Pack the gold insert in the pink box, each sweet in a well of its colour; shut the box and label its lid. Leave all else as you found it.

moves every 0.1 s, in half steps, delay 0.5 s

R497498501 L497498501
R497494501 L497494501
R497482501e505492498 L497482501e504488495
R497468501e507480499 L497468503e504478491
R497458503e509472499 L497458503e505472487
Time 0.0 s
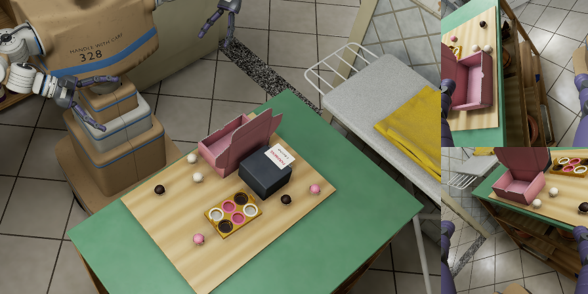C556 R429779469591541502483542411126t500426646i500574647e324776448 L503777538461562432445544572126t500575646i500426647e527766631

R498454504e512468498 L497454501e507468483
R499458502e509468499 L498458499e505466487
R499460502e504468502 L497460501e504466491
R497458501e504464502 L497456501e503462493
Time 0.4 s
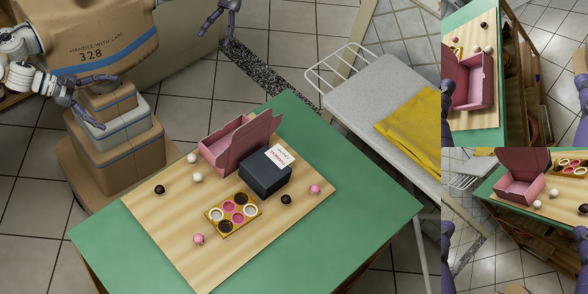C556 R429775469591541502483542411126t500426646i500574647e325774448 L503774538461562432445543571126t500575646i500426647e527763631

R497456501e504462502 L497454501e504462491
R497456501e504464502 L499456502e504464491
R497454501e502462501 L499458502e503462493
R497454501e502460501 L497454501e503460493
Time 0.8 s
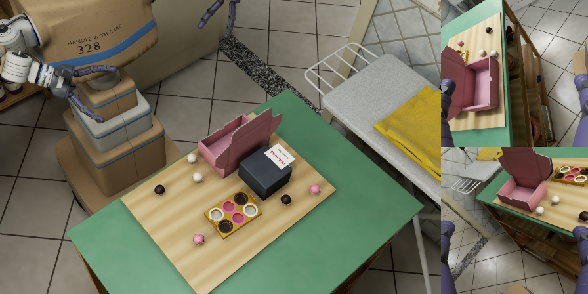C556 R429766469591541502484542411126t500426646i500574647e326766448 L503765538461562432445543572126t500575646i500426647e528756628

R499460502e502464501 L497458501e503464493
R499464502e504468502 L497462501e503468493
R497458501e504466502 L497458501e503464493
R497454501e502460501 L497454501e504460491
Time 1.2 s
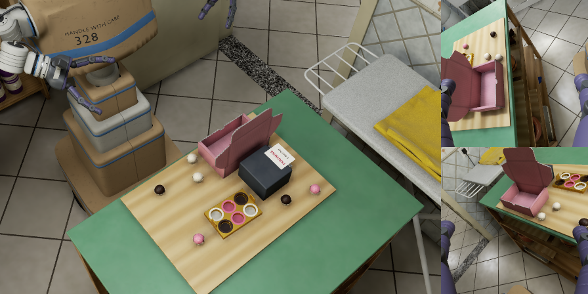C556 R429758469591541502483542411126t500426646i500574647e326760448 L503757538461562432445543572126t500575646i500426647e529750627

R497458503e502462501 L497458501e504462491
R497466501e499470502 L497466501e502468496
R497478501e499482502 L497478501e502480496
R497490501 Le503496493
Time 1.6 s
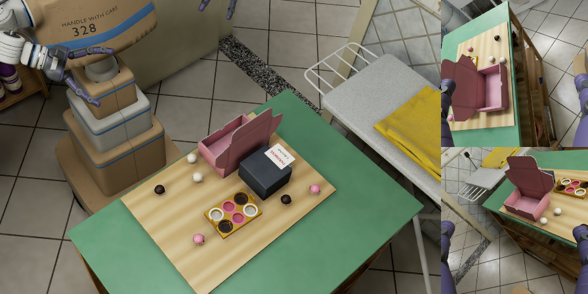C556 R429750469591541502483542411126t500426646i500574647e327752448 L503748538461562432445543571126t500575646i500426647e529742626

hold
hold
hold
hold
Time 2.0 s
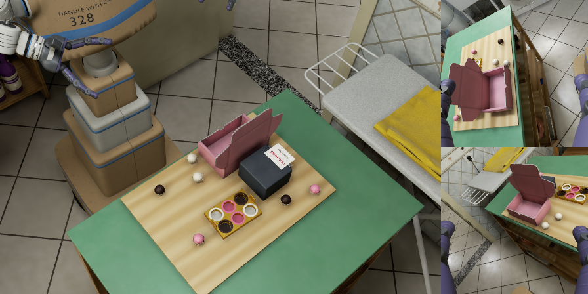C556 R429742469591541502483542411126t500426646i500574647e327743448 L503740538461562432445543572126t500575646i500426647e529734625

B501500499
B506500495
B514499488
B522498481
B529498475
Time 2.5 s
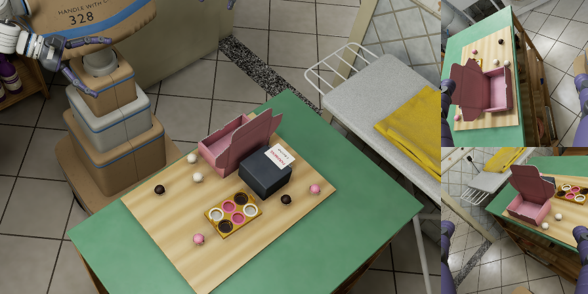C556 R429742469591541502483542411126t500426646i500574647e327743448 L503740538461562432445543572126t500575646i500426647e530733625

B536497470
B541496465
B544496462
B545496461
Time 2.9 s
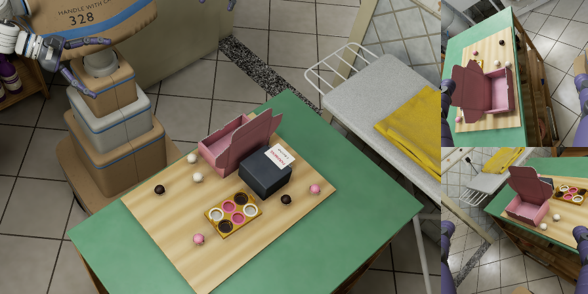C556 R429741466591541500481542411126t500426646i500574647e326743446 L505740533459562433447544573126t500575646i500426647e534733615

B544496463
B542496464
B538497467
B531497473
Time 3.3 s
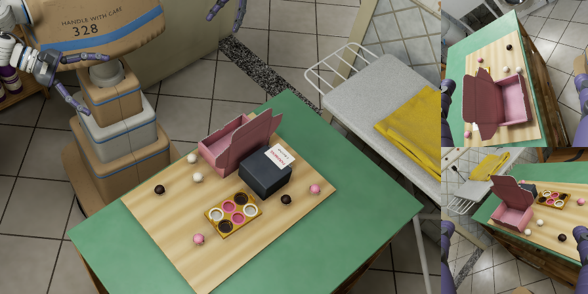C556 R428742452591541493474542413126t500426646i500574647e324743442 L509740513454562437453543577126t500575646i500426647e544733596

B524498480
B515499487
B507500494
hold
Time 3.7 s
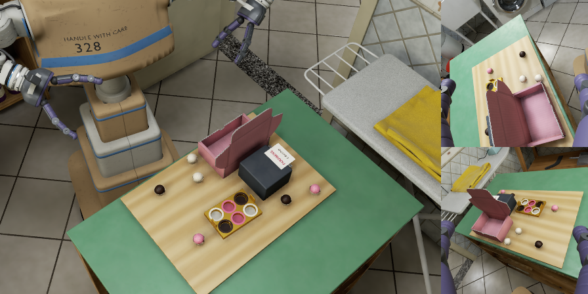C556 R425742433589541483465542416126t500426646i500574647e320743435 L512740484447562442462543582126t500575646i500426647e556733563

hold
hold
hold
hold
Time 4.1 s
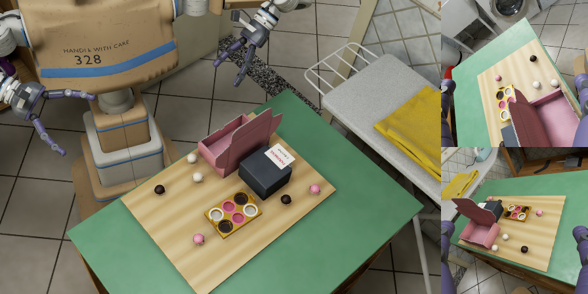C556 R422742422588541477459542419126t500426646i500574647e317742431 L512740468443562446467543584126t500575646i500426647e561733544

hold
hold
L508504497490512492500t500496500i500505500e498496504
L517510490480524481500t500488500i500512500e500492511
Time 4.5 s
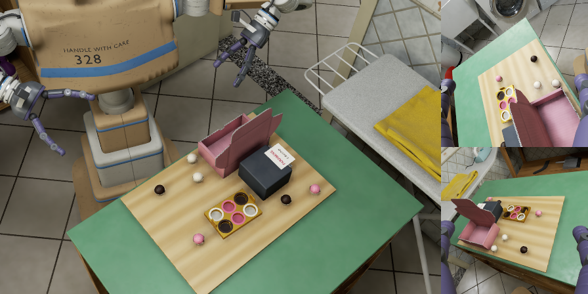C556 R422742423588541477459542419126t500426646i500574647e317743431 L512740468443562446467544584126t500575646i500426647e561733544

L529516482467536471500t500488500i500512500e499492513
L539524475456546460500t500490500i500511500e499492508
L545532471452552454500t500493500i500511500e499492497
L545534469452552449500t500495500i500511500e498490488
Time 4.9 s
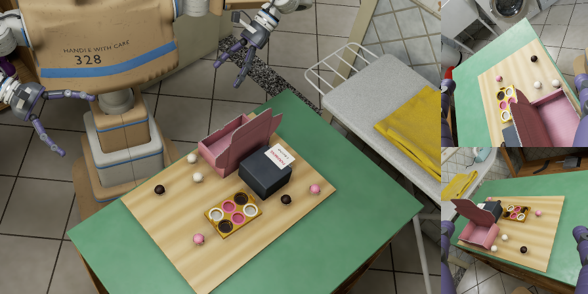C556 R422742422588541477459542419126t500426646i500574647e318743431 L513741467443562446472546584126t500574646i500427647e561733544

L546536467454552448500t500495500i500511500e501488483
L546538467455552447500t500494500i500511500e499490476
L548542468456552445500t500493500i500511500e497488475
L548546468459552442500t500492500i500511500e499492471
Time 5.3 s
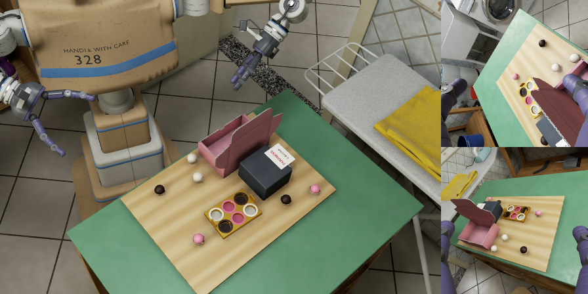C556 R422742422588541477459542419126t500426646i500574647e318743431 L521746462443562447513571570101t500560646i500442647e561731546

L550548469462554441500t500492500i500512500e499488471
L549550471465554440500t500492500i500511500e497488471
L548548474467554439500t500492500i500505500e495488470
L546550478472554438500t500492500i500505500
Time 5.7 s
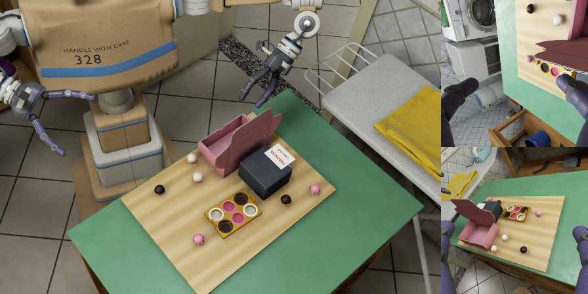C556 R422742422588541477459542419126t500426646i500574647e317743431 L531755455447566448561573531080t500552646i500455647e561729542

L549552477475556435500t500489500
L548552479479556437500t500497499i500507498
L547554481483558437500t500488498i500519495
L546554484487560438500t500496499i500505499
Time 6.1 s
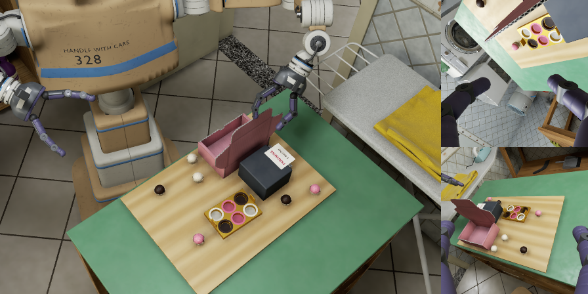C556 R422742422588541477459542419126t500426646i500574647e318743431 L543767448456574449589542484058t500542646i500467647e560727536

L546552484490560437500t500488498i500511497
L547554487492562436500t500502501i500489503
L546552489498560438500i500490502
L546552489501562440500
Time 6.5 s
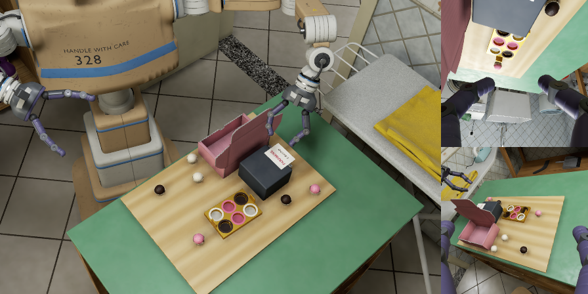C556 R422742422588541477459542419126t500426646i500574647e318743431 L553777444470582451585501448046t500535646i500472646e560726531

L544552488506562440500
L544552488510562441500
L542552487514562441500
L540552487516560442500
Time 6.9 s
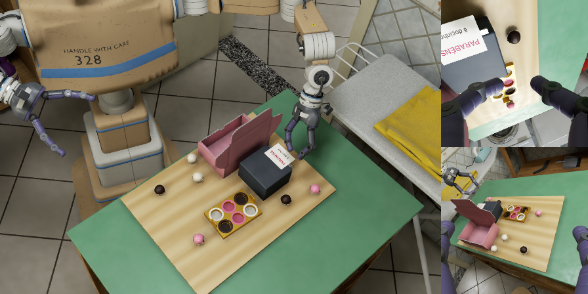C556 R422742422588541477459542419126t500426646i500574647e318743431 L566791441491590457539463415038t500529646i500475646e558726523

L536550487519558445500
L531546487519554449500
L522538490517544459500
L514524493513530473500e487518473
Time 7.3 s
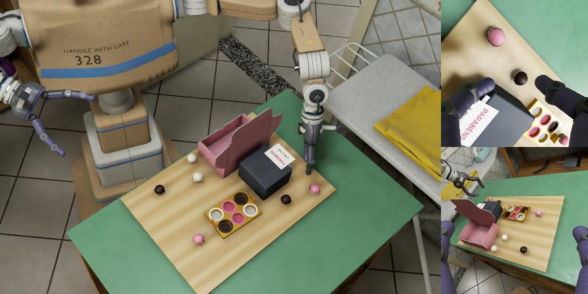C556 R422742422588541477459542419126t500426646i500574647e317743431 L575802438509592463487464408044t500531646i500470646e557727518

L505510498506514485500
hold
hold
L497496501500500500500
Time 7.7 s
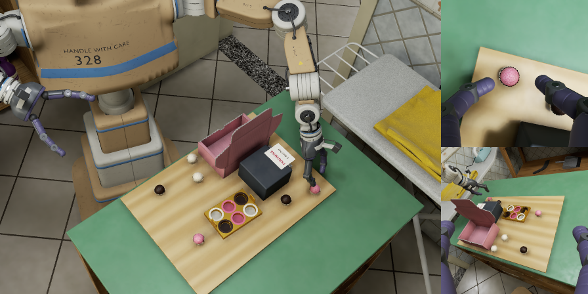C556 R422742422588541477459542419126t500426646i500574647e317742431 L584813435530590468441491420044t500531646i500470646e553729509

hold
hold
hold
hold
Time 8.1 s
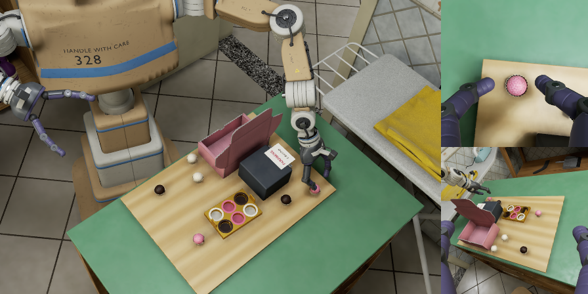C556 R422742422588541477459542419126t500426646i500574647e317742431 L586815435535588469433500425044t500531646i500470646e552731506

L497496503
L496494505
hold
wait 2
L497514503
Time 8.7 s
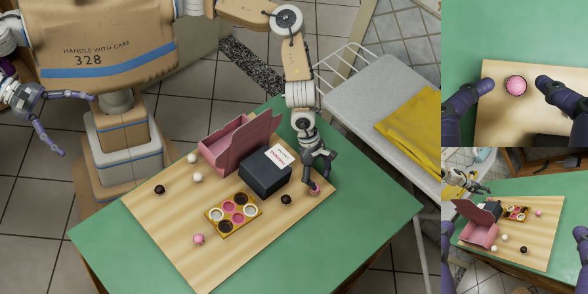C556 R422742422588541477459542419126t500426646i500574647e317742431 L585815435535588469433500426044t500531646i500470646e552731506

L497530503
L497538503
L498538504
L498532504
L498522504
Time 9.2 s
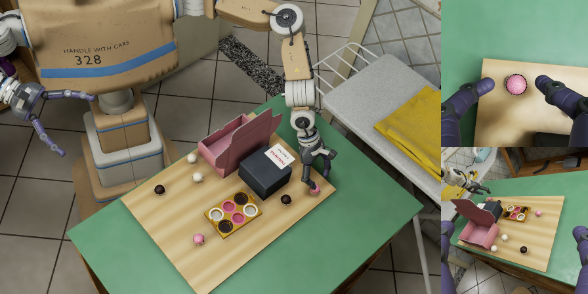C556 R422742422588541477459542419126t500426646i500574647e317742431 L585815435535588469433500426044t500531646i500470646e552732506

hold
L499500502
hold
Lt500495500i500505500
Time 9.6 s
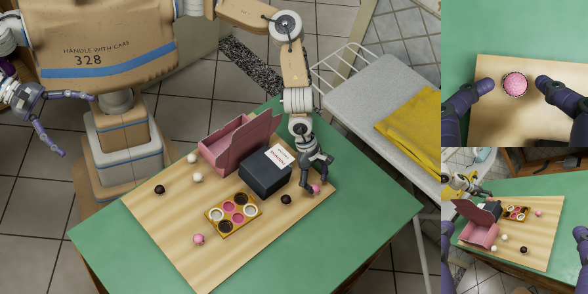C556 R422742422588541477459542419126t500426646i500574647e317742431 L585823435535588469433500425044t500531646i500470646e552735505

hold
Lt500495500
Lt500495500i500504500
Lt500495500i500504500
Lt500495500i500504500
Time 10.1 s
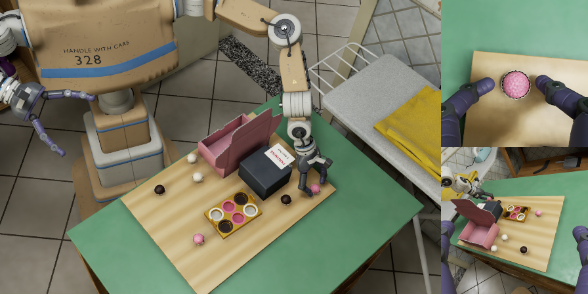C556 R422742422588541477459542419126t500426646i500574647e317742431 L585826435535588469433500426044t500531646i500470646e552737505

Lt500495500i500504500
Lt500495500i500504500
Lt500498499i500503499
Lt500496498i500507498
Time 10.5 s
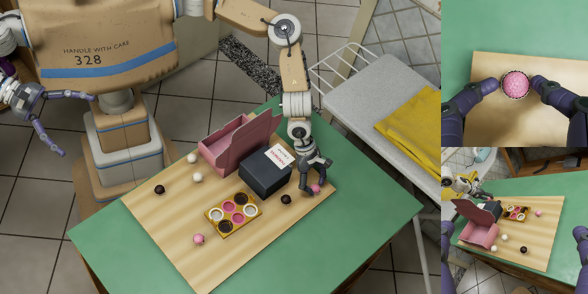C556 R422742422588541477459542419126t500426646i500574647e317742431 L585826435535588469433500426031t500524646i500476646e552737505

hold
Lt500494499i500508498
Lt500495499
Li500508498
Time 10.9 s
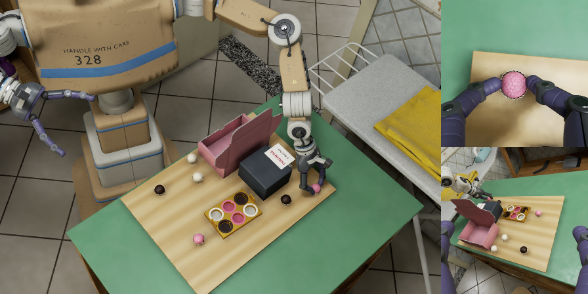C556 R422742422588541477459542419126t500426646i500574647e317742431 L585826435535588469433500426025t500520647i500478647e552737505

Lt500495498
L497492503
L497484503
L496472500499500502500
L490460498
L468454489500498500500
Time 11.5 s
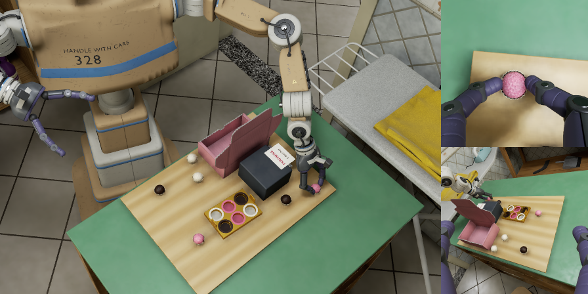C556 R422742422588541477459542419126t500426646i500574647e317742431 L585826435535588469433500426023t500519646i500480646e552737505

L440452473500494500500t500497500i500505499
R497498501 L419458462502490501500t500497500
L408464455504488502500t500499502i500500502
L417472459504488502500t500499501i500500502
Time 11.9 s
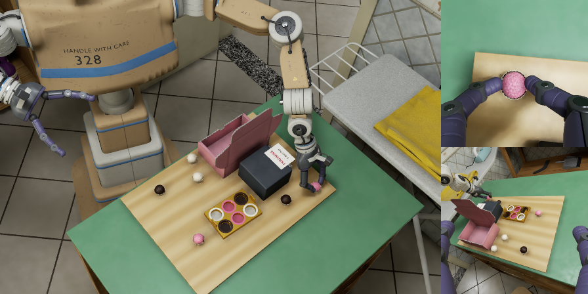C556 R422742422588541477459542419126t500426646i500574647e317742431 L584822435534589469433500426015t500516645i500484645e552735506

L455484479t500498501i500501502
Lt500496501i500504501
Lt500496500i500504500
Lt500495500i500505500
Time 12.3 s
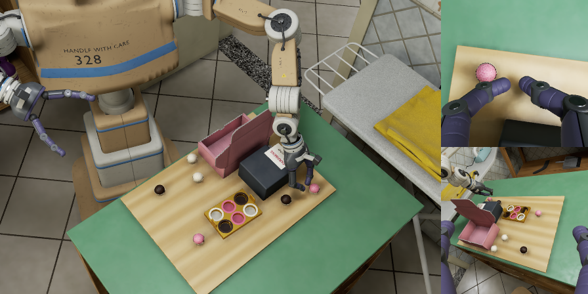C556 R422742422588541477459542419126t500426646i500574647e317743431 L569813427536589471438500422008t500512645i500488645e546730497

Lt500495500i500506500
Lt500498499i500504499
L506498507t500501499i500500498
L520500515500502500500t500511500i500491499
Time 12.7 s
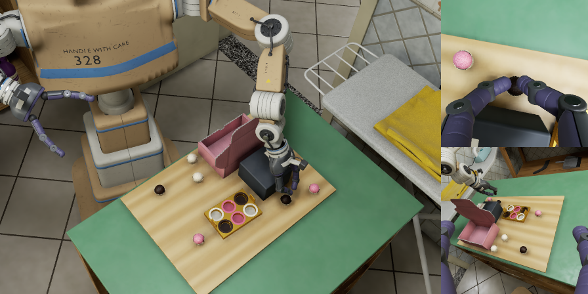C556 R421742422588541477459542419126t500426646i500574647e317742431 L563811424536589473440500420004t500510646i500489647e542729493

L539504525498504499500t500519500i500481500
L557508535498508499500t500521500i500479501
L564510538498508499500
L564510538498508499500
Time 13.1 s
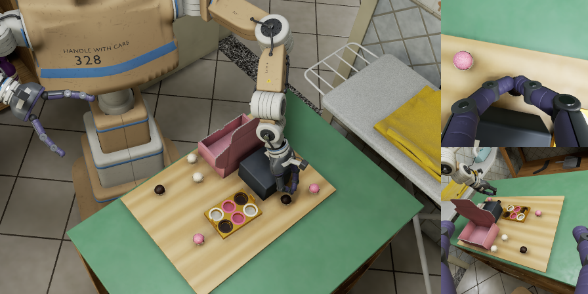C556 R421742422588541477459542419126t500426646i500574647e317742431 L564811424536589473440500420000t500507646i500493647e543729493

L555508534499506497500
L539504525498504499500
L524502516498504499500
hold
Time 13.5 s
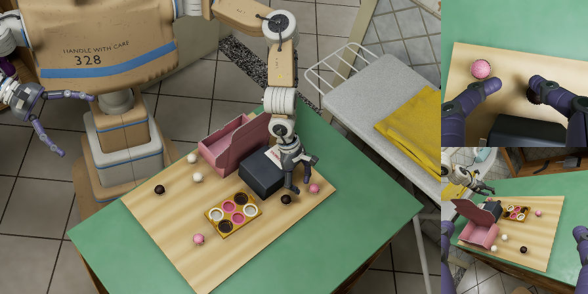C556 R422742422588541477459542419126t500426646i500574647e317742431 L573813429535589471437500422035t500527646i500475647e547730498

hold
hold
L497512501
L499528502
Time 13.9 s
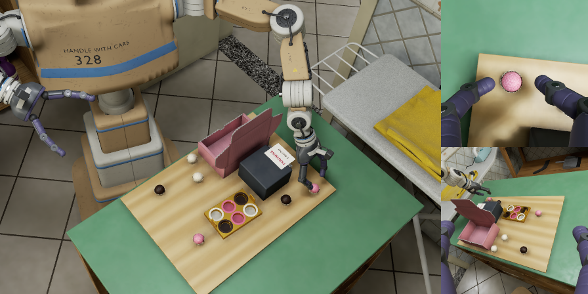C556 R422742422588541477459542419126t500426646i500574647e317743431 L584815435535589469434500425043t500530646i500471647e552731506

L501536503
L499536502
L497532503
L497522503
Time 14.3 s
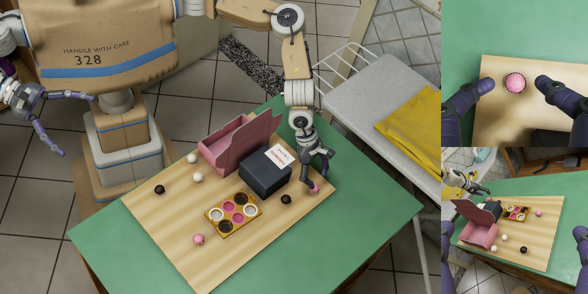C556 R422742422588541477459542419126t500426646i500574647e317743431 L584816435535588469434500425043t500530646i500470647e553732508

L499508502
L499500502
hold
Lt500495500i500506499
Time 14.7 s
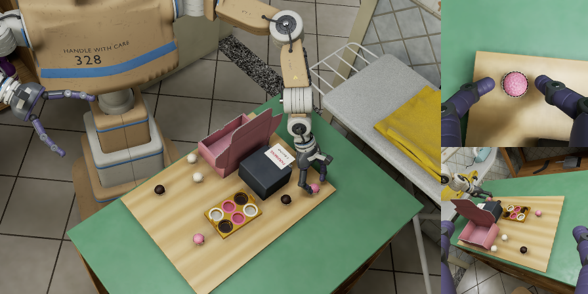C556 R422742422588541477459542419126t500426646i500574647e317743431 L584824435535588469434500425043t500530646i500470647e552736506

hold
Li500505500
Lt500496500i500504500
Lt500496500i500504500
Lt500496500i500505500
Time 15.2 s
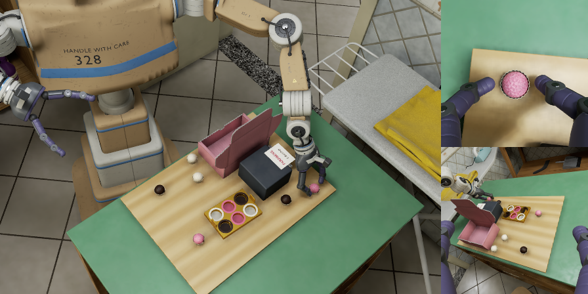C556 R422742422588541477459542419126t500426646i500574647e317742431 L584826435535588469434500425042t500530646i500471647e552738505

Lt500496500i500504500
Lt500496500i500504500
Lt500499500i500501500
Lt500497499i500506498
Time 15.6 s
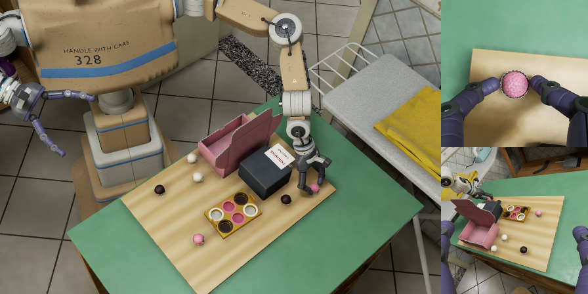C556 R422742422588541477459542419126t500426646i500574647e317743431 L584826435535588469434500425031t500524646i500477646e552738505

Lt500496498i500507497
Lt500495498i500508497
Li500507498
Lt500495499
hold
Li500507498
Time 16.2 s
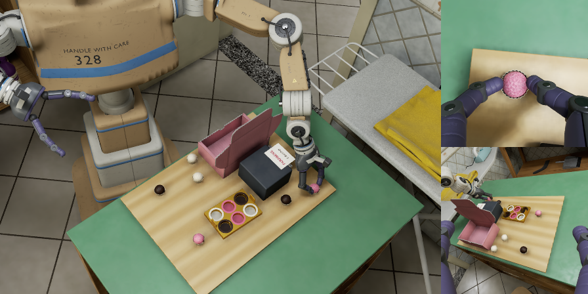C556 R422742422588541477459542419126t500426646i500574647e317743431 L584826435535588469434500425023t500521646i500481646e552738506

L499488502
L497478501i500508498
L490466498500498500500
L480456491
L455454479500496500500
L427458467502492501500
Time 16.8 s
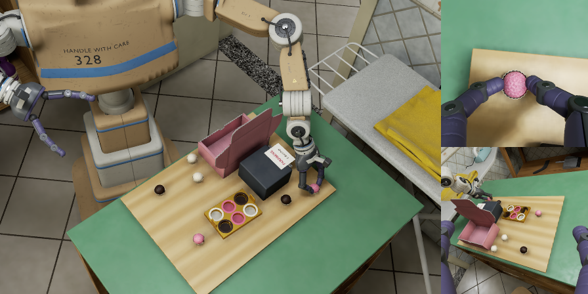C556 R422742422588541477459542419126t500426646i500574647e317743431 L584826435535588469434500425022t500520646i500481646e552737506

L410466460502490501500
L405470458502490501500
L403474457501488503500
L406480456501486503500
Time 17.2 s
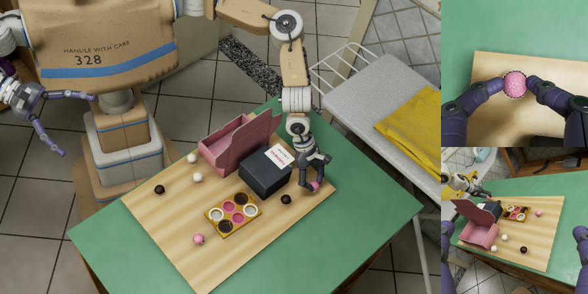C556 R422742422588541477459542419126t500426646i500574647e317742431 L582819434535588469434500424021t500520646i500482646e551733504

L406484456503484503500t500494498
L402486459503484503500
L399496473502486501500
L400510491502488501500e425506458
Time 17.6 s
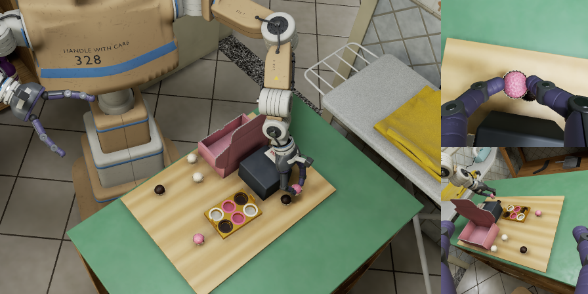C556 R422742422588541477459542419126t500426646i500574647e317742431 L565813426537589472439500421021t500520646i500482646e545730496

L402522507502490501500e435504468
L413526516e447500478
L437524517499496502500e459502483
L457518515
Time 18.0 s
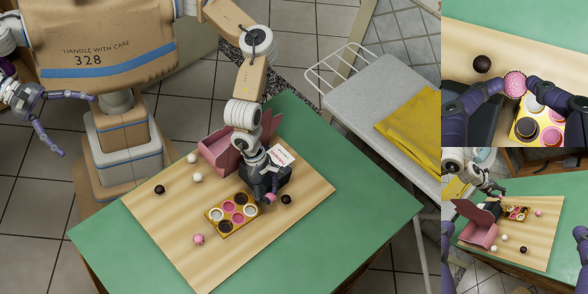C556 R422742422588541477459542419126t500426646i500574647e317742431 L545810416537590477448500414021t500520646i500482646e529730481

L478508510
L495502507502500501500
hold
hold
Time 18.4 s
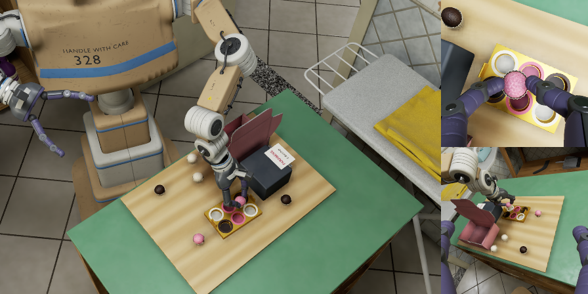C556 R421742422588541477459542419126t500426646i500574647e317743431 L522815416539590481454501411021t500520646i500482646e514730473

hold
hold
L503496503
L505496504
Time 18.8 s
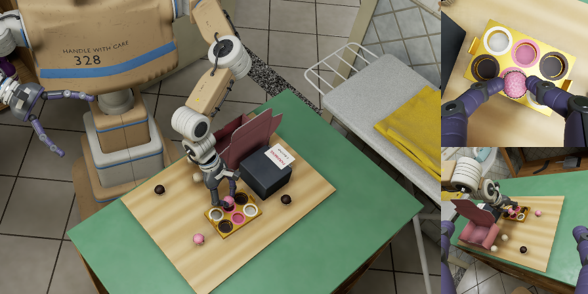C556 R421742422588541477459542419126t500426646i500574647e318742431 L518817417538591481455500410021t500520646i500482646e513731473

hold
L502498505
hold
hold
L502514505
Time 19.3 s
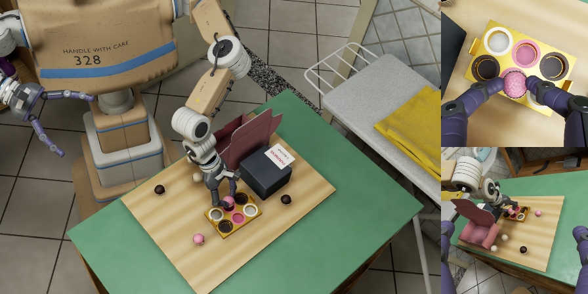C556 R421742422588541477459542419126t500426646i500574647e317742431 L518816417538591482455500410021t500520646i500482646e513731473

L503528508
L502528505498500499500
L502524505
L500520504
L500516504t500496499i500506499
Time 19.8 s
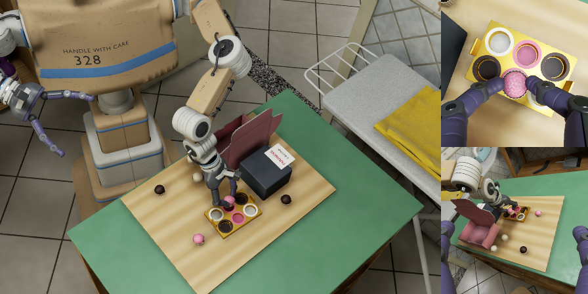C556 R421742422588541477459542419126t500426646i500574647e317742431 L518817417538591481455500411021t500520646i500482646e513732473

L500510504t500499500i500502500
Lt500501500i500499500
L501498503499500502500t500503500i500497500
Lt500505500i500495500
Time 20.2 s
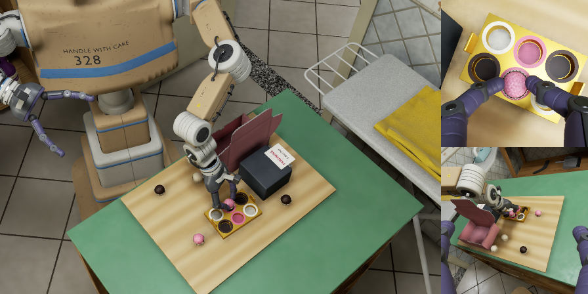C556 R421742422588541477459542419126t500426646i500574647e317742431 L519823418538590481455500410021t500520646i500482646e513735473

Lt500507500i500492500
Lt500504500i500494500
Li500497500
hold
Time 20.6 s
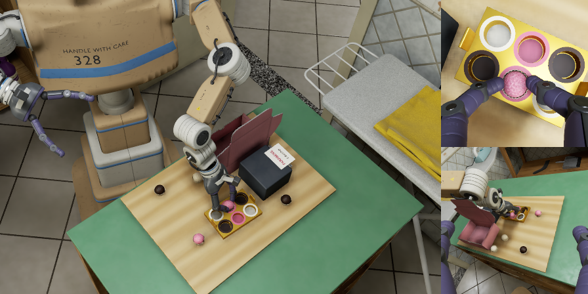C556 R421742422588541477459542419126t500426646i500574647e317742431 L519825418538590481455500410023t500520646i500481647e513736472

hold
L502478505
L497458503500502500500t500504500i500496500
L468456499500510500500
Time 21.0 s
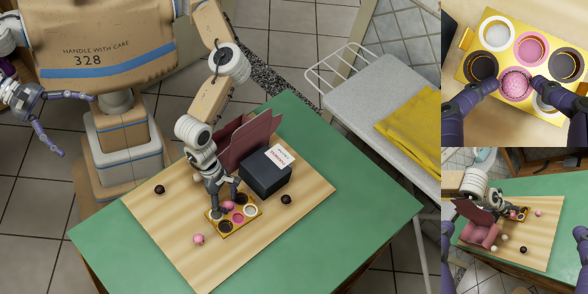C556 R421742422588541477459542419126t500426646i500574647e317742431 L519825418538591481455500410036t500527646i500474647e514736473

L434460496500520500500t500503500i500497500
L414476503500528500500e463474491
L405490514500532500500e460472492
L407502530500536500500
L409506540500540500500
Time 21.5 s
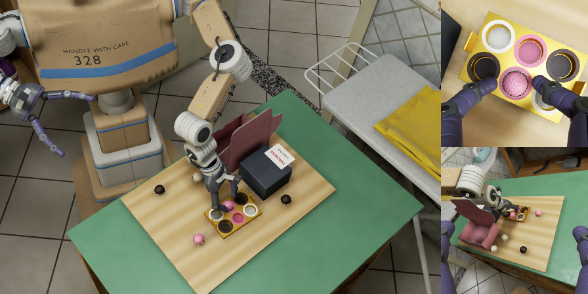C556 R421742422588541477459542419126t500426646i500574647e317742431 L518822418538591481455500411038t500528646i500473647e514734473

L410506545500544500500
L409502546502546501500
L414494540502544501500
L420488531499544502500
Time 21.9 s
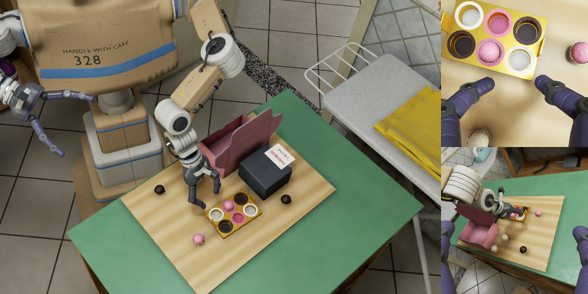C556 R421742422588541477459542419126t500426646i500574647e317742431 L499816418533590472436500423044t500531646i500470647e507727471

L439488520499534502500
L460492513502522501500
L482494507502510501500
L496496505500504500500
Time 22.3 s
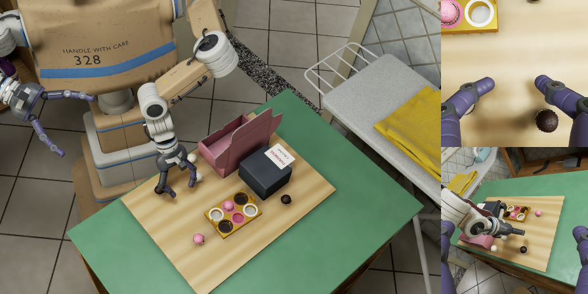C556 R421742422588541477459542419126t500426646i500574647e318742431 L481818426524590465417500444044t500531646i500470647e504726471

hold
hold
L502514501
L504530500
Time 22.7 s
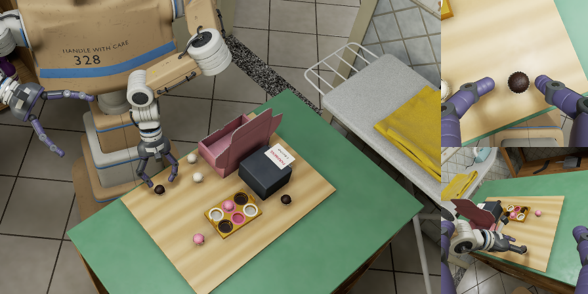C556 R421742422588541477459542419126t500426646i500574647e318742431 L467816430514590460406500467044t500531646i500470647e500724470

L504536502
L504536502
L504532502
L501522503
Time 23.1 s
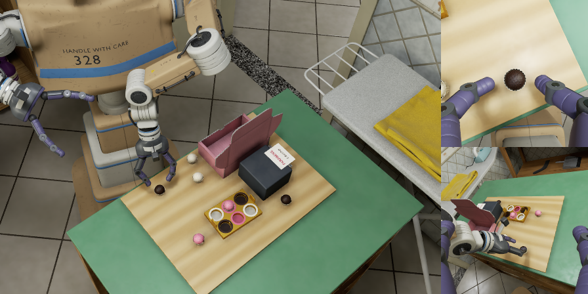C556 R421742422588541477459542419126t500426646i500574647e318742431 L466816430514590460405500468044t500531646i500470647e500724471

L501510503
hold
hold
Lt500495500i500506500
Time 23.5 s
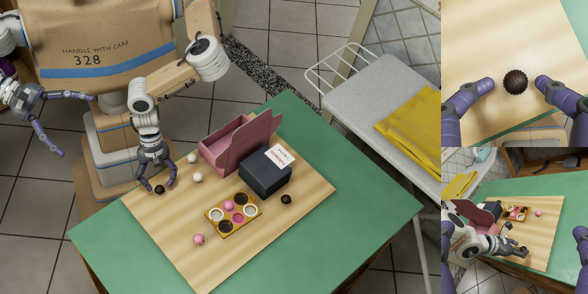C556 R421742422588541477459542419126t500426646i500574647e318742431 L467823430514591460405500468044t500531646i500470647e499729470

hold
Lt500495500
Lt500495500i500506500
Lt500495500i500506500
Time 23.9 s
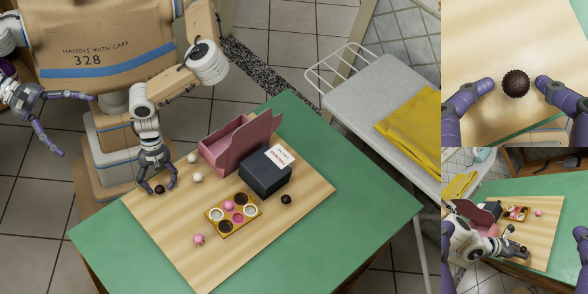C556 R421742422588541477459542419126t500426646i500574647e318742431 L467827430514591460405500468044t500531646i500470647e499732469

Lt500495500i500506500
Lt500499500i500502500
Lt500496499i500506498
Lt500494498i500509497
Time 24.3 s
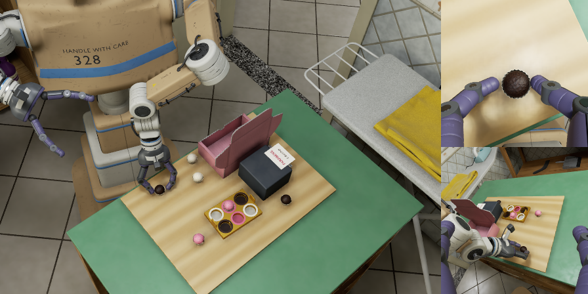C556 R421742422588541477459542419126t500426646i500574647e318742431 L467827430514591460405500468033t500525646i500476647e499732469

hold
Lt500493498i500510497
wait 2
L501490503
L501480503
L506468500
L515464495500496500500
L542468483500490500500
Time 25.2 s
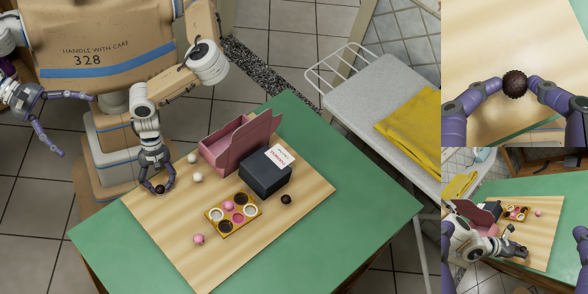C556 R421742422588541477459542419126t500426646i500574647e318742431 L467827430514590460405500468025t500521646i500480647e499732469

L569476470500482500500
L586480460498478499500
L591482458498476499500
L589484457496476498500
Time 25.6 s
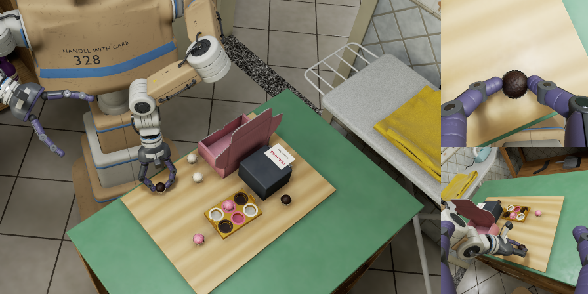C556 R421742422588541477459542419126t500426646i500574647e318742431 L468822429514590460405500468025t500521646i500480647e500729470

L588486455496474498500
L587488454496474498500
L587490452497472497500
L580496453497472497500
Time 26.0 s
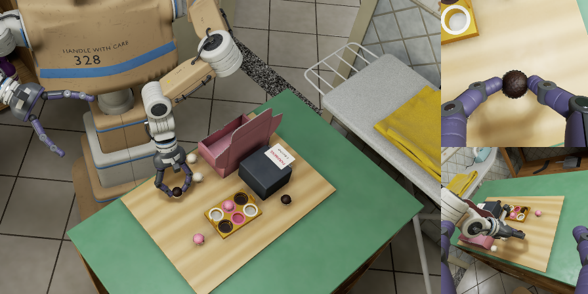C556 R421742422588541477459542419126t500426646i500574647e318742431 L482818422519590462410500456025t500521646i500480647e507726472

L569504455496474498500
L552508463496480498500
L532508476496488498500
L517504490496492498500
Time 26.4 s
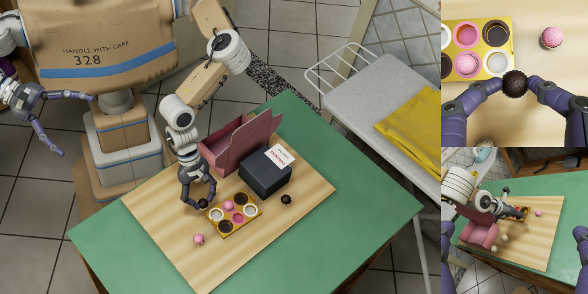C556 R421742422588541477459542419126t500426646i500574647e317742431 L502815412527589465421500439025t500521646i500480647e512726473

hold
hold
hold
L498512504500502500500
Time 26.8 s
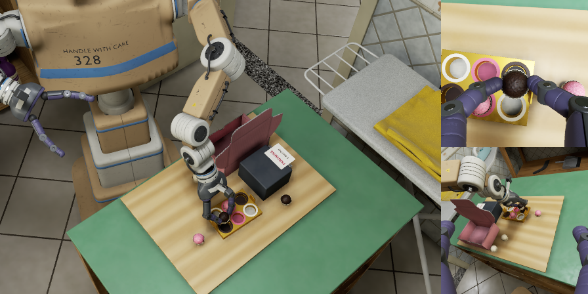C556 R421742422588541477459542419126t500426646i500574647e317742431 L515817403534589469432500427025t500521646i500480647e509731471

L498526504
L498528504
L498522504
L500518504e493528497
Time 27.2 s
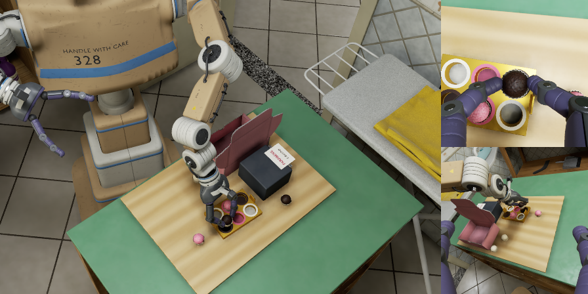C556 R421742422588541477459542419126t500426646i500574647e317742431 L517817402535588469434499425025t500521646i500480647e507733471

L503516503500500500500t500495499i500507498e493526497
L502510505t500498499i500502499e493516497
Lt500501500i500499500e496512498
Lt500503500i500497500
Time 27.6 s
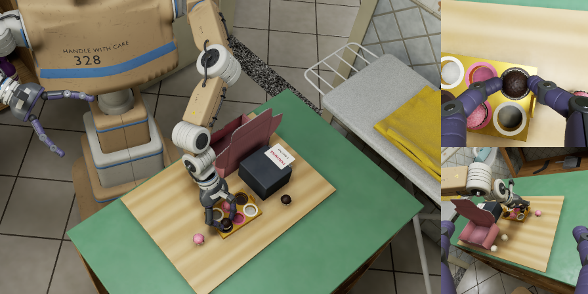C556 R421742422588541477459542419126t500426646i500574647e317742431 L516823402535588468433500425025t500521646i500480647e506736470

L503498503500500500500t500505500i500495500
Lt500505500i500495500
L500496504t500503500
hold
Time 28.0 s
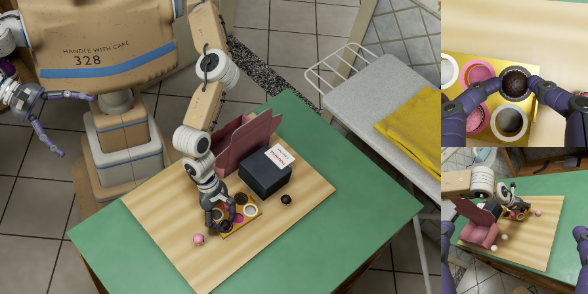C556 R421742422588541477459542419126t500426646i500574647e317743431 L516826402535588469433500425026t500522646i500479647e506740470

hold
hold
L500478504
L498458504500502500500t500503500i500497500
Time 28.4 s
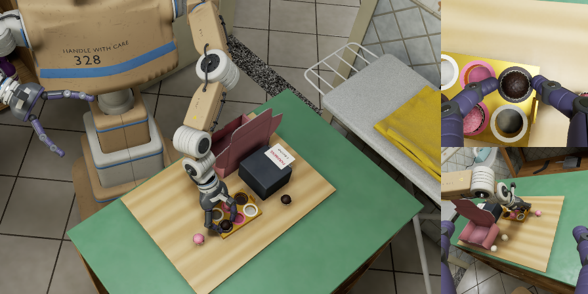C556 R421742422588541477459542419126t500426646i500574647e317742431 L516826402535588469433500425036t500527646i500474647e506740470

L486454496500518500500
L474462489500534500500
L466470483500546500500
L461478479500550500500
L461486479500552500500
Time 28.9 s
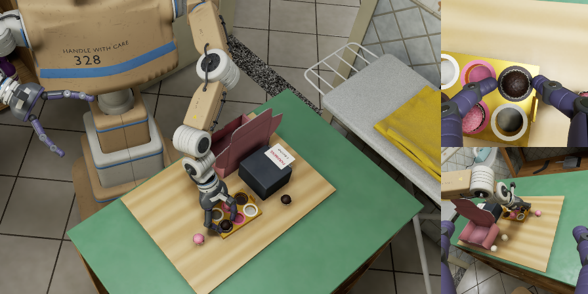C556 R421742422588541477459542419126t500426646i500574647e317742431 L516824402535588469433500425037t500527646i500473647e506739470

L460492481499552502500
L462498482499550502500
L468500482499544502500
L475502487499534502500
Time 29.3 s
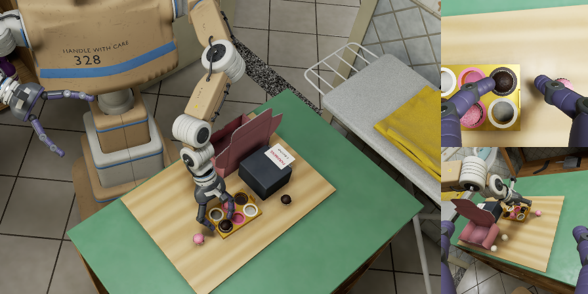C556 R421742422588541477459542419126t500426646i500574647e317742431 L510816398526588461416500446043t500530646i500471647e510732472

L483504493500524500500
L492502499500512500500
hold
hold
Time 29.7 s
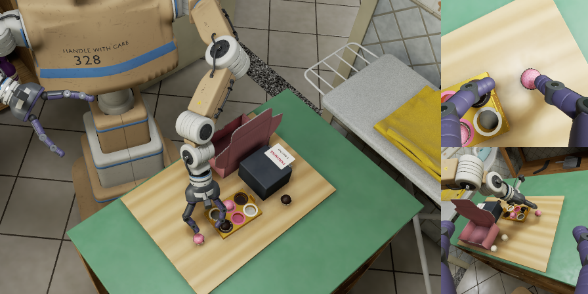C556 R421742422588541477459542419126t500426646i500574647e317742431 L501815393510588454402500480043t500530646i500471647e512731472

hold
L500512504
L502528505
L502536505
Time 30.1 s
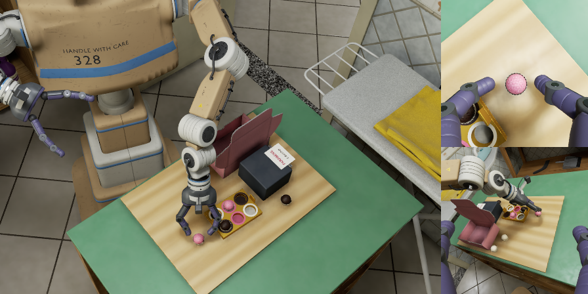C556 R421742422588541477459542419126t500426646i500574647e317742431 L498816391503588454400501494043t500530646i500471647e511731472

L502536505497500501500
L500530504
L500522504
L500508504
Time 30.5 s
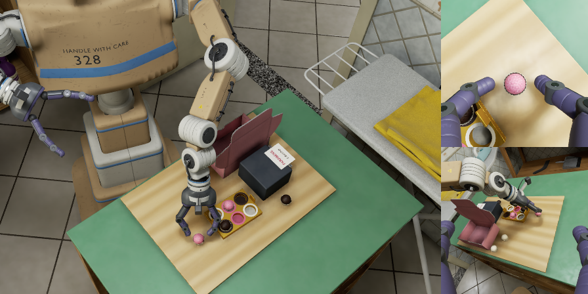C556 R421742422588541477459542419126t500426646i500574647e317742431 L497818391503589454400500494043t500530646i500471647e511732472

hold
hold
Lt500495500i500506500
hold
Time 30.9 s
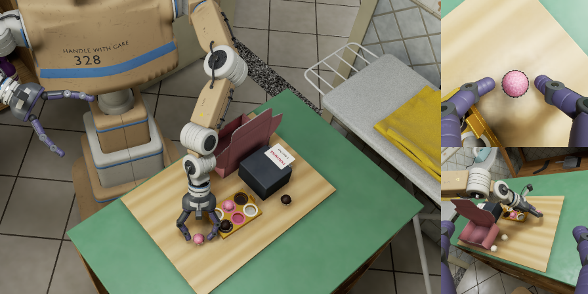C556 R421742422588541477459542419126t500426646i500574647e317742431 L498826391502588453400500494043t500530646i500471647e511738472

Lt500495500i500506500
Lt500495500i500506500
Lt500495500i500506500
Lt500495500i500506500
Lt500498499i500504498
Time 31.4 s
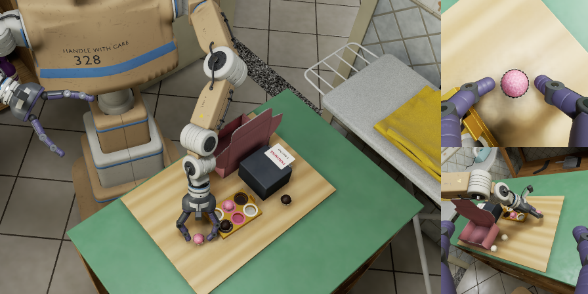C556 R421742422588541477459542419126t500426646i500574647e317742431 L498827391502588453400500494038t500528646i500473647e511739472

Lt500495498i500508497
Li500508497
Lt500493498i500508498
hold
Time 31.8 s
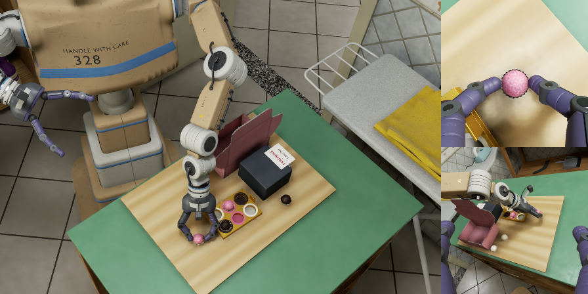C556 R421742422588541477459542419126t500426646i500574647e317742431 L498827391502588453400500494027t500522647i500478648e511739472

Li500508498
hold
Li500509497
L503490503
L503480503
L504468506
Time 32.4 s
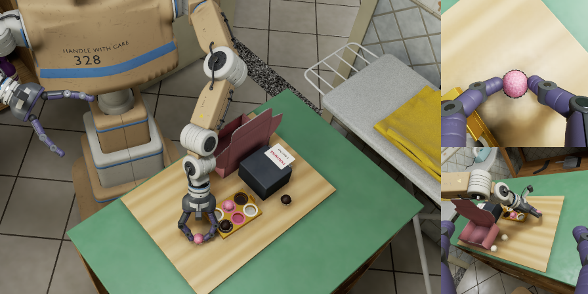C556 R421742422588541477459542419126t500426646i500574647e317742431 L498827391502588453400500494025t500521646i500480647e511739472

L512458512
L537456524502502501500
L563458537502504501500
L578466546504508500500
L583476550506512500500
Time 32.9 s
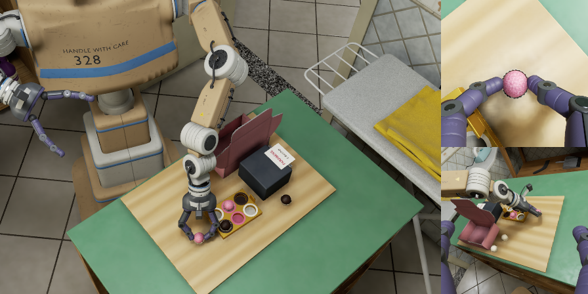C556 R421742422588541477459542419126t500426646i500574647e317742431 L498824391502588453400500494024t500521646i500480646e512736472

L579494550506512500500
L573508548504512500500
L554514538504508500500
L537512526502506501500
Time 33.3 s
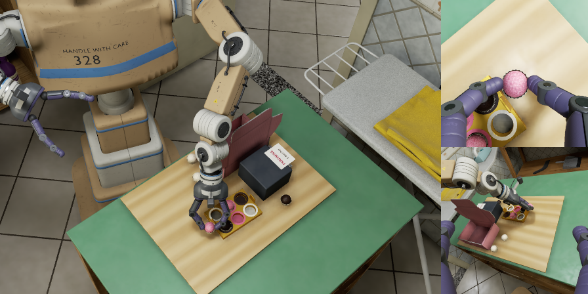C556 R421742422588541477459542419126t500426646i500574647e317742431 L509815398501589454400500497024t500521646i500481646e524728478

L517506516
hold
hold
hold
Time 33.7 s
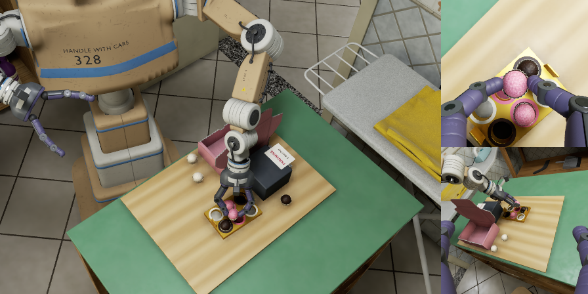C556 R421742422588541477459542419126t500426646i500574647e317742431 L523816407498590457400500505024t500521646i500481646e534726485

hold
hold
L499498502
hold
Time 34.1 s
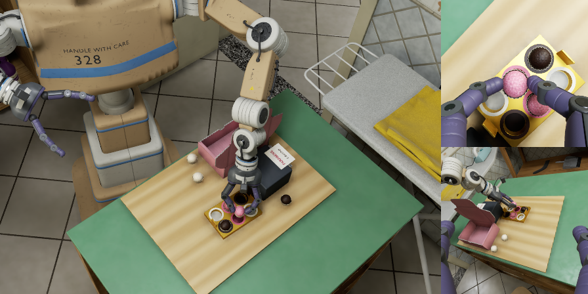C556 R421742422588541477459542419126t500426646i500574647e317742431 L526817409497590457400500507024t500521646i500481646e537727488

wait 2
L499510502
L498524499501500498500
L498526499
L499522502
L500518504
L500516504t500496499i500506499
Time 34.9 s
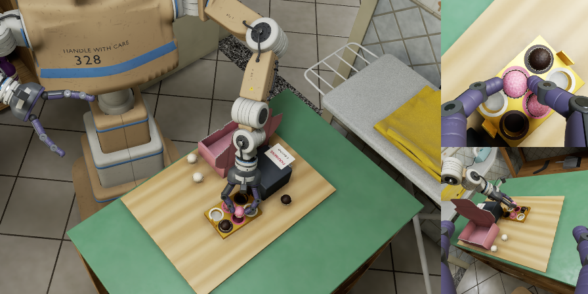C556 R421742422588541477459542419126t500426646i500574647e317742431 L526817409497590457400500507024t500521646i500481646e537727488

L501508503t500498500i500502500
Lt500501500i500499500
Lt500503500i500497500
Lt500506500i500495500
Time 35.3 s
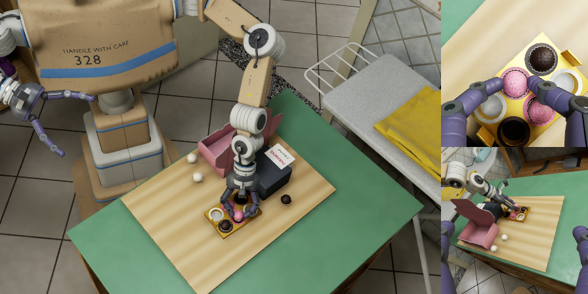C556 R421742422588541477459542419126t500426646i500574647e317742431 L526823408497591458400500507024t500521646i500481646e536731486

Li500494500
hold
hold
hold
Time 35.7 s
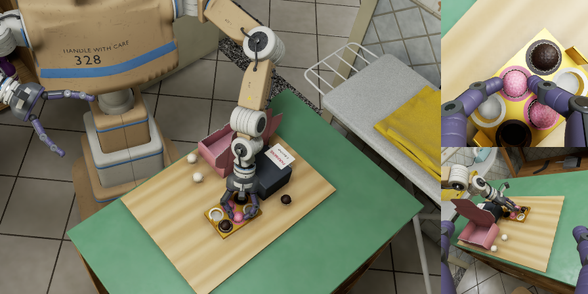C556 R421742422588541477459542419126t500426646i500574647e317742431 L526825408497591458400500507026t500522646i500480647e536732486

hold
L498478504
L498456506502502501500t500503500i500497500
L488434514503508499500
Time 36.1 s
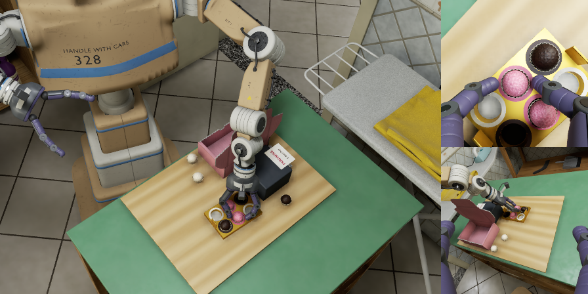C556 R421742422588541477459542419126t500426646i500574647e317742431 L526825408497591458400500507037t500527646i500474647e536732486

L474422526505514498500i500497500
L451430534507520499500
L429446540507524499500
L417466543508526497500
L412482545508526497500
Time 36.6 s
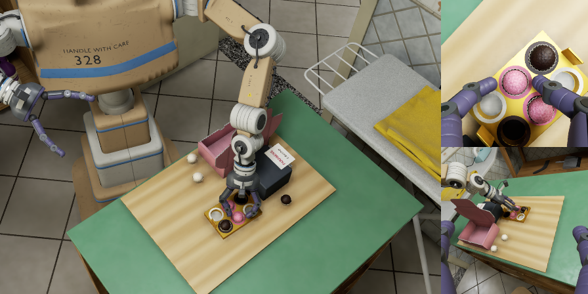C556 R421742422588541477459542419126t500426646i500574647e317742431 L526820409497591459400500508040t500529646i500472647e537727487

L413494552510526498500
L417500563510528498500e476480490
L430506573510528498500
L446510583510528498500
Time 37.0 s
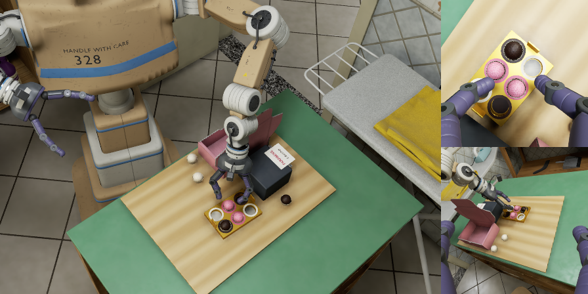C556 R421742422588541477459542419126t500426646i500574647e317742431 L516808415493592462402501521043t500530646i500470647e536718490

L464514591510526498500
L481520596508526497500
L496526592507522499500
L506530585507520499500
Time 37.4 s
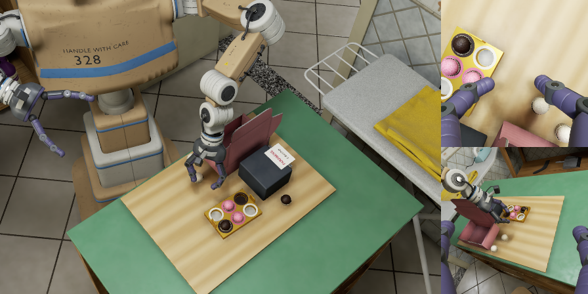C556 R421742422588541477459542419126t500426646i500574647e317743431 L498806426489595469408502539044t500530646i500470647e532713488

L510526565507516499500
L508518542504510500500
L504508521
hold
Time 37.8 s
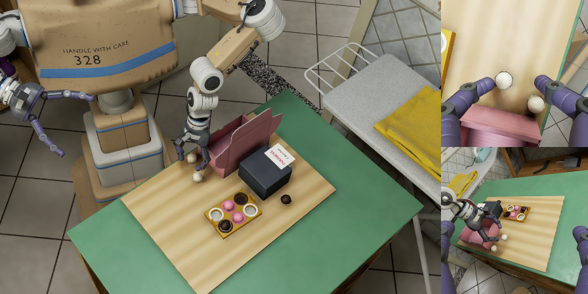C556 R421742422588541477459542419126t500426646i500574647e317743431 L489810447486597478419502559044t500530646i500470647e535712491

hold
hold
L500514500
L500530500
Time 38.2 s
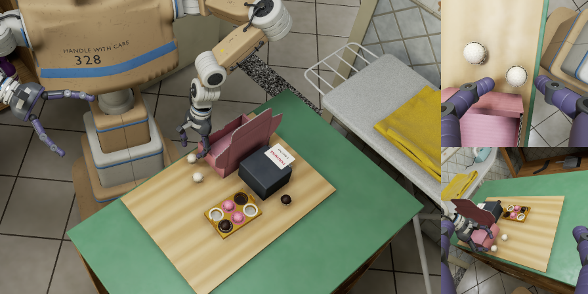C556 R421742422588541477459542419126t500426646i500574647e317743431 L490815459485597483425500566044t500530646i500470647e538715494

L502538501
L502540501499500497500
L499532502
L499522502
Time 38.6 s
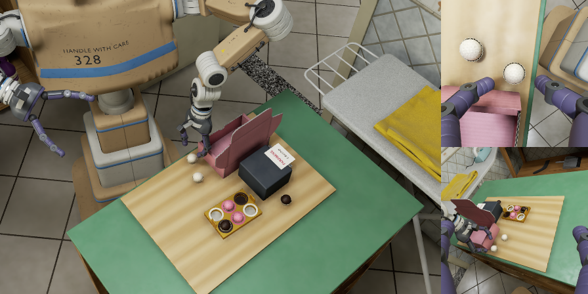C556 R421742422588541477459542419126t500426646i500574647e317743431 L490817459485597483425500566044t500530646i500470647e538716493

L501510503
hold
hold
Lt500494500i500505500
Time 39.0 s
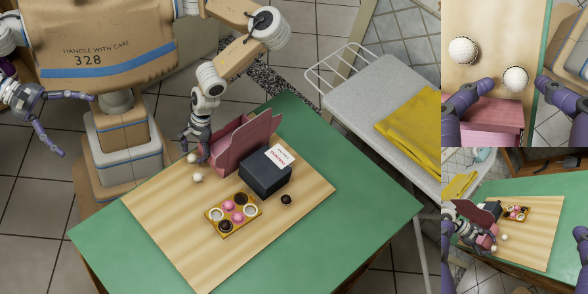C556 R421742422588541477459542419126t500426646i500574647e318743431 L490825459486598483425500566044t500530646i500470647e538721490

hold
Lt500494500i500505500
Lt500494500i500505500
Lt500494500i500505500
Lt500494500i500506500
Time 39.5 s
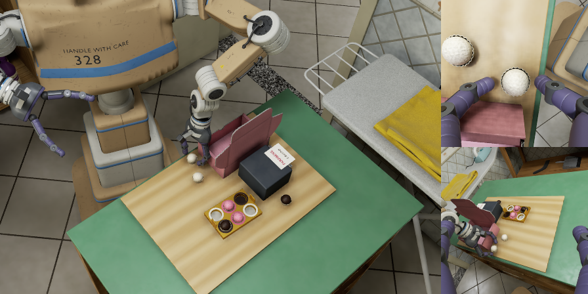C556 R421742422588541477459542419126t500426646i500574647e317743431 L490827459486598483425501566043t500530646i500470647e538723489

Lt500498499i500503499
Lt500495498i500508497
Lt500494498i500509497
Lt500493498i500509497
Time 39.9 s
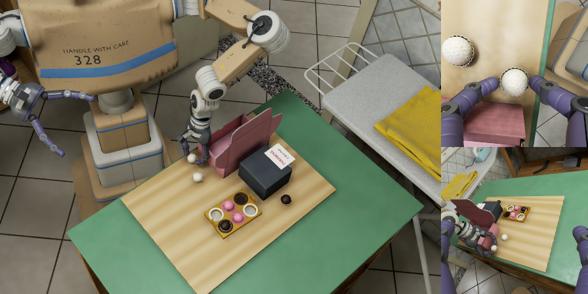C556 R421742422588541477459542419126t500426646i500574647e317743431 L490827459486598483425501566031t500523646i500476647e538723489

hold
hold
L499490502
L499480502
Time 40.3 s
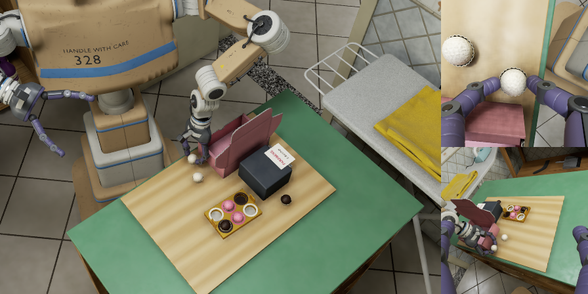C556 R421742422588541477459542419126t500426646i500574647e317743431 L490827459486598483425501566026t500521646i500478647e538723489

L499468497
L499462487499496502500
L497462455499488502500
L499468426497480501500
L499474409495474502500
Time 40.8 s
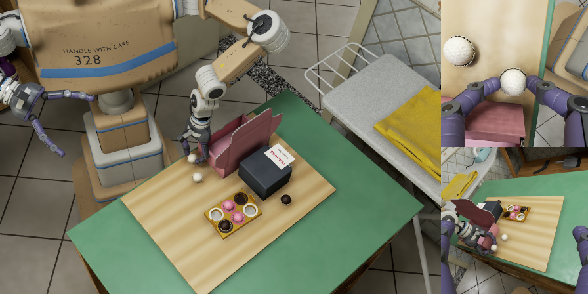C556 R421742422588541477459542419126t500426646i500574647e317743431 L490826458486598483425501566026t500520646i500478647e538723490

L503482404495470502500
L510492404495470502500
L517500407495470502500
L531506411493470501500
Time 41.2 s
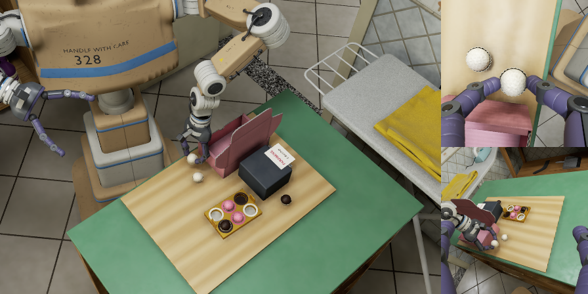C556 R421742422588541477459542419126t500426646i500574647e317743431 L490818449487597481420500560026t500520646i500478647e535718489

L546508415493472501500
L562506435495476502500
L572502457496482500500
L563498474496488500500
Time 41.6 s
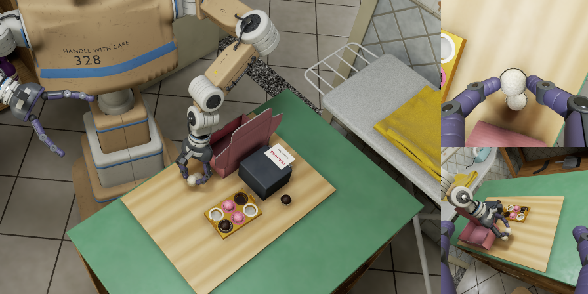C556 R421742422588541477459542419126t500426646i500574647e318743431 L491816430489597477410500544026t500520646i500478647e530719484

L546496489496492500500
L525496497
hold
hold
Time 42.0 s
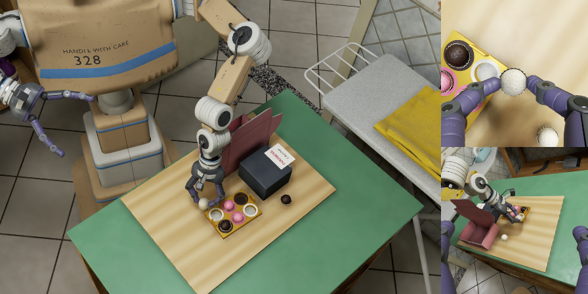C556 R421742422588541477459542419126t500426646i500574647e317742431 L504818413493596472403500524026t500520646i500478647e526725480

hold
L498512504500498500500
L498524506
L498526506
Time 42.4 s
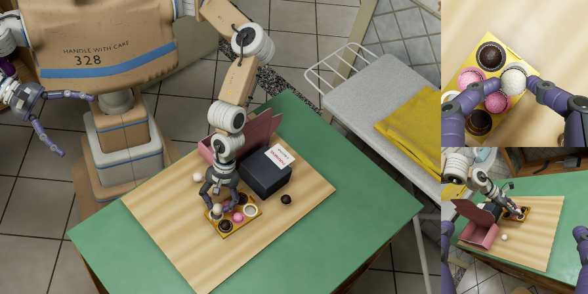C556 R421742422588541477459542419126t500426646i500574647e317742431 L510818411494595470402500521026t500520646i500478647e528726481

L500520504
L501518503498500499500
L499516502t500495498i500507498
L499510502t500498500i500502500
Lt500501500i500499500
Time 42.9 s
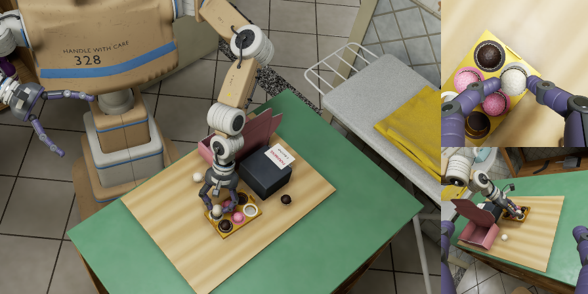C556 R421742422588541477459542419126t500426646i500574647e317743431 L510820411494595470402500520026t500520646i500478647e527728480

Lt500503500i500497500
Lt500505500i500495500
Lt500505500i500496500
Lt500504500i500499500
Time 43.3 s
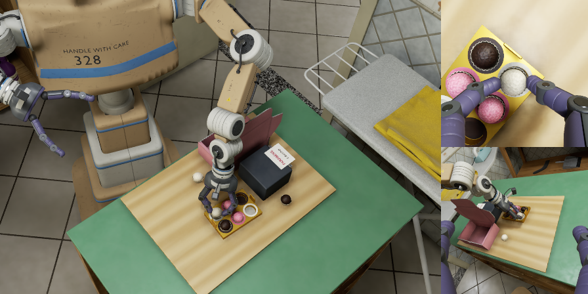C556 R421742422588541477459542419126t500426646i500574647e317742431 L510826411494595470402501520026t500520646i500478647e527731479

hold
hold
hold
L500476504
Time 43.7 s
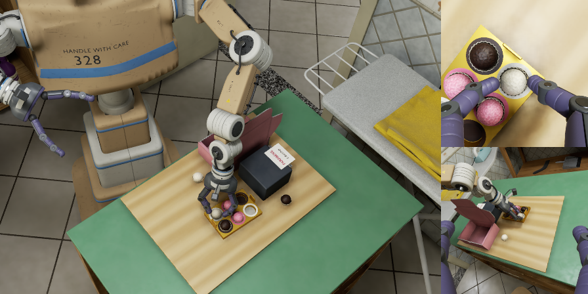C556 R421742422588541477459542419126t500426646i500574647e317742431 L510826411494595470402501520032t500523646i500475647e527731479

L496456505t500504500i500496500
L466450509497500501500
L436458519495500502500i500497500
L426478543493500501500e498478504
L430498568493500501500e511484511
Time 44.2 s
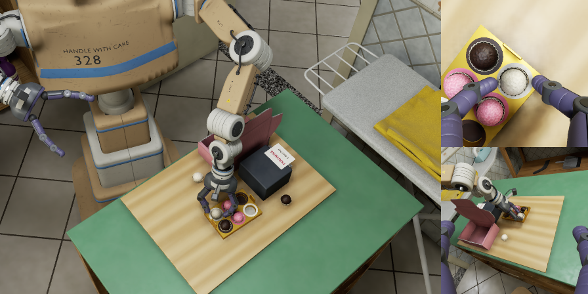C556 R421742422588541477459542419126t500426646i500574647e317743431 L510824411494595470402500520037t500527646i500474647e527730480

L445506585492500503500
L462504595492500503500
L488498597493500501500
L512492585495500502500
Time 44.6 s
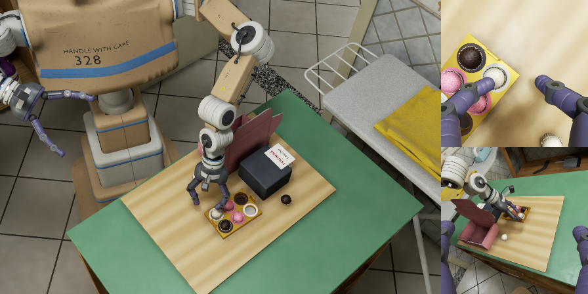C556 R421742422588541477459542419126t500426646i500574647e317743431 L499816415494594466402501520044t500531646i500470647e527724481

L528492562
L533494535499500502500
L522496514
hold
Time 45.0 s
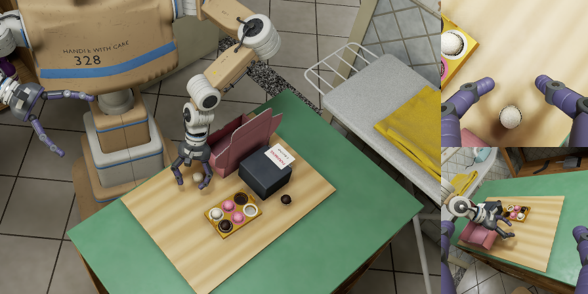C556 R421742422588541477459542419126t500426646i500574647e317743431 L490817431493592461402501519044t500531646i500470647e532723484

hold
hold
L499512502
L499530502500502500500
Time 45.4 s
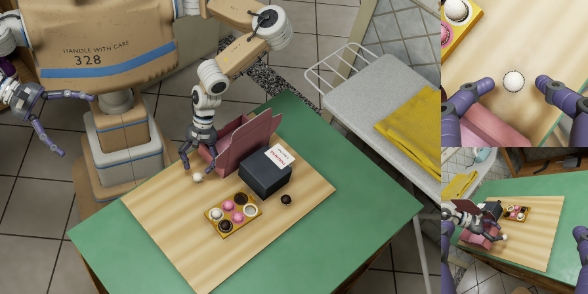C556 R421742422588541477459542419126t500426646i500574647e317743431 L495816442492591458402500519044t500531646i500470647e540722493

L497538501
L497538501498502499500
L499530502
L501522503
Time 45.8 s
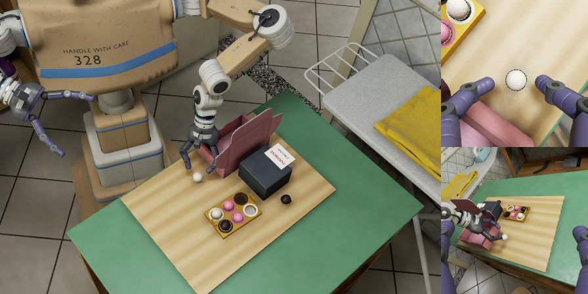C556 R421742422588541477459542419126t500426646i500574647e317743431 L496817442492591459402500519044t500531646i500470647e541723493

hold
L499502502
hold
Lt500494500i500506500
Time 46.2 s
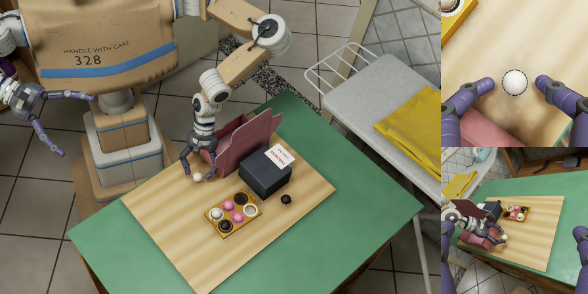C556 R421742422588541477459542419126t500426646i500574647e318743431 L495825442492591459402500521044t500531646i500470647e541728492

hold
Lt500494500i500506500
Lt500494500i500506500
Lt500494500i500506500
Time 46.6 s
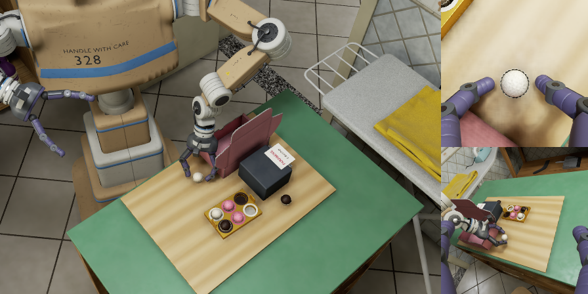C556 R421742422588541477459542419126t500426646i500574647e318743431 L495827442492591458402500521044t500531646i500470647e541731491

Lt500494500i500506500
Lt500497499i500504499
Lt500494497i500509496
Li500510496
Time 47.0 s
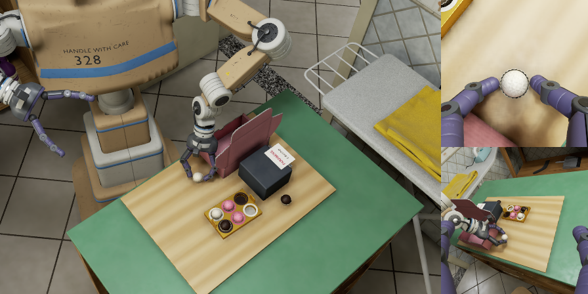C556 R421742422588541477459542419126t500426646i500574647e317743431 L495827442492591458402500521032t500525646i500476647e541731491

Lt500492498i500511497
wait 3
L501488503e496486498
L499478502
L494466500
L485458494
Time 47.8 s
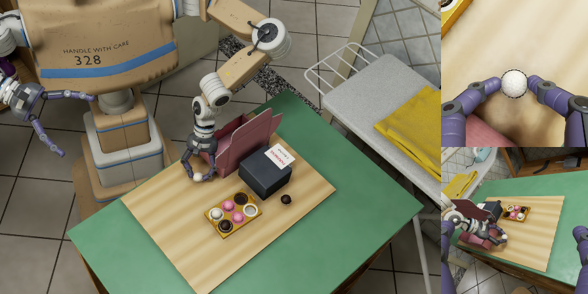C556 R421742422588541477459542419126t500426646i500574647e318743431 L495827442492591458402500521026t500521646i500479647e541731491

L473448471
L468442447
L489442433
L519446423
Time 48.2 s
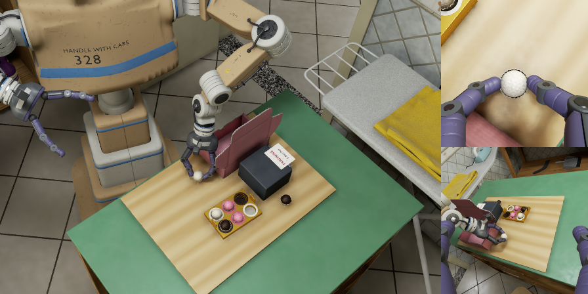C556 R421742422588541477459542419126t500426646i500574647e317742431 L495824442492591458402500521026t500521647i500478647e541728491

L552456428
L576468438
L591484454
L597500469
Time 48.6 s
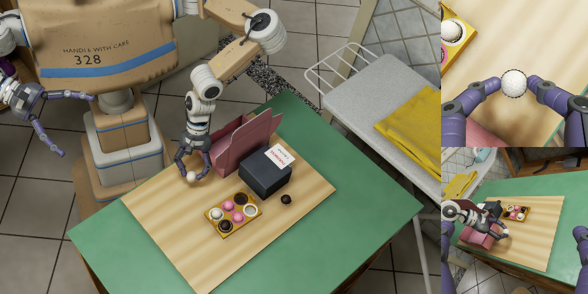C556 R421742422588541477459542419126t500426646i500574647e317742431 L490812431492591459402500521026t500521647i500478647e534719487

L600516483
L601528492
L593538500
L583542504
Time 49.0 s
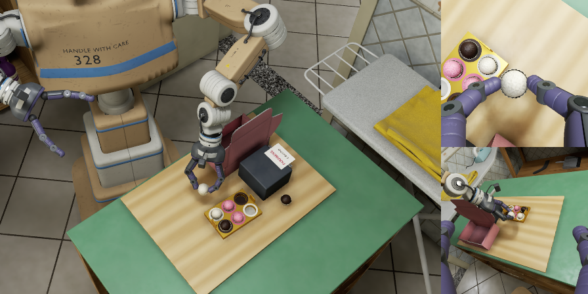C556 R421742422588541477459542419126t500426646i500574647e317742431 L502806419491591459402500521026t500521647i500478647e535718489

L559534505
L540526504
L520512504
hold
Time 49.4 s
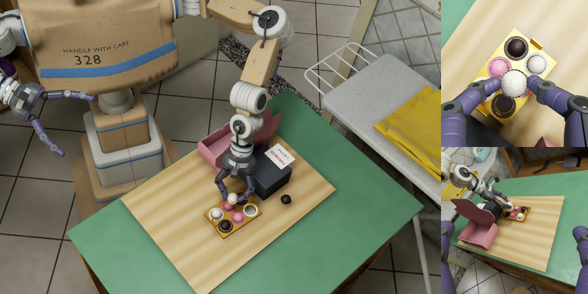C556 R421742422588541477459542419126t500426646i500574647e317742431 L523810415491591459402500521026t500521647i500478647e541722493

hold
hold
L499510502500498500500
L500524500
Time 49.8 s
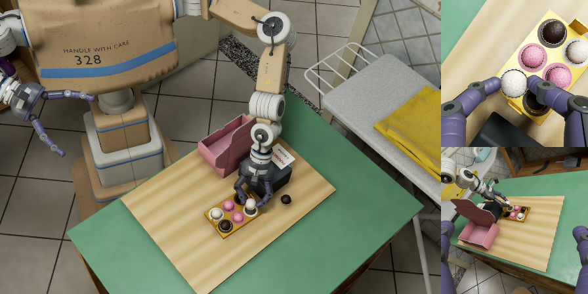C556 R422742422588541477459542419126t500426646i500574647e317742431 L535818415491591459402500521026t500521647i500478647e544728495

L501526503
L501520503
L498518504
L498516504t500495498i500508497
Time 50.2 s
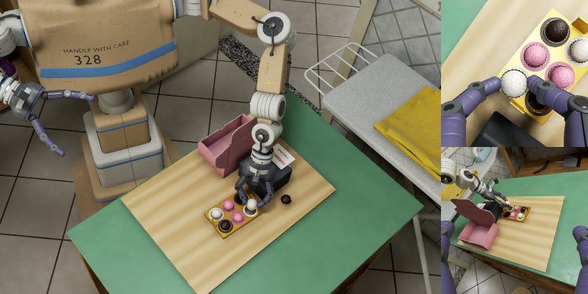C556 R421742422588541477459542419126t500426646i500574647e317742431 L535818416492591458402500521026t500521647i500478647e544728495

L499508502t500498499i500503499
Lt500501500i500499500
Lt500503500i500497500
Lt500505500i500495500
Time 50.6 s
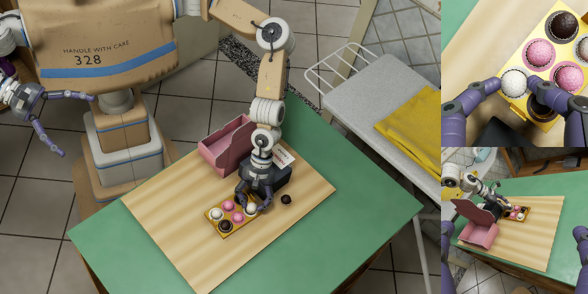C556 R422742422588541477459542419126t500426646i500574647e317742431 L535824415492591459402500520026t500521647i500478647e544732494

Lt500506500i500495500
Lt500503500i500497500
hold
hold
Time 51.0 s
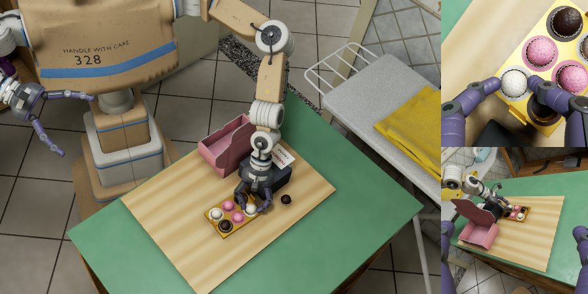C556 R422742422588541477459542419126t500426646i500574647e317742431 L535826415492591459402500520028t500522646i500478647e544733493

Li500501499
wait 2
L499478502
L503460503500496500500t500503499i500496500
L522456514502484501500
L543464522504470502500t500503500
L550476521506458500500
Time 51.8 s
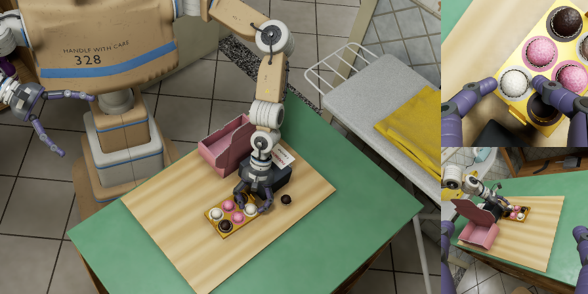C556 R422742422588541477459542419126t500426646i500574647e317742431 L535826415492591459402500520037t500527647i500474646e544733493

L548486516508452501500e493490495
L543492511508452501500e486494486
L539496510506452500500
L542496513506450500500
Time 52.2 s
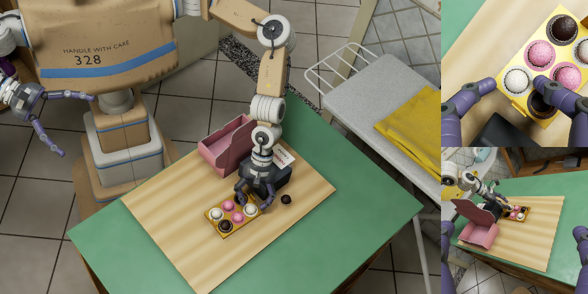C556 R421742422588541477459542419126t500426646i500574647e317742431 L539819417495591459401500512042t500530646i500471646e546729497

L544494514506452500500
L543494516506454500500
L538494518506458500500
L530494517504468500500
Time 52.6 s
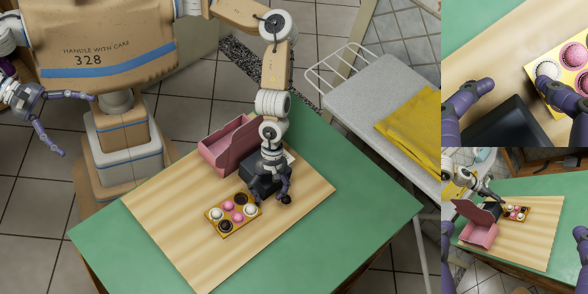C556 R422742422588541477459542419126t500426646i500574647e317743431 L548817420505593463402499482044t500531646i500470646e545727496

L518494514502478501500
L510496508502488501500
hold
hold
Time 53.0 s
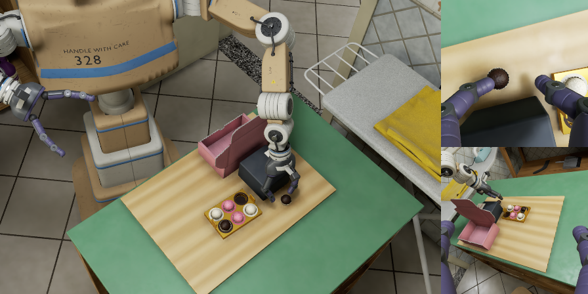C556 R422742422588541477459542419126t500426646i500574647e317743431 L559816423517595472416499445044t500531646i500470646e542728493

hold
L498514504
L497530503
L497538503498502499500
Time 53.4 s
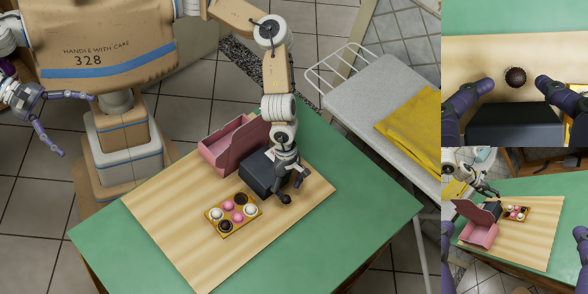C556 R422742422588541477459542419126t500426646i500574647e317743431 L562816425520595477425500434044t500531646i500470646e542728492

L497538503
L498532504
L498522504
L498510504
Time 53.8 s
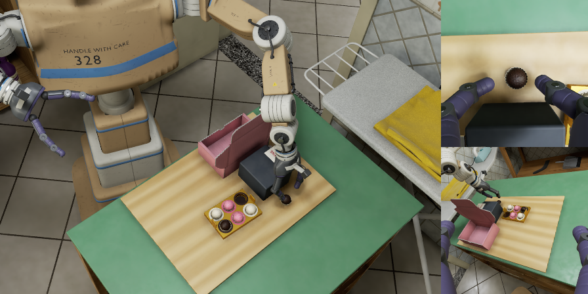C556 R421742422588541477459542419126t500426646i500574647e317743431 L562817425520595477425500434044t500531646i500470646e541729492

hold
hold
Lt500494500i500505500
hold
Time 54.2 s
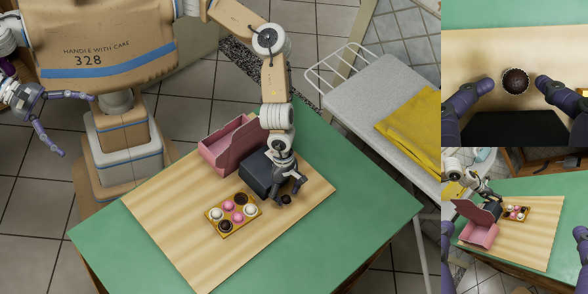C556 R422742422588541477459542419126t500426646i500574647e317743431 L562825425520595476424500435044t500531646i500470646e541734491

Lt500494500
Lt500494500i500504500
Lt500494500i500504500
Lt500494500i500504500
Lt500499499i500501500
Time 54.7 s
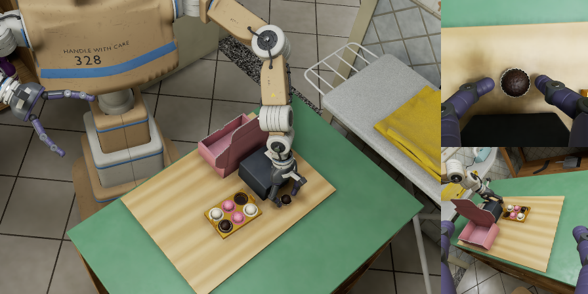C556 R422742422588541477459542419126t500426646i500574647e317743431 L562827425520595476424500435039t500528646i500472646e541735491

Lt500496498i500506498
Lt500495498i500509498
hold
Lt500495499i500508498
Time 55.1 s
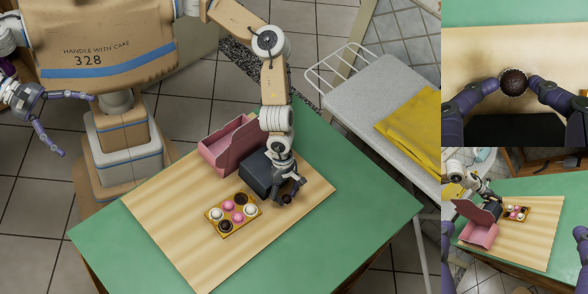C556 R422742422588541477459542419126t500426646i500574647e317743431 L562827425520595476424500435029t500521646i500476646e541735491

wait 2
L499488502
L499478502
L496462500500498500500t500494498i500508498
L487448495500496500500
L468436484500488500500
L446430473501478498500
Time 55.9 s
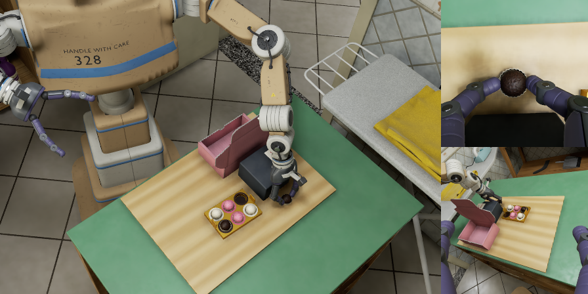C556 R422742422588541477459542419126t500426646i500574647e317743431 L562827425520595476424500435026t500520646i500478646e541735491

L425440471501464498500
L413460479500454500500
L417482496500450500500
L426500510500450500500e436502460
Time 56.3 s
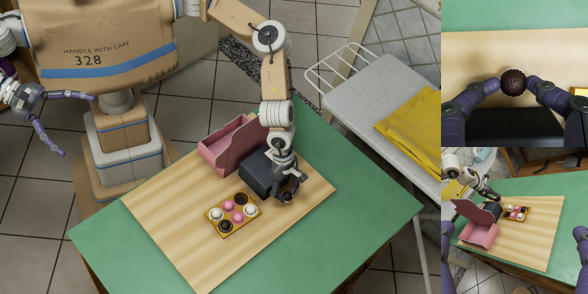C556 R422742422588541477459542419126t500426646i500574647e317743431 L561820424521595476425500434026t500520646i500478646e541731491

L432524523500454500500e450510470
L437540532500462500500e462516477
L451542529502474501500e472518484
L470532520502486501500
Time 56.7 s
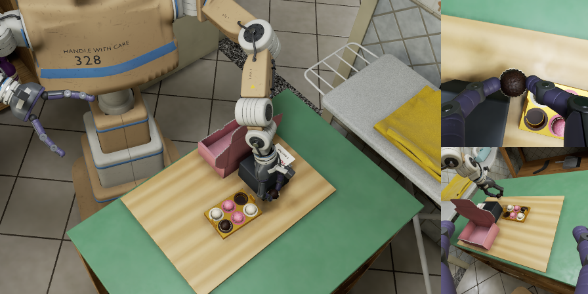C556 R421742422588541477459542419126t500426646i500574647e317742431 L545808418527595483447500415026t500520646i500477646e527726480

L486516512
L495504507
hold
hold
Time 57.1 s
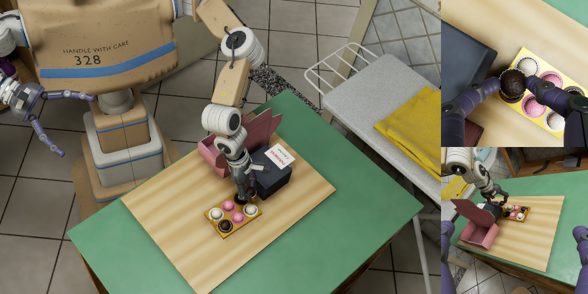C556 R421742422588541477459542419126t500426646i500574647e317742431 L532813422531595491473500404026t500520646i500477646e521727477

hold
hold
L502498505
hold
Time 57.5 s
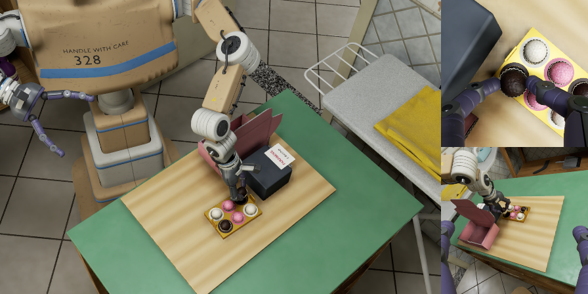C556 R421742422588541477459542419126t500426646i500574647e317742431 L527817424531595494479501402026t500520646i500477646e518729475

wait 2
L502512505
L504524506497498501500
L505526504
L503522503
L500518504
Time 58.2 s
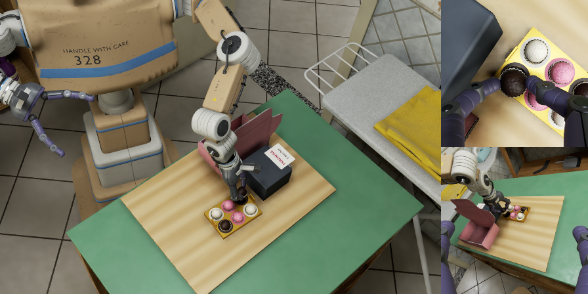C556 R421742422588541477459542419126t500426646i500574647e317742431 L527818424531595494479501402026t500520646i500477646e519729475

L498516504t500496499i500507498
Lt500499500i500502500
L501502503t500501500i500499500
Lt500503500i500497500
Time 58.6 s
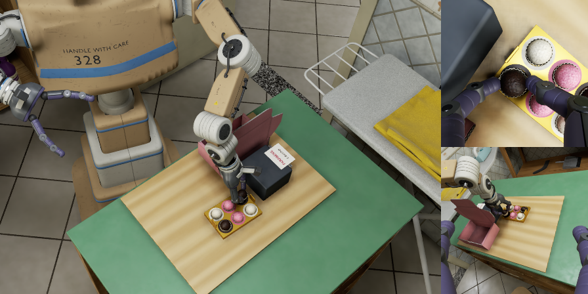C556 R421742422588541477459542419126t500426646i500574647e317742431 L528823424530595494480500402026t500520646i500477646e519732475

Lt500504500i500495500
Li500496500
Lt500504500i500499500
hold
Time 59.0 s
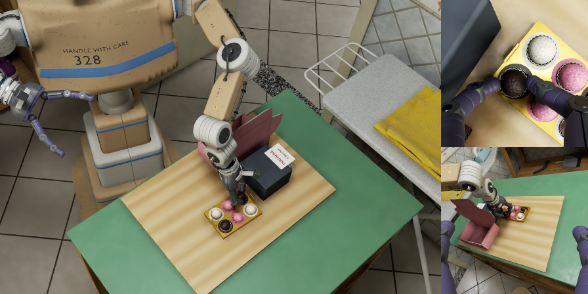C556 R421742422588541477459542419126t500426646i500574647e317742431 L528826424530595494480500402027t500520646i500477647e519734475

hold
hold
L500488504
L500478504
L500474504
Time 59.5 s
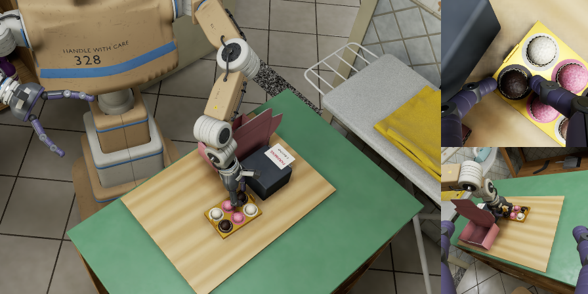C556 R421742422588541477459542419126t500426646i500574647e317742431 L528826424530595494480500402036t500526646i500473647e519734475

L501476503500502500500
L499480497500508500500
L497484497500514500500t500506500i500495500
L495486496500518500500t500518500i500483500
L496486494500520500500t500528500i500471500
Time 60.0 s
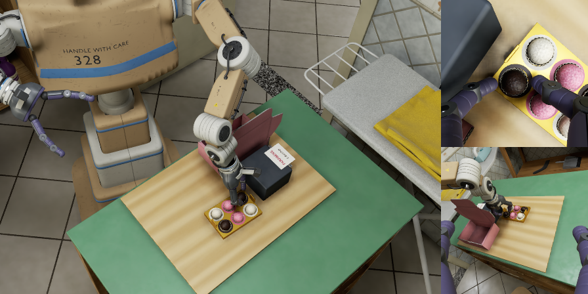C556 R421742422588541477459542419126t500426646i500574647e317742431 L528823425531595493480500402037t500527646i500474647e519733475

L495490491500522500500t500526500i500473500
L495492491500524500500t500516499
L495492491500524500500
L496494490498524499500
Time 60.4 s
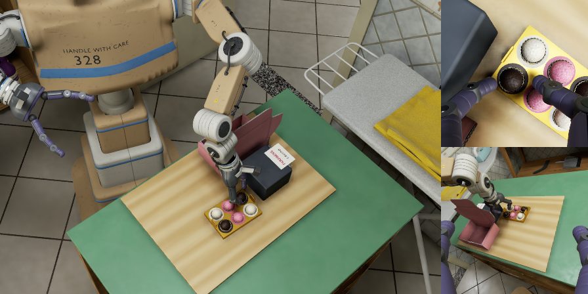C556 R421742422588541477459542419126t500426646i500574647e317742431 L527820423530595491473500404042t500530646i500471647e520730476

L496494490498524499500
L495492491499524502500
L493492491499524502500
L493494491500524500500
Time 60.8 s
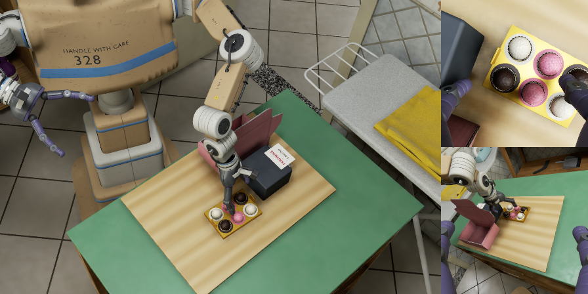C556 R421742422588541477459542419126t500426646i500574647e317742431 L526818421529595487458500409098t500558646i500443647e520728476

L495494491498522499500
L497494492498522499500
L497494492500522500500
L497494492500520500500
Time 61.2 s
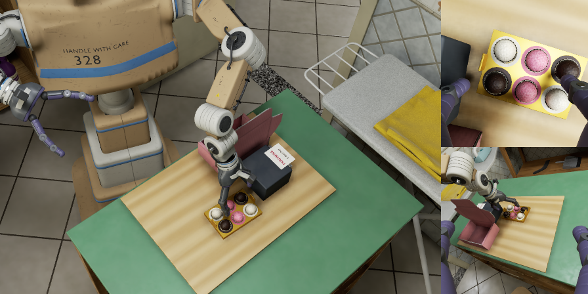C556 R421742422588541477459542419126t500426646i500574647e317742431 L525817418525595481442500418100t500559646i500442647e522727477

L496494494500514500500
L498496499500510500500
L498496499498510499500
L498496499497508501500
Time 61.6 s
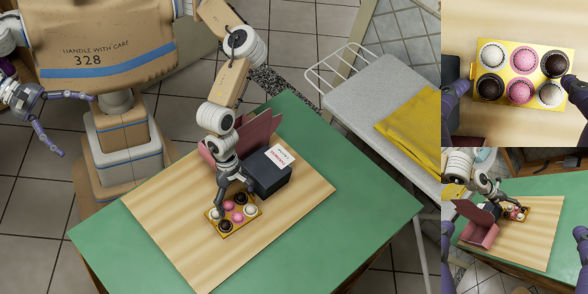C556 R421742422588541477459542419126t500426646i500574647e317742431 L523816415523595477429500430100t500559646i500442647e523726478

L500496500499504502500
hold
hold
hold
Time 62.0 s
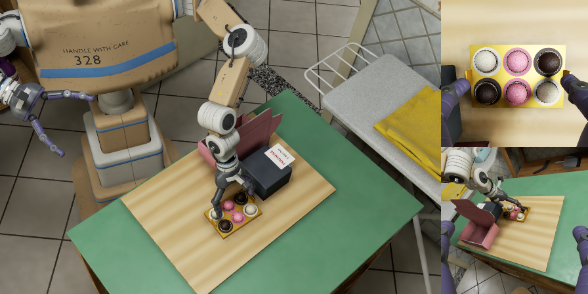C556 R421742422588541477459542419126t500426646i500574647e317742431 L523816413520595474421500438100t500559646i500442647e523725478

L500518504501502498500
L500536504
L500536504
L500528504t500505500i500494500
L501522503t500509501i500488500
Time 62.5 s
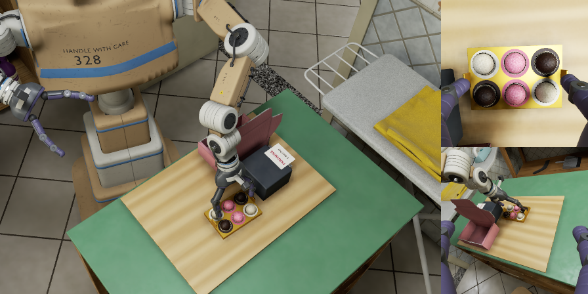C556 R421742422588541477459542419126t500426646i500574647e317742431 L522815413519595474420499440100t500559646i500442647e523725478

L501516503
L500508504t500508500i500488499
Lt500512497i500487497
Lt500514496i500485495
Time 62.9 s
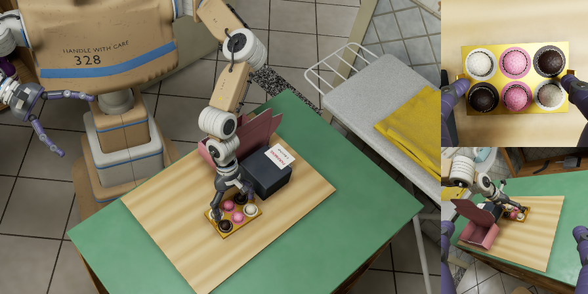C556 R421742422588541477459542419126t500426646i500574647e317742431 L522821413520595474420500440100t500559646i500442647e523729477

Lt500515495i500483494
Lt500517494i500481493
Lt500518494i500479493
Lt500519493i500477491
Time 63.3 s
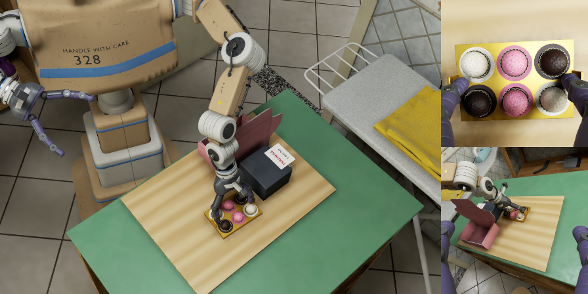C556 R421742422588541477459542419126t500426646i500574647e317742431 L522825413520595474420501440105t500561648i500440649e522731477

Li500475490
Lt500519493i500473490
Lt500520493i500471489
Li500469488
Li500467486
L501490503t500521492i500466485
L501480503i500464484
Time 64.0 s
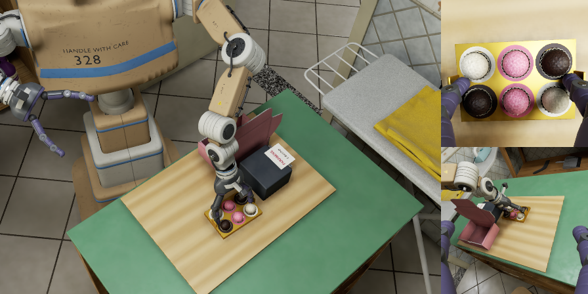C556 R421742422588541477459542419126t500426646i500574647e317742431 L522825413520595474420501440105t500562648i500441650e522731477

L499464502t500522492i500462483
L498448504i500461482
L500428504i500460480
L501412503t500524491i500460479
L500402504t500525491i500459478
L500398504t500526490i500458477
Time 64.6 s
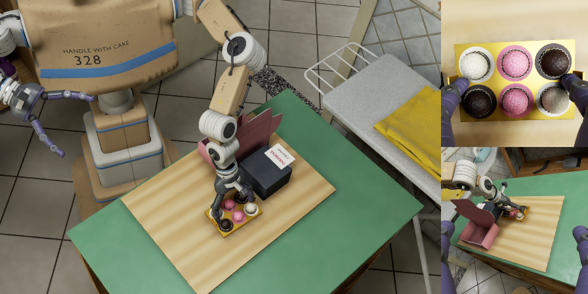C556 R421742422588541477459542419126t500426646i500574647e317742431 L522823413520595474420500440105t500561648i500440649e522730477

L501396503t500527490i500457476
L501396503i500456475e476444511
L501404503t500528489i500456474e472450510
L501412503t500529489
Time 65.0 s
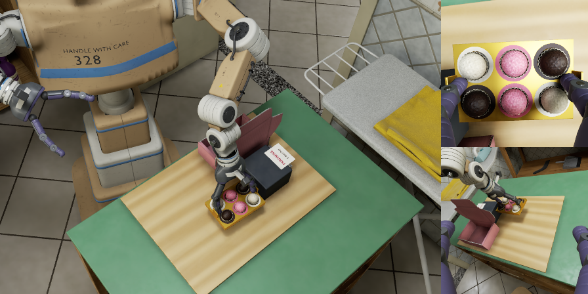C556 R421742422588541477459542419126t500426646i500574647e317742431 L522807413520595474420500440105t500559648i500438649e523721479

L500432504t500530489i500456474
L500454504
L501476503t500531488i500456474
Lt500532488i500455474
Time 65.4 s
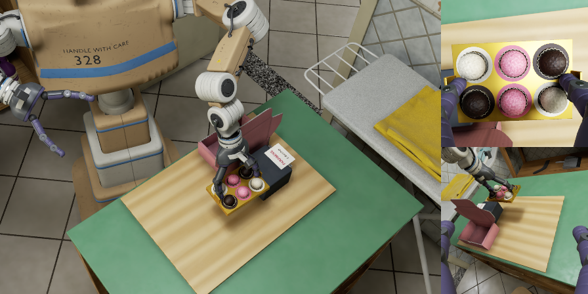C556 R421742422588541477459542419126t500426646i500574647e317742431 L522783413520595474420500440105t500558648i500437649e520706484

Li500455473
hold
Lt500533488i500455473
hold
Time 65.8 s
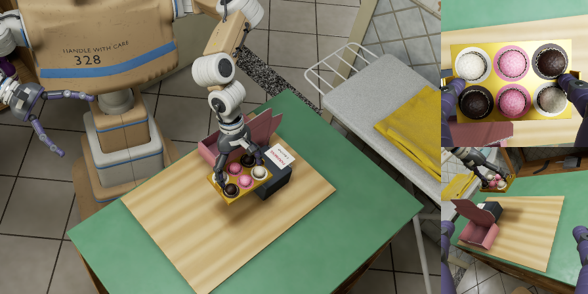C556 R421742422588541477459542419126t500426646i500574647e317742431 L522773413519595474420500440105t500557648i500436648e517701485

Lt500533487
Lt500534487
B499504506
Lt500535487 B495514520
B491527536
B487538551
Lt500536486 B484545562
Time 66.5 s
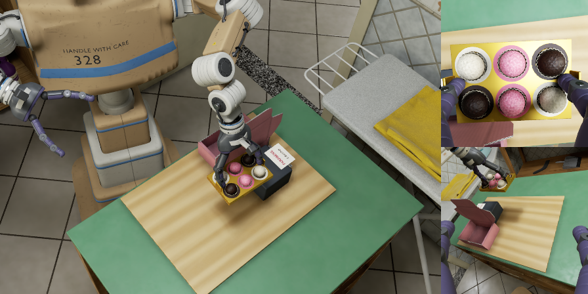C556 R421742422588541477459542419126t500426646i500574647e317742431 L522773413520595474420500440104t500556647i500436648e517701485

B482547566
B481548567
Lt500537486 B484542559
Lt500538486 B487535549
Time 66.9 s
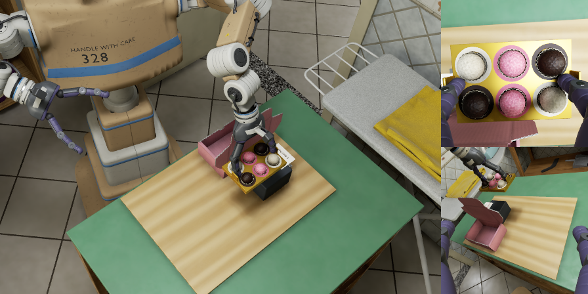C556 R439742429590541486467542415126t500426646i500574647e337742428 L541773430522595476426501433104t500556647i500436648e529701502

Lt500539486 B492524533
Lt500539485 B496513517
Lt500539484
Lt500539483
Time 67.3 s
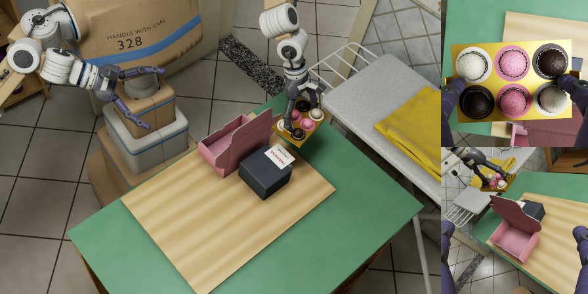C556 R469742448591541501482542411126t500426646i500574647e362742428 L569773466526595480439500421103t500556647i500437649e543701529

hold
Lt500539483
Lt500539482
Lt500539482
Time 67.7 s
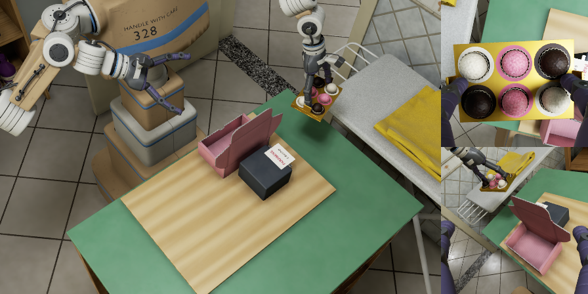C556 R483742458591541509490542410126t500426646i500574647e381743430 L580773484527595482445500416103t500560647i500440649e550701549

Lt500539481
Lt500539481
hold
hold
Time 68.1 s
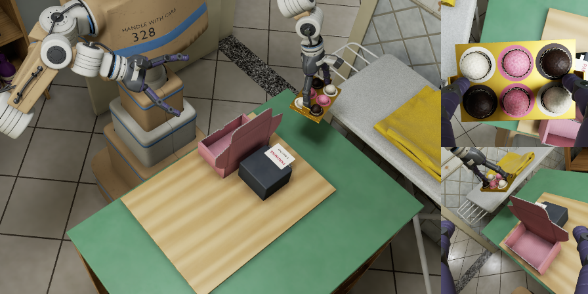C556 R482742457591541509490542410126t500426646i500574647e381742430 L580773483527595483445500416104t500562647i500441650e550701549

hold
R506500502516500504500t500503500i500497500 L486494518500502500500
R512504498537498511500t500505500i500495500 L470492535500504500500
R519508497555500519500 L450490551498506499500
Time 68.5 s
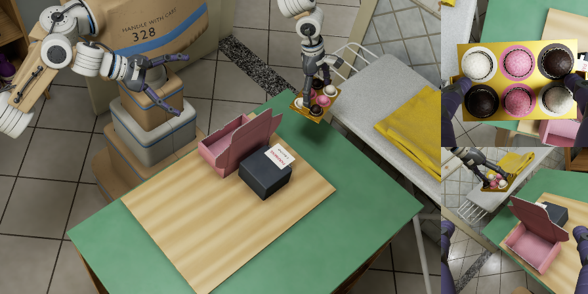C556 R482742457591541509490542410126t500426646i500574647e381742430 L580773483527595483445500416104t500564648i500443650e550701549

R522510499568502524500t500504500i500496500e528504495 L435494557500508500500t500536481e513470551
R526512496577504532500t500504500i500496500e535496495 L419504553499510502500e503472538
R526512494578508537500i500496500e542490494 L409516542501512503500
R530514495574512540500t500503500i500496500e549484492 L406532521502512501500
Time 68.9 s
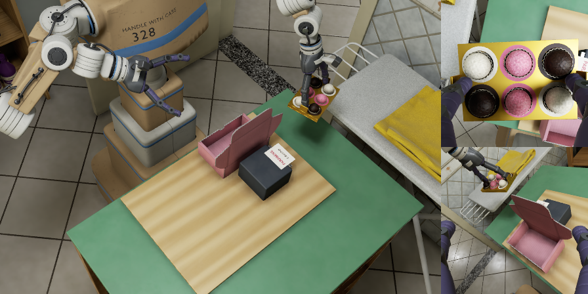C556 R483743457589543515488553416126t500428646i500571647e382743429 L577772486527595482444501417105t500565648i500444650e552699553

R535516495575514544500t500503500i500496500e551476493 L409546505502512501500
R538520492569518548500i500496500e555472497 L415554490501510503500
R541524489563524550500t500503500i500496500e556472500 L420558479501510503500
R546528489560528553500t500503500i500496500e562470502 L425560471499510502500
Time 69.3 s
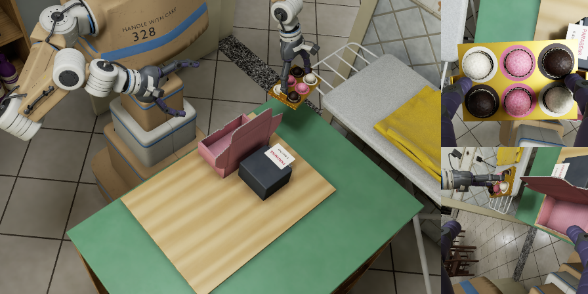C556 R488746456579549537470584454115t500434646i500565647e389743428 L561774496526594479438500421104t500564647i500444650e554694562

R549532486557532556500t500503500i500496500e569468505 L431562462499510502500
R556538485551538558500t500503500i500496500e574470509 L438560452500508500500t500537481
R562542482545544558500t500503500i500496500e576472515 L443556444498508499500
R562542481538548555500t500503500i500496500e581476525 L453546437497510501500
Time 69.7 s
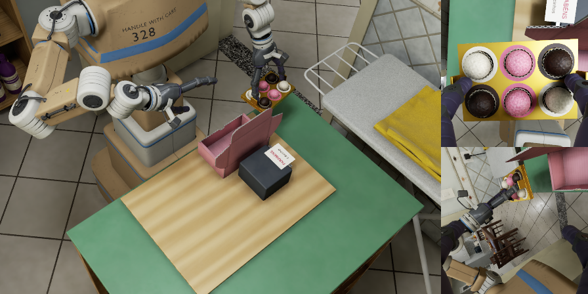C556 R496751454567550554437578505107t500437646i500560647e401738428 L542785494524595478432501427104t500564647i500444650e550698552

R562536482530548552500t500501500i500496500e581474530 L464534435497508501500e462546451
R551530491520542541500t500497500i500496500e565480527 L477524447498506499500
R538516497510532528500i500496500e546486519 L486512462498504499500
R517504501504518512500i500496500 L493502480t500538480
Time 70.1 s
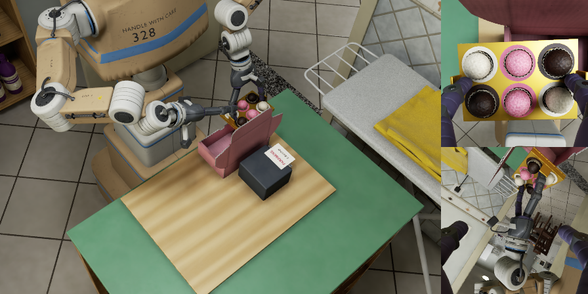C556 R508760450559555559420535548098t500441646i500556647e416732430 L529799483523595477428501431104t500564647i500444650e540707538

Ri500496500
Ri500496500
Ri500496500
R500498504i500496500 Lt500538480
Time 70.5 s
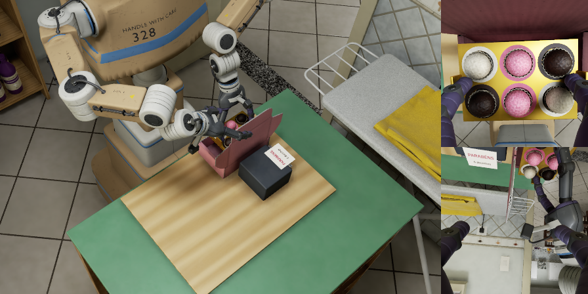C556 R518767447558563552431503572094t500441647i500552647e427728435 L523805472522595476425501434104t500564647i500444650e534713530

Ri500495500
hold
Ri500495500 Lt500538479
Ri500495500
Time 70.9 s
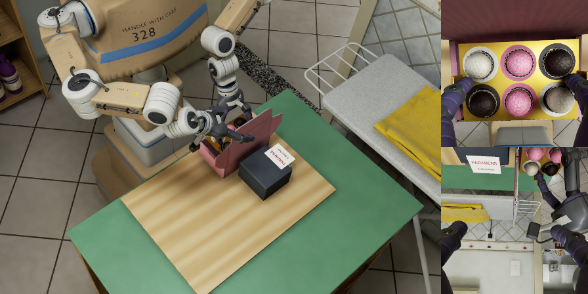C556 R519767446558564550435500576091t500440646i500548647e429727436 L523806470522594475424500435104t500565647i500445650e532715529

Ri500495500
Ri500495500 Lt500538480
Ri500495500 Lt500537480
Ri500495500
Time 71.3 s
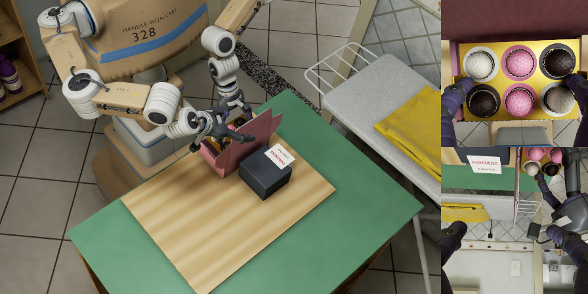C556 R520767446558564550435500576087t500439646i500543647e429727436 L523806470522594475424500435104t500566647i500445650e532715529

Ri500495500 Lt500536480
Ri500495500 Lt500535481
Ri500495500
Ri500494500 Lt500534481
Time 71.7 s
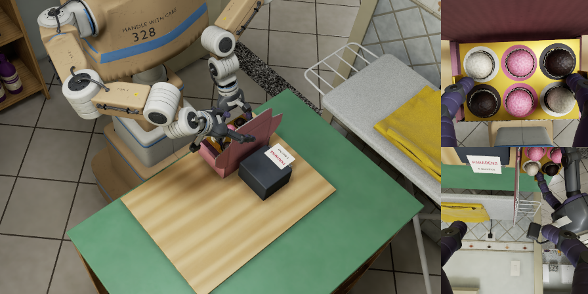C556 R520767446558564550435500576081t500439646i500537647e429727436 L523806470522594475424500435104t500567648i500446650e532715529

Ri500494500
Ri500494500
Ri500494500 Lt500535482
Ri500494500
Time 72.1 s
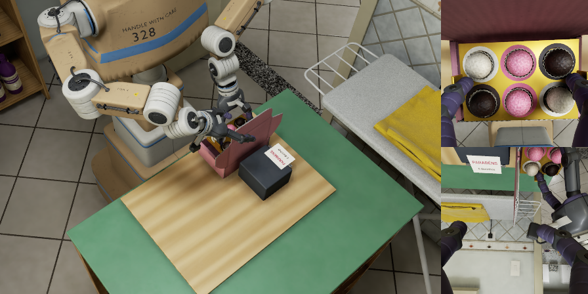C556 R520767446558564550435500576075t500439646i500531647e429727436 L523806470522594475424500434105t500565648i500444650e532715529

Ri500494500
Ri500494500
Ri500494500 Lt500536482
Ri500494500 L500500504t500536481
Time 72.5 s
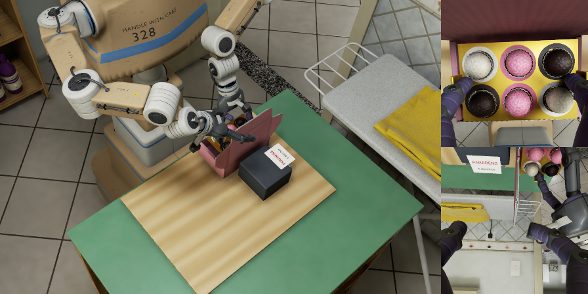C556 R520767446558564550435500576068t500439646i500524647e429727436 L523806470522594475424500435104t500565648i500444650e532715529

Ri500494500 L500516504
Ri500494500 L502536505t500536481
Ri500494500 L503550503501500503500t500537481
Ri500494500 L502554501
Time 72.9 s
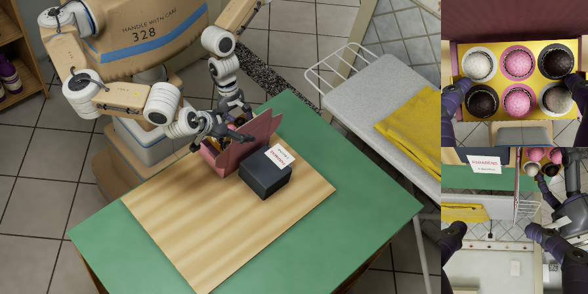C556 R520767446558564550435500576063t500439646i500518647e429727436 L523806470522594475424500435105t500565648i500444650e532715529

Ri500494500 L503546499
Rt500513500i500494497 L502534501498500499500t500537480e503540493
Rt500524499i500482490 L501526503e504534495
Rt500511500i500498500 L503518503e505526498
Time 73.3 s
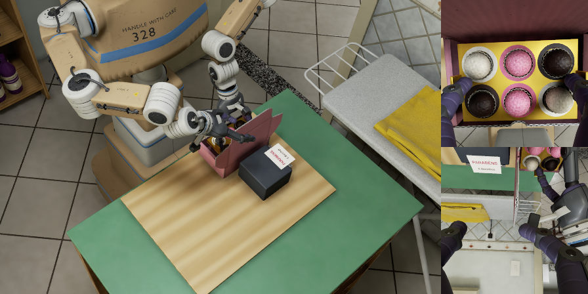C556 R520767446558564550435500576056t500439646i500512647e429727436 L523811470522595475424500435104t500565648i500444650e532717528

Rt500505500 L501508503e504516500
Rt500505500
Rt500504500
Rt500505500 Lt500516493i500475490
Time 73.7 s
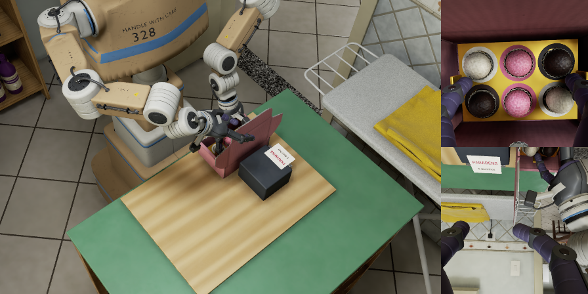C556 R520767446558564550435500576041t500446647i500504646e429727436 L524821470521595476425500434105t500565648i500444650e532725526

Rt500505500i500501500 Lt500504497i500489495
Lt500501498i500494496
Rt500505500 Lt500498499i500496498
Rt500506500 Lt500500499i500498499
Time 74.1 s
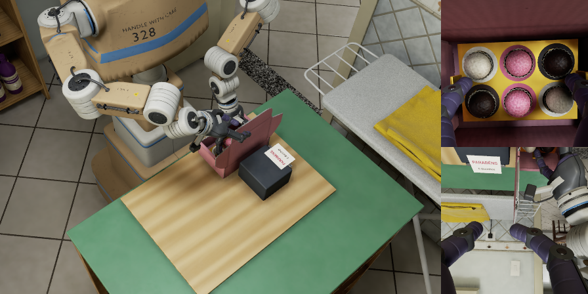C556 R520767446558564550434500576027t500460646i500503646e429727436 L524823469521595475425500434104t500565648i500444650e533729526

Lt500493501i500508501
Rt500506499 Lt500488501i500515501
Rt500506499 Lt500499500i500497500
Rt500506500 Li500492499
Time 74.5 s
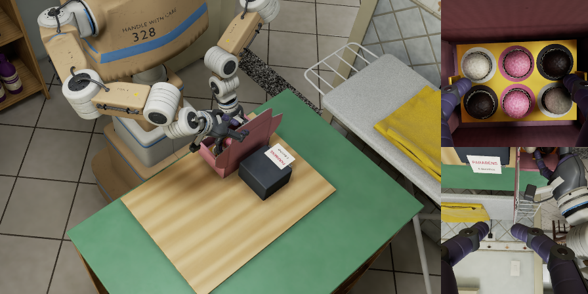C556 R520767446558564550435500576023t500464646i500504646e429727436 L524823469521595475425500434103t500563647i500443647e533729526

Lt500506499
Rt500504500
Rt500505500
Rt500505500 Li500498499
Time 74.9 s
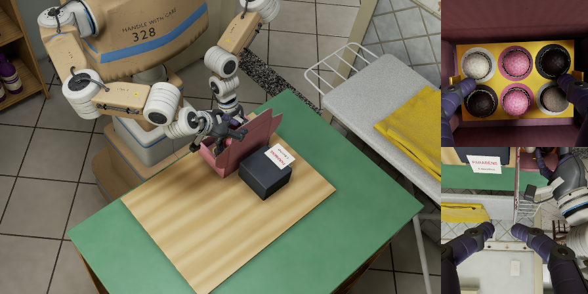C556 R520767446558564550435500576016t500471646i500504646e429727436 L524823469521595475425500434086t500554647i500451648e533729526

Rt500505500
Rt500505500 Li500497499
Rt500505500
Rt500505500
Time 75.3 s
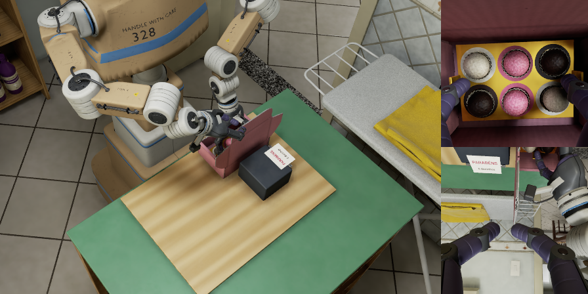C556 R520767446558564550435500576010t500477646i500504646e429727436 L524823469521595475425500434101t500560646i500442647e533729526

Rt500505500 Li500497500
R497498507t500505500
R496498509500498500500t500505500
Rt500505500
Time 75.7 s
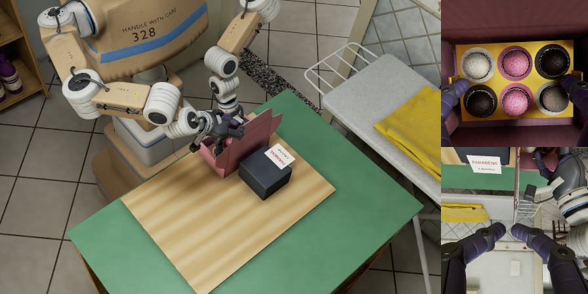C556 R520767446558564550435500576004t500483646i500504646e429727436 L524823469521595475424500434102t500560646i500442647e533729526

Rt500505500
Rt500507497i500490496
Rt500504498i500493497
hold
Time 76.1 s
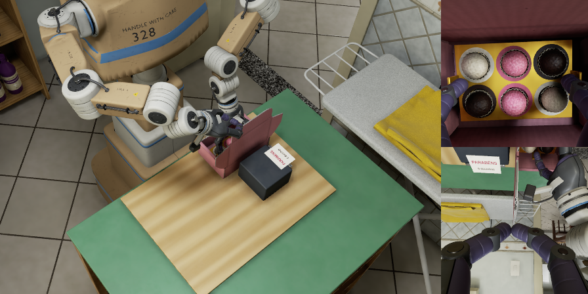C556 R519767447558564550434500575000t500489646i500504647e429727436 L524823469521595475425500434103t500560646i500440647e533729526

hold
R499496508
R498496510t500503498i500495497
Ri500495498 Li500499500
hold
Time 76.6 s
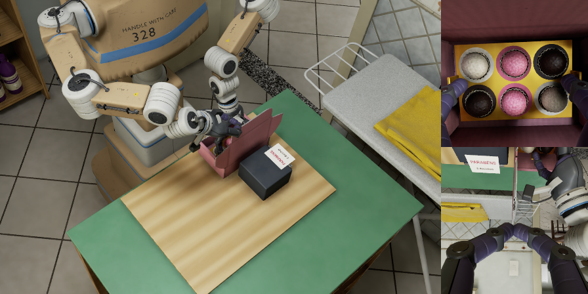C556 R519767447558564551434500575000t500492646i500505647e429727436 L524823469521595475425500434103t500560646i500440647e533729526

R498496506 Li500500499
Rt500503499
Ri500496498 L500494504t500494500i500505500
L500474504t500488500i500513500
L501452503i500513501
L500432504499498502500t500493500i500513500
L501422507498494506500t500496500i500512500
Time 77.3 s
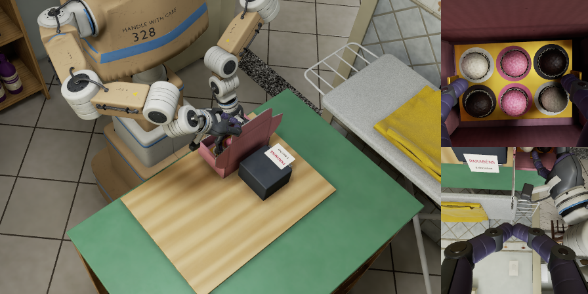C556 R519767447558564551434500575000t500491646i500504647e428728435 L524823469521595475425500434103t500560646i500440646e533729526

Rt500503498 L506442516493486512500t500497500i500512500
L510474522490476520500t500495500i500512500
L512492522489472521500t500492500i500505500
Rt500502499 L510494522489472521500t500492500i500505500
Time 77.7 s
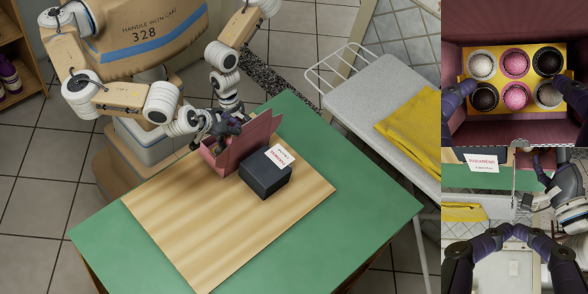C556 R519767447558564551434500575000t500491646i500504646e428728435 L524817469521595475425499434081t500549646i500452647e534726527

L509494521488472523500t500489500i500503500
L507494518488472523500t500495499i500510498
Ri500497498 L507496518488472523500t500484496i500527492
L506496516487474521500t500495499i500505499
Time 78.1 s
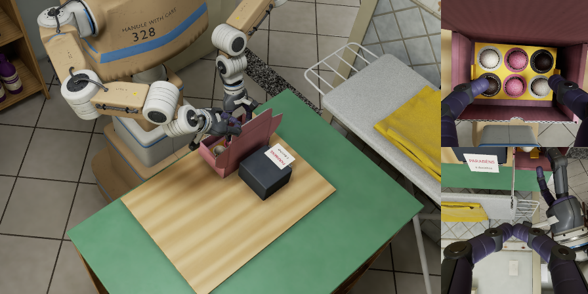C556 R519767447558564551434500575000t500491645i500504646e428728435 L526807473514595471437486424060t500543646i500466647e543719534

L508496516487474521500t500500501i500493502
L506496516488472523500t500505502
L507496514488472523500
L506498516488472523500
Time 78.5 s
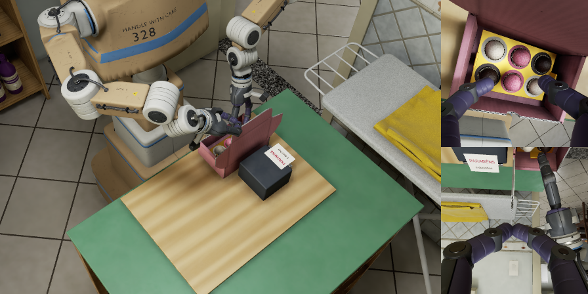C556 R519767447558564551434500575000t500491646i500504646e428728435 L527807476506594465454472416045t500534646i500472646e551721539

L506496516488474523500
L506498516488472523500
L506498516487472521500
L506498518487472521500
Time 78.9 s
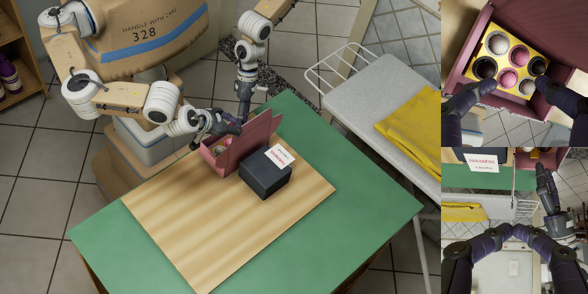C556 R519767448558564551434500575000t500491645i500504646e428728435 L529806479498590456481456412043t500531646i500471646e562726550

L507496518489474521500
L509498521489474521500
L509500521486474522500e522526551
L510498522486472522500
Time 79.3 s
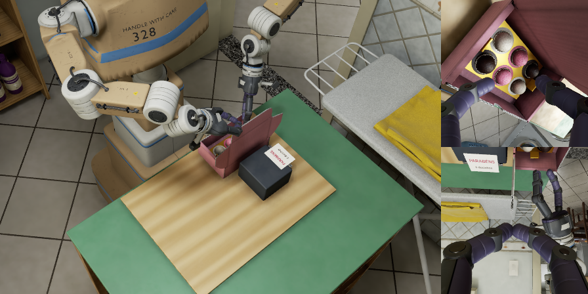C556 R519767448558564551434500575000t500491645i500504646e428728435 L530806481494585448505448415044t500531646i500470647e567730556

L510500524489472521500
L511502526489474521500
L509502525488476519500
R500500504 L508502523489478517500
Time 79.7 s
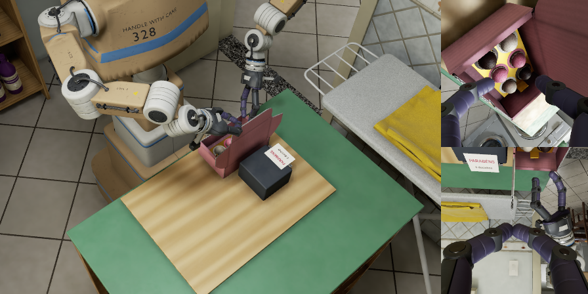C556 R519767448558564551434500575000t500491645i500504646e428728435 L532806484492579439530444423044t500531646i500470647e572736566

R511506515 L506508518493484512500
R526512526 L502516510497492507500
R534516532499500502500 L500522506498496504500
R534520532 L500520504
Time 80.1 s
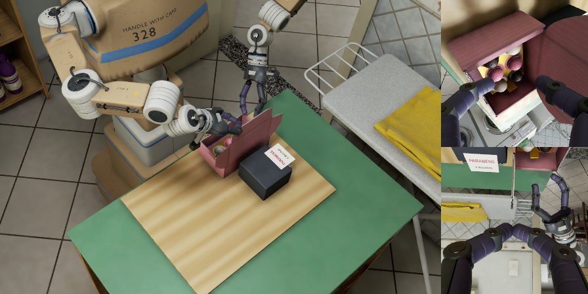C556 R519767448558564551434500575000t500491645i500504646e428728435 L535806490493571430555444438044t500531646i500470647e576743580

R520520526 L499512502
R499518517497502497500 Li500499500
R480512522492502492500
R467510532486500488500 Li500497501
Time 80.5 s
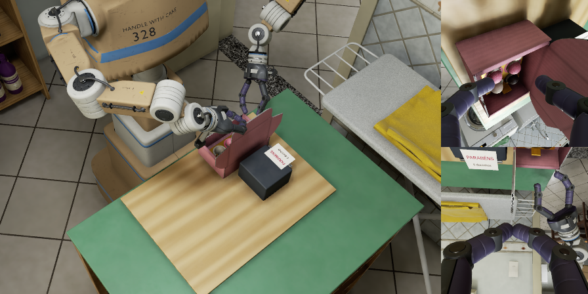C556 R523769451557564551434500575000t500491645i500504646e431728437 L536809492495568427564446445044t500531646i500470647e576747585

R462514538481500483500t500506497i500491496 Li500496501
R462520538478500480500t500516491i500477486 Li500495501
R466524534474500478500t500524485i500466475
R471530527474500478500t500521487 Li500494501
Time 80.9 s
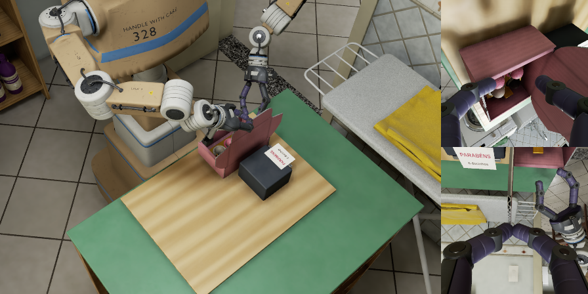C556 R527773456558565549434502575000t500491645i500504646e434732438 L536811493495568427564446446042t500531646i500472646e576749586

R476534520473500478500t500517491i500472482
R482538512474500480500t500513494i500476487 Li500493501
R490542504474500480500t500510497i500481491 Li500493502
R496538498474500478500t500506499i500488495
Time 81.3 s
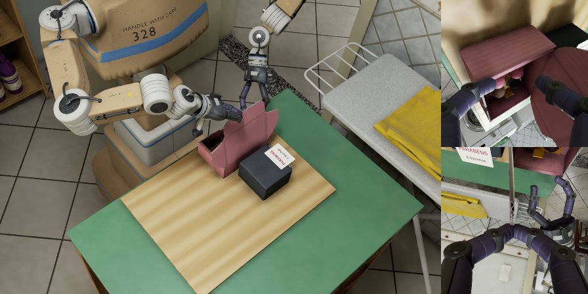C556 R520775464569562538437525573000t500494643i500503645e419743431 L536811492495568427564446446042t500531646i500472646e576749586

R500530496473500478500t500503500i500493497 Li500492502
R503528493473500478500i500492496
R509528489474500478500i500491496
R510526487476500479500t500505498 Li500492502
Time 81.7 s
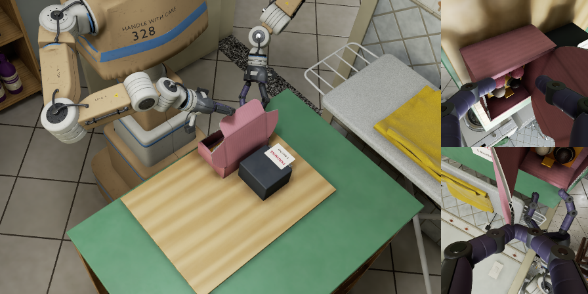C556 R517780468578557528442547567000t500494643i500502645e413749430 L536811493495568427564446445043t500531646i500472646e576749586

R510522487481500483500 Li500491502
R506514492489500491500
R493504495498500499500t500501499i500495497
R478494500508500508500t500495500i500504498 Li500491502
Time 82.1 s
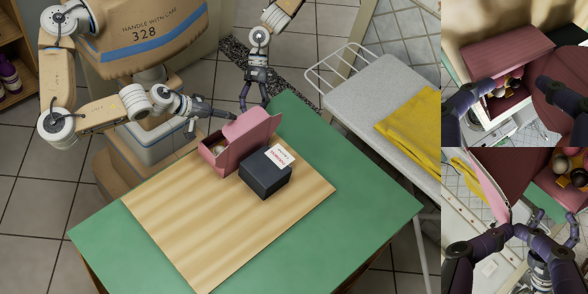C556 R518786466586547518452567556000t500493645i500505647e407758431 L536811492494568427564446445043t500531646i500471646e576749586

R463486500517500516500t500491501i500511500 Li500490502
R452482501522500520500i500511500
R447480502525500523500t500494501
R445478503526500526500t500497500 L497498501t500494500i500501501
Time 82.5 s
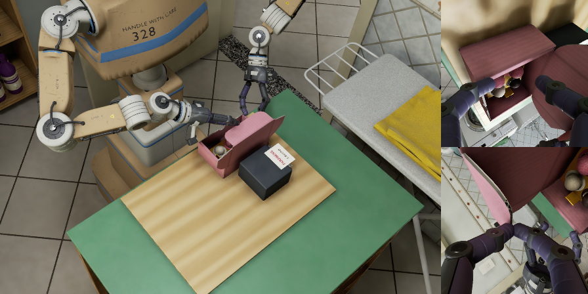C556 R519789464590541513458577548000t500492645i500505647e404765433 L536811492495568427564446445044t500531646i500471646e576749586

R442476499528502527500 L508484508t500488500i500511500
R443480491526504526500t500501499 L522468514499500502500t500488500i500512500
R451490467519510527500t500502499 L547458511505498509500t500498500i500505499
R462508441512516529500t500502500 L568460503514498514500t500489496i500517494
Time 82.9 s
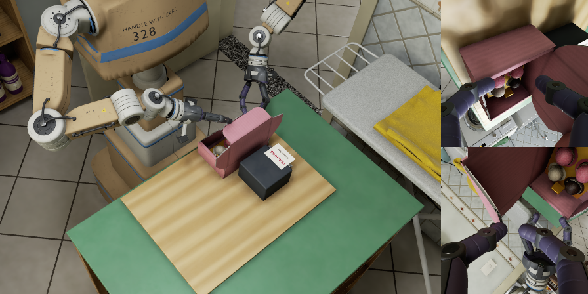C556 R512787464586548518451566557014t500483646i500514646e401760431 L536811492494568427564446445044t500531646i500471647e576749586

R478526419511518531500 L568466492521498522500t500496499i500506498
R491540412509518530500 L556472485524496525500t500486495i500519493
R507544416507518529500 L545472475526496526500t500502502i500496503
R520540432506518526500 L538472472522498525500t500496499i500506498e496466446
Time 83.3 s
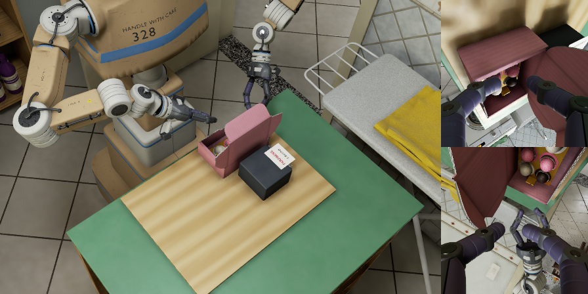C556 R500783463576559526442544569018t500482646i500516647e396751429 L540807494494568427565447445024t500520646i500479647e576747589

R526526454504514521500 L532474475518498519500t500506503i500491504
R523514477503510514500 L526478480512498512500
R512506492 L513486490
R504498500499502502500 Lt500502501
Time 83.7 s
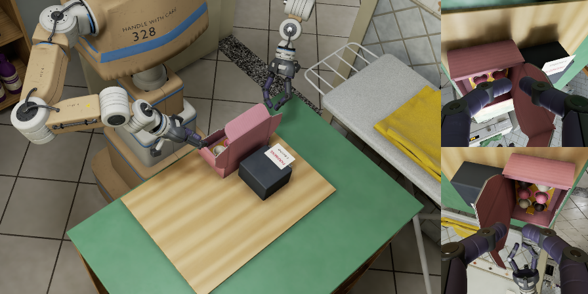C556 R496790445565573522444526579016t500483646i500516647e396746428 L553801492483576438573467440001t500511643i500493642e577739590

L497496501500500500500
hold
R497498501
hold
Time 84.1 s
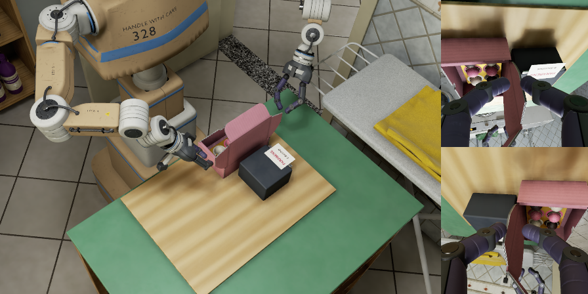C556 R501796436556580520449515585016t500483646i500516647e408743429 L560797487474580447577484438013t500515645i500486646e576733580

hold
R498498499
R496498498 L496498500
hold
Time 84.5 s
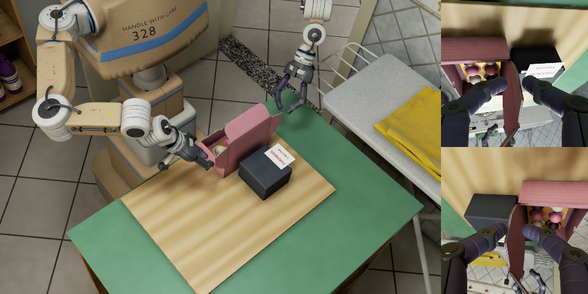C556 R501796436556581520449515585016t500483646i500516647e409743429 L560796487473581447577485438015t500517646i500485646e575732579

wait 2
R507496499505500504500 L496496494503498503500
R519496497508500508500 L491496485508494508500
R524496504508502508500 L485496479508492508500
R525498513507506505500 L479496478506490507500
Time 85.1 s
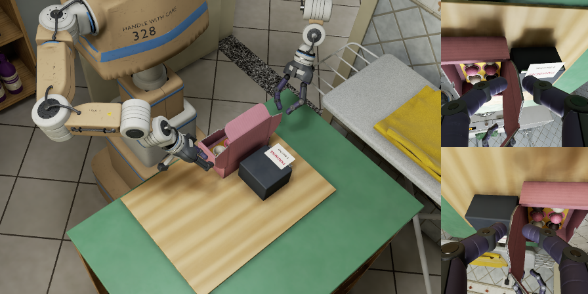C556 R501796436556580519449515585016t500483646i500516647e409743429 L560796487473581447577485438015t500517646i500485646e575732579

R522496520504508502500 L475496481503492503500
R519496521500508500500t500505500i500495500 L475496483500492500500t500495500i500504500
R511496515499510497500 L482496490500490500500
R501498507501512498500t500506500i500495500 L492498499499486502500t500495500i500504500
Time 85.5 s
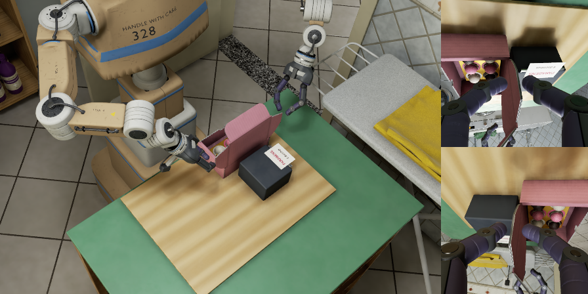C556 R503796435554581522449511585016t500483646i500516647e413742429 L559796485472581448579488439015t500517646i500485646e575732576

R497498503501516498500t500506500i500495500 L495498502499484502500t500501499i500504500
R496498505500518500500t500505500i500495500 L496498505498484499500t500502500i500504501
R496498505501516498500t500505500i500498500 L496498505498484499500i500504500
R495496507501514498500t500503498i500496498 L496498505499484502500i500505500
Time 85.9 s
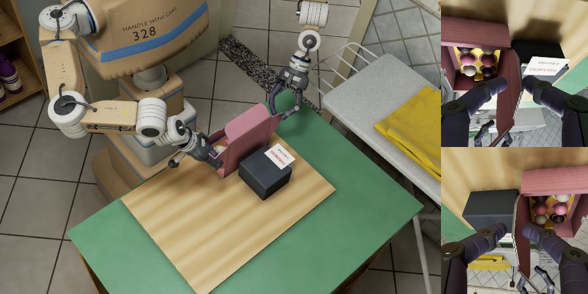C556 R509796439553582521453507588012t500486646i500514647e418742431 L554796480474582449583492445012t500515646i500486646e573732571

R496498509501514498500t500506496i500491495 L490498504499486502500t500498499i500503499
R496498514500516500500t500508495i500487493 L485496505500486500500t500494498i500507497
R494498519501520498500i500488494 L482498507500480500500t500490497i500510495
R491498522501524498500i500489495 L478498510497474501500t500492497
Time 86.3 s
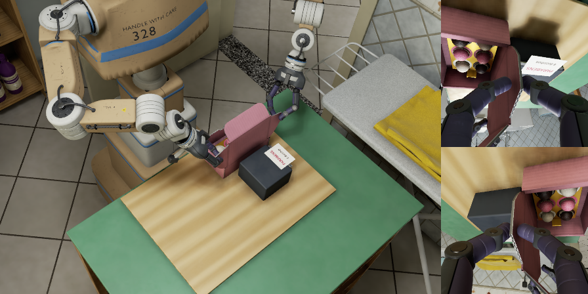C556 R509796439556581515464507593002t500491647i500510647e416744430 L554796480479581445589492455007t500514646i500490647e574733573

R491498527501526498500 L473498513497474501500i500506497
R496498531503528499500i500490496 L470498509499472502500i500506497
R501498533503528499500e524498506 L466498503498472504500t500492497i500507497e489492476
R505498535502526496500e526486505 L464498498497474503500t500490496
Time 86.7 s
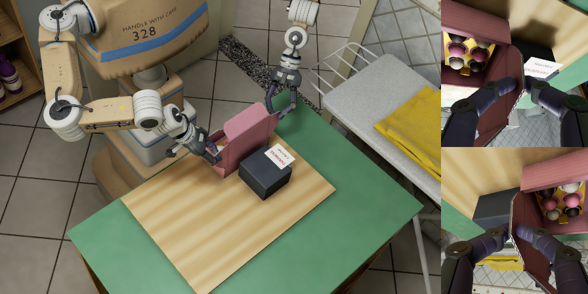C556 R508796441558581509475507597000t500492645i500508646e414745430 L552796480485581443594493466001t500513646i500495646e574734574

R508498534501522498500e534482508 L465498496499478502500t500490496i500505498
R511496531503516499500t500507497i500494498e537484511 L466496492500486500500t500493497i500503499
R506496526500504500500t500502499i500498499e525490508 L471496497500496500500t500498499i500501499
R499498523500492500500t500499500i500500499e506498502 L476498501500506500500t500502500i500499500
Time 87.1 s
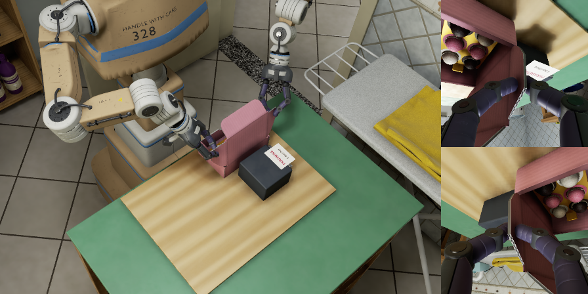C556 R507796444560580499493506600000t500491646i500507645e415747430 L549796483495580441598493483000t500513646i500497644e574734573

R501498522500480500500t500497500i500502499 L480498500500518500500t500503500i500497500
R506498518499470502500t500496500i500504499 L482498497501530498500t500504500i500494501
R508498512498464504500t500487499i500515500 L487498495501538498500t500512500i500482502
R507498509498458504500t500486499i500513501 L490498494503542499500t500512499i500482502
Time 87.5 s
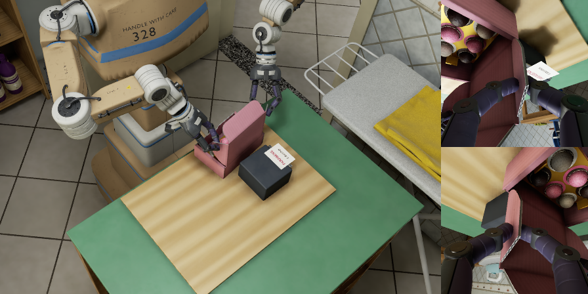C556 R508797450560580490509505599000t500491646i500508646e420743432 L543797482504580440600494499000t500513646i500498644e572732566

R503496508497456501500t500488499i500510501 L493496497503542499500
R500496506497458501500t500493499 L496496500501540498500t500500499i500492501
R495498502499460502500 L498496504501542498500t500495500
R491498501499460502500t500501500 L502498510502540496500
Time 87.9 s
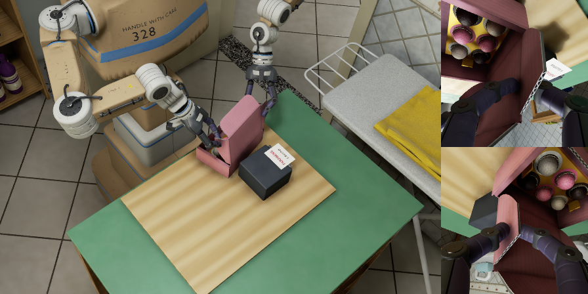C556 R509797454560580497497506600007t500486646i500510645e420743432 L539797481498580440599494488006t500518646i500496644e572733567

R487496495496468500500t500503500 L510498513500530496500
R484496487494478498500t500504500 L515496515498522495500
R479496478493478497500t500504500 L523496518496524494500
R473498471491472496500t500504500 L530496521495528491500
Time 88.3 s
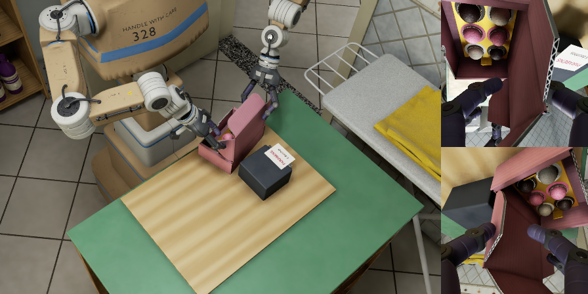C556 R510797456557581513467507594035t500471645i500522646e419743431 L537797480481581444591493458034t500529646i500479646e573734568

R478498469487470495500t500503501 L532498518495530487500
R485496468483470493500 L532498511492530484500
R493496469482470492500 L530496502490530483500
R499496471482470492500 L528496496490530483500
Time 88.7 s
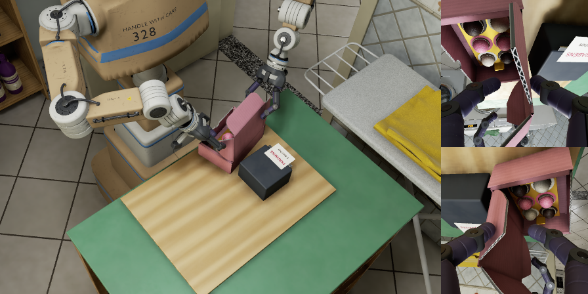C556 R507797454552582525444510582034t500472645i500523646e417741430 L539797483470582451577490436031t500524646i500477646e574733571

R509496478479472493500 L520496489491528481500
R515496485477474493500 L514496482490526478500
R520496489477474493500 L512496477490526478500
R523496492481478494500 L507496477491522479500
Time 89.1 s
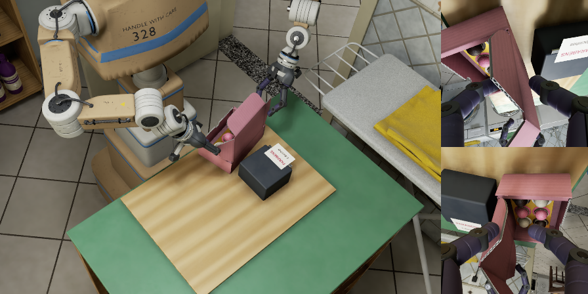C556 R504797448550582528430519569031t500475646i500523646e415740430 L546797486467582453562481424031t500524646i500477646e574732573

R518496494484482496500 L503496482494516484500
R510496496488488497500 L501496487496512490500
R504496500
R499498502498500499500
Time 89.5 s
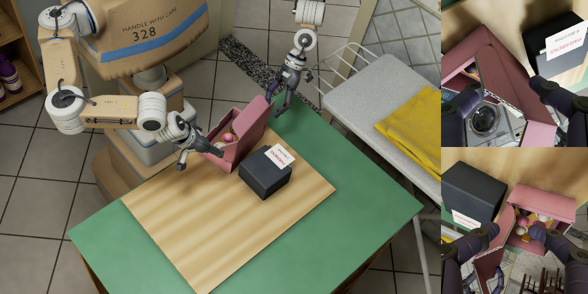C556 R506796442548584526419532548030t500476646i500523646e418737431 L551796484469583454541468414031t500524646i500476646e573730571

Li500501500
hold
hold
R497496503503506499500 L498498504501494503500
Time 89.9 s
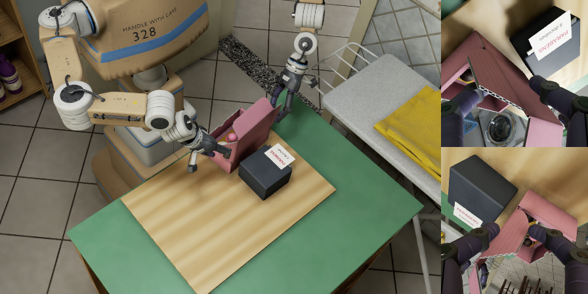C556 R510796440548585523414540532030t500476646i500523646e422734432 L552796479472585454524460412032t500524646i500476647e571728567

R495496507506512500500 L500498506502488505500i500502500
R494498510510520502500 L500498511502480510500
R492498510514528504500 L498498514504474512500i500501500e504502512
R492498510514530502500 L500496515505470513500i500499500e506502516
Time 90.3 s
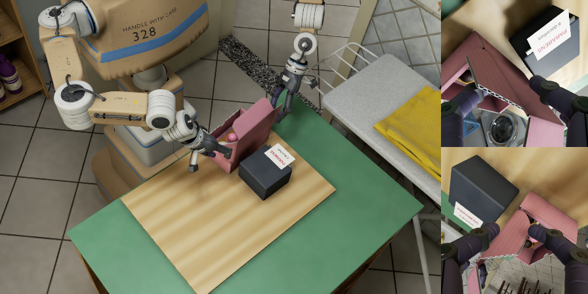C556 R510796440548585522414540532030t500476646i500523646e422734432 L552796479473585454524460412032t500524646i500476647e571728566

R491498511514530502500 L500496515505470515500i500499500
R491496511516532502500 L500498515505470515500
R491498511516532502500t500506500i500496501 L500498515505470515500t500496500i500505500
R491498511516532504500 L501498513505468515500
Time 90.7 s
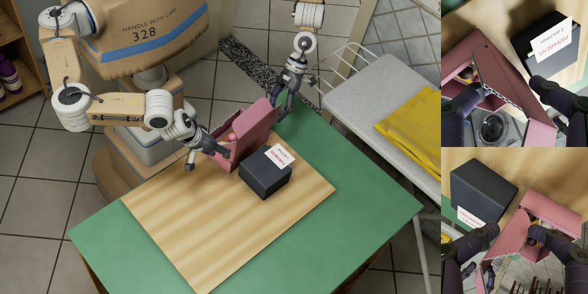C556 R509796441550584521419536547030t500476646i500523646e420736431 L553796481474584452538464415030t500524646i500477647e573729569

R494498510516532504500t500506500i500495500 L498498514506468516500t500496500i500505500
R492498510516532502500t500503499i500496499 L500496515507470514500t500499500i500502499
R491498511514532502500t500506498i500491497 L500496515505470513500t500496499i500507498
R491498511514532502500t500501500i500499500 L498498514505468515500t500499500i500502500
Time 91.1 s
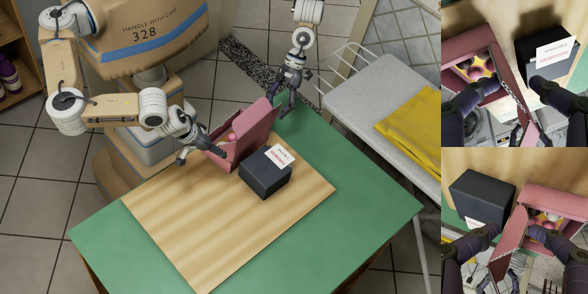C556 R508796443553583519432528568029t500477646i500522646e417739430 L553796483476583449560472425029t500523646i500477647e574730574

R491498511516530502500t500499501 L500498515505468515500t500496499i500506499
R492496510516530502500 L500498515505472515500t500501501i500498501
R492496510514528504500 L499498513505474513500t500498499i500503499
R494498508510522502500 L498498510504480510500t500501501i500497501
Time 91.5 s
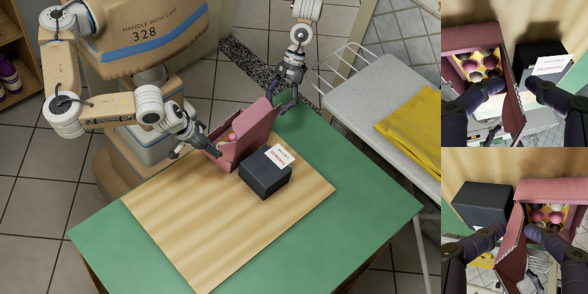C556 R506796445555582515450518585016t500484645i500516646e414742430 L554796486479583448578482441020t500519646i500483646e575732577

R495498507508514501500 L500498506502486505500
L498498504501492503500
R497498501500502500500
hold
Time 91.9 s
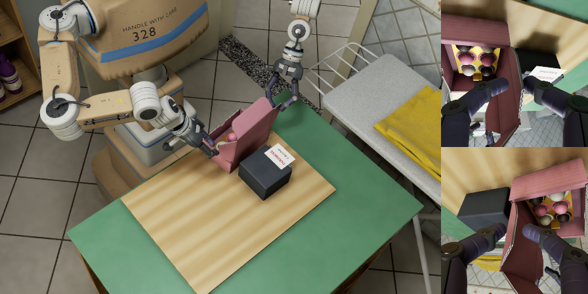C556 R505796447557582512468508594017t500483646i500516646e413743430 L554796489481582446590492457015t500517646i500485646e576733580

hold
R512496503502502501500e518490503 L499496497
R526496505503504503500 L500496496501500503500
R533496505503504503500 L500496494503498503500
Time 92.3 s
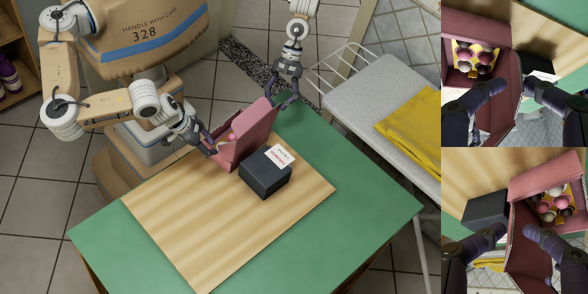C556 R505796447557582511477503597017t500483646i500517647e413744430 L554796490483582446594497465018t500518646i500484646e576734581

R529496503501504503500t500506500i500495500 L499496493t500495500i500505500
R516496502 L498496495502494501500
Rt500506500i500495500 L497496501500492500500t500494500i500505500
Rt500506500i500495500 L495496502500490500500t500495500i500505500
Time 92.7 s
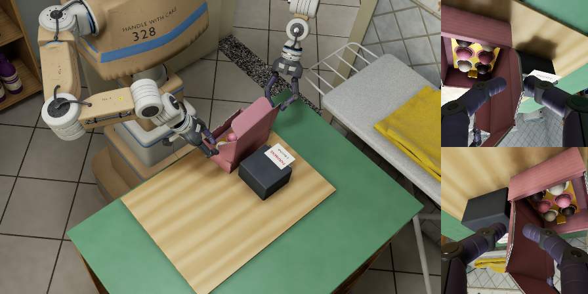C556 R508796448556582511478502598017t500483646i500517647e416742430 L554796489482582446594497465018t500518646i500483647e576734580

Rt500506500i500495500 L496496500500490500500t500495500i500505500
Rt500506500i500495500 L496498500500490500500t500495500i500505500
Rt500501500i500495500 L497498503500492500500t500495500i500505500
Rt500504497i500494497 L497498503498494499500t500497498i500504498
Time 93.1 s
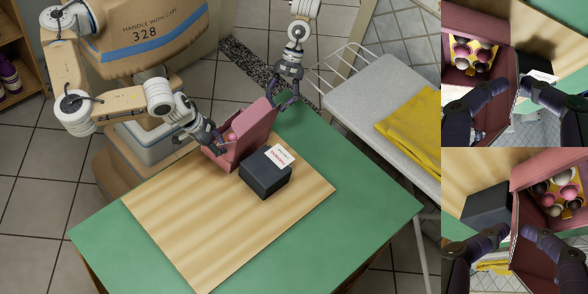C556 R512796448555583511480501598007t500488646i500513647e421741432 L555796488483583446595499469009t500513646i500488647e575733579

Rt500508496i500488494 L497498503500496500500t500493496i500511494
R499498502t500513493i500484491 L497498501500496500500t500490494i500516491
Rt500512494i500485492
Lt500490495
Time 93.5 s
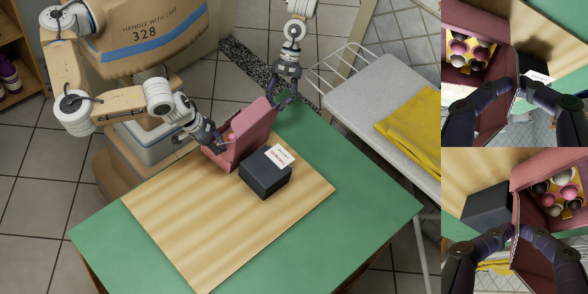C556 R512796448555583510480501598000t500493647i500510647e421741432 L554796488486583446597499475001t500509647i500491647e575734579

Rt500511495i500485493 Li500515493
hold
hold
L490496502500486500500
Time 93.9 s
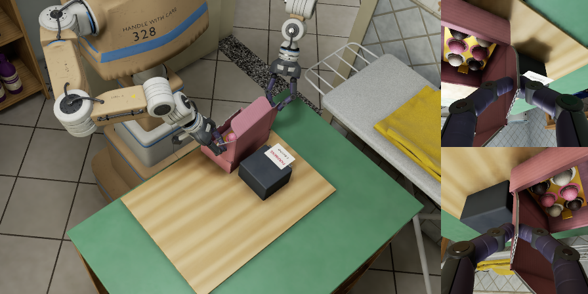C556 R512796448555583510480501598000t500494646i500508646e421742432 L554796488488583445598499478000t500508646i500492646e576734579

R499496502 L486496503500474500500e496490488
R498496504 L481496503500470500500
R500496506 L479496504500472500500
R499496508501502498500 L477496503500476500500
R500498511501504498500 L477496503500480500500
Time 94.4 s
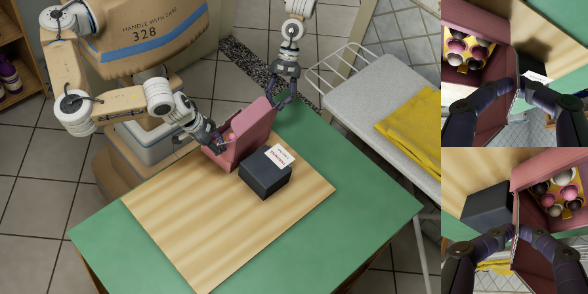C556 R512796448555583510480501598000t500494646i500508646e421742432 L554796488489583445598499479000t500508646i500492646e576734579

R500498511500506500500 L478496501500486500500
R499496513500508500500 L480496500500492500500
hold
hold
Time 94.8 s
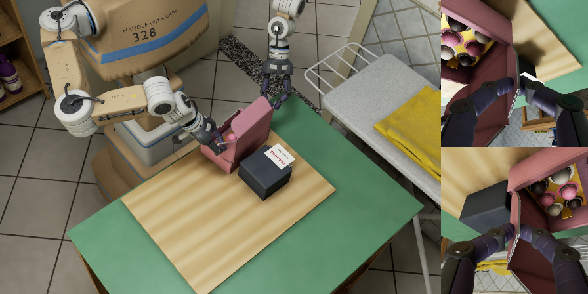C556 R512796449555583510480501598000t500494646i500508646e421742432 L551796489501583444600499500000t500508646i500493646e575732576

hold
R499498508500500500500 L491496496
R497498512500502500500 L485496494
R497498512501504498500 L484496491498502499500
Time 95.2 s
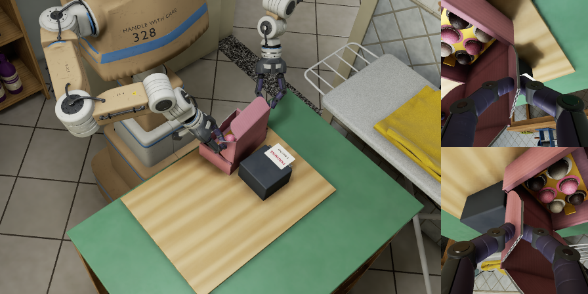C556 R512796450556583507486501599000t500494646i500509647e422742432 L548796489506583444600499509000t500508646i500493646e574731572

R497498512501506498500i500483491 L483498489
R498500514499508497500 L486498488498502499500
R498498514498510499500 L488496488498504499500
R496498514498510499500 L488496488
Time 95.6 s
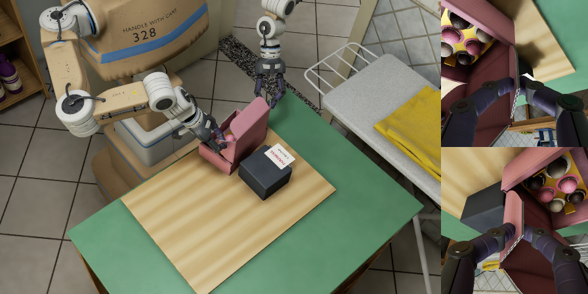C556 R512796451556583507486501599000t500494646i500509647e422742432 L548796489506583444600499510000t500508646i500494646e573730572

R497498512499510497500 L488496486498504499500
R497498512499510497500 L490498487498506499500
R498498510500508500500 L489496489498506499500
R499498508500504500500 L492496492
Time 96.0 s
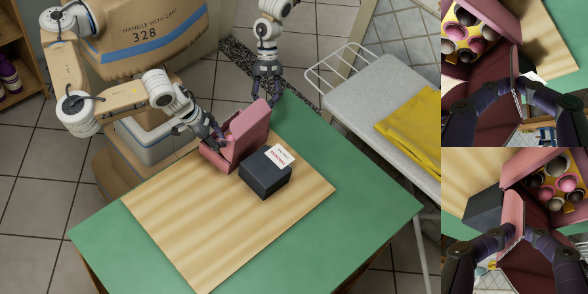C556 R512796452557582503493502600000t500493646i500509647e422743432 L545796487506582444600498509000t500508645i500493646e573731569

hold
hold
hold
R498498516500500500500t500506498i500491496e506492502 L486496503500512500500t500495498i500508497
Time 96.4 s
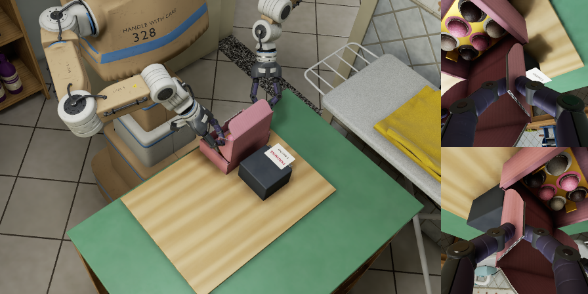C556 R511796453558582498501502600000t500493646i500509647e423743432 L544796485505582443600498506000t500508645i500493646e572731567

R494498526502500501500t500499500i500499500e507488503 L481496505500522500500t500499500i500501500
R498496525502490501500t500498500i500502500e504486502 L480496500500530500500t500502500i500498500
R505498519500480500500t500497499i500504499e500492500 L483498495500534500500t500504500i500497499
R510498513500468500500t500491499i500509499 L484496491500540500500t500509499i500490498
R508498512500460500500t500486498i500515498 L486496492500544500500t500513499i500485498
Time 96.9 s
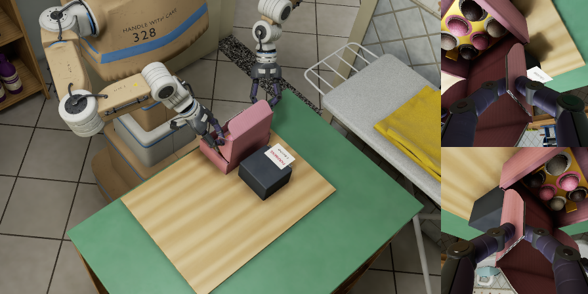C556 R511796453558582496503502600000t500493646i500509647e424742433 L544796484505582443600498505000t500508645i500493646e572731567

R505498509500456500500t500487498 L490496494500544500500t500512499i500486499
R501498507500456500500t500491499i500506500 L493496497500544500500t500509499i500493500
R497496503500458500500i500500501 L497498503500542500500i500499501
R493496501500464500500 L497498507500538500500t500500499
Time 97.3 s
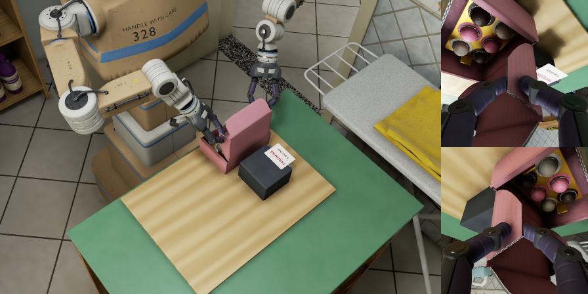C556 R511796457557582501494502600012t500485647i500514648e424740433 L541796484493582443599497484011t500515647i500488647e573732570

R493496501500478500500t500502500i500498500 L497496507500524500500t500498500
R495496502500492500500t500503500 Lt500497500
Rt500504500 Lt500496500
Rt500504500 L497498501t500496500
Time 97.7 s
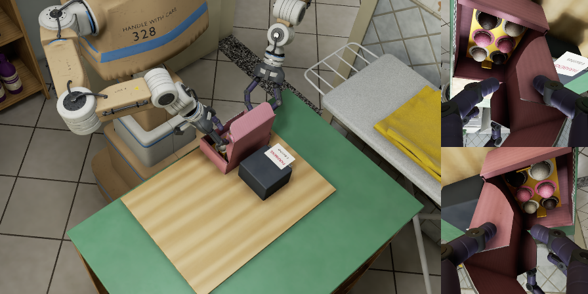C556 R512796459554582517467502595038t500471645i500526646e423740432 L539796483478582448590497458038t500530646i500475646e573733570

R499498502 Lt500496501
Rt500503501 Lt500497501
Lt500497501
hold
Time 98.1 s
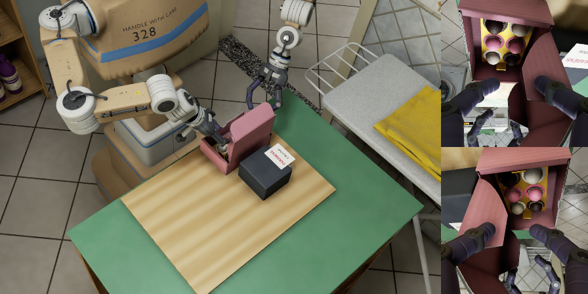C556 R511796459550582526452502588036t500472645i500524647e423739432 L539796484469582452582497443037t500529645i500476647e573733570

R497498501 Lt500499500
R493498497498494499500 L505498504499506497500
R487498490496486498500 L511498509497514497500
R480498481493478497500 L522498516496522494500t500501500
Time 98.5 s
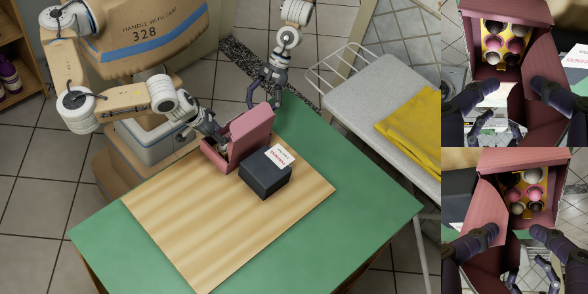C556 R511796459550582525452502588031t500476646i500524647e423739432 L539796484469582452582497443032t500525646i500476647e573733570

R472498473492472494500 L528498521494528493500t500502500
R475498468488470493500t500499500 L533498518493532491500
R482498466486470492500 L534498512491534485500
R491498470483470493500 L531498504490532483500
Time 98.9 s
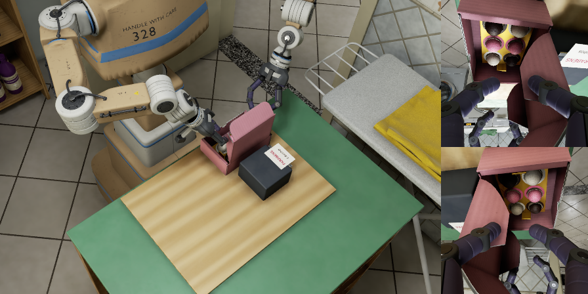C556 R510796458550583526449503586030t500477646i500524647e422739432 L540796484469582453580496440030t500523646i500476647e573733571

R497498471482470492500 L529498499490530483500
R506496474480470491500 L524496490488528482500t500499500
R514498482479472493500 L516496483489528480500
R519496486477474493500 L512496477490528478500
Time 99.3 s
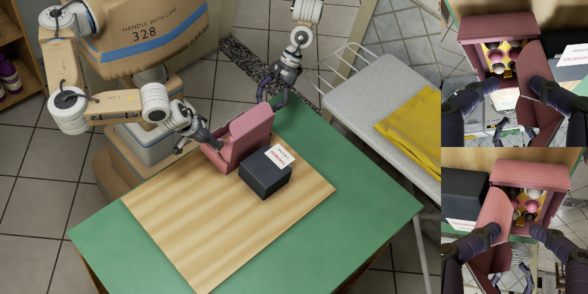C556 R506796452548582530433512573030t500477646i500524647e418738431 L547796488464582456565488425032t500524646i500476647e574732574

R522496490479476493500 L508496475490526478500
R518498494483480493500 L504498480492520484500
R512498496487486495500 L502498486494514489500
hold
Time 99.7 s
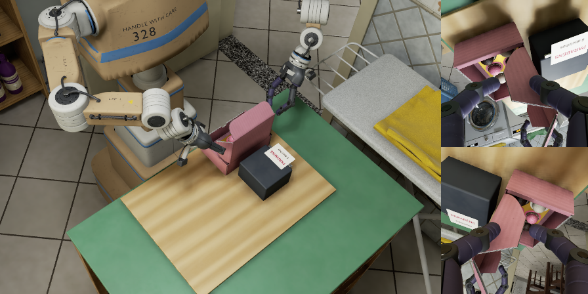C556 R507796446546584529420525554031t500476646i500524647e419735431 L553796487465583457545475414031t500524646i500476647e574730573

R500496500 L498496499
R499496502500500500500
hold
hold
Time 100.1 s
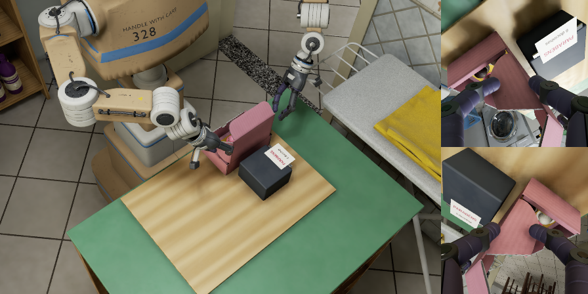C556 R511796444546585525414535536031t500476646i500524647e424732433 L555796482469585458525464410031t500524646i500476647e571727567

R504498506504498502500 L493496497503500503500
R513496510508498506500 L487494490506500507500
R518490514508498506500 L481490488506500507500
R517486520506500502500 L479488489
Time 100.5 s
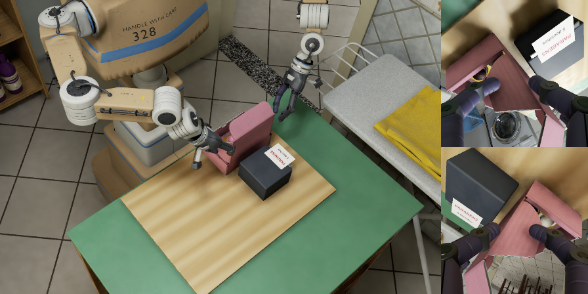C556 R512796443546585525413537534031t500476646i500524647e425731434 L555796481470585458523463410031t500524646i500476647e571727566

R511486524501500498500 L475486492498500499500
R508486523495500496500 L474486494493500495500
R500492522487500490500 L478490501487500490500
R493498521481500483500i500499500 L479498509481500483500
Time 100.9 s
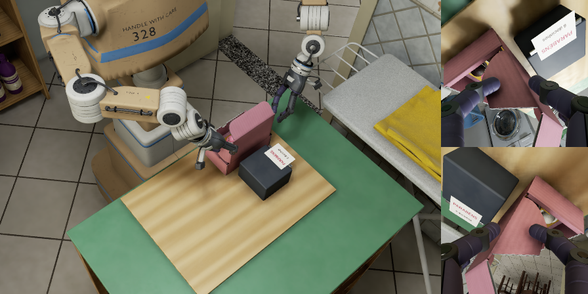C556 R515795445543586529412532535031t500476646i500524647e431730436 L553795479466585460524467409031t500524646i500476647e569726562

R487504521479500478500 L480504516476500479500i500502499e516506539
R485506520475500477500i500498500 L482506516473500478500e515510541
R484508517473500476500e458518487 L484508517473500478500e516522539
R485510515471500475500 L484512517473500476500i500501500e514528534
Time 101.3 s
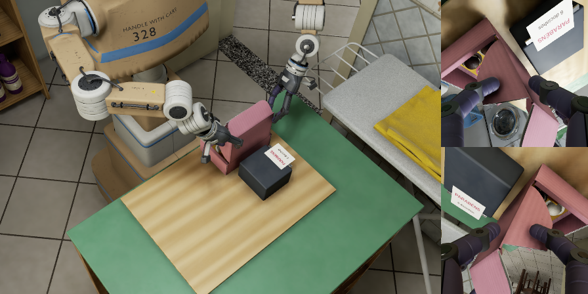C556 R517793448544585527413535534032t500476646i500525647e432730437 L549793477468585458523464410032t500524646i500475647e569726562

R486512518471500475500 L482512516473500476500e511530531
R485516520473498476500 L481514518474500478500e509532525
R485514520479498478500 L481516518477500482500
R483514519483500484500i500499499 L481516518482500486500
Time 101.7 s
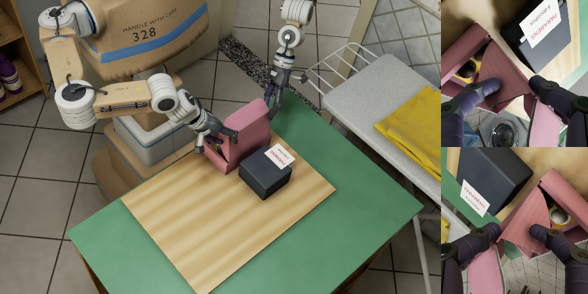C556 R515795452558581513419553526031t500476646i500524647e423734432 L546795480482580443516445418031t500524646i500477646e573727571

R484512517 L483514519
R483514519 L483516519
R481516518506500502500 L481516518505500504500i500500501
R481514518508500506500 L481514518510500506500
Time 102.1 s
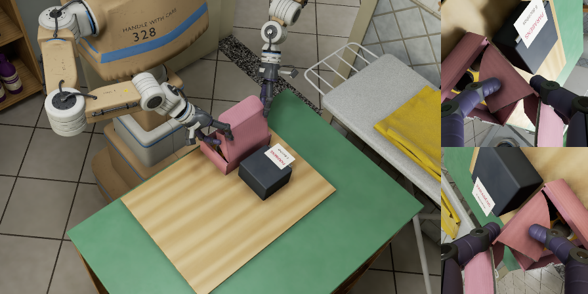C556 R512798456572569497432572512031t500476646i500523647e414741430 L543798483496568427504427431031t500525646i500477646e576735579

R484514517512500512500 L484514517513500510500t500497499
R486514518516500513500 L485516515516500513500
R488512514516500513500i500500501 L486514514516500513500
R488510512512500512500 L488510512512500512500
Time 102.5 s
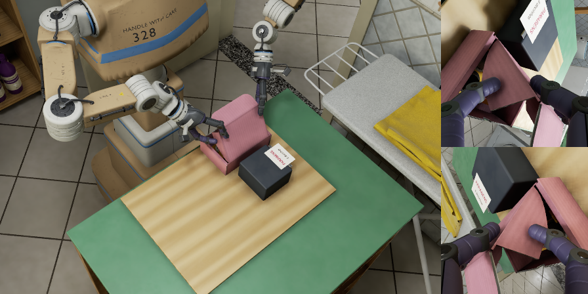C556 R509801459574567495434574510031t500476646i500523646e413744429 L540801487497567425503425433032t500525646i500477647e576738581

R492506508508500508500 L492506508508500508500t500497500i500501499
hold
hold
R497496501 L512496514t500501499i500497499
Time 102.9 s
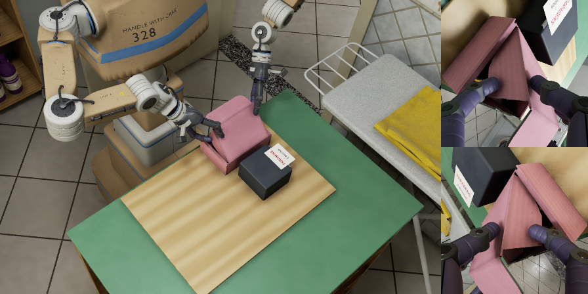C556 R506805463568573502428567518031t500476646i500523646e414744430 L537805490491573433509433426032t500525646i500476647e576737579

L524492525502500501500t500506499i500492499
Ri500499499 L519476523506496507500t500507500
Ri500499499 L505458513511490515500i500495500
L490454504517486520500
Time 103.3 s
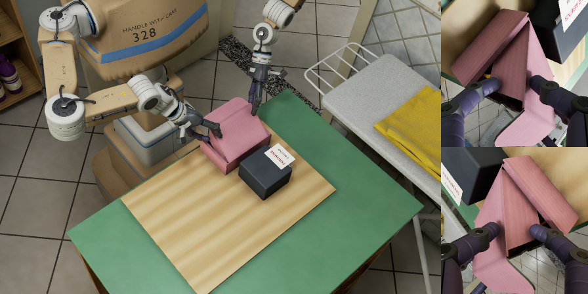C556 R505806464566575504426564520032t500476646i500524647e414743430 L536806491489575435512436424031t500524646i500476647e576737579

L481456499521484522500i500500501e494456474
L477462497521482522500e489458465
L471470497520482524500
L470480494520482524500
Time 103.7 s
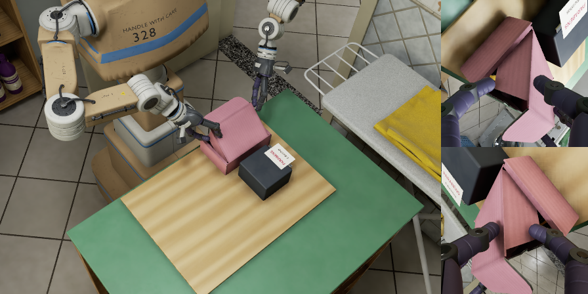C556 R505806464566575504426564520031t500475646i500524647e414743430 L539803495487577437515439422044t500530646i500470646e576735584

Rt500502499 L470484489520482524500
L469490485520482524500
L467494482520484524500
L464502478520484524500
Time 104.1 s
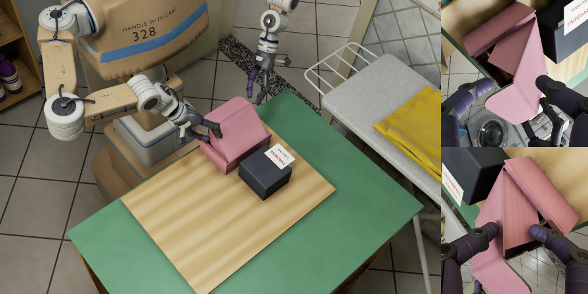C556 R505806463566575504426564520032t500475646i500523646e414743430 L536795495481582446534454418046t500531646i500469647e575727580

Ri500499500 L461508475519484523500
Rt500504499i500494499 L460514472516484520500
Rt500508498i500489497 L461518475513488516500
L469518485505492509500
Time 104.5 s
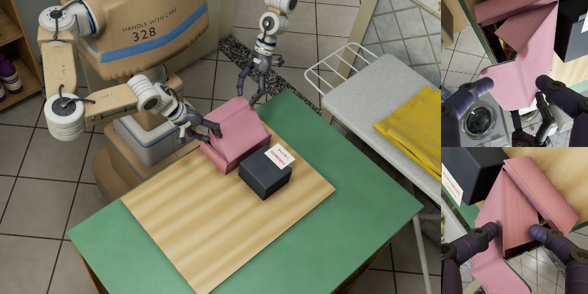C556 R505806463566575504426564520032t500475646i500523646e414743430 L529792492472585456552475418046t500531646i500469647e573724573

Ri500493498 L479518493497496501500
R497498503503506497500t500504499i500498500 L489516500492498494500
R495498502507512494500i500501501 L494514504490498492500
R491498501511518489500t500502500 L498508506
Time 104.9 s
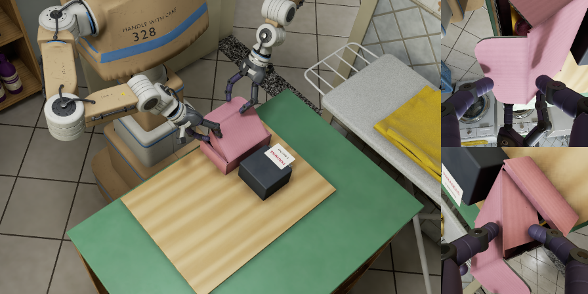C556 R505806463566575504426564520028t500476646i500520646e414743430 L520796486462586465564497423046t500531646i500469647e569727560

R489498500514522486500i500501501 L498502504498500499500
R488498497515524485500t500500501 Lt500499500
R490498498515526485500
R489498500517528485500t500497500i500504500
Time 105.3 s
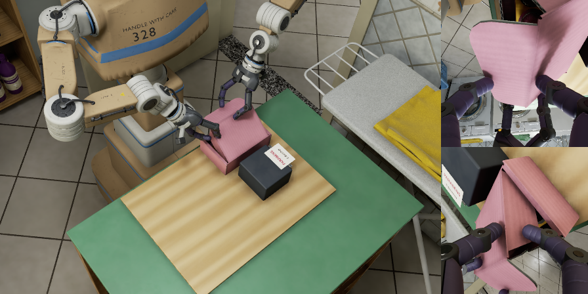C556 R504806463567574504427564523021t500479645i500516645e414744430 L517799485464585461566494425046t500531646i500469647e568729559

R489500500517526485500t500496501i500506501
R488504502518526488500t500496500 Li500501500
R488508502520524493500t500498500 L499500502498500499500i500501499
R492512508520516504500 L499502502493500495500
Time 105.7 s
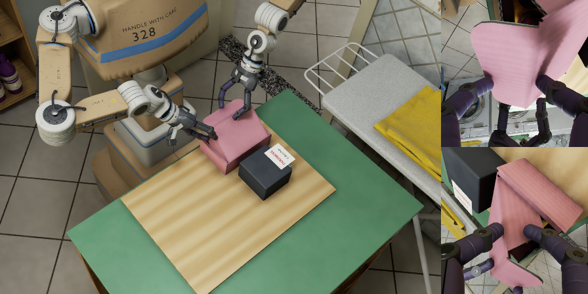C556 R502806462575567499440568543021t500480646i500518646e406750429 L517800485465585460566492425046t500531646i500469647e569730560

R495516511517508511500 L499506502488500488500e501496503
R498518510511502511500 L499510502481500483500
R497518507506500507500e513494501 L500514500476500479500
R498510504503500503500e508494501 L503518497478500480500i500502500
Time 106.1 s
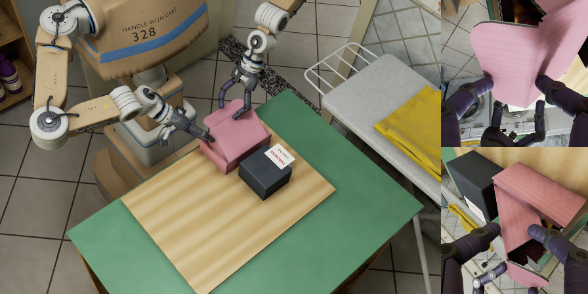C556 R500807462579561493456564563030t500476646i500523647e401757430 L517800485465585459566491425045t500531646i500469647e569730560

Re504498502 L508520490483500484500
L515522485
L519522482498500499500
L512524486501500503500i500503500
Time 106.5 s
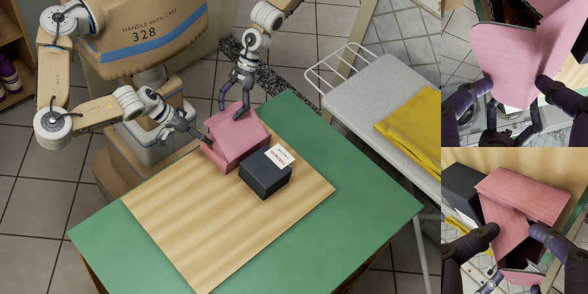C556 R499812464574567496454555570031t500476646i500523647e404755430 L517802484475582449564474428046t500531646i500469646e569731561

L507522494503500503500i500504500
L499518502507500505500t500500499
Ri500501500 L497514503508500506500t500499500i500504500
L497510503507500505500t500495499i500509498
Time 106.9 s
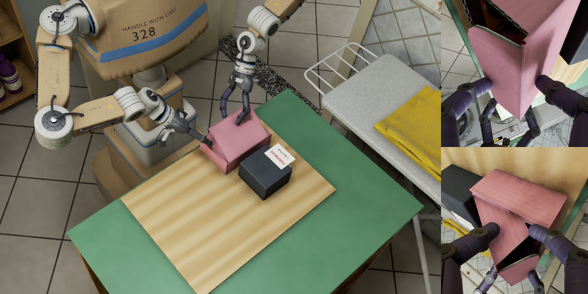C556 R499812464574567496454554570031t500476646i500523647e404755430 L520806482480580443562465430046t500531646i500468646e569734560

L499504502t500493500i500511498
Lt500494499i500510498
hold
hold
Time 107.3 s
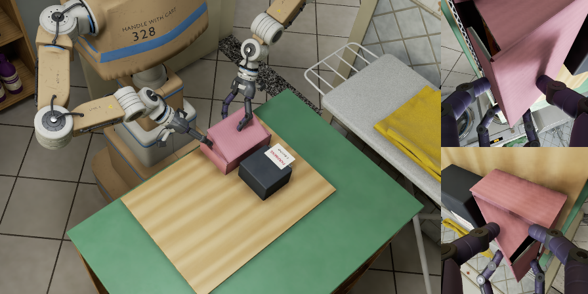C556 R499812464574568496454554570031t500476646i500523647e404755430 L521811481478581446563469428049t500532646i500466647e569737560

hold
hold
R501498503
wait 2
R494490498 L495502507505498504500
R490482494 L491504511510498508500
R488478493 L489508515514500512500
R490480492t500504500i500495500 L488510514519502517500i500505499
R508482486501500503500 L491512511521500517500t500493499i500505499
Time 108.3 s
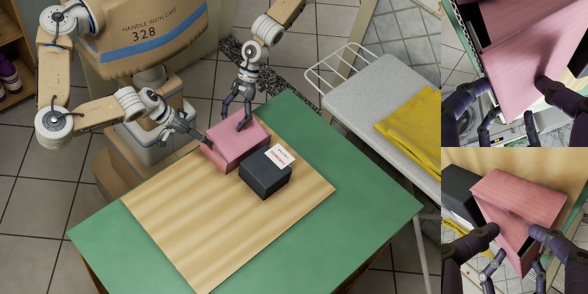C556 R499812464574568496454554570030t500476646i500523646e405755430 L521811481477581447563471428047t500530645i500467647e569738560

R532486476502498505500t500504500i500495500 L492512508519500517500t500497500i500502500
R558488466505496509500t500504500i500495500 L496510505514500512500t500503501i500495501
R576488458507494509500t500504500i500496500 L498506504510500508500t500505501
R587488458507494509500t500501500i500497499 L498502504507500505500t500505501
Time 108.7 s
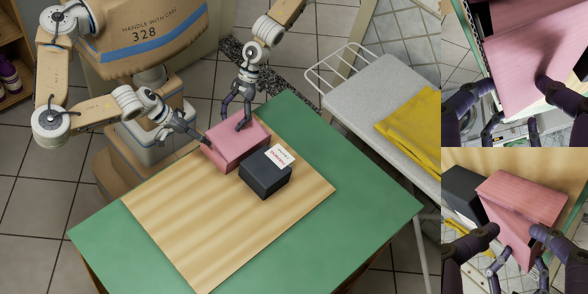C556 R498810462574568496454554570031t500476646i500524647e403753429 L520812482473583451565478427042t500531646i500472646e569738559

R558492476t500501500i500499500 L499500502t500505501
R520494493501500503500t500502500i500497499
Rt500505498i500492497 Lt500505501
Rt500501500i500499500
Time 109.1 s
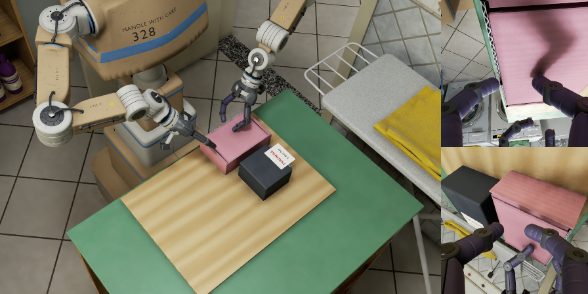C556 R504807457571570499451551571021t500481646i500518647e407749429 L518815484464585461566494425036t500528645i500475646e568739557

Rt500501500i500498500 L499498502500500500500t500505501
Rt500503499i500496499
Rt500508497i500490496 Lt500505501
hold
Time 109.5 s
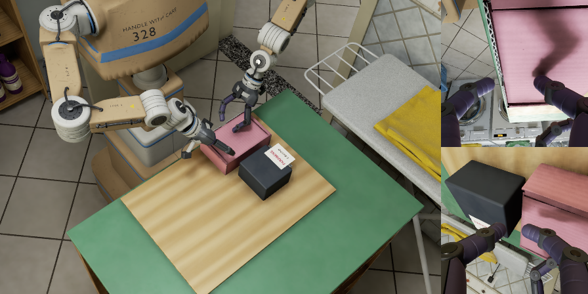C556 R516806451568574503446546571014t500484646i500515646e417747431 L518815484462585463566497425043t500530646i500470646e568739557

hold
R518496493501498503500t500493503i500510504 L500500500
R540496482503498503500t500493503 L503498499501500503500t500503501
R568494472506496507500 L504482500
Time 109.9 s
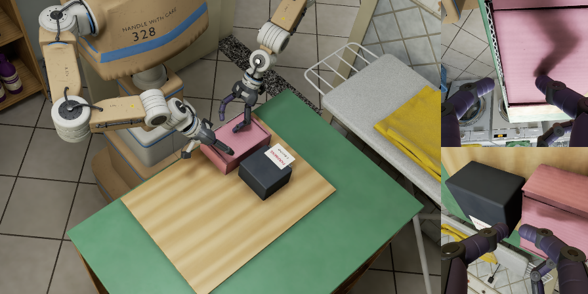C556 R516806451568574503447546571009t500486645i500511645e417747431 L518815484463585463566496425044t500531646i500470646e568739557

R586494467505496509500 L510462498500500500500t500496500i500505500
R590494466505496509500 L536454491494506493500t500487499i500511500
R582494469506496507500 L567462485488514486500t500486499i500511500
R564494477 L585476479483520480500t500498499i500502500
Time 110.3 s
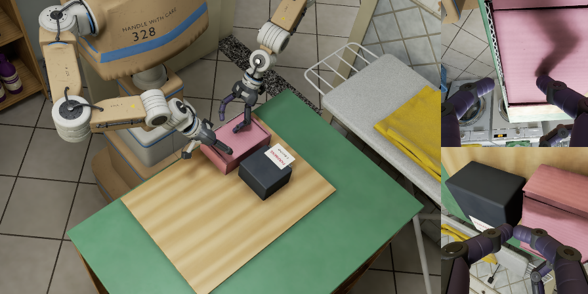C556 R518806451567574504446546571000t500490644i500506643e419746431 L518815484463585463566496425045t500532646i500470646e568739557

R546492483501500503500 L589486474476526475500t500495498i500507498
R522494490 L575494475472530469500t500499500i500501500
R505494498 L558502481469530465500t500494500i500506499
L544508484469530465500t500493499i500508498
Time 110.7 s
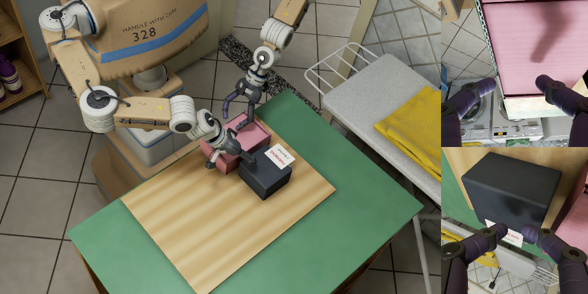C556 R535806444562578509441539571014t500484646i500515647e436743439 L522809482463585462565495424038t500529646i500474646e568736558

L532508485470530468500t500498501i500501501
L531506487470530468500t500499500i500501500
L531504487470532468500t500502501i500496502e508512516
L531510487472530469500e506514511
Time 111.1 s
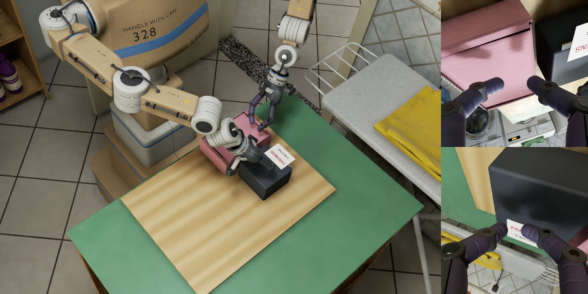C556 R546805440560579512439536571014t500484646i500515647e452740452 L540807477470584455547472416023t500521645i500482645e570732562

Re506502507 L532516485472528469500e504520510
L527520487478522475500
L516516492485514485500
L506510496490508492500
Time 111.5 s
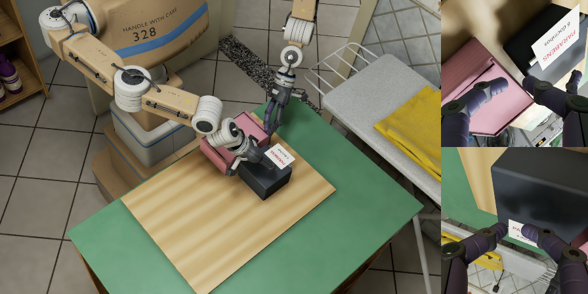C556 R546805440560579512439536571014t500484646i500515647e452740452 L549808474479579443518445418015t500517646i500485646e572734566

hold
hold
hold
hold
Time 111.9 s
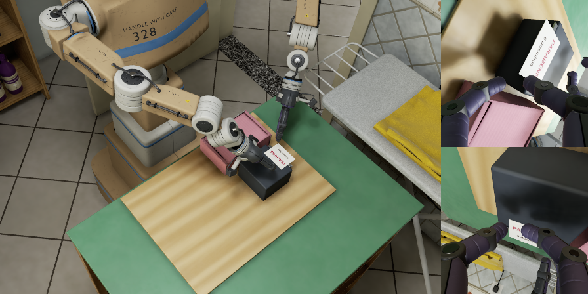C556 R546805440560579511439536571014t500484646i500515647e452740452 L557812470482571432487430430019t500518646i500483647e573739569

hold
R490496502 L496496500
R488496504
hold
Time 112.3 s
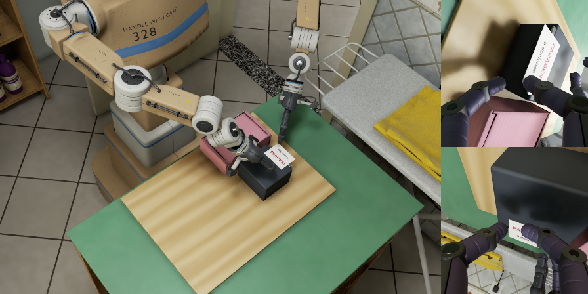C556 R546805440560579511439536571014t500484646i500515647e452740452 L558813470482569430483428433019t500518646i500483647e573740570

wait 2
R495508502 L493496486
R493518501 L489496474
R493522501501498498500 L487498469501502498500
R493518501 L487496473
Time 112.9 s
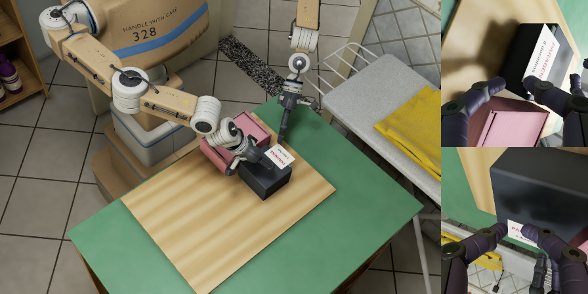C556 R545805440560579511439536571014t500484646i500515647e451740451 L558813470482569430484428433019t500518646i500483647e573739570

R495510502 L491496485
R495500502498500499500
L497496501
Lt500495500i500505500
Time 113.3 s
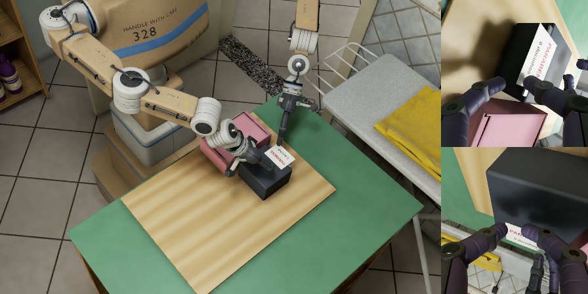C556 R545807440560579512439536571014t500484646i500515647e451742451 L557813467482569430483428433019t500518646i500483647e572740567

hold
Lt500495500i500505500
Lt500495500i500505500
Lt500495500i500505500
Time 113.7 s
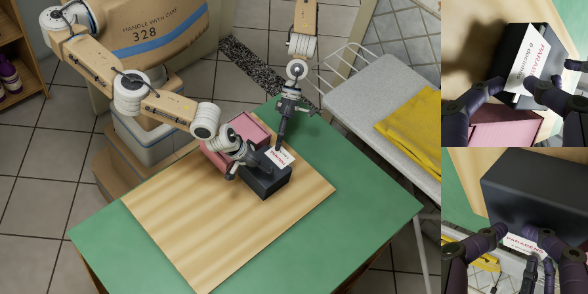C556 R545810439561579512439536570014t500484646i500515647e451743451 L556813463482570431482428433019t500518646i500483647e571740563

Lt500495500i500505500
Lt500495500i500506500
Lt500499499i500502499
Lt500490495i500516492
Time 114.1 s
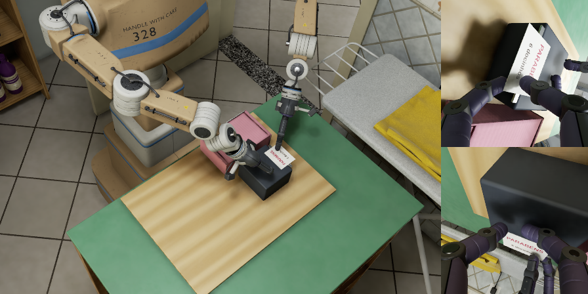C556 R545810439561579512439537570014t500484646i500515647e451743451 L556813463482570430482428433009t500513646i500487647e571740563

Lt500480488i500529481
Lt500473483i500536474
L499492502t500474484i500534476
R494498504 L502486501i500533478
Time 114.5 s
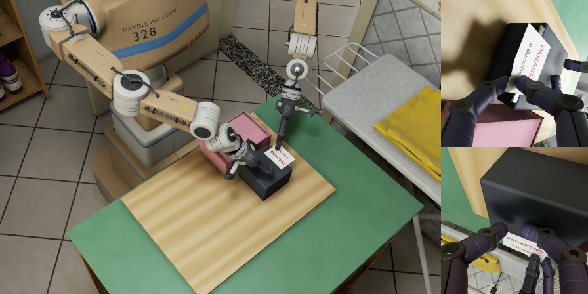C556 R545810439561579512439537570014t500484646i500515647e451743451 L556813463482570430482428433001t500509647i500491648e571740563

L502480501i500531478
L503474499
L503468497
L502460494
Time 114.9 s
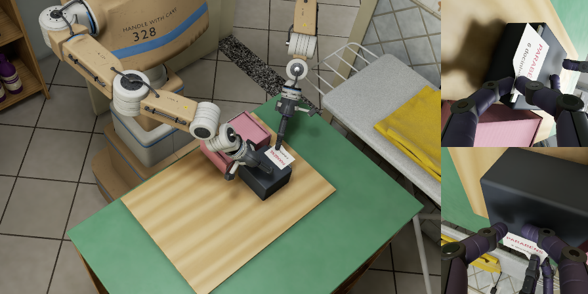C556 R545810439561579512439537570014t500484646i500515647e451743451 L556813462482569430482428433000t500507645i500495645e571740563

L503456493i500534476
L505452493t500479486i500536474
Ri500502501 L508446492
L508442492
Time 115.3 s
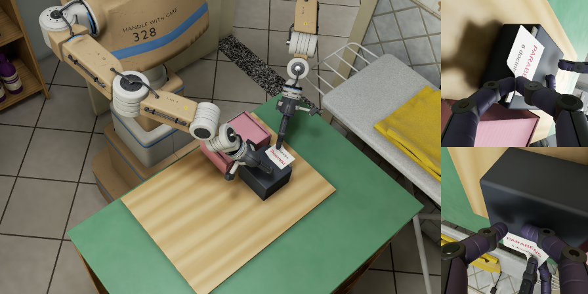C556 R545810439561579512439537570014t500484646i500515647e450743451 L556811462482570431482429432000t500506645i500496645e571738563

Ri500505502 L508440492
Ri500506503 L508440492
Ri500508504 L506452496
Ri500509505
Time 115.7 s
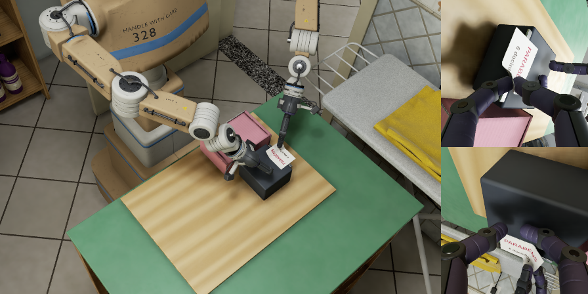C556 R545810439561579512439537570011t500484646i500513645e450743450 L557805460482571432482429432000t500504644i500493647e570735561

Ri500510506
Ri500511506
R497506503i500513506
R497502501i500514506 L507474503495500502500
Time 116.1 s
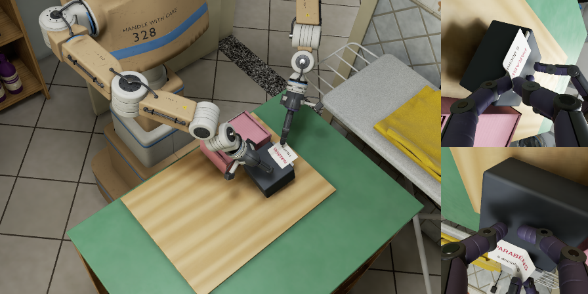C556 R545809439561578512439537570009t500484646i500510643e450743450 L557799458482571432482429431000t500503644i500491648e569732560

R500494500i500514506 L509478504492500503500
R502492505502504501500i500514505 L512482507491500507500
R502492512503506499500t500505500i500500503 L515486511489500511500
R504490517505510498500i500489498 L514508514490500513500
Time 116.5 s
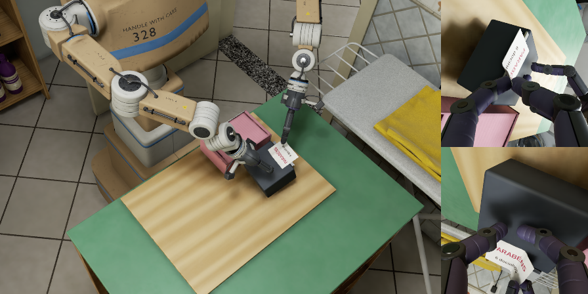C556 R545809439561578512439537570009t500484646i500510644e450743450 L558798458482571432482430431000t500503644i500491648e569731560

R505492515510514498500t500505500i500485497 L512516512490500513500
R507498518512518496500t500505500i500487497 L513516510490500513500
R509500521513522495500t500505500 L515516511490500513500
R509502521514522493500t500505500 L511518511490500513500
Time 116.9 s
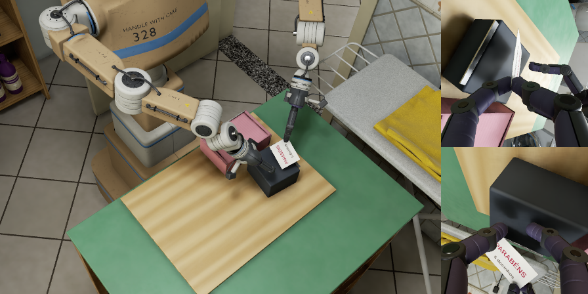C556 R546808439561578512440536572021t500484646i500523650e452742452 L560796459479567429485426434000t500503643i500493646e570732563

R509504519516522494500t500507497i500488495 L510518513492500514500
R510504517515522495500t500510495i500484492 L507518509492500514500
R509504515513520495500t500503498i500493497 L508518508493500512500
R506504511511518494500 L506516507494500508500
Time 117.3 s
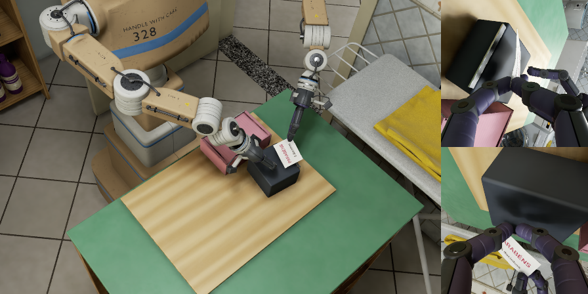C556 R549807443564576510451531582000t500492646i500507647e451744451 L563800461472559424494420440000t500503643i500493646e573740568

R503504508510516496500 L504512506495500507500
R499504508508512497500 L500510504496500505500
R498502506505508498500t500503498i500495497 L497510503498500504500
L495506502
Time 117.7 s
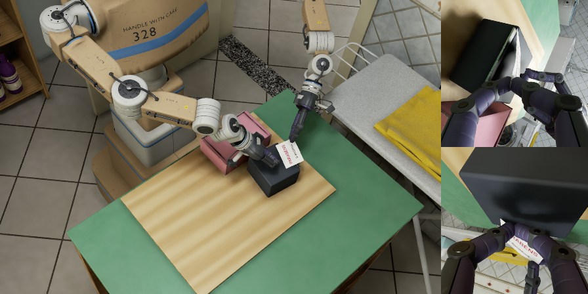C556 R552808446568573507465524590000t500494646i500505647e450748451 L566804463467552421501417445000t500503643i500493646e573745570

L496504500
Ri500495498
hold
hold
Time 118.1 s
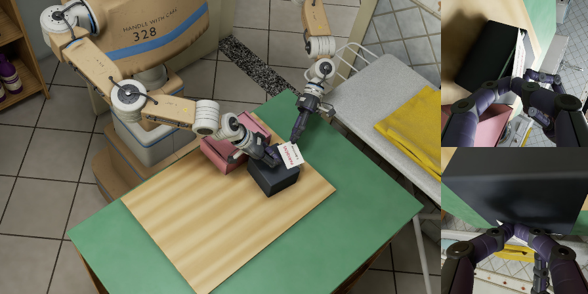C556 R553810447571571505476518595000t500493646i500505647e449752451 L567808464464548420505415447000t500503643i500493646e573750571

Rt500502499i500495498
hold
R497496501
hold
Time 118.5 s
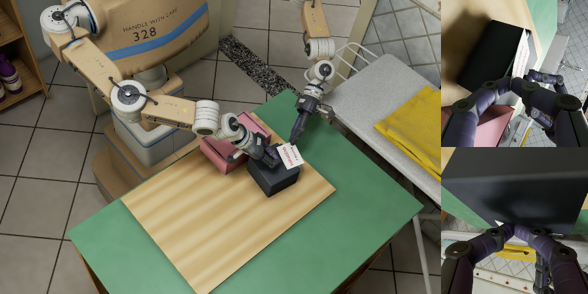C556 R553810447571571505476518595000t500493645i500506647e449752451 L567809464464548420506415447000t500503643i500493646e572751571

Ri500496498
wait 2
R496504498
R497510497
L498490499
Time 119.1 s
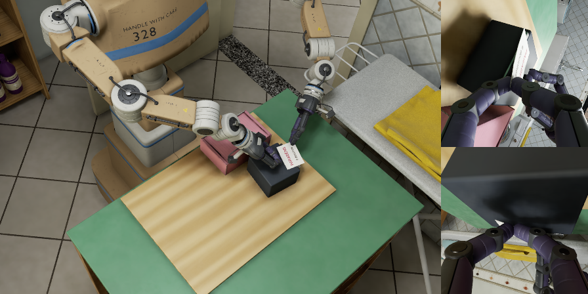C556 R554810447571571505476518595000t500492646i500505646e449752451 L567809464464548420506415447000t500503643i500493646e572751571

R495500502 L502482496
R494500500500502500500 L503478493
L503476493502502501500
Rt500502499 L504470491
L505464489
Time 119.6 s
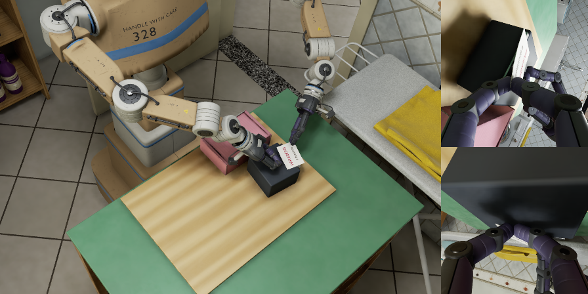C556 R554812447571571505476518595000t500492646i500505646e450752452 L567808464464548420506415447000t500503643i500493646e573751571

L504462491
Ri500497499 L505464493
L502476496t500481489
hold
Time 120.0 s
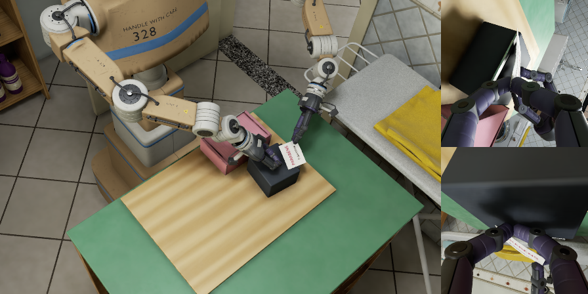C556 R554812447571570505476517596000t500492646i500505646e450753452 L568804462464548420506416447000t500503643i500493646e572749570

hold
L497498501
R495496502 L495496502
R495478502 L478492506502498496500
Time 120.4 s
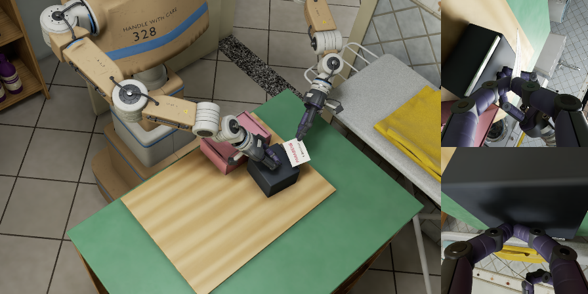C556 R554812447571570505476517596000t500492646i500505646e450753452 L570797460464548420506416447000t500503643i500493646e572745568

R490462504499496502500t500502499 L459486515502496494500
R459462515493486506500t500499499i500501499 L433486526505494493500
R426474526488476512500t500493500i500508500 L414490533506494490500e509474525
R405484530486468518500t500490501i500512501 L402502537510492487500
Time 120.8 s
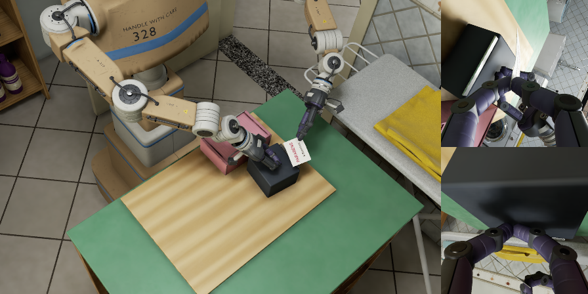C556 R554812447571571505476517596000t500492646i500505646e450753452 L570797460463548420506416447000t500503643i500493646e572745568

R402488533485464520500t500492501 L401512539512490486500
R406490532485466520500 L402516541514486482500
R411488532485468520500t500499500i500502500 L402514543516484478500
R431490525489474515500t500501500 L407512541516486478500
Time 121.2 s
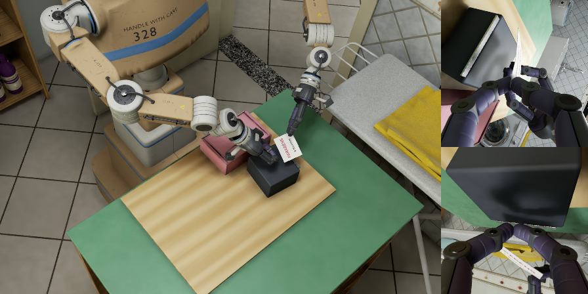C556 R549806449568573507470520593000t500491645i500506646e447750448 L560796464468552420504417445000t500503643i500493646e574742573

R452492517493482512500i500499500 L415510536514488482500e472466423
R473496508495490507500 L435508525509492489500
Rt500501500i500499500 L456508516506496492500
L476504510
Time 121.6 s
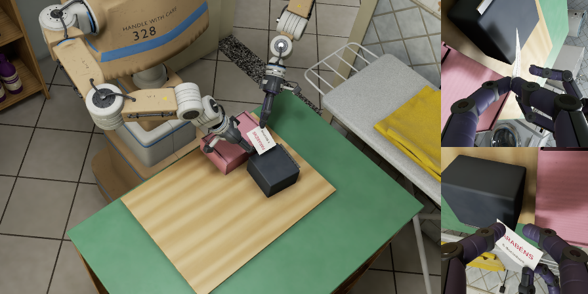C556 R527803456554583513443525579018t500482646i500517647e436743439 L537799473485563424499423436000t500503643i500493646e574737573

Rt500501500i500499499
L497498501
hold
hold
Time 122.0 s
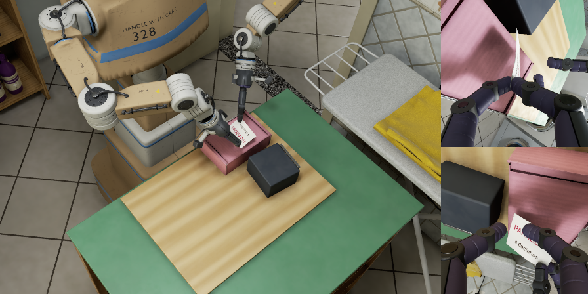C556 R520803458549586514436525572017t500483646i500516647e434741438 L524802479495569428496428431000t500503643i500493646e570732562

hold
hold
R501498503
hold
hold
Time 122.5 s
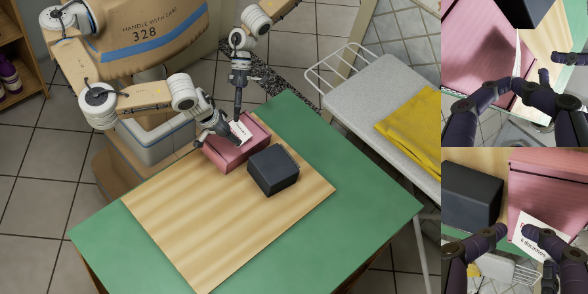C556 R520803458549586514436525572014t500484646i500515646e434741438 L523802479496570428496428431000t500503643i500493646e568732559

hold
R499504508505500504500 L497506503500502500500
R501512518510500508500 L498518506500506500500
R506520526514502512500 L499528513
R508524534516502513500 L499530517
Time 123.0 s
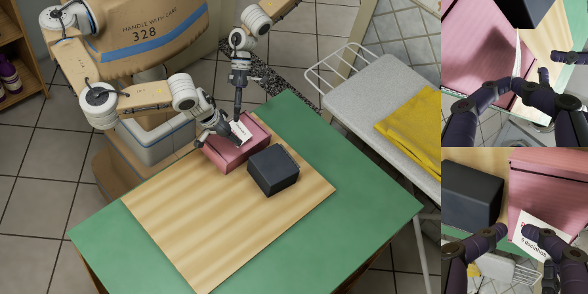C556 R521803458549586514436525572014t500484646i500515646e434741438 L523802479496570428496428431000t500503643i500493646e568732559

R505526530514500512500 L498528516
R503526525512500512500 L499520513i500537473
R500522515508500508500 L500510506
R499518508
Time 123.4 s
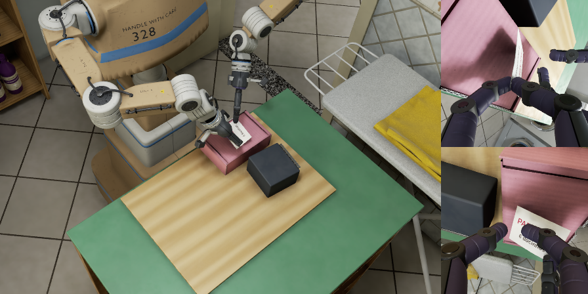C556 R521805461545587518435518573014t500484646i500515646e436742439 L523805480494570429494428431000t500503643i500493646e569734560

R498516504
R497516501500500500500
hold
Ri500500501 Lt500486492i500529481
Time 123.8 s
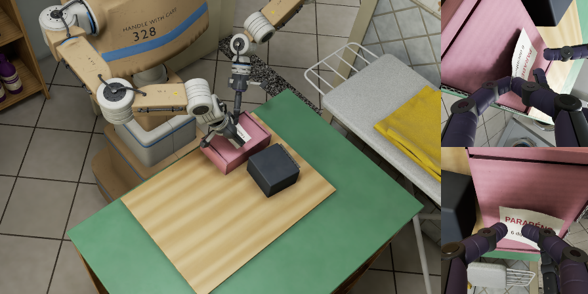C556 R523811467537589527434504575014t500484646i500515646e443744444 L523811483494570429494428431000t500503643i500493646e571740562

R496492500492500492500t500502500i500498500 Lt500495498i500511495
R496482498482500486500t500505498i500493498 Lt500501500i500499500
R512482492479500483500t500499500i500501500 L496494498t500503500i500497500
R526490485481500483500t500498501i500502501 L496492498t500505500i500496500
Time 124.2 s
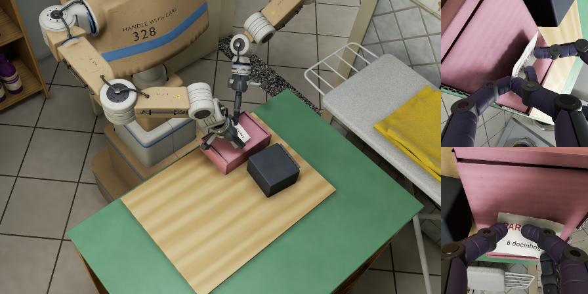C556 R523815467536589528434504575014t500484646i500515646e444746445 L523811483494570428494428431000t500503643i500493646e571740563

R520502489488500488500t500497501 L497492497t500512501i500491499
R506512496 L498492495t500510502i500491499
Lt500507502i500492499
Li500494500
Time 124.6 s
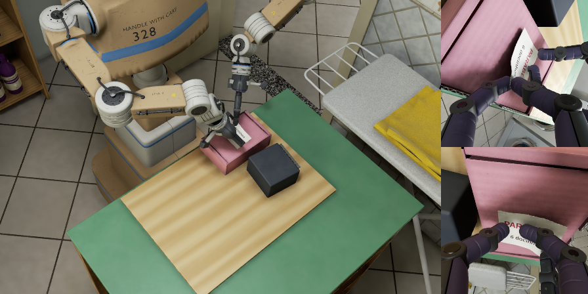C556 R524813466543588519435516574007t500487645i500511645e441746443 L523811482494570428494428431000t500504643i500491647e571740563

R497500501 L497496501t500501501
Li500499500
Ri500502501 Lt500501500
Li500501500
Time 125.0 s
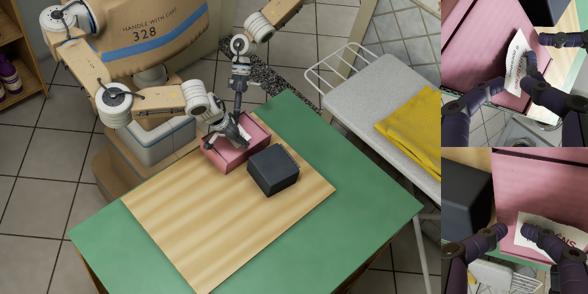C556 R527814464548587514436524573013t500484646i500514646e441747443 L523810482494570428494428431015t500515645i500484646e570739562

Li500502500
hold
R497502501i500503501 Li500503501
hold
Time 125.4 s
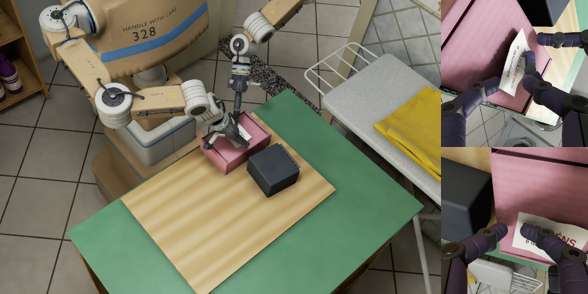C556 R527814464548587514436524573013t500484646i500514646e441747443 L523810481494570428494428431020t500516646i500480646e570739562

hold
Li500502500
Ri500504502 L496498498506500500500
L496500498515500500500
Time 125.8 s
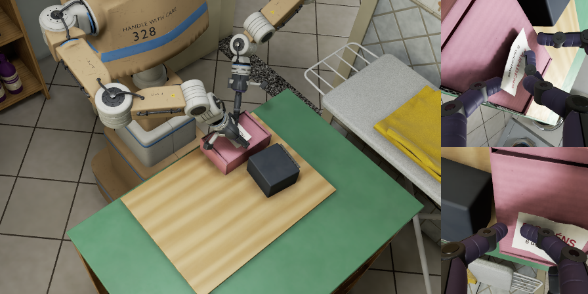C556 R527814464548587514436524573013t500484646i500514646e441747443 L523810481494570428494428431019t500517646i500481646e570739562

Ri500505502 L497500497525500497500
L497502497532500496500
L497502497532500496500
R497502501i500506502 L496500498528500496500
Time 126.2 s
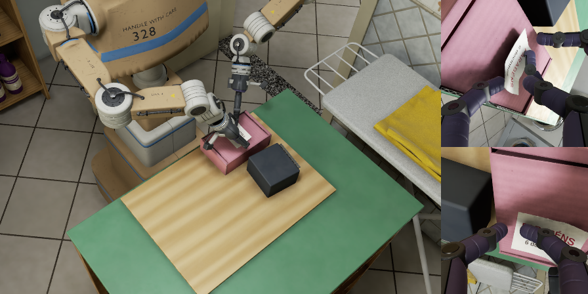C556 R527814464548587514436524573012t500484646i500513646e441747443 L523810482494570429494429430017t500517646i500483647e570739562

L497498503518500499500
Ri500506503 L498498510509498499500
L498498516
Ri500506503 L498498521503500499500i500498499
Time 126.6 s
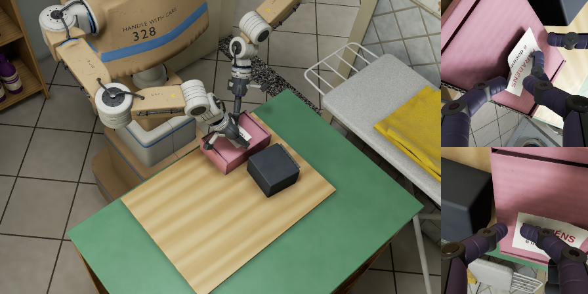C556 R527814464548587514436524573013t500484646i500514646e441747443 L522811481495584446493445417016t500517646i500484647e564730552

R496504500 L505496528i500496500
L518490529e517490527
L543490520i500496500e526492541
L564492507i500497500e528498547
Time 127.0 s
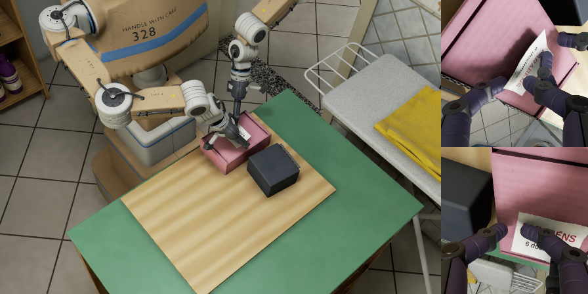C556 R527814464548587514436524573013t500484646i500514646e441747443 L522812482496588453493452412015t500517646i500486647e562728549

L564500503
L551504502
Ri500506502 L530510502
L513514501i500500501
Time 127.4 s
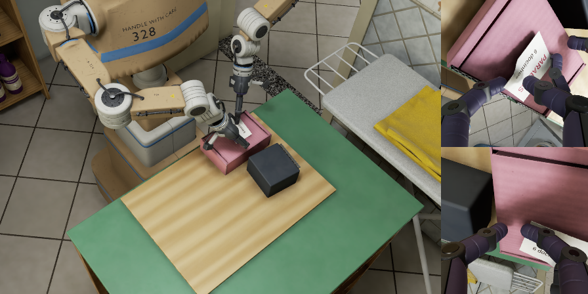C556 R527814464548587514436524573013t500484646i500514647e441747443 L525811487496588453493453412017t500517646i500484646e564727552

Ri500507502 L502510501i500501501
hold
hold
hold
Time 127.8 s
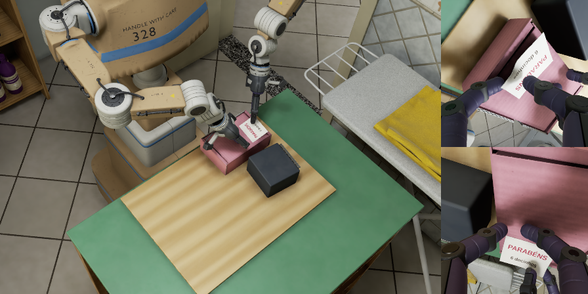C556 R527814464548587514436524573013t500484646i500514647e441747443 L538812488496589454493454412019t500517646i500482646e569728561

L497494501491500501500i500496502
Ri500507503 L497488501482500501500
L497484503475500503500i500496501
L496482505471500503500
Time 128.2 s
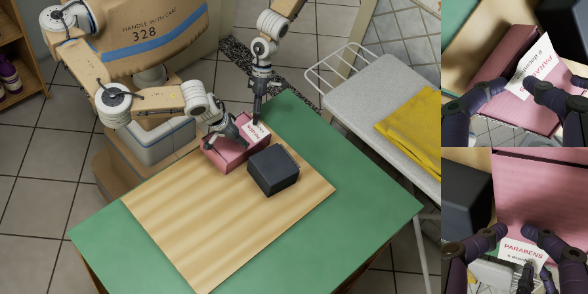C556 R527814464548587514436524573014t500484646i500515646e441747443 L539813488496589454493454412015t500517646i500486646e569729562

L495484507468500504500i500499500
L496488505471500503500
L497492503480500500500i500501500
hold
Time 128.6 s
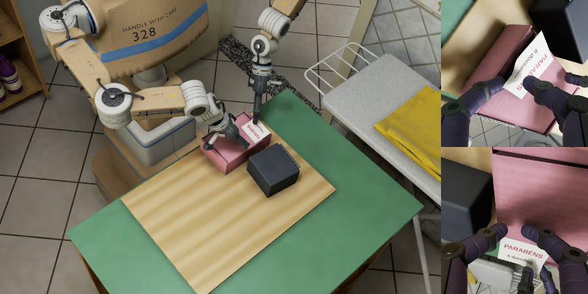C556 R527814464548587514436524573014t500484646i500515646e441747443 L539812488496584447493446416018t500517646i500483647e571730565

Li500502500
Lt500496500i500502499
hold
Lt500496500
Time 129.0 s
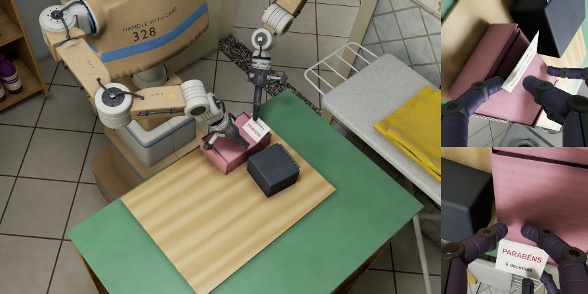C556 R527814464548587514436524573014t500484646i500515647e441747443 L538809488494571430494430429019t500517646i500481647e575737577

Lt500496501
Lt500496500
Ri500508502 Lt500496500
Lt500495500
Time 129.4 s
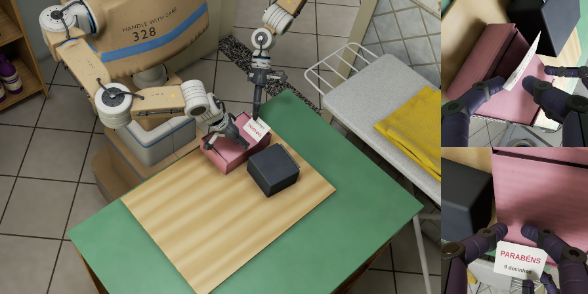C556 R527814464548587514436524573014t500484646i500515647e441747443 L538809488494570429494429430014t500514646i500483647e576739579

Lt500495500
Ri500508503 Lt500500499i500502500
Lt500498498i500507498
Lt500498498i500508497
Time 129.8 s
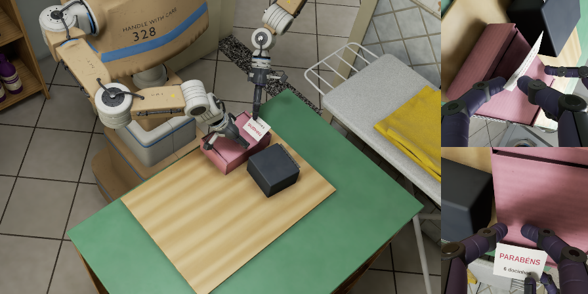C556 R527814464548587514436524573014t500484646i500515647e441747443 L538809488494570429494429430010t500510646i500484646e576739579

Lt500496499i500507498
L497494501t500499500i500502500
L495484502
L493472501t500499500
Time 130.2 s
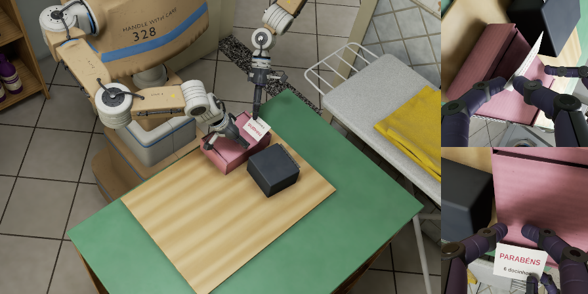C556 R527814464548587514436524573014t500484646i500515646e441747443 L538809488494570429494429430006t500507645i500485646e576739579

L490466502
L488462504
L482464506i500502500
L482468507
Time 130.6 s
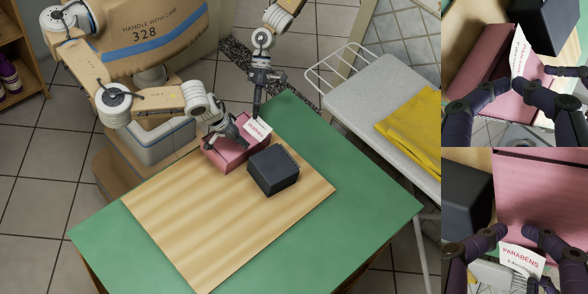C556 R527814464548587514436524573014t500484646i500515646e441747443 L538808488494570429494429430000t500505645i500490645e576738579

L487480505i500502499
L493490501t500498499i500502499
hold
hold
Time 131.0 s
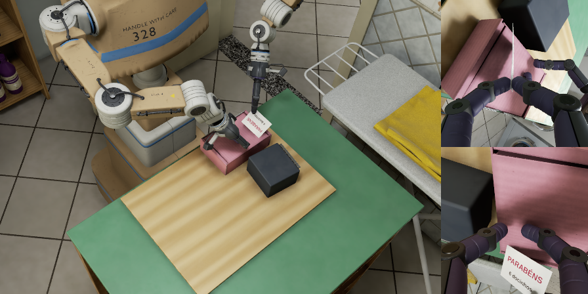C556 R527814464548587514436524573014t500484646i500515646e441747443 L536801489494570429494429430000t500505645i500490645e575733578

R493488497e499488497 L494500498497500507500
R487474490e490480492 L492502494492498514500t500498500
R483466478i500504502e486476488 L487504490487496521500
R479466467i500496498 L483506489485494526500
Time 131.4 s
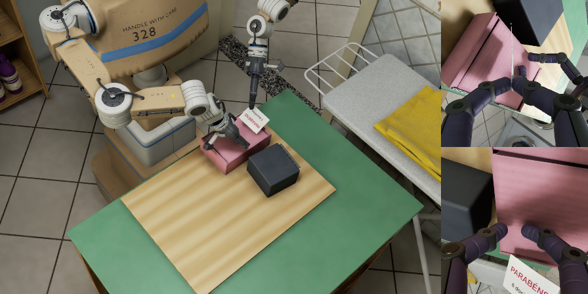C556 R527814464548587514436524573014t500484646i500515646e441747443 L534798489494570429494429430000t500505645i500490645e575731578

R479470467i500493497 L482506486483494530500i500503499
R483478473 L484506487483494530500t500497499i500504499e501548524
R491486485 L484508487482494532500i500505498e498550521
L482508486481494531500t500496498i500506498e495554517
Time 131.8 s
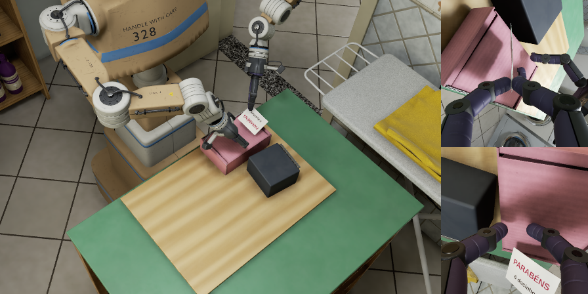C556 R526811463548587514436524573021t500484646i500522649e440745442 L533799488490567426500426433000t500504645i500490645e576733579

Ri500499500 L482508486481492529500i500507498
L484510487483492530500t500496498
L487514490486496522500
L490518494491498516500
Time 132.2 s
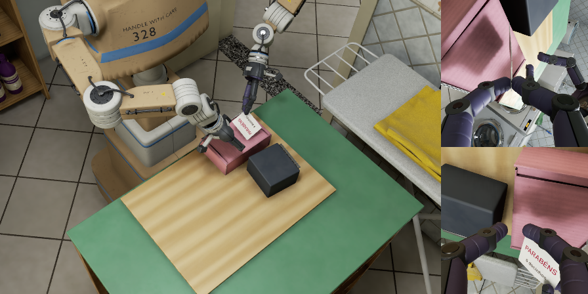C556 R523806456548587514436524573015t500484646i500516647e436741439 L530800485481555419520421442000t500504645i500490646e576743585

L492522499499498513500
L492522503504498510500
L491520505511500511500
L491518507518500514500
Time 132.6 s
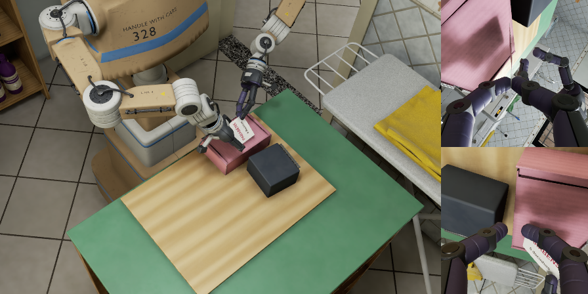C556 R523806456548587514436524573014t500484646i500515646e436741439 L527803482475539412540421453000t500504645i500490646e575754588

L494516504522500516500
L497514501519500517500
L497510501516500513500
L497506501513500510500
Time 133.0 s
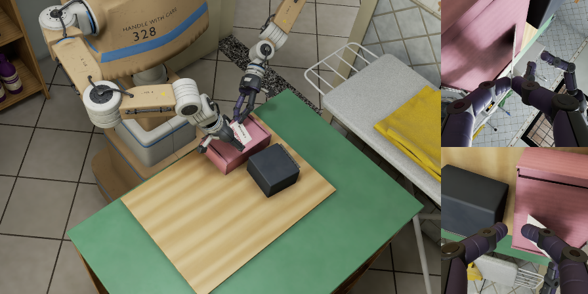C556 R523806456548587514436524573014t500484646i500515646e436741439 L526808481472537411547425454000t500504645i500490646e573760588

L497502501
L497500501504500502500
hold
hold
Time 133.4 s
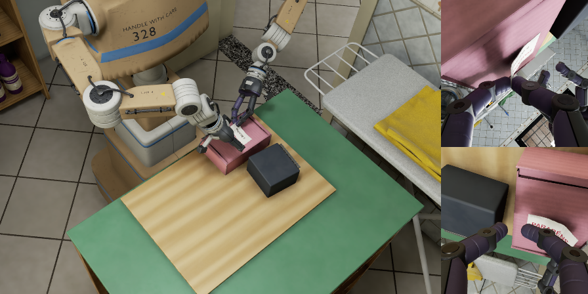C556 R523806456548587514436524573014t500484646i500515646e436741439 L525812482467546417556439444000t500504645i500490646e574758585

R512504514
R525510528
R533516535
R533516535
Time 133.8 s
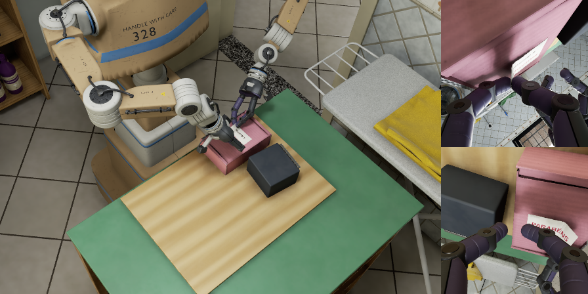C556 R523806456548587514436524573014t500484646i500515646e436741439 L525813482466548419558443442000t500504645i500490646e574757585

R524518525
R512518514
R502520505
R498518504
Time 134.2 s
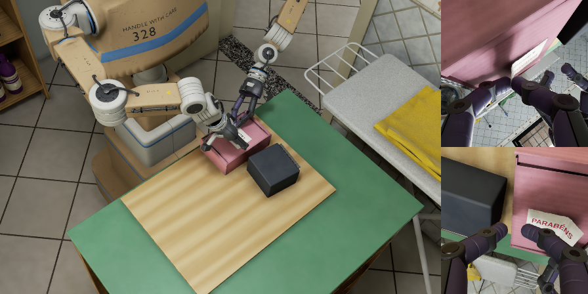C556 R528808460548587514436523573014t500484646i500515646e441742442 L525813482466548419558443442000t500504645i500490646e574757585

R497510503
hold
R495492502
R491486505i500502501 L497498501
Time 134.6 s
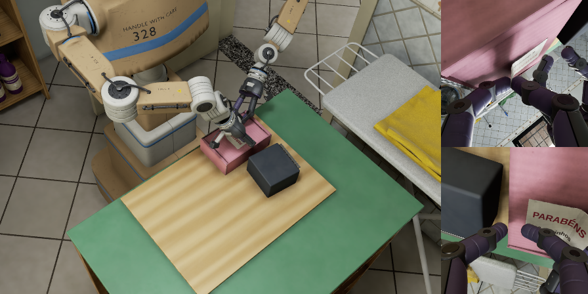C556 R532813464548587514436523573014t500484646i500515646e445745446 L525813482466548419558443442000t500504645i500490646e574757584

R486486512
R484494513
R488506508
R494512504
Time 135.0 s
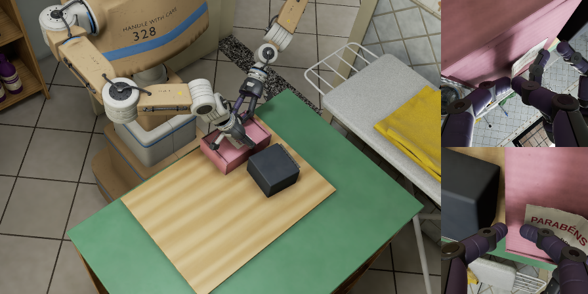C556 R532814465548587514436524573013t500484646i500514646e445745446 L525813482466548419558443442000t500504645i500490646e574757585

R497510503
R497500501
R495492502
R491486505
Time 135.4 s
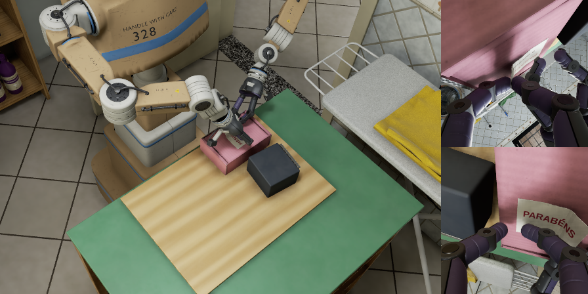C556 R530813466548587514436524573014t500484646i500515647e444745445 L525813482466548419558443442000t500504645i500490646e574757585

R487486510
R486494514
R489506511
R494514504
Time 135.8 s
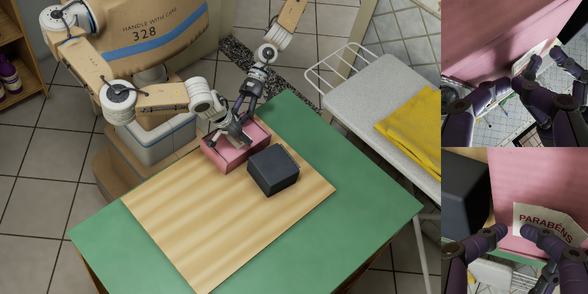C556 R529814467548587514436524573013t500484646i500514646e444746445 L525813482466548419558443442000t500504645i500490646e574757585

hold
hold
R496502500
hold
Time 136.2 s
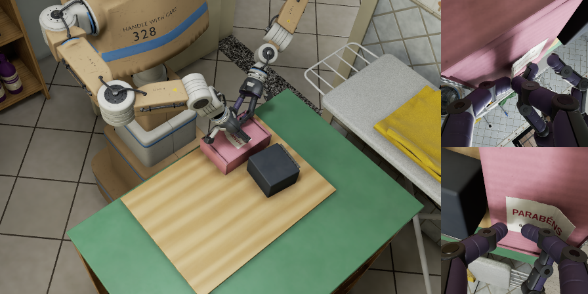C556 R527813469548587514436524573014t500484646i500515647e443746444 L525813482466548419558443442000t500504645i500490646e574757585

hold
Ri500504502
hold
R496502498
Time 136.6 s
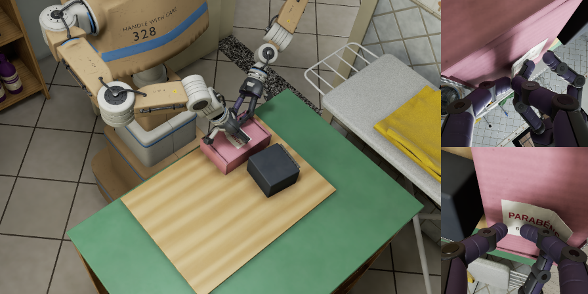C556 R528814469548587514436524573012t500484646i500513646e442747444 L525813482466548419558443442000t500504645i500490646e574757585

R496504498i500505502 Li500505498
L497496503t500499499i500502499
Ri500506503 L497494503t500501500i500499500
L495492507t500503500i500497500
L494490510t500505500i500495500
Ri500507503 L495488513t500511500i500491499
L498488514i500491499
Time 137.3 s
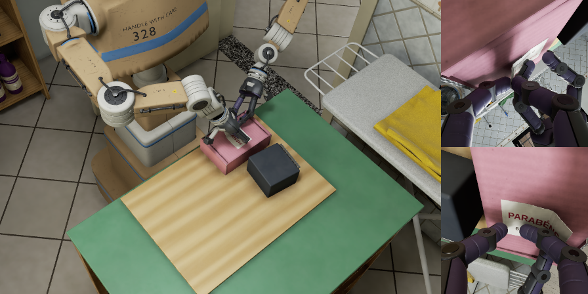C556 R527814469548587514436524573012t500484646i500513646e442747444 L525813482466548419558443442000t500504645i500490646e574757585

L498488516t500507500i500492499
L498490516t500503501i500493500
L497492512
hold
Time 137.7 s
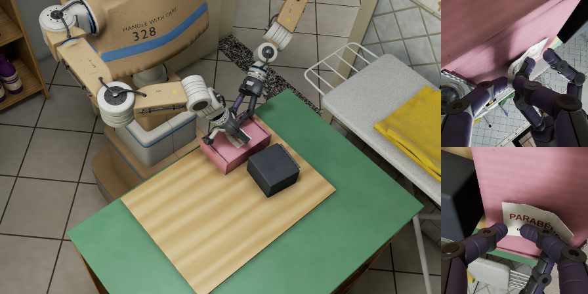C556 R528814469548586515436523573013t500484646i500514646e442747444 L524812483466548419558443442005t500508645i500486647e574757586

hold
hold
Li500498500
Li500501500
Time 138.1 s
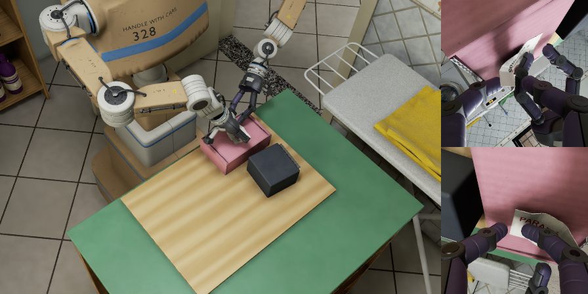C556 R528814470548586515436523573014t500484646i500515646e442747444 L525810485466548419558443442020t500516646i500480646e575756588

Li500506500
Ri500505503
Li500505500
hold
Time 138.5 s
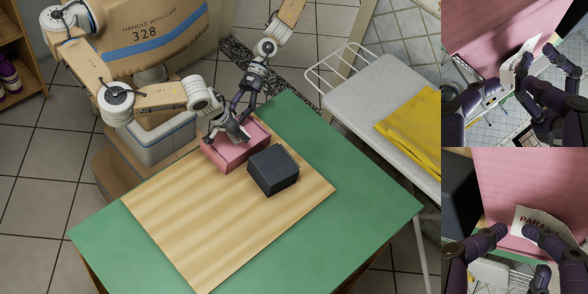C556 R528814470548586515436523573014t500484646i500515647e442747444 L525810486466548419558443442022t500517646i500478647e575756588

hold
R495506496 L501496503502502496500
R494504493498498499500 L504492506505506489500
R492504492i500505502 L510486508508510482500
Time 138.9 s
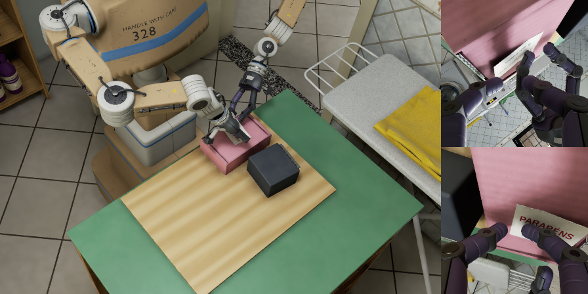C556 R528814470548586515436523573014t500484646i500515646e442747444 L524810486466548419558443442019t500517646i500481647e575755588

L513484510511514474500e508452486
L516486509514516471500e506446476
L516490504515518469500e503448471
R494504498i500504501 L517494501515518469500e499454465
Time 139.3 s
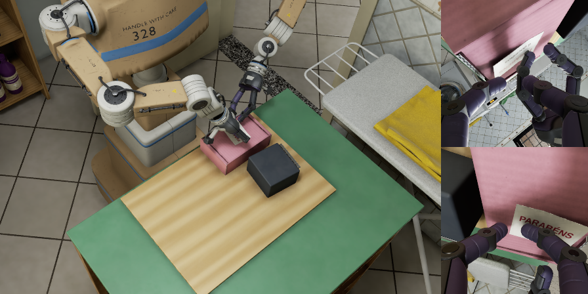C556 R528814470548586515436523573014t500484646i500515647e442747444 L525810487466549420557443441017t500517646i500483647e575755588

L514498497515518469500e494458456
L515500495516518468500
L513500495514518467500
L513502495513516469500
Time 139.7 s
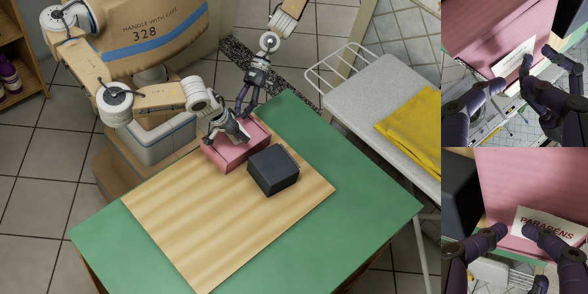C556 R527814469549586515435524572014t500484646i500515647e442747443 L529808489468562428538439431017t500517646i500484647e576743584

L513502495515516469500
L513506495515516469500
L511508494512516472500
L509512495509512480500
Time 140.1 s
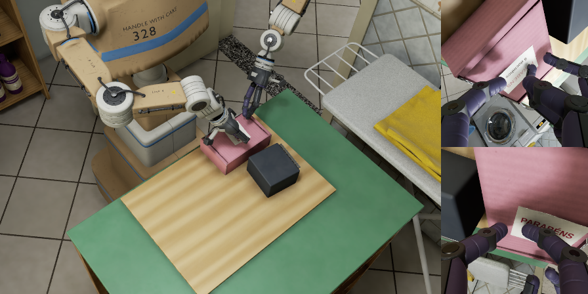C556 R527814469549586515435524572015t500484646i500516647e442747443 L533808489475576439514441421017t500517646i500484647e575735575

L504516500505506487500
Ri500503501 L500514500503502493500
L497506501
hold
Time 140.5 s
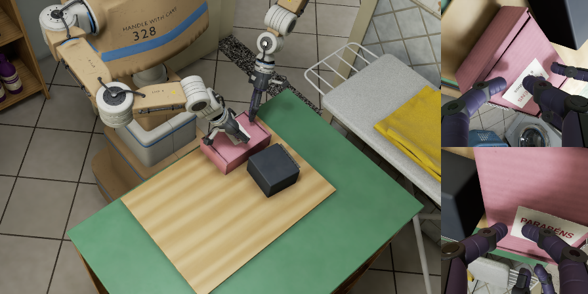C556 R527814469549586515435524572014t500484646i500515647e442747443 L536810488484585449494448415017t500517646i500484647e572730568

Li500497501
hold
R501502498 L498500499i500496502
R511502500499502502500 Li500495502
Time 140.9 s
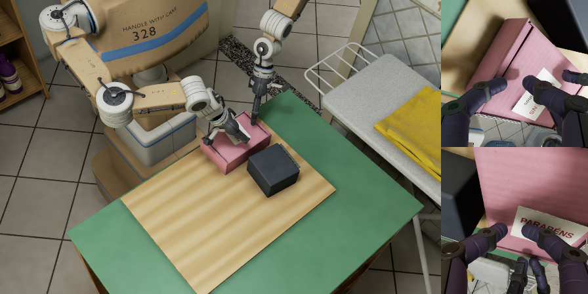C556 R527814469549586515435524572014t500484646i500515647e442747443 L538813487491588454483453413015t500517646i500485646e570729562

R521502502
R527500507 Li500495502
R530500511 Li500494502
R531500513
R519500517 L497502501
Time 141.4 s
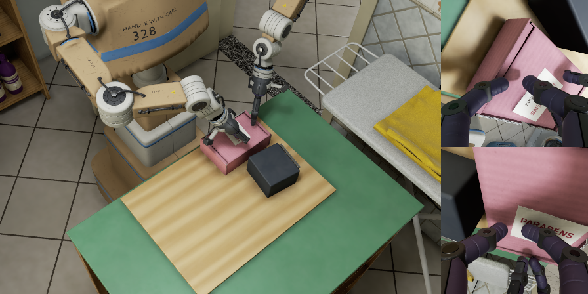C556 R528814469548586515435524572015t500484646i500516647e443747444 L538813487491588454483453413015t500517646i500486646e570729562

R499502523i500503502 Li500493503
R481502518
R471500501 Li500492503
R469500487
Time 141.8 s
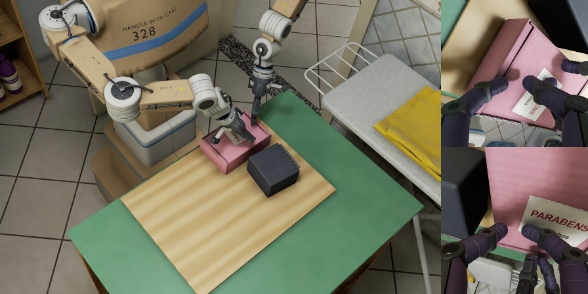C556 R534814470548587514435523573014t500484646i500515646e449746449 L538813487491588454483453413015t500517646i500485646e570729562

R468500482i500505502 Li500491503
R468502482i500505502
R468502482
R469502481i500505501 Li500490503
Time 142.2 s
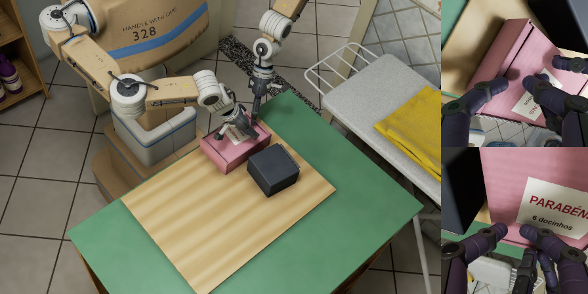C556 R533814473548587514436524573012t500484646i500513646e447747448 L538813487491588454483453413015t500517646i500486646e570729562

R469502481
R472502495i500506501 Li500489503
R475502513
R488502523500500500500
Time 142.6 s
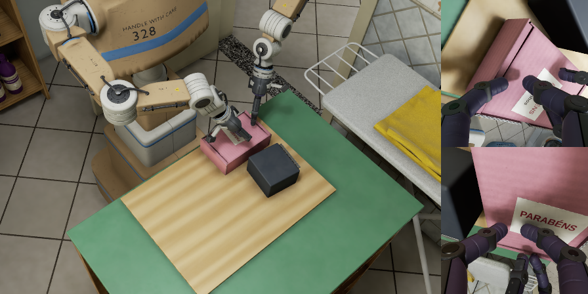C556 R528814470548586514436524573013t500484646i500514647e443747445 L538813487491588454483453413015t500517646i500485646e570729562

R508502523i500506502
R521500522 Li500489504
R526500522
R526500520
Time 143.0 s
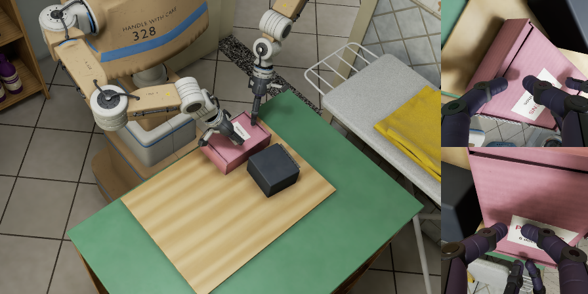C556 R522814468548586514436524573013t500484646i500514646e438748441 L538813487491588454483453413016t500517646i500485646e570729562

R525500519i500506503
R525500519 Li500488503
R525500519
R514502523
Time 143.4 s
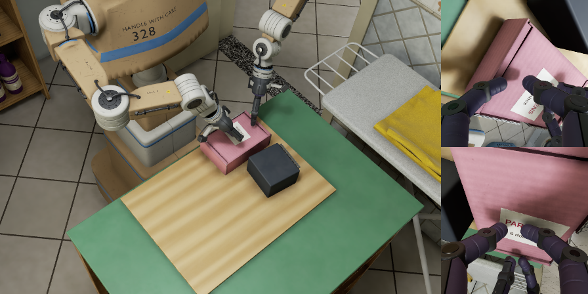C556 R524814472548586514436524573014t500484646i500515646e442748443 L538813487491588454483453413016t500517646i500484646e570729562

R497504527i500505502
R481504520
R471502501 Li500487503
R469502487
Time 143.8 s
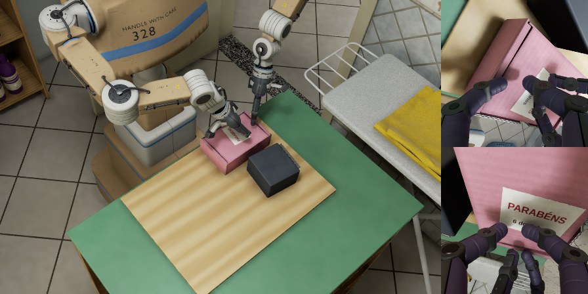C556 R529814475548587514436524573014t500484646i500515647e446748447 L538813487491588454483453413016t500517646i500484647e570729562

R468502482
R468502482
R469502481 Li500487503
R469502481i500506502
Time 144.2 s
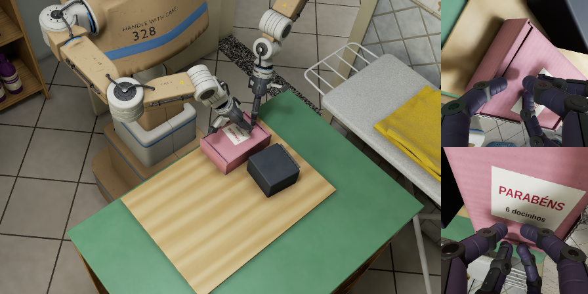C556 R530814480548586514436524573013t500484646i500514647e447748448 L538813487491588454483453413016t500517646i500484647e570729562

R468502482
R470504494
R473504513
R488504523
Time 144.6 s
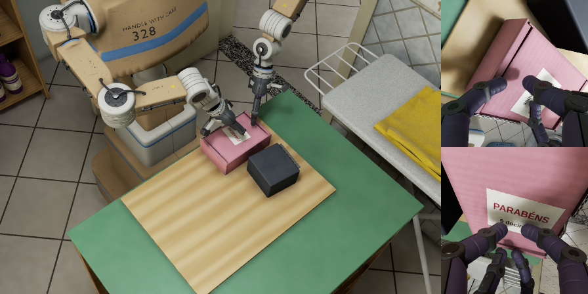C556 R524814477549586514436524573014t500484646i500515647e442749444 L538813487491588454483453413016t500517646i500484646e570729562

R508502523i500507502
R521502522
R526502522
R526502522
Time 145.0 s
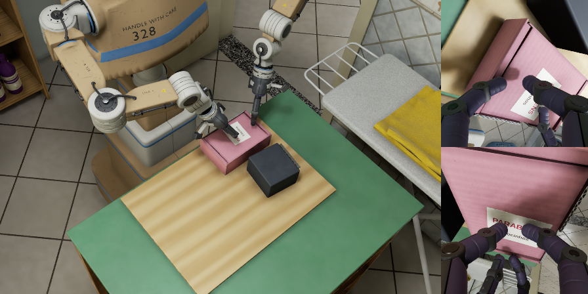C556 R519814474549586514436524573014t500484646i500515647e437749440 L538813487491588454483453413017t500517646i500484646e570729562

R525502519 Li500487504
R525502519
R526502520t500499500i500508502 Lt500501500i500486504
R514490512t500487500i500522501 L500494506t500513500i500472502
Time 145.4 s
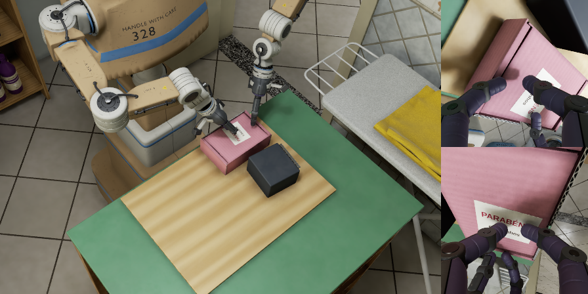C556 R519814478548586514436524573014t500484646i500515647e439750442 L538813487491588454483453413017t500517646i500484646e570729562

R496474500t500485500i500527500 L502476512t500514500i500468501
R468462482i500525499 L507456529i500469499
R439460464i500504499 L514444554i500480498e515462558
R422460452i500493499 L520438567i500506499
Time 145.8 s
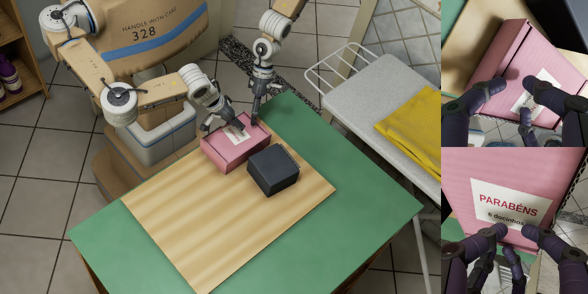C556 R525814482548587514436524573014t500484646i500515646e445749446 L538813487491588454483453413017t500517646i500484646e570729562

R416460447i500490500e425476451 L520438567i500515500
R415460445e415472454 L517446557i500516500
R414460442 L514458545
R417462446 L507476525
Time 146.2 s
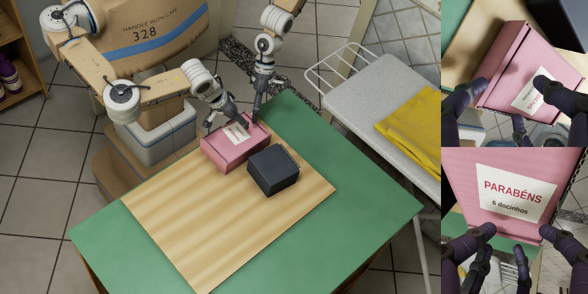C556 R523809480548586514436524573054t500470646i500540647e441746443 L540807491491588454483453413059t500530646i500455648e572723570

R418462446e411464474 L502488510
R430468455e422464480
R448476469
R470484483 L497498501
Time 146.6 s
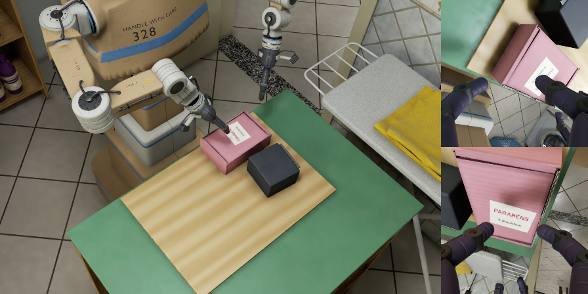C556 R508802470549586514436524573046t500469646i500532647e428742434 L544796503491588453483453414049t500531646i500465647e573718582

R488492493
hold
hold
hold
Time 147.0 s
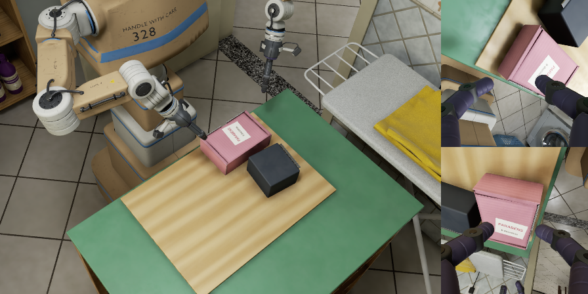C556 R492795459549586514436524573045t500469646i500531647e409736429 L545793506491588454483453413045t500531646i500469647e574717586

hold
hold
L499496502
hold
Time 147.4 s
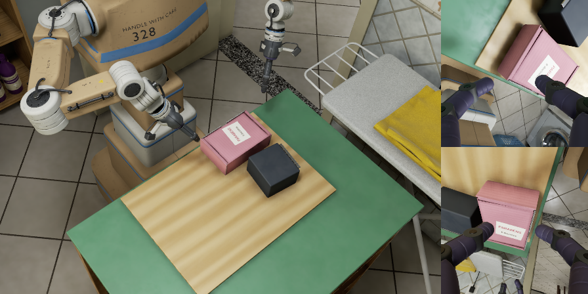C556 R488793456548586514436524573045t500469646i500531647e405735428 L545793506491588454483453413045t500531646i500469647e574717586

L499498502
hold
hold
hold
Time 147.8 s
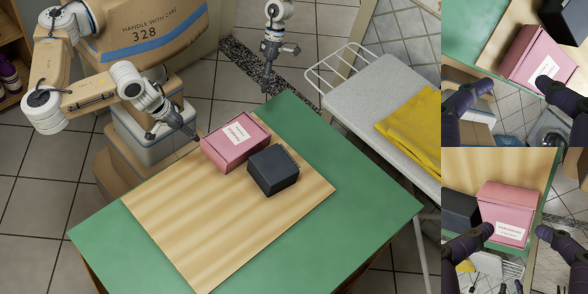C556 R488793457548586514436524573045t500469646i500531647e405735428 L545793506491588454483453413045t500531646i500469647e574717586

hold
hold
hold
hold
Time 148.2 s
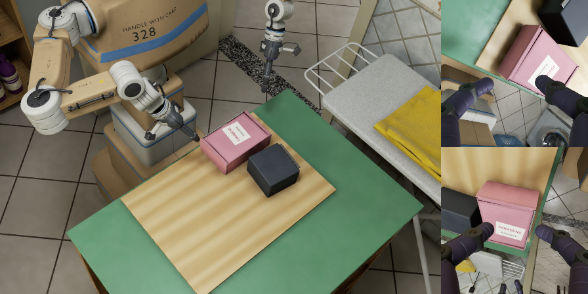C556 R488793457548586514436524573045t500469646i500531647e405735428 L545793506491588454483453413045t500531646i500469647e574717586

done
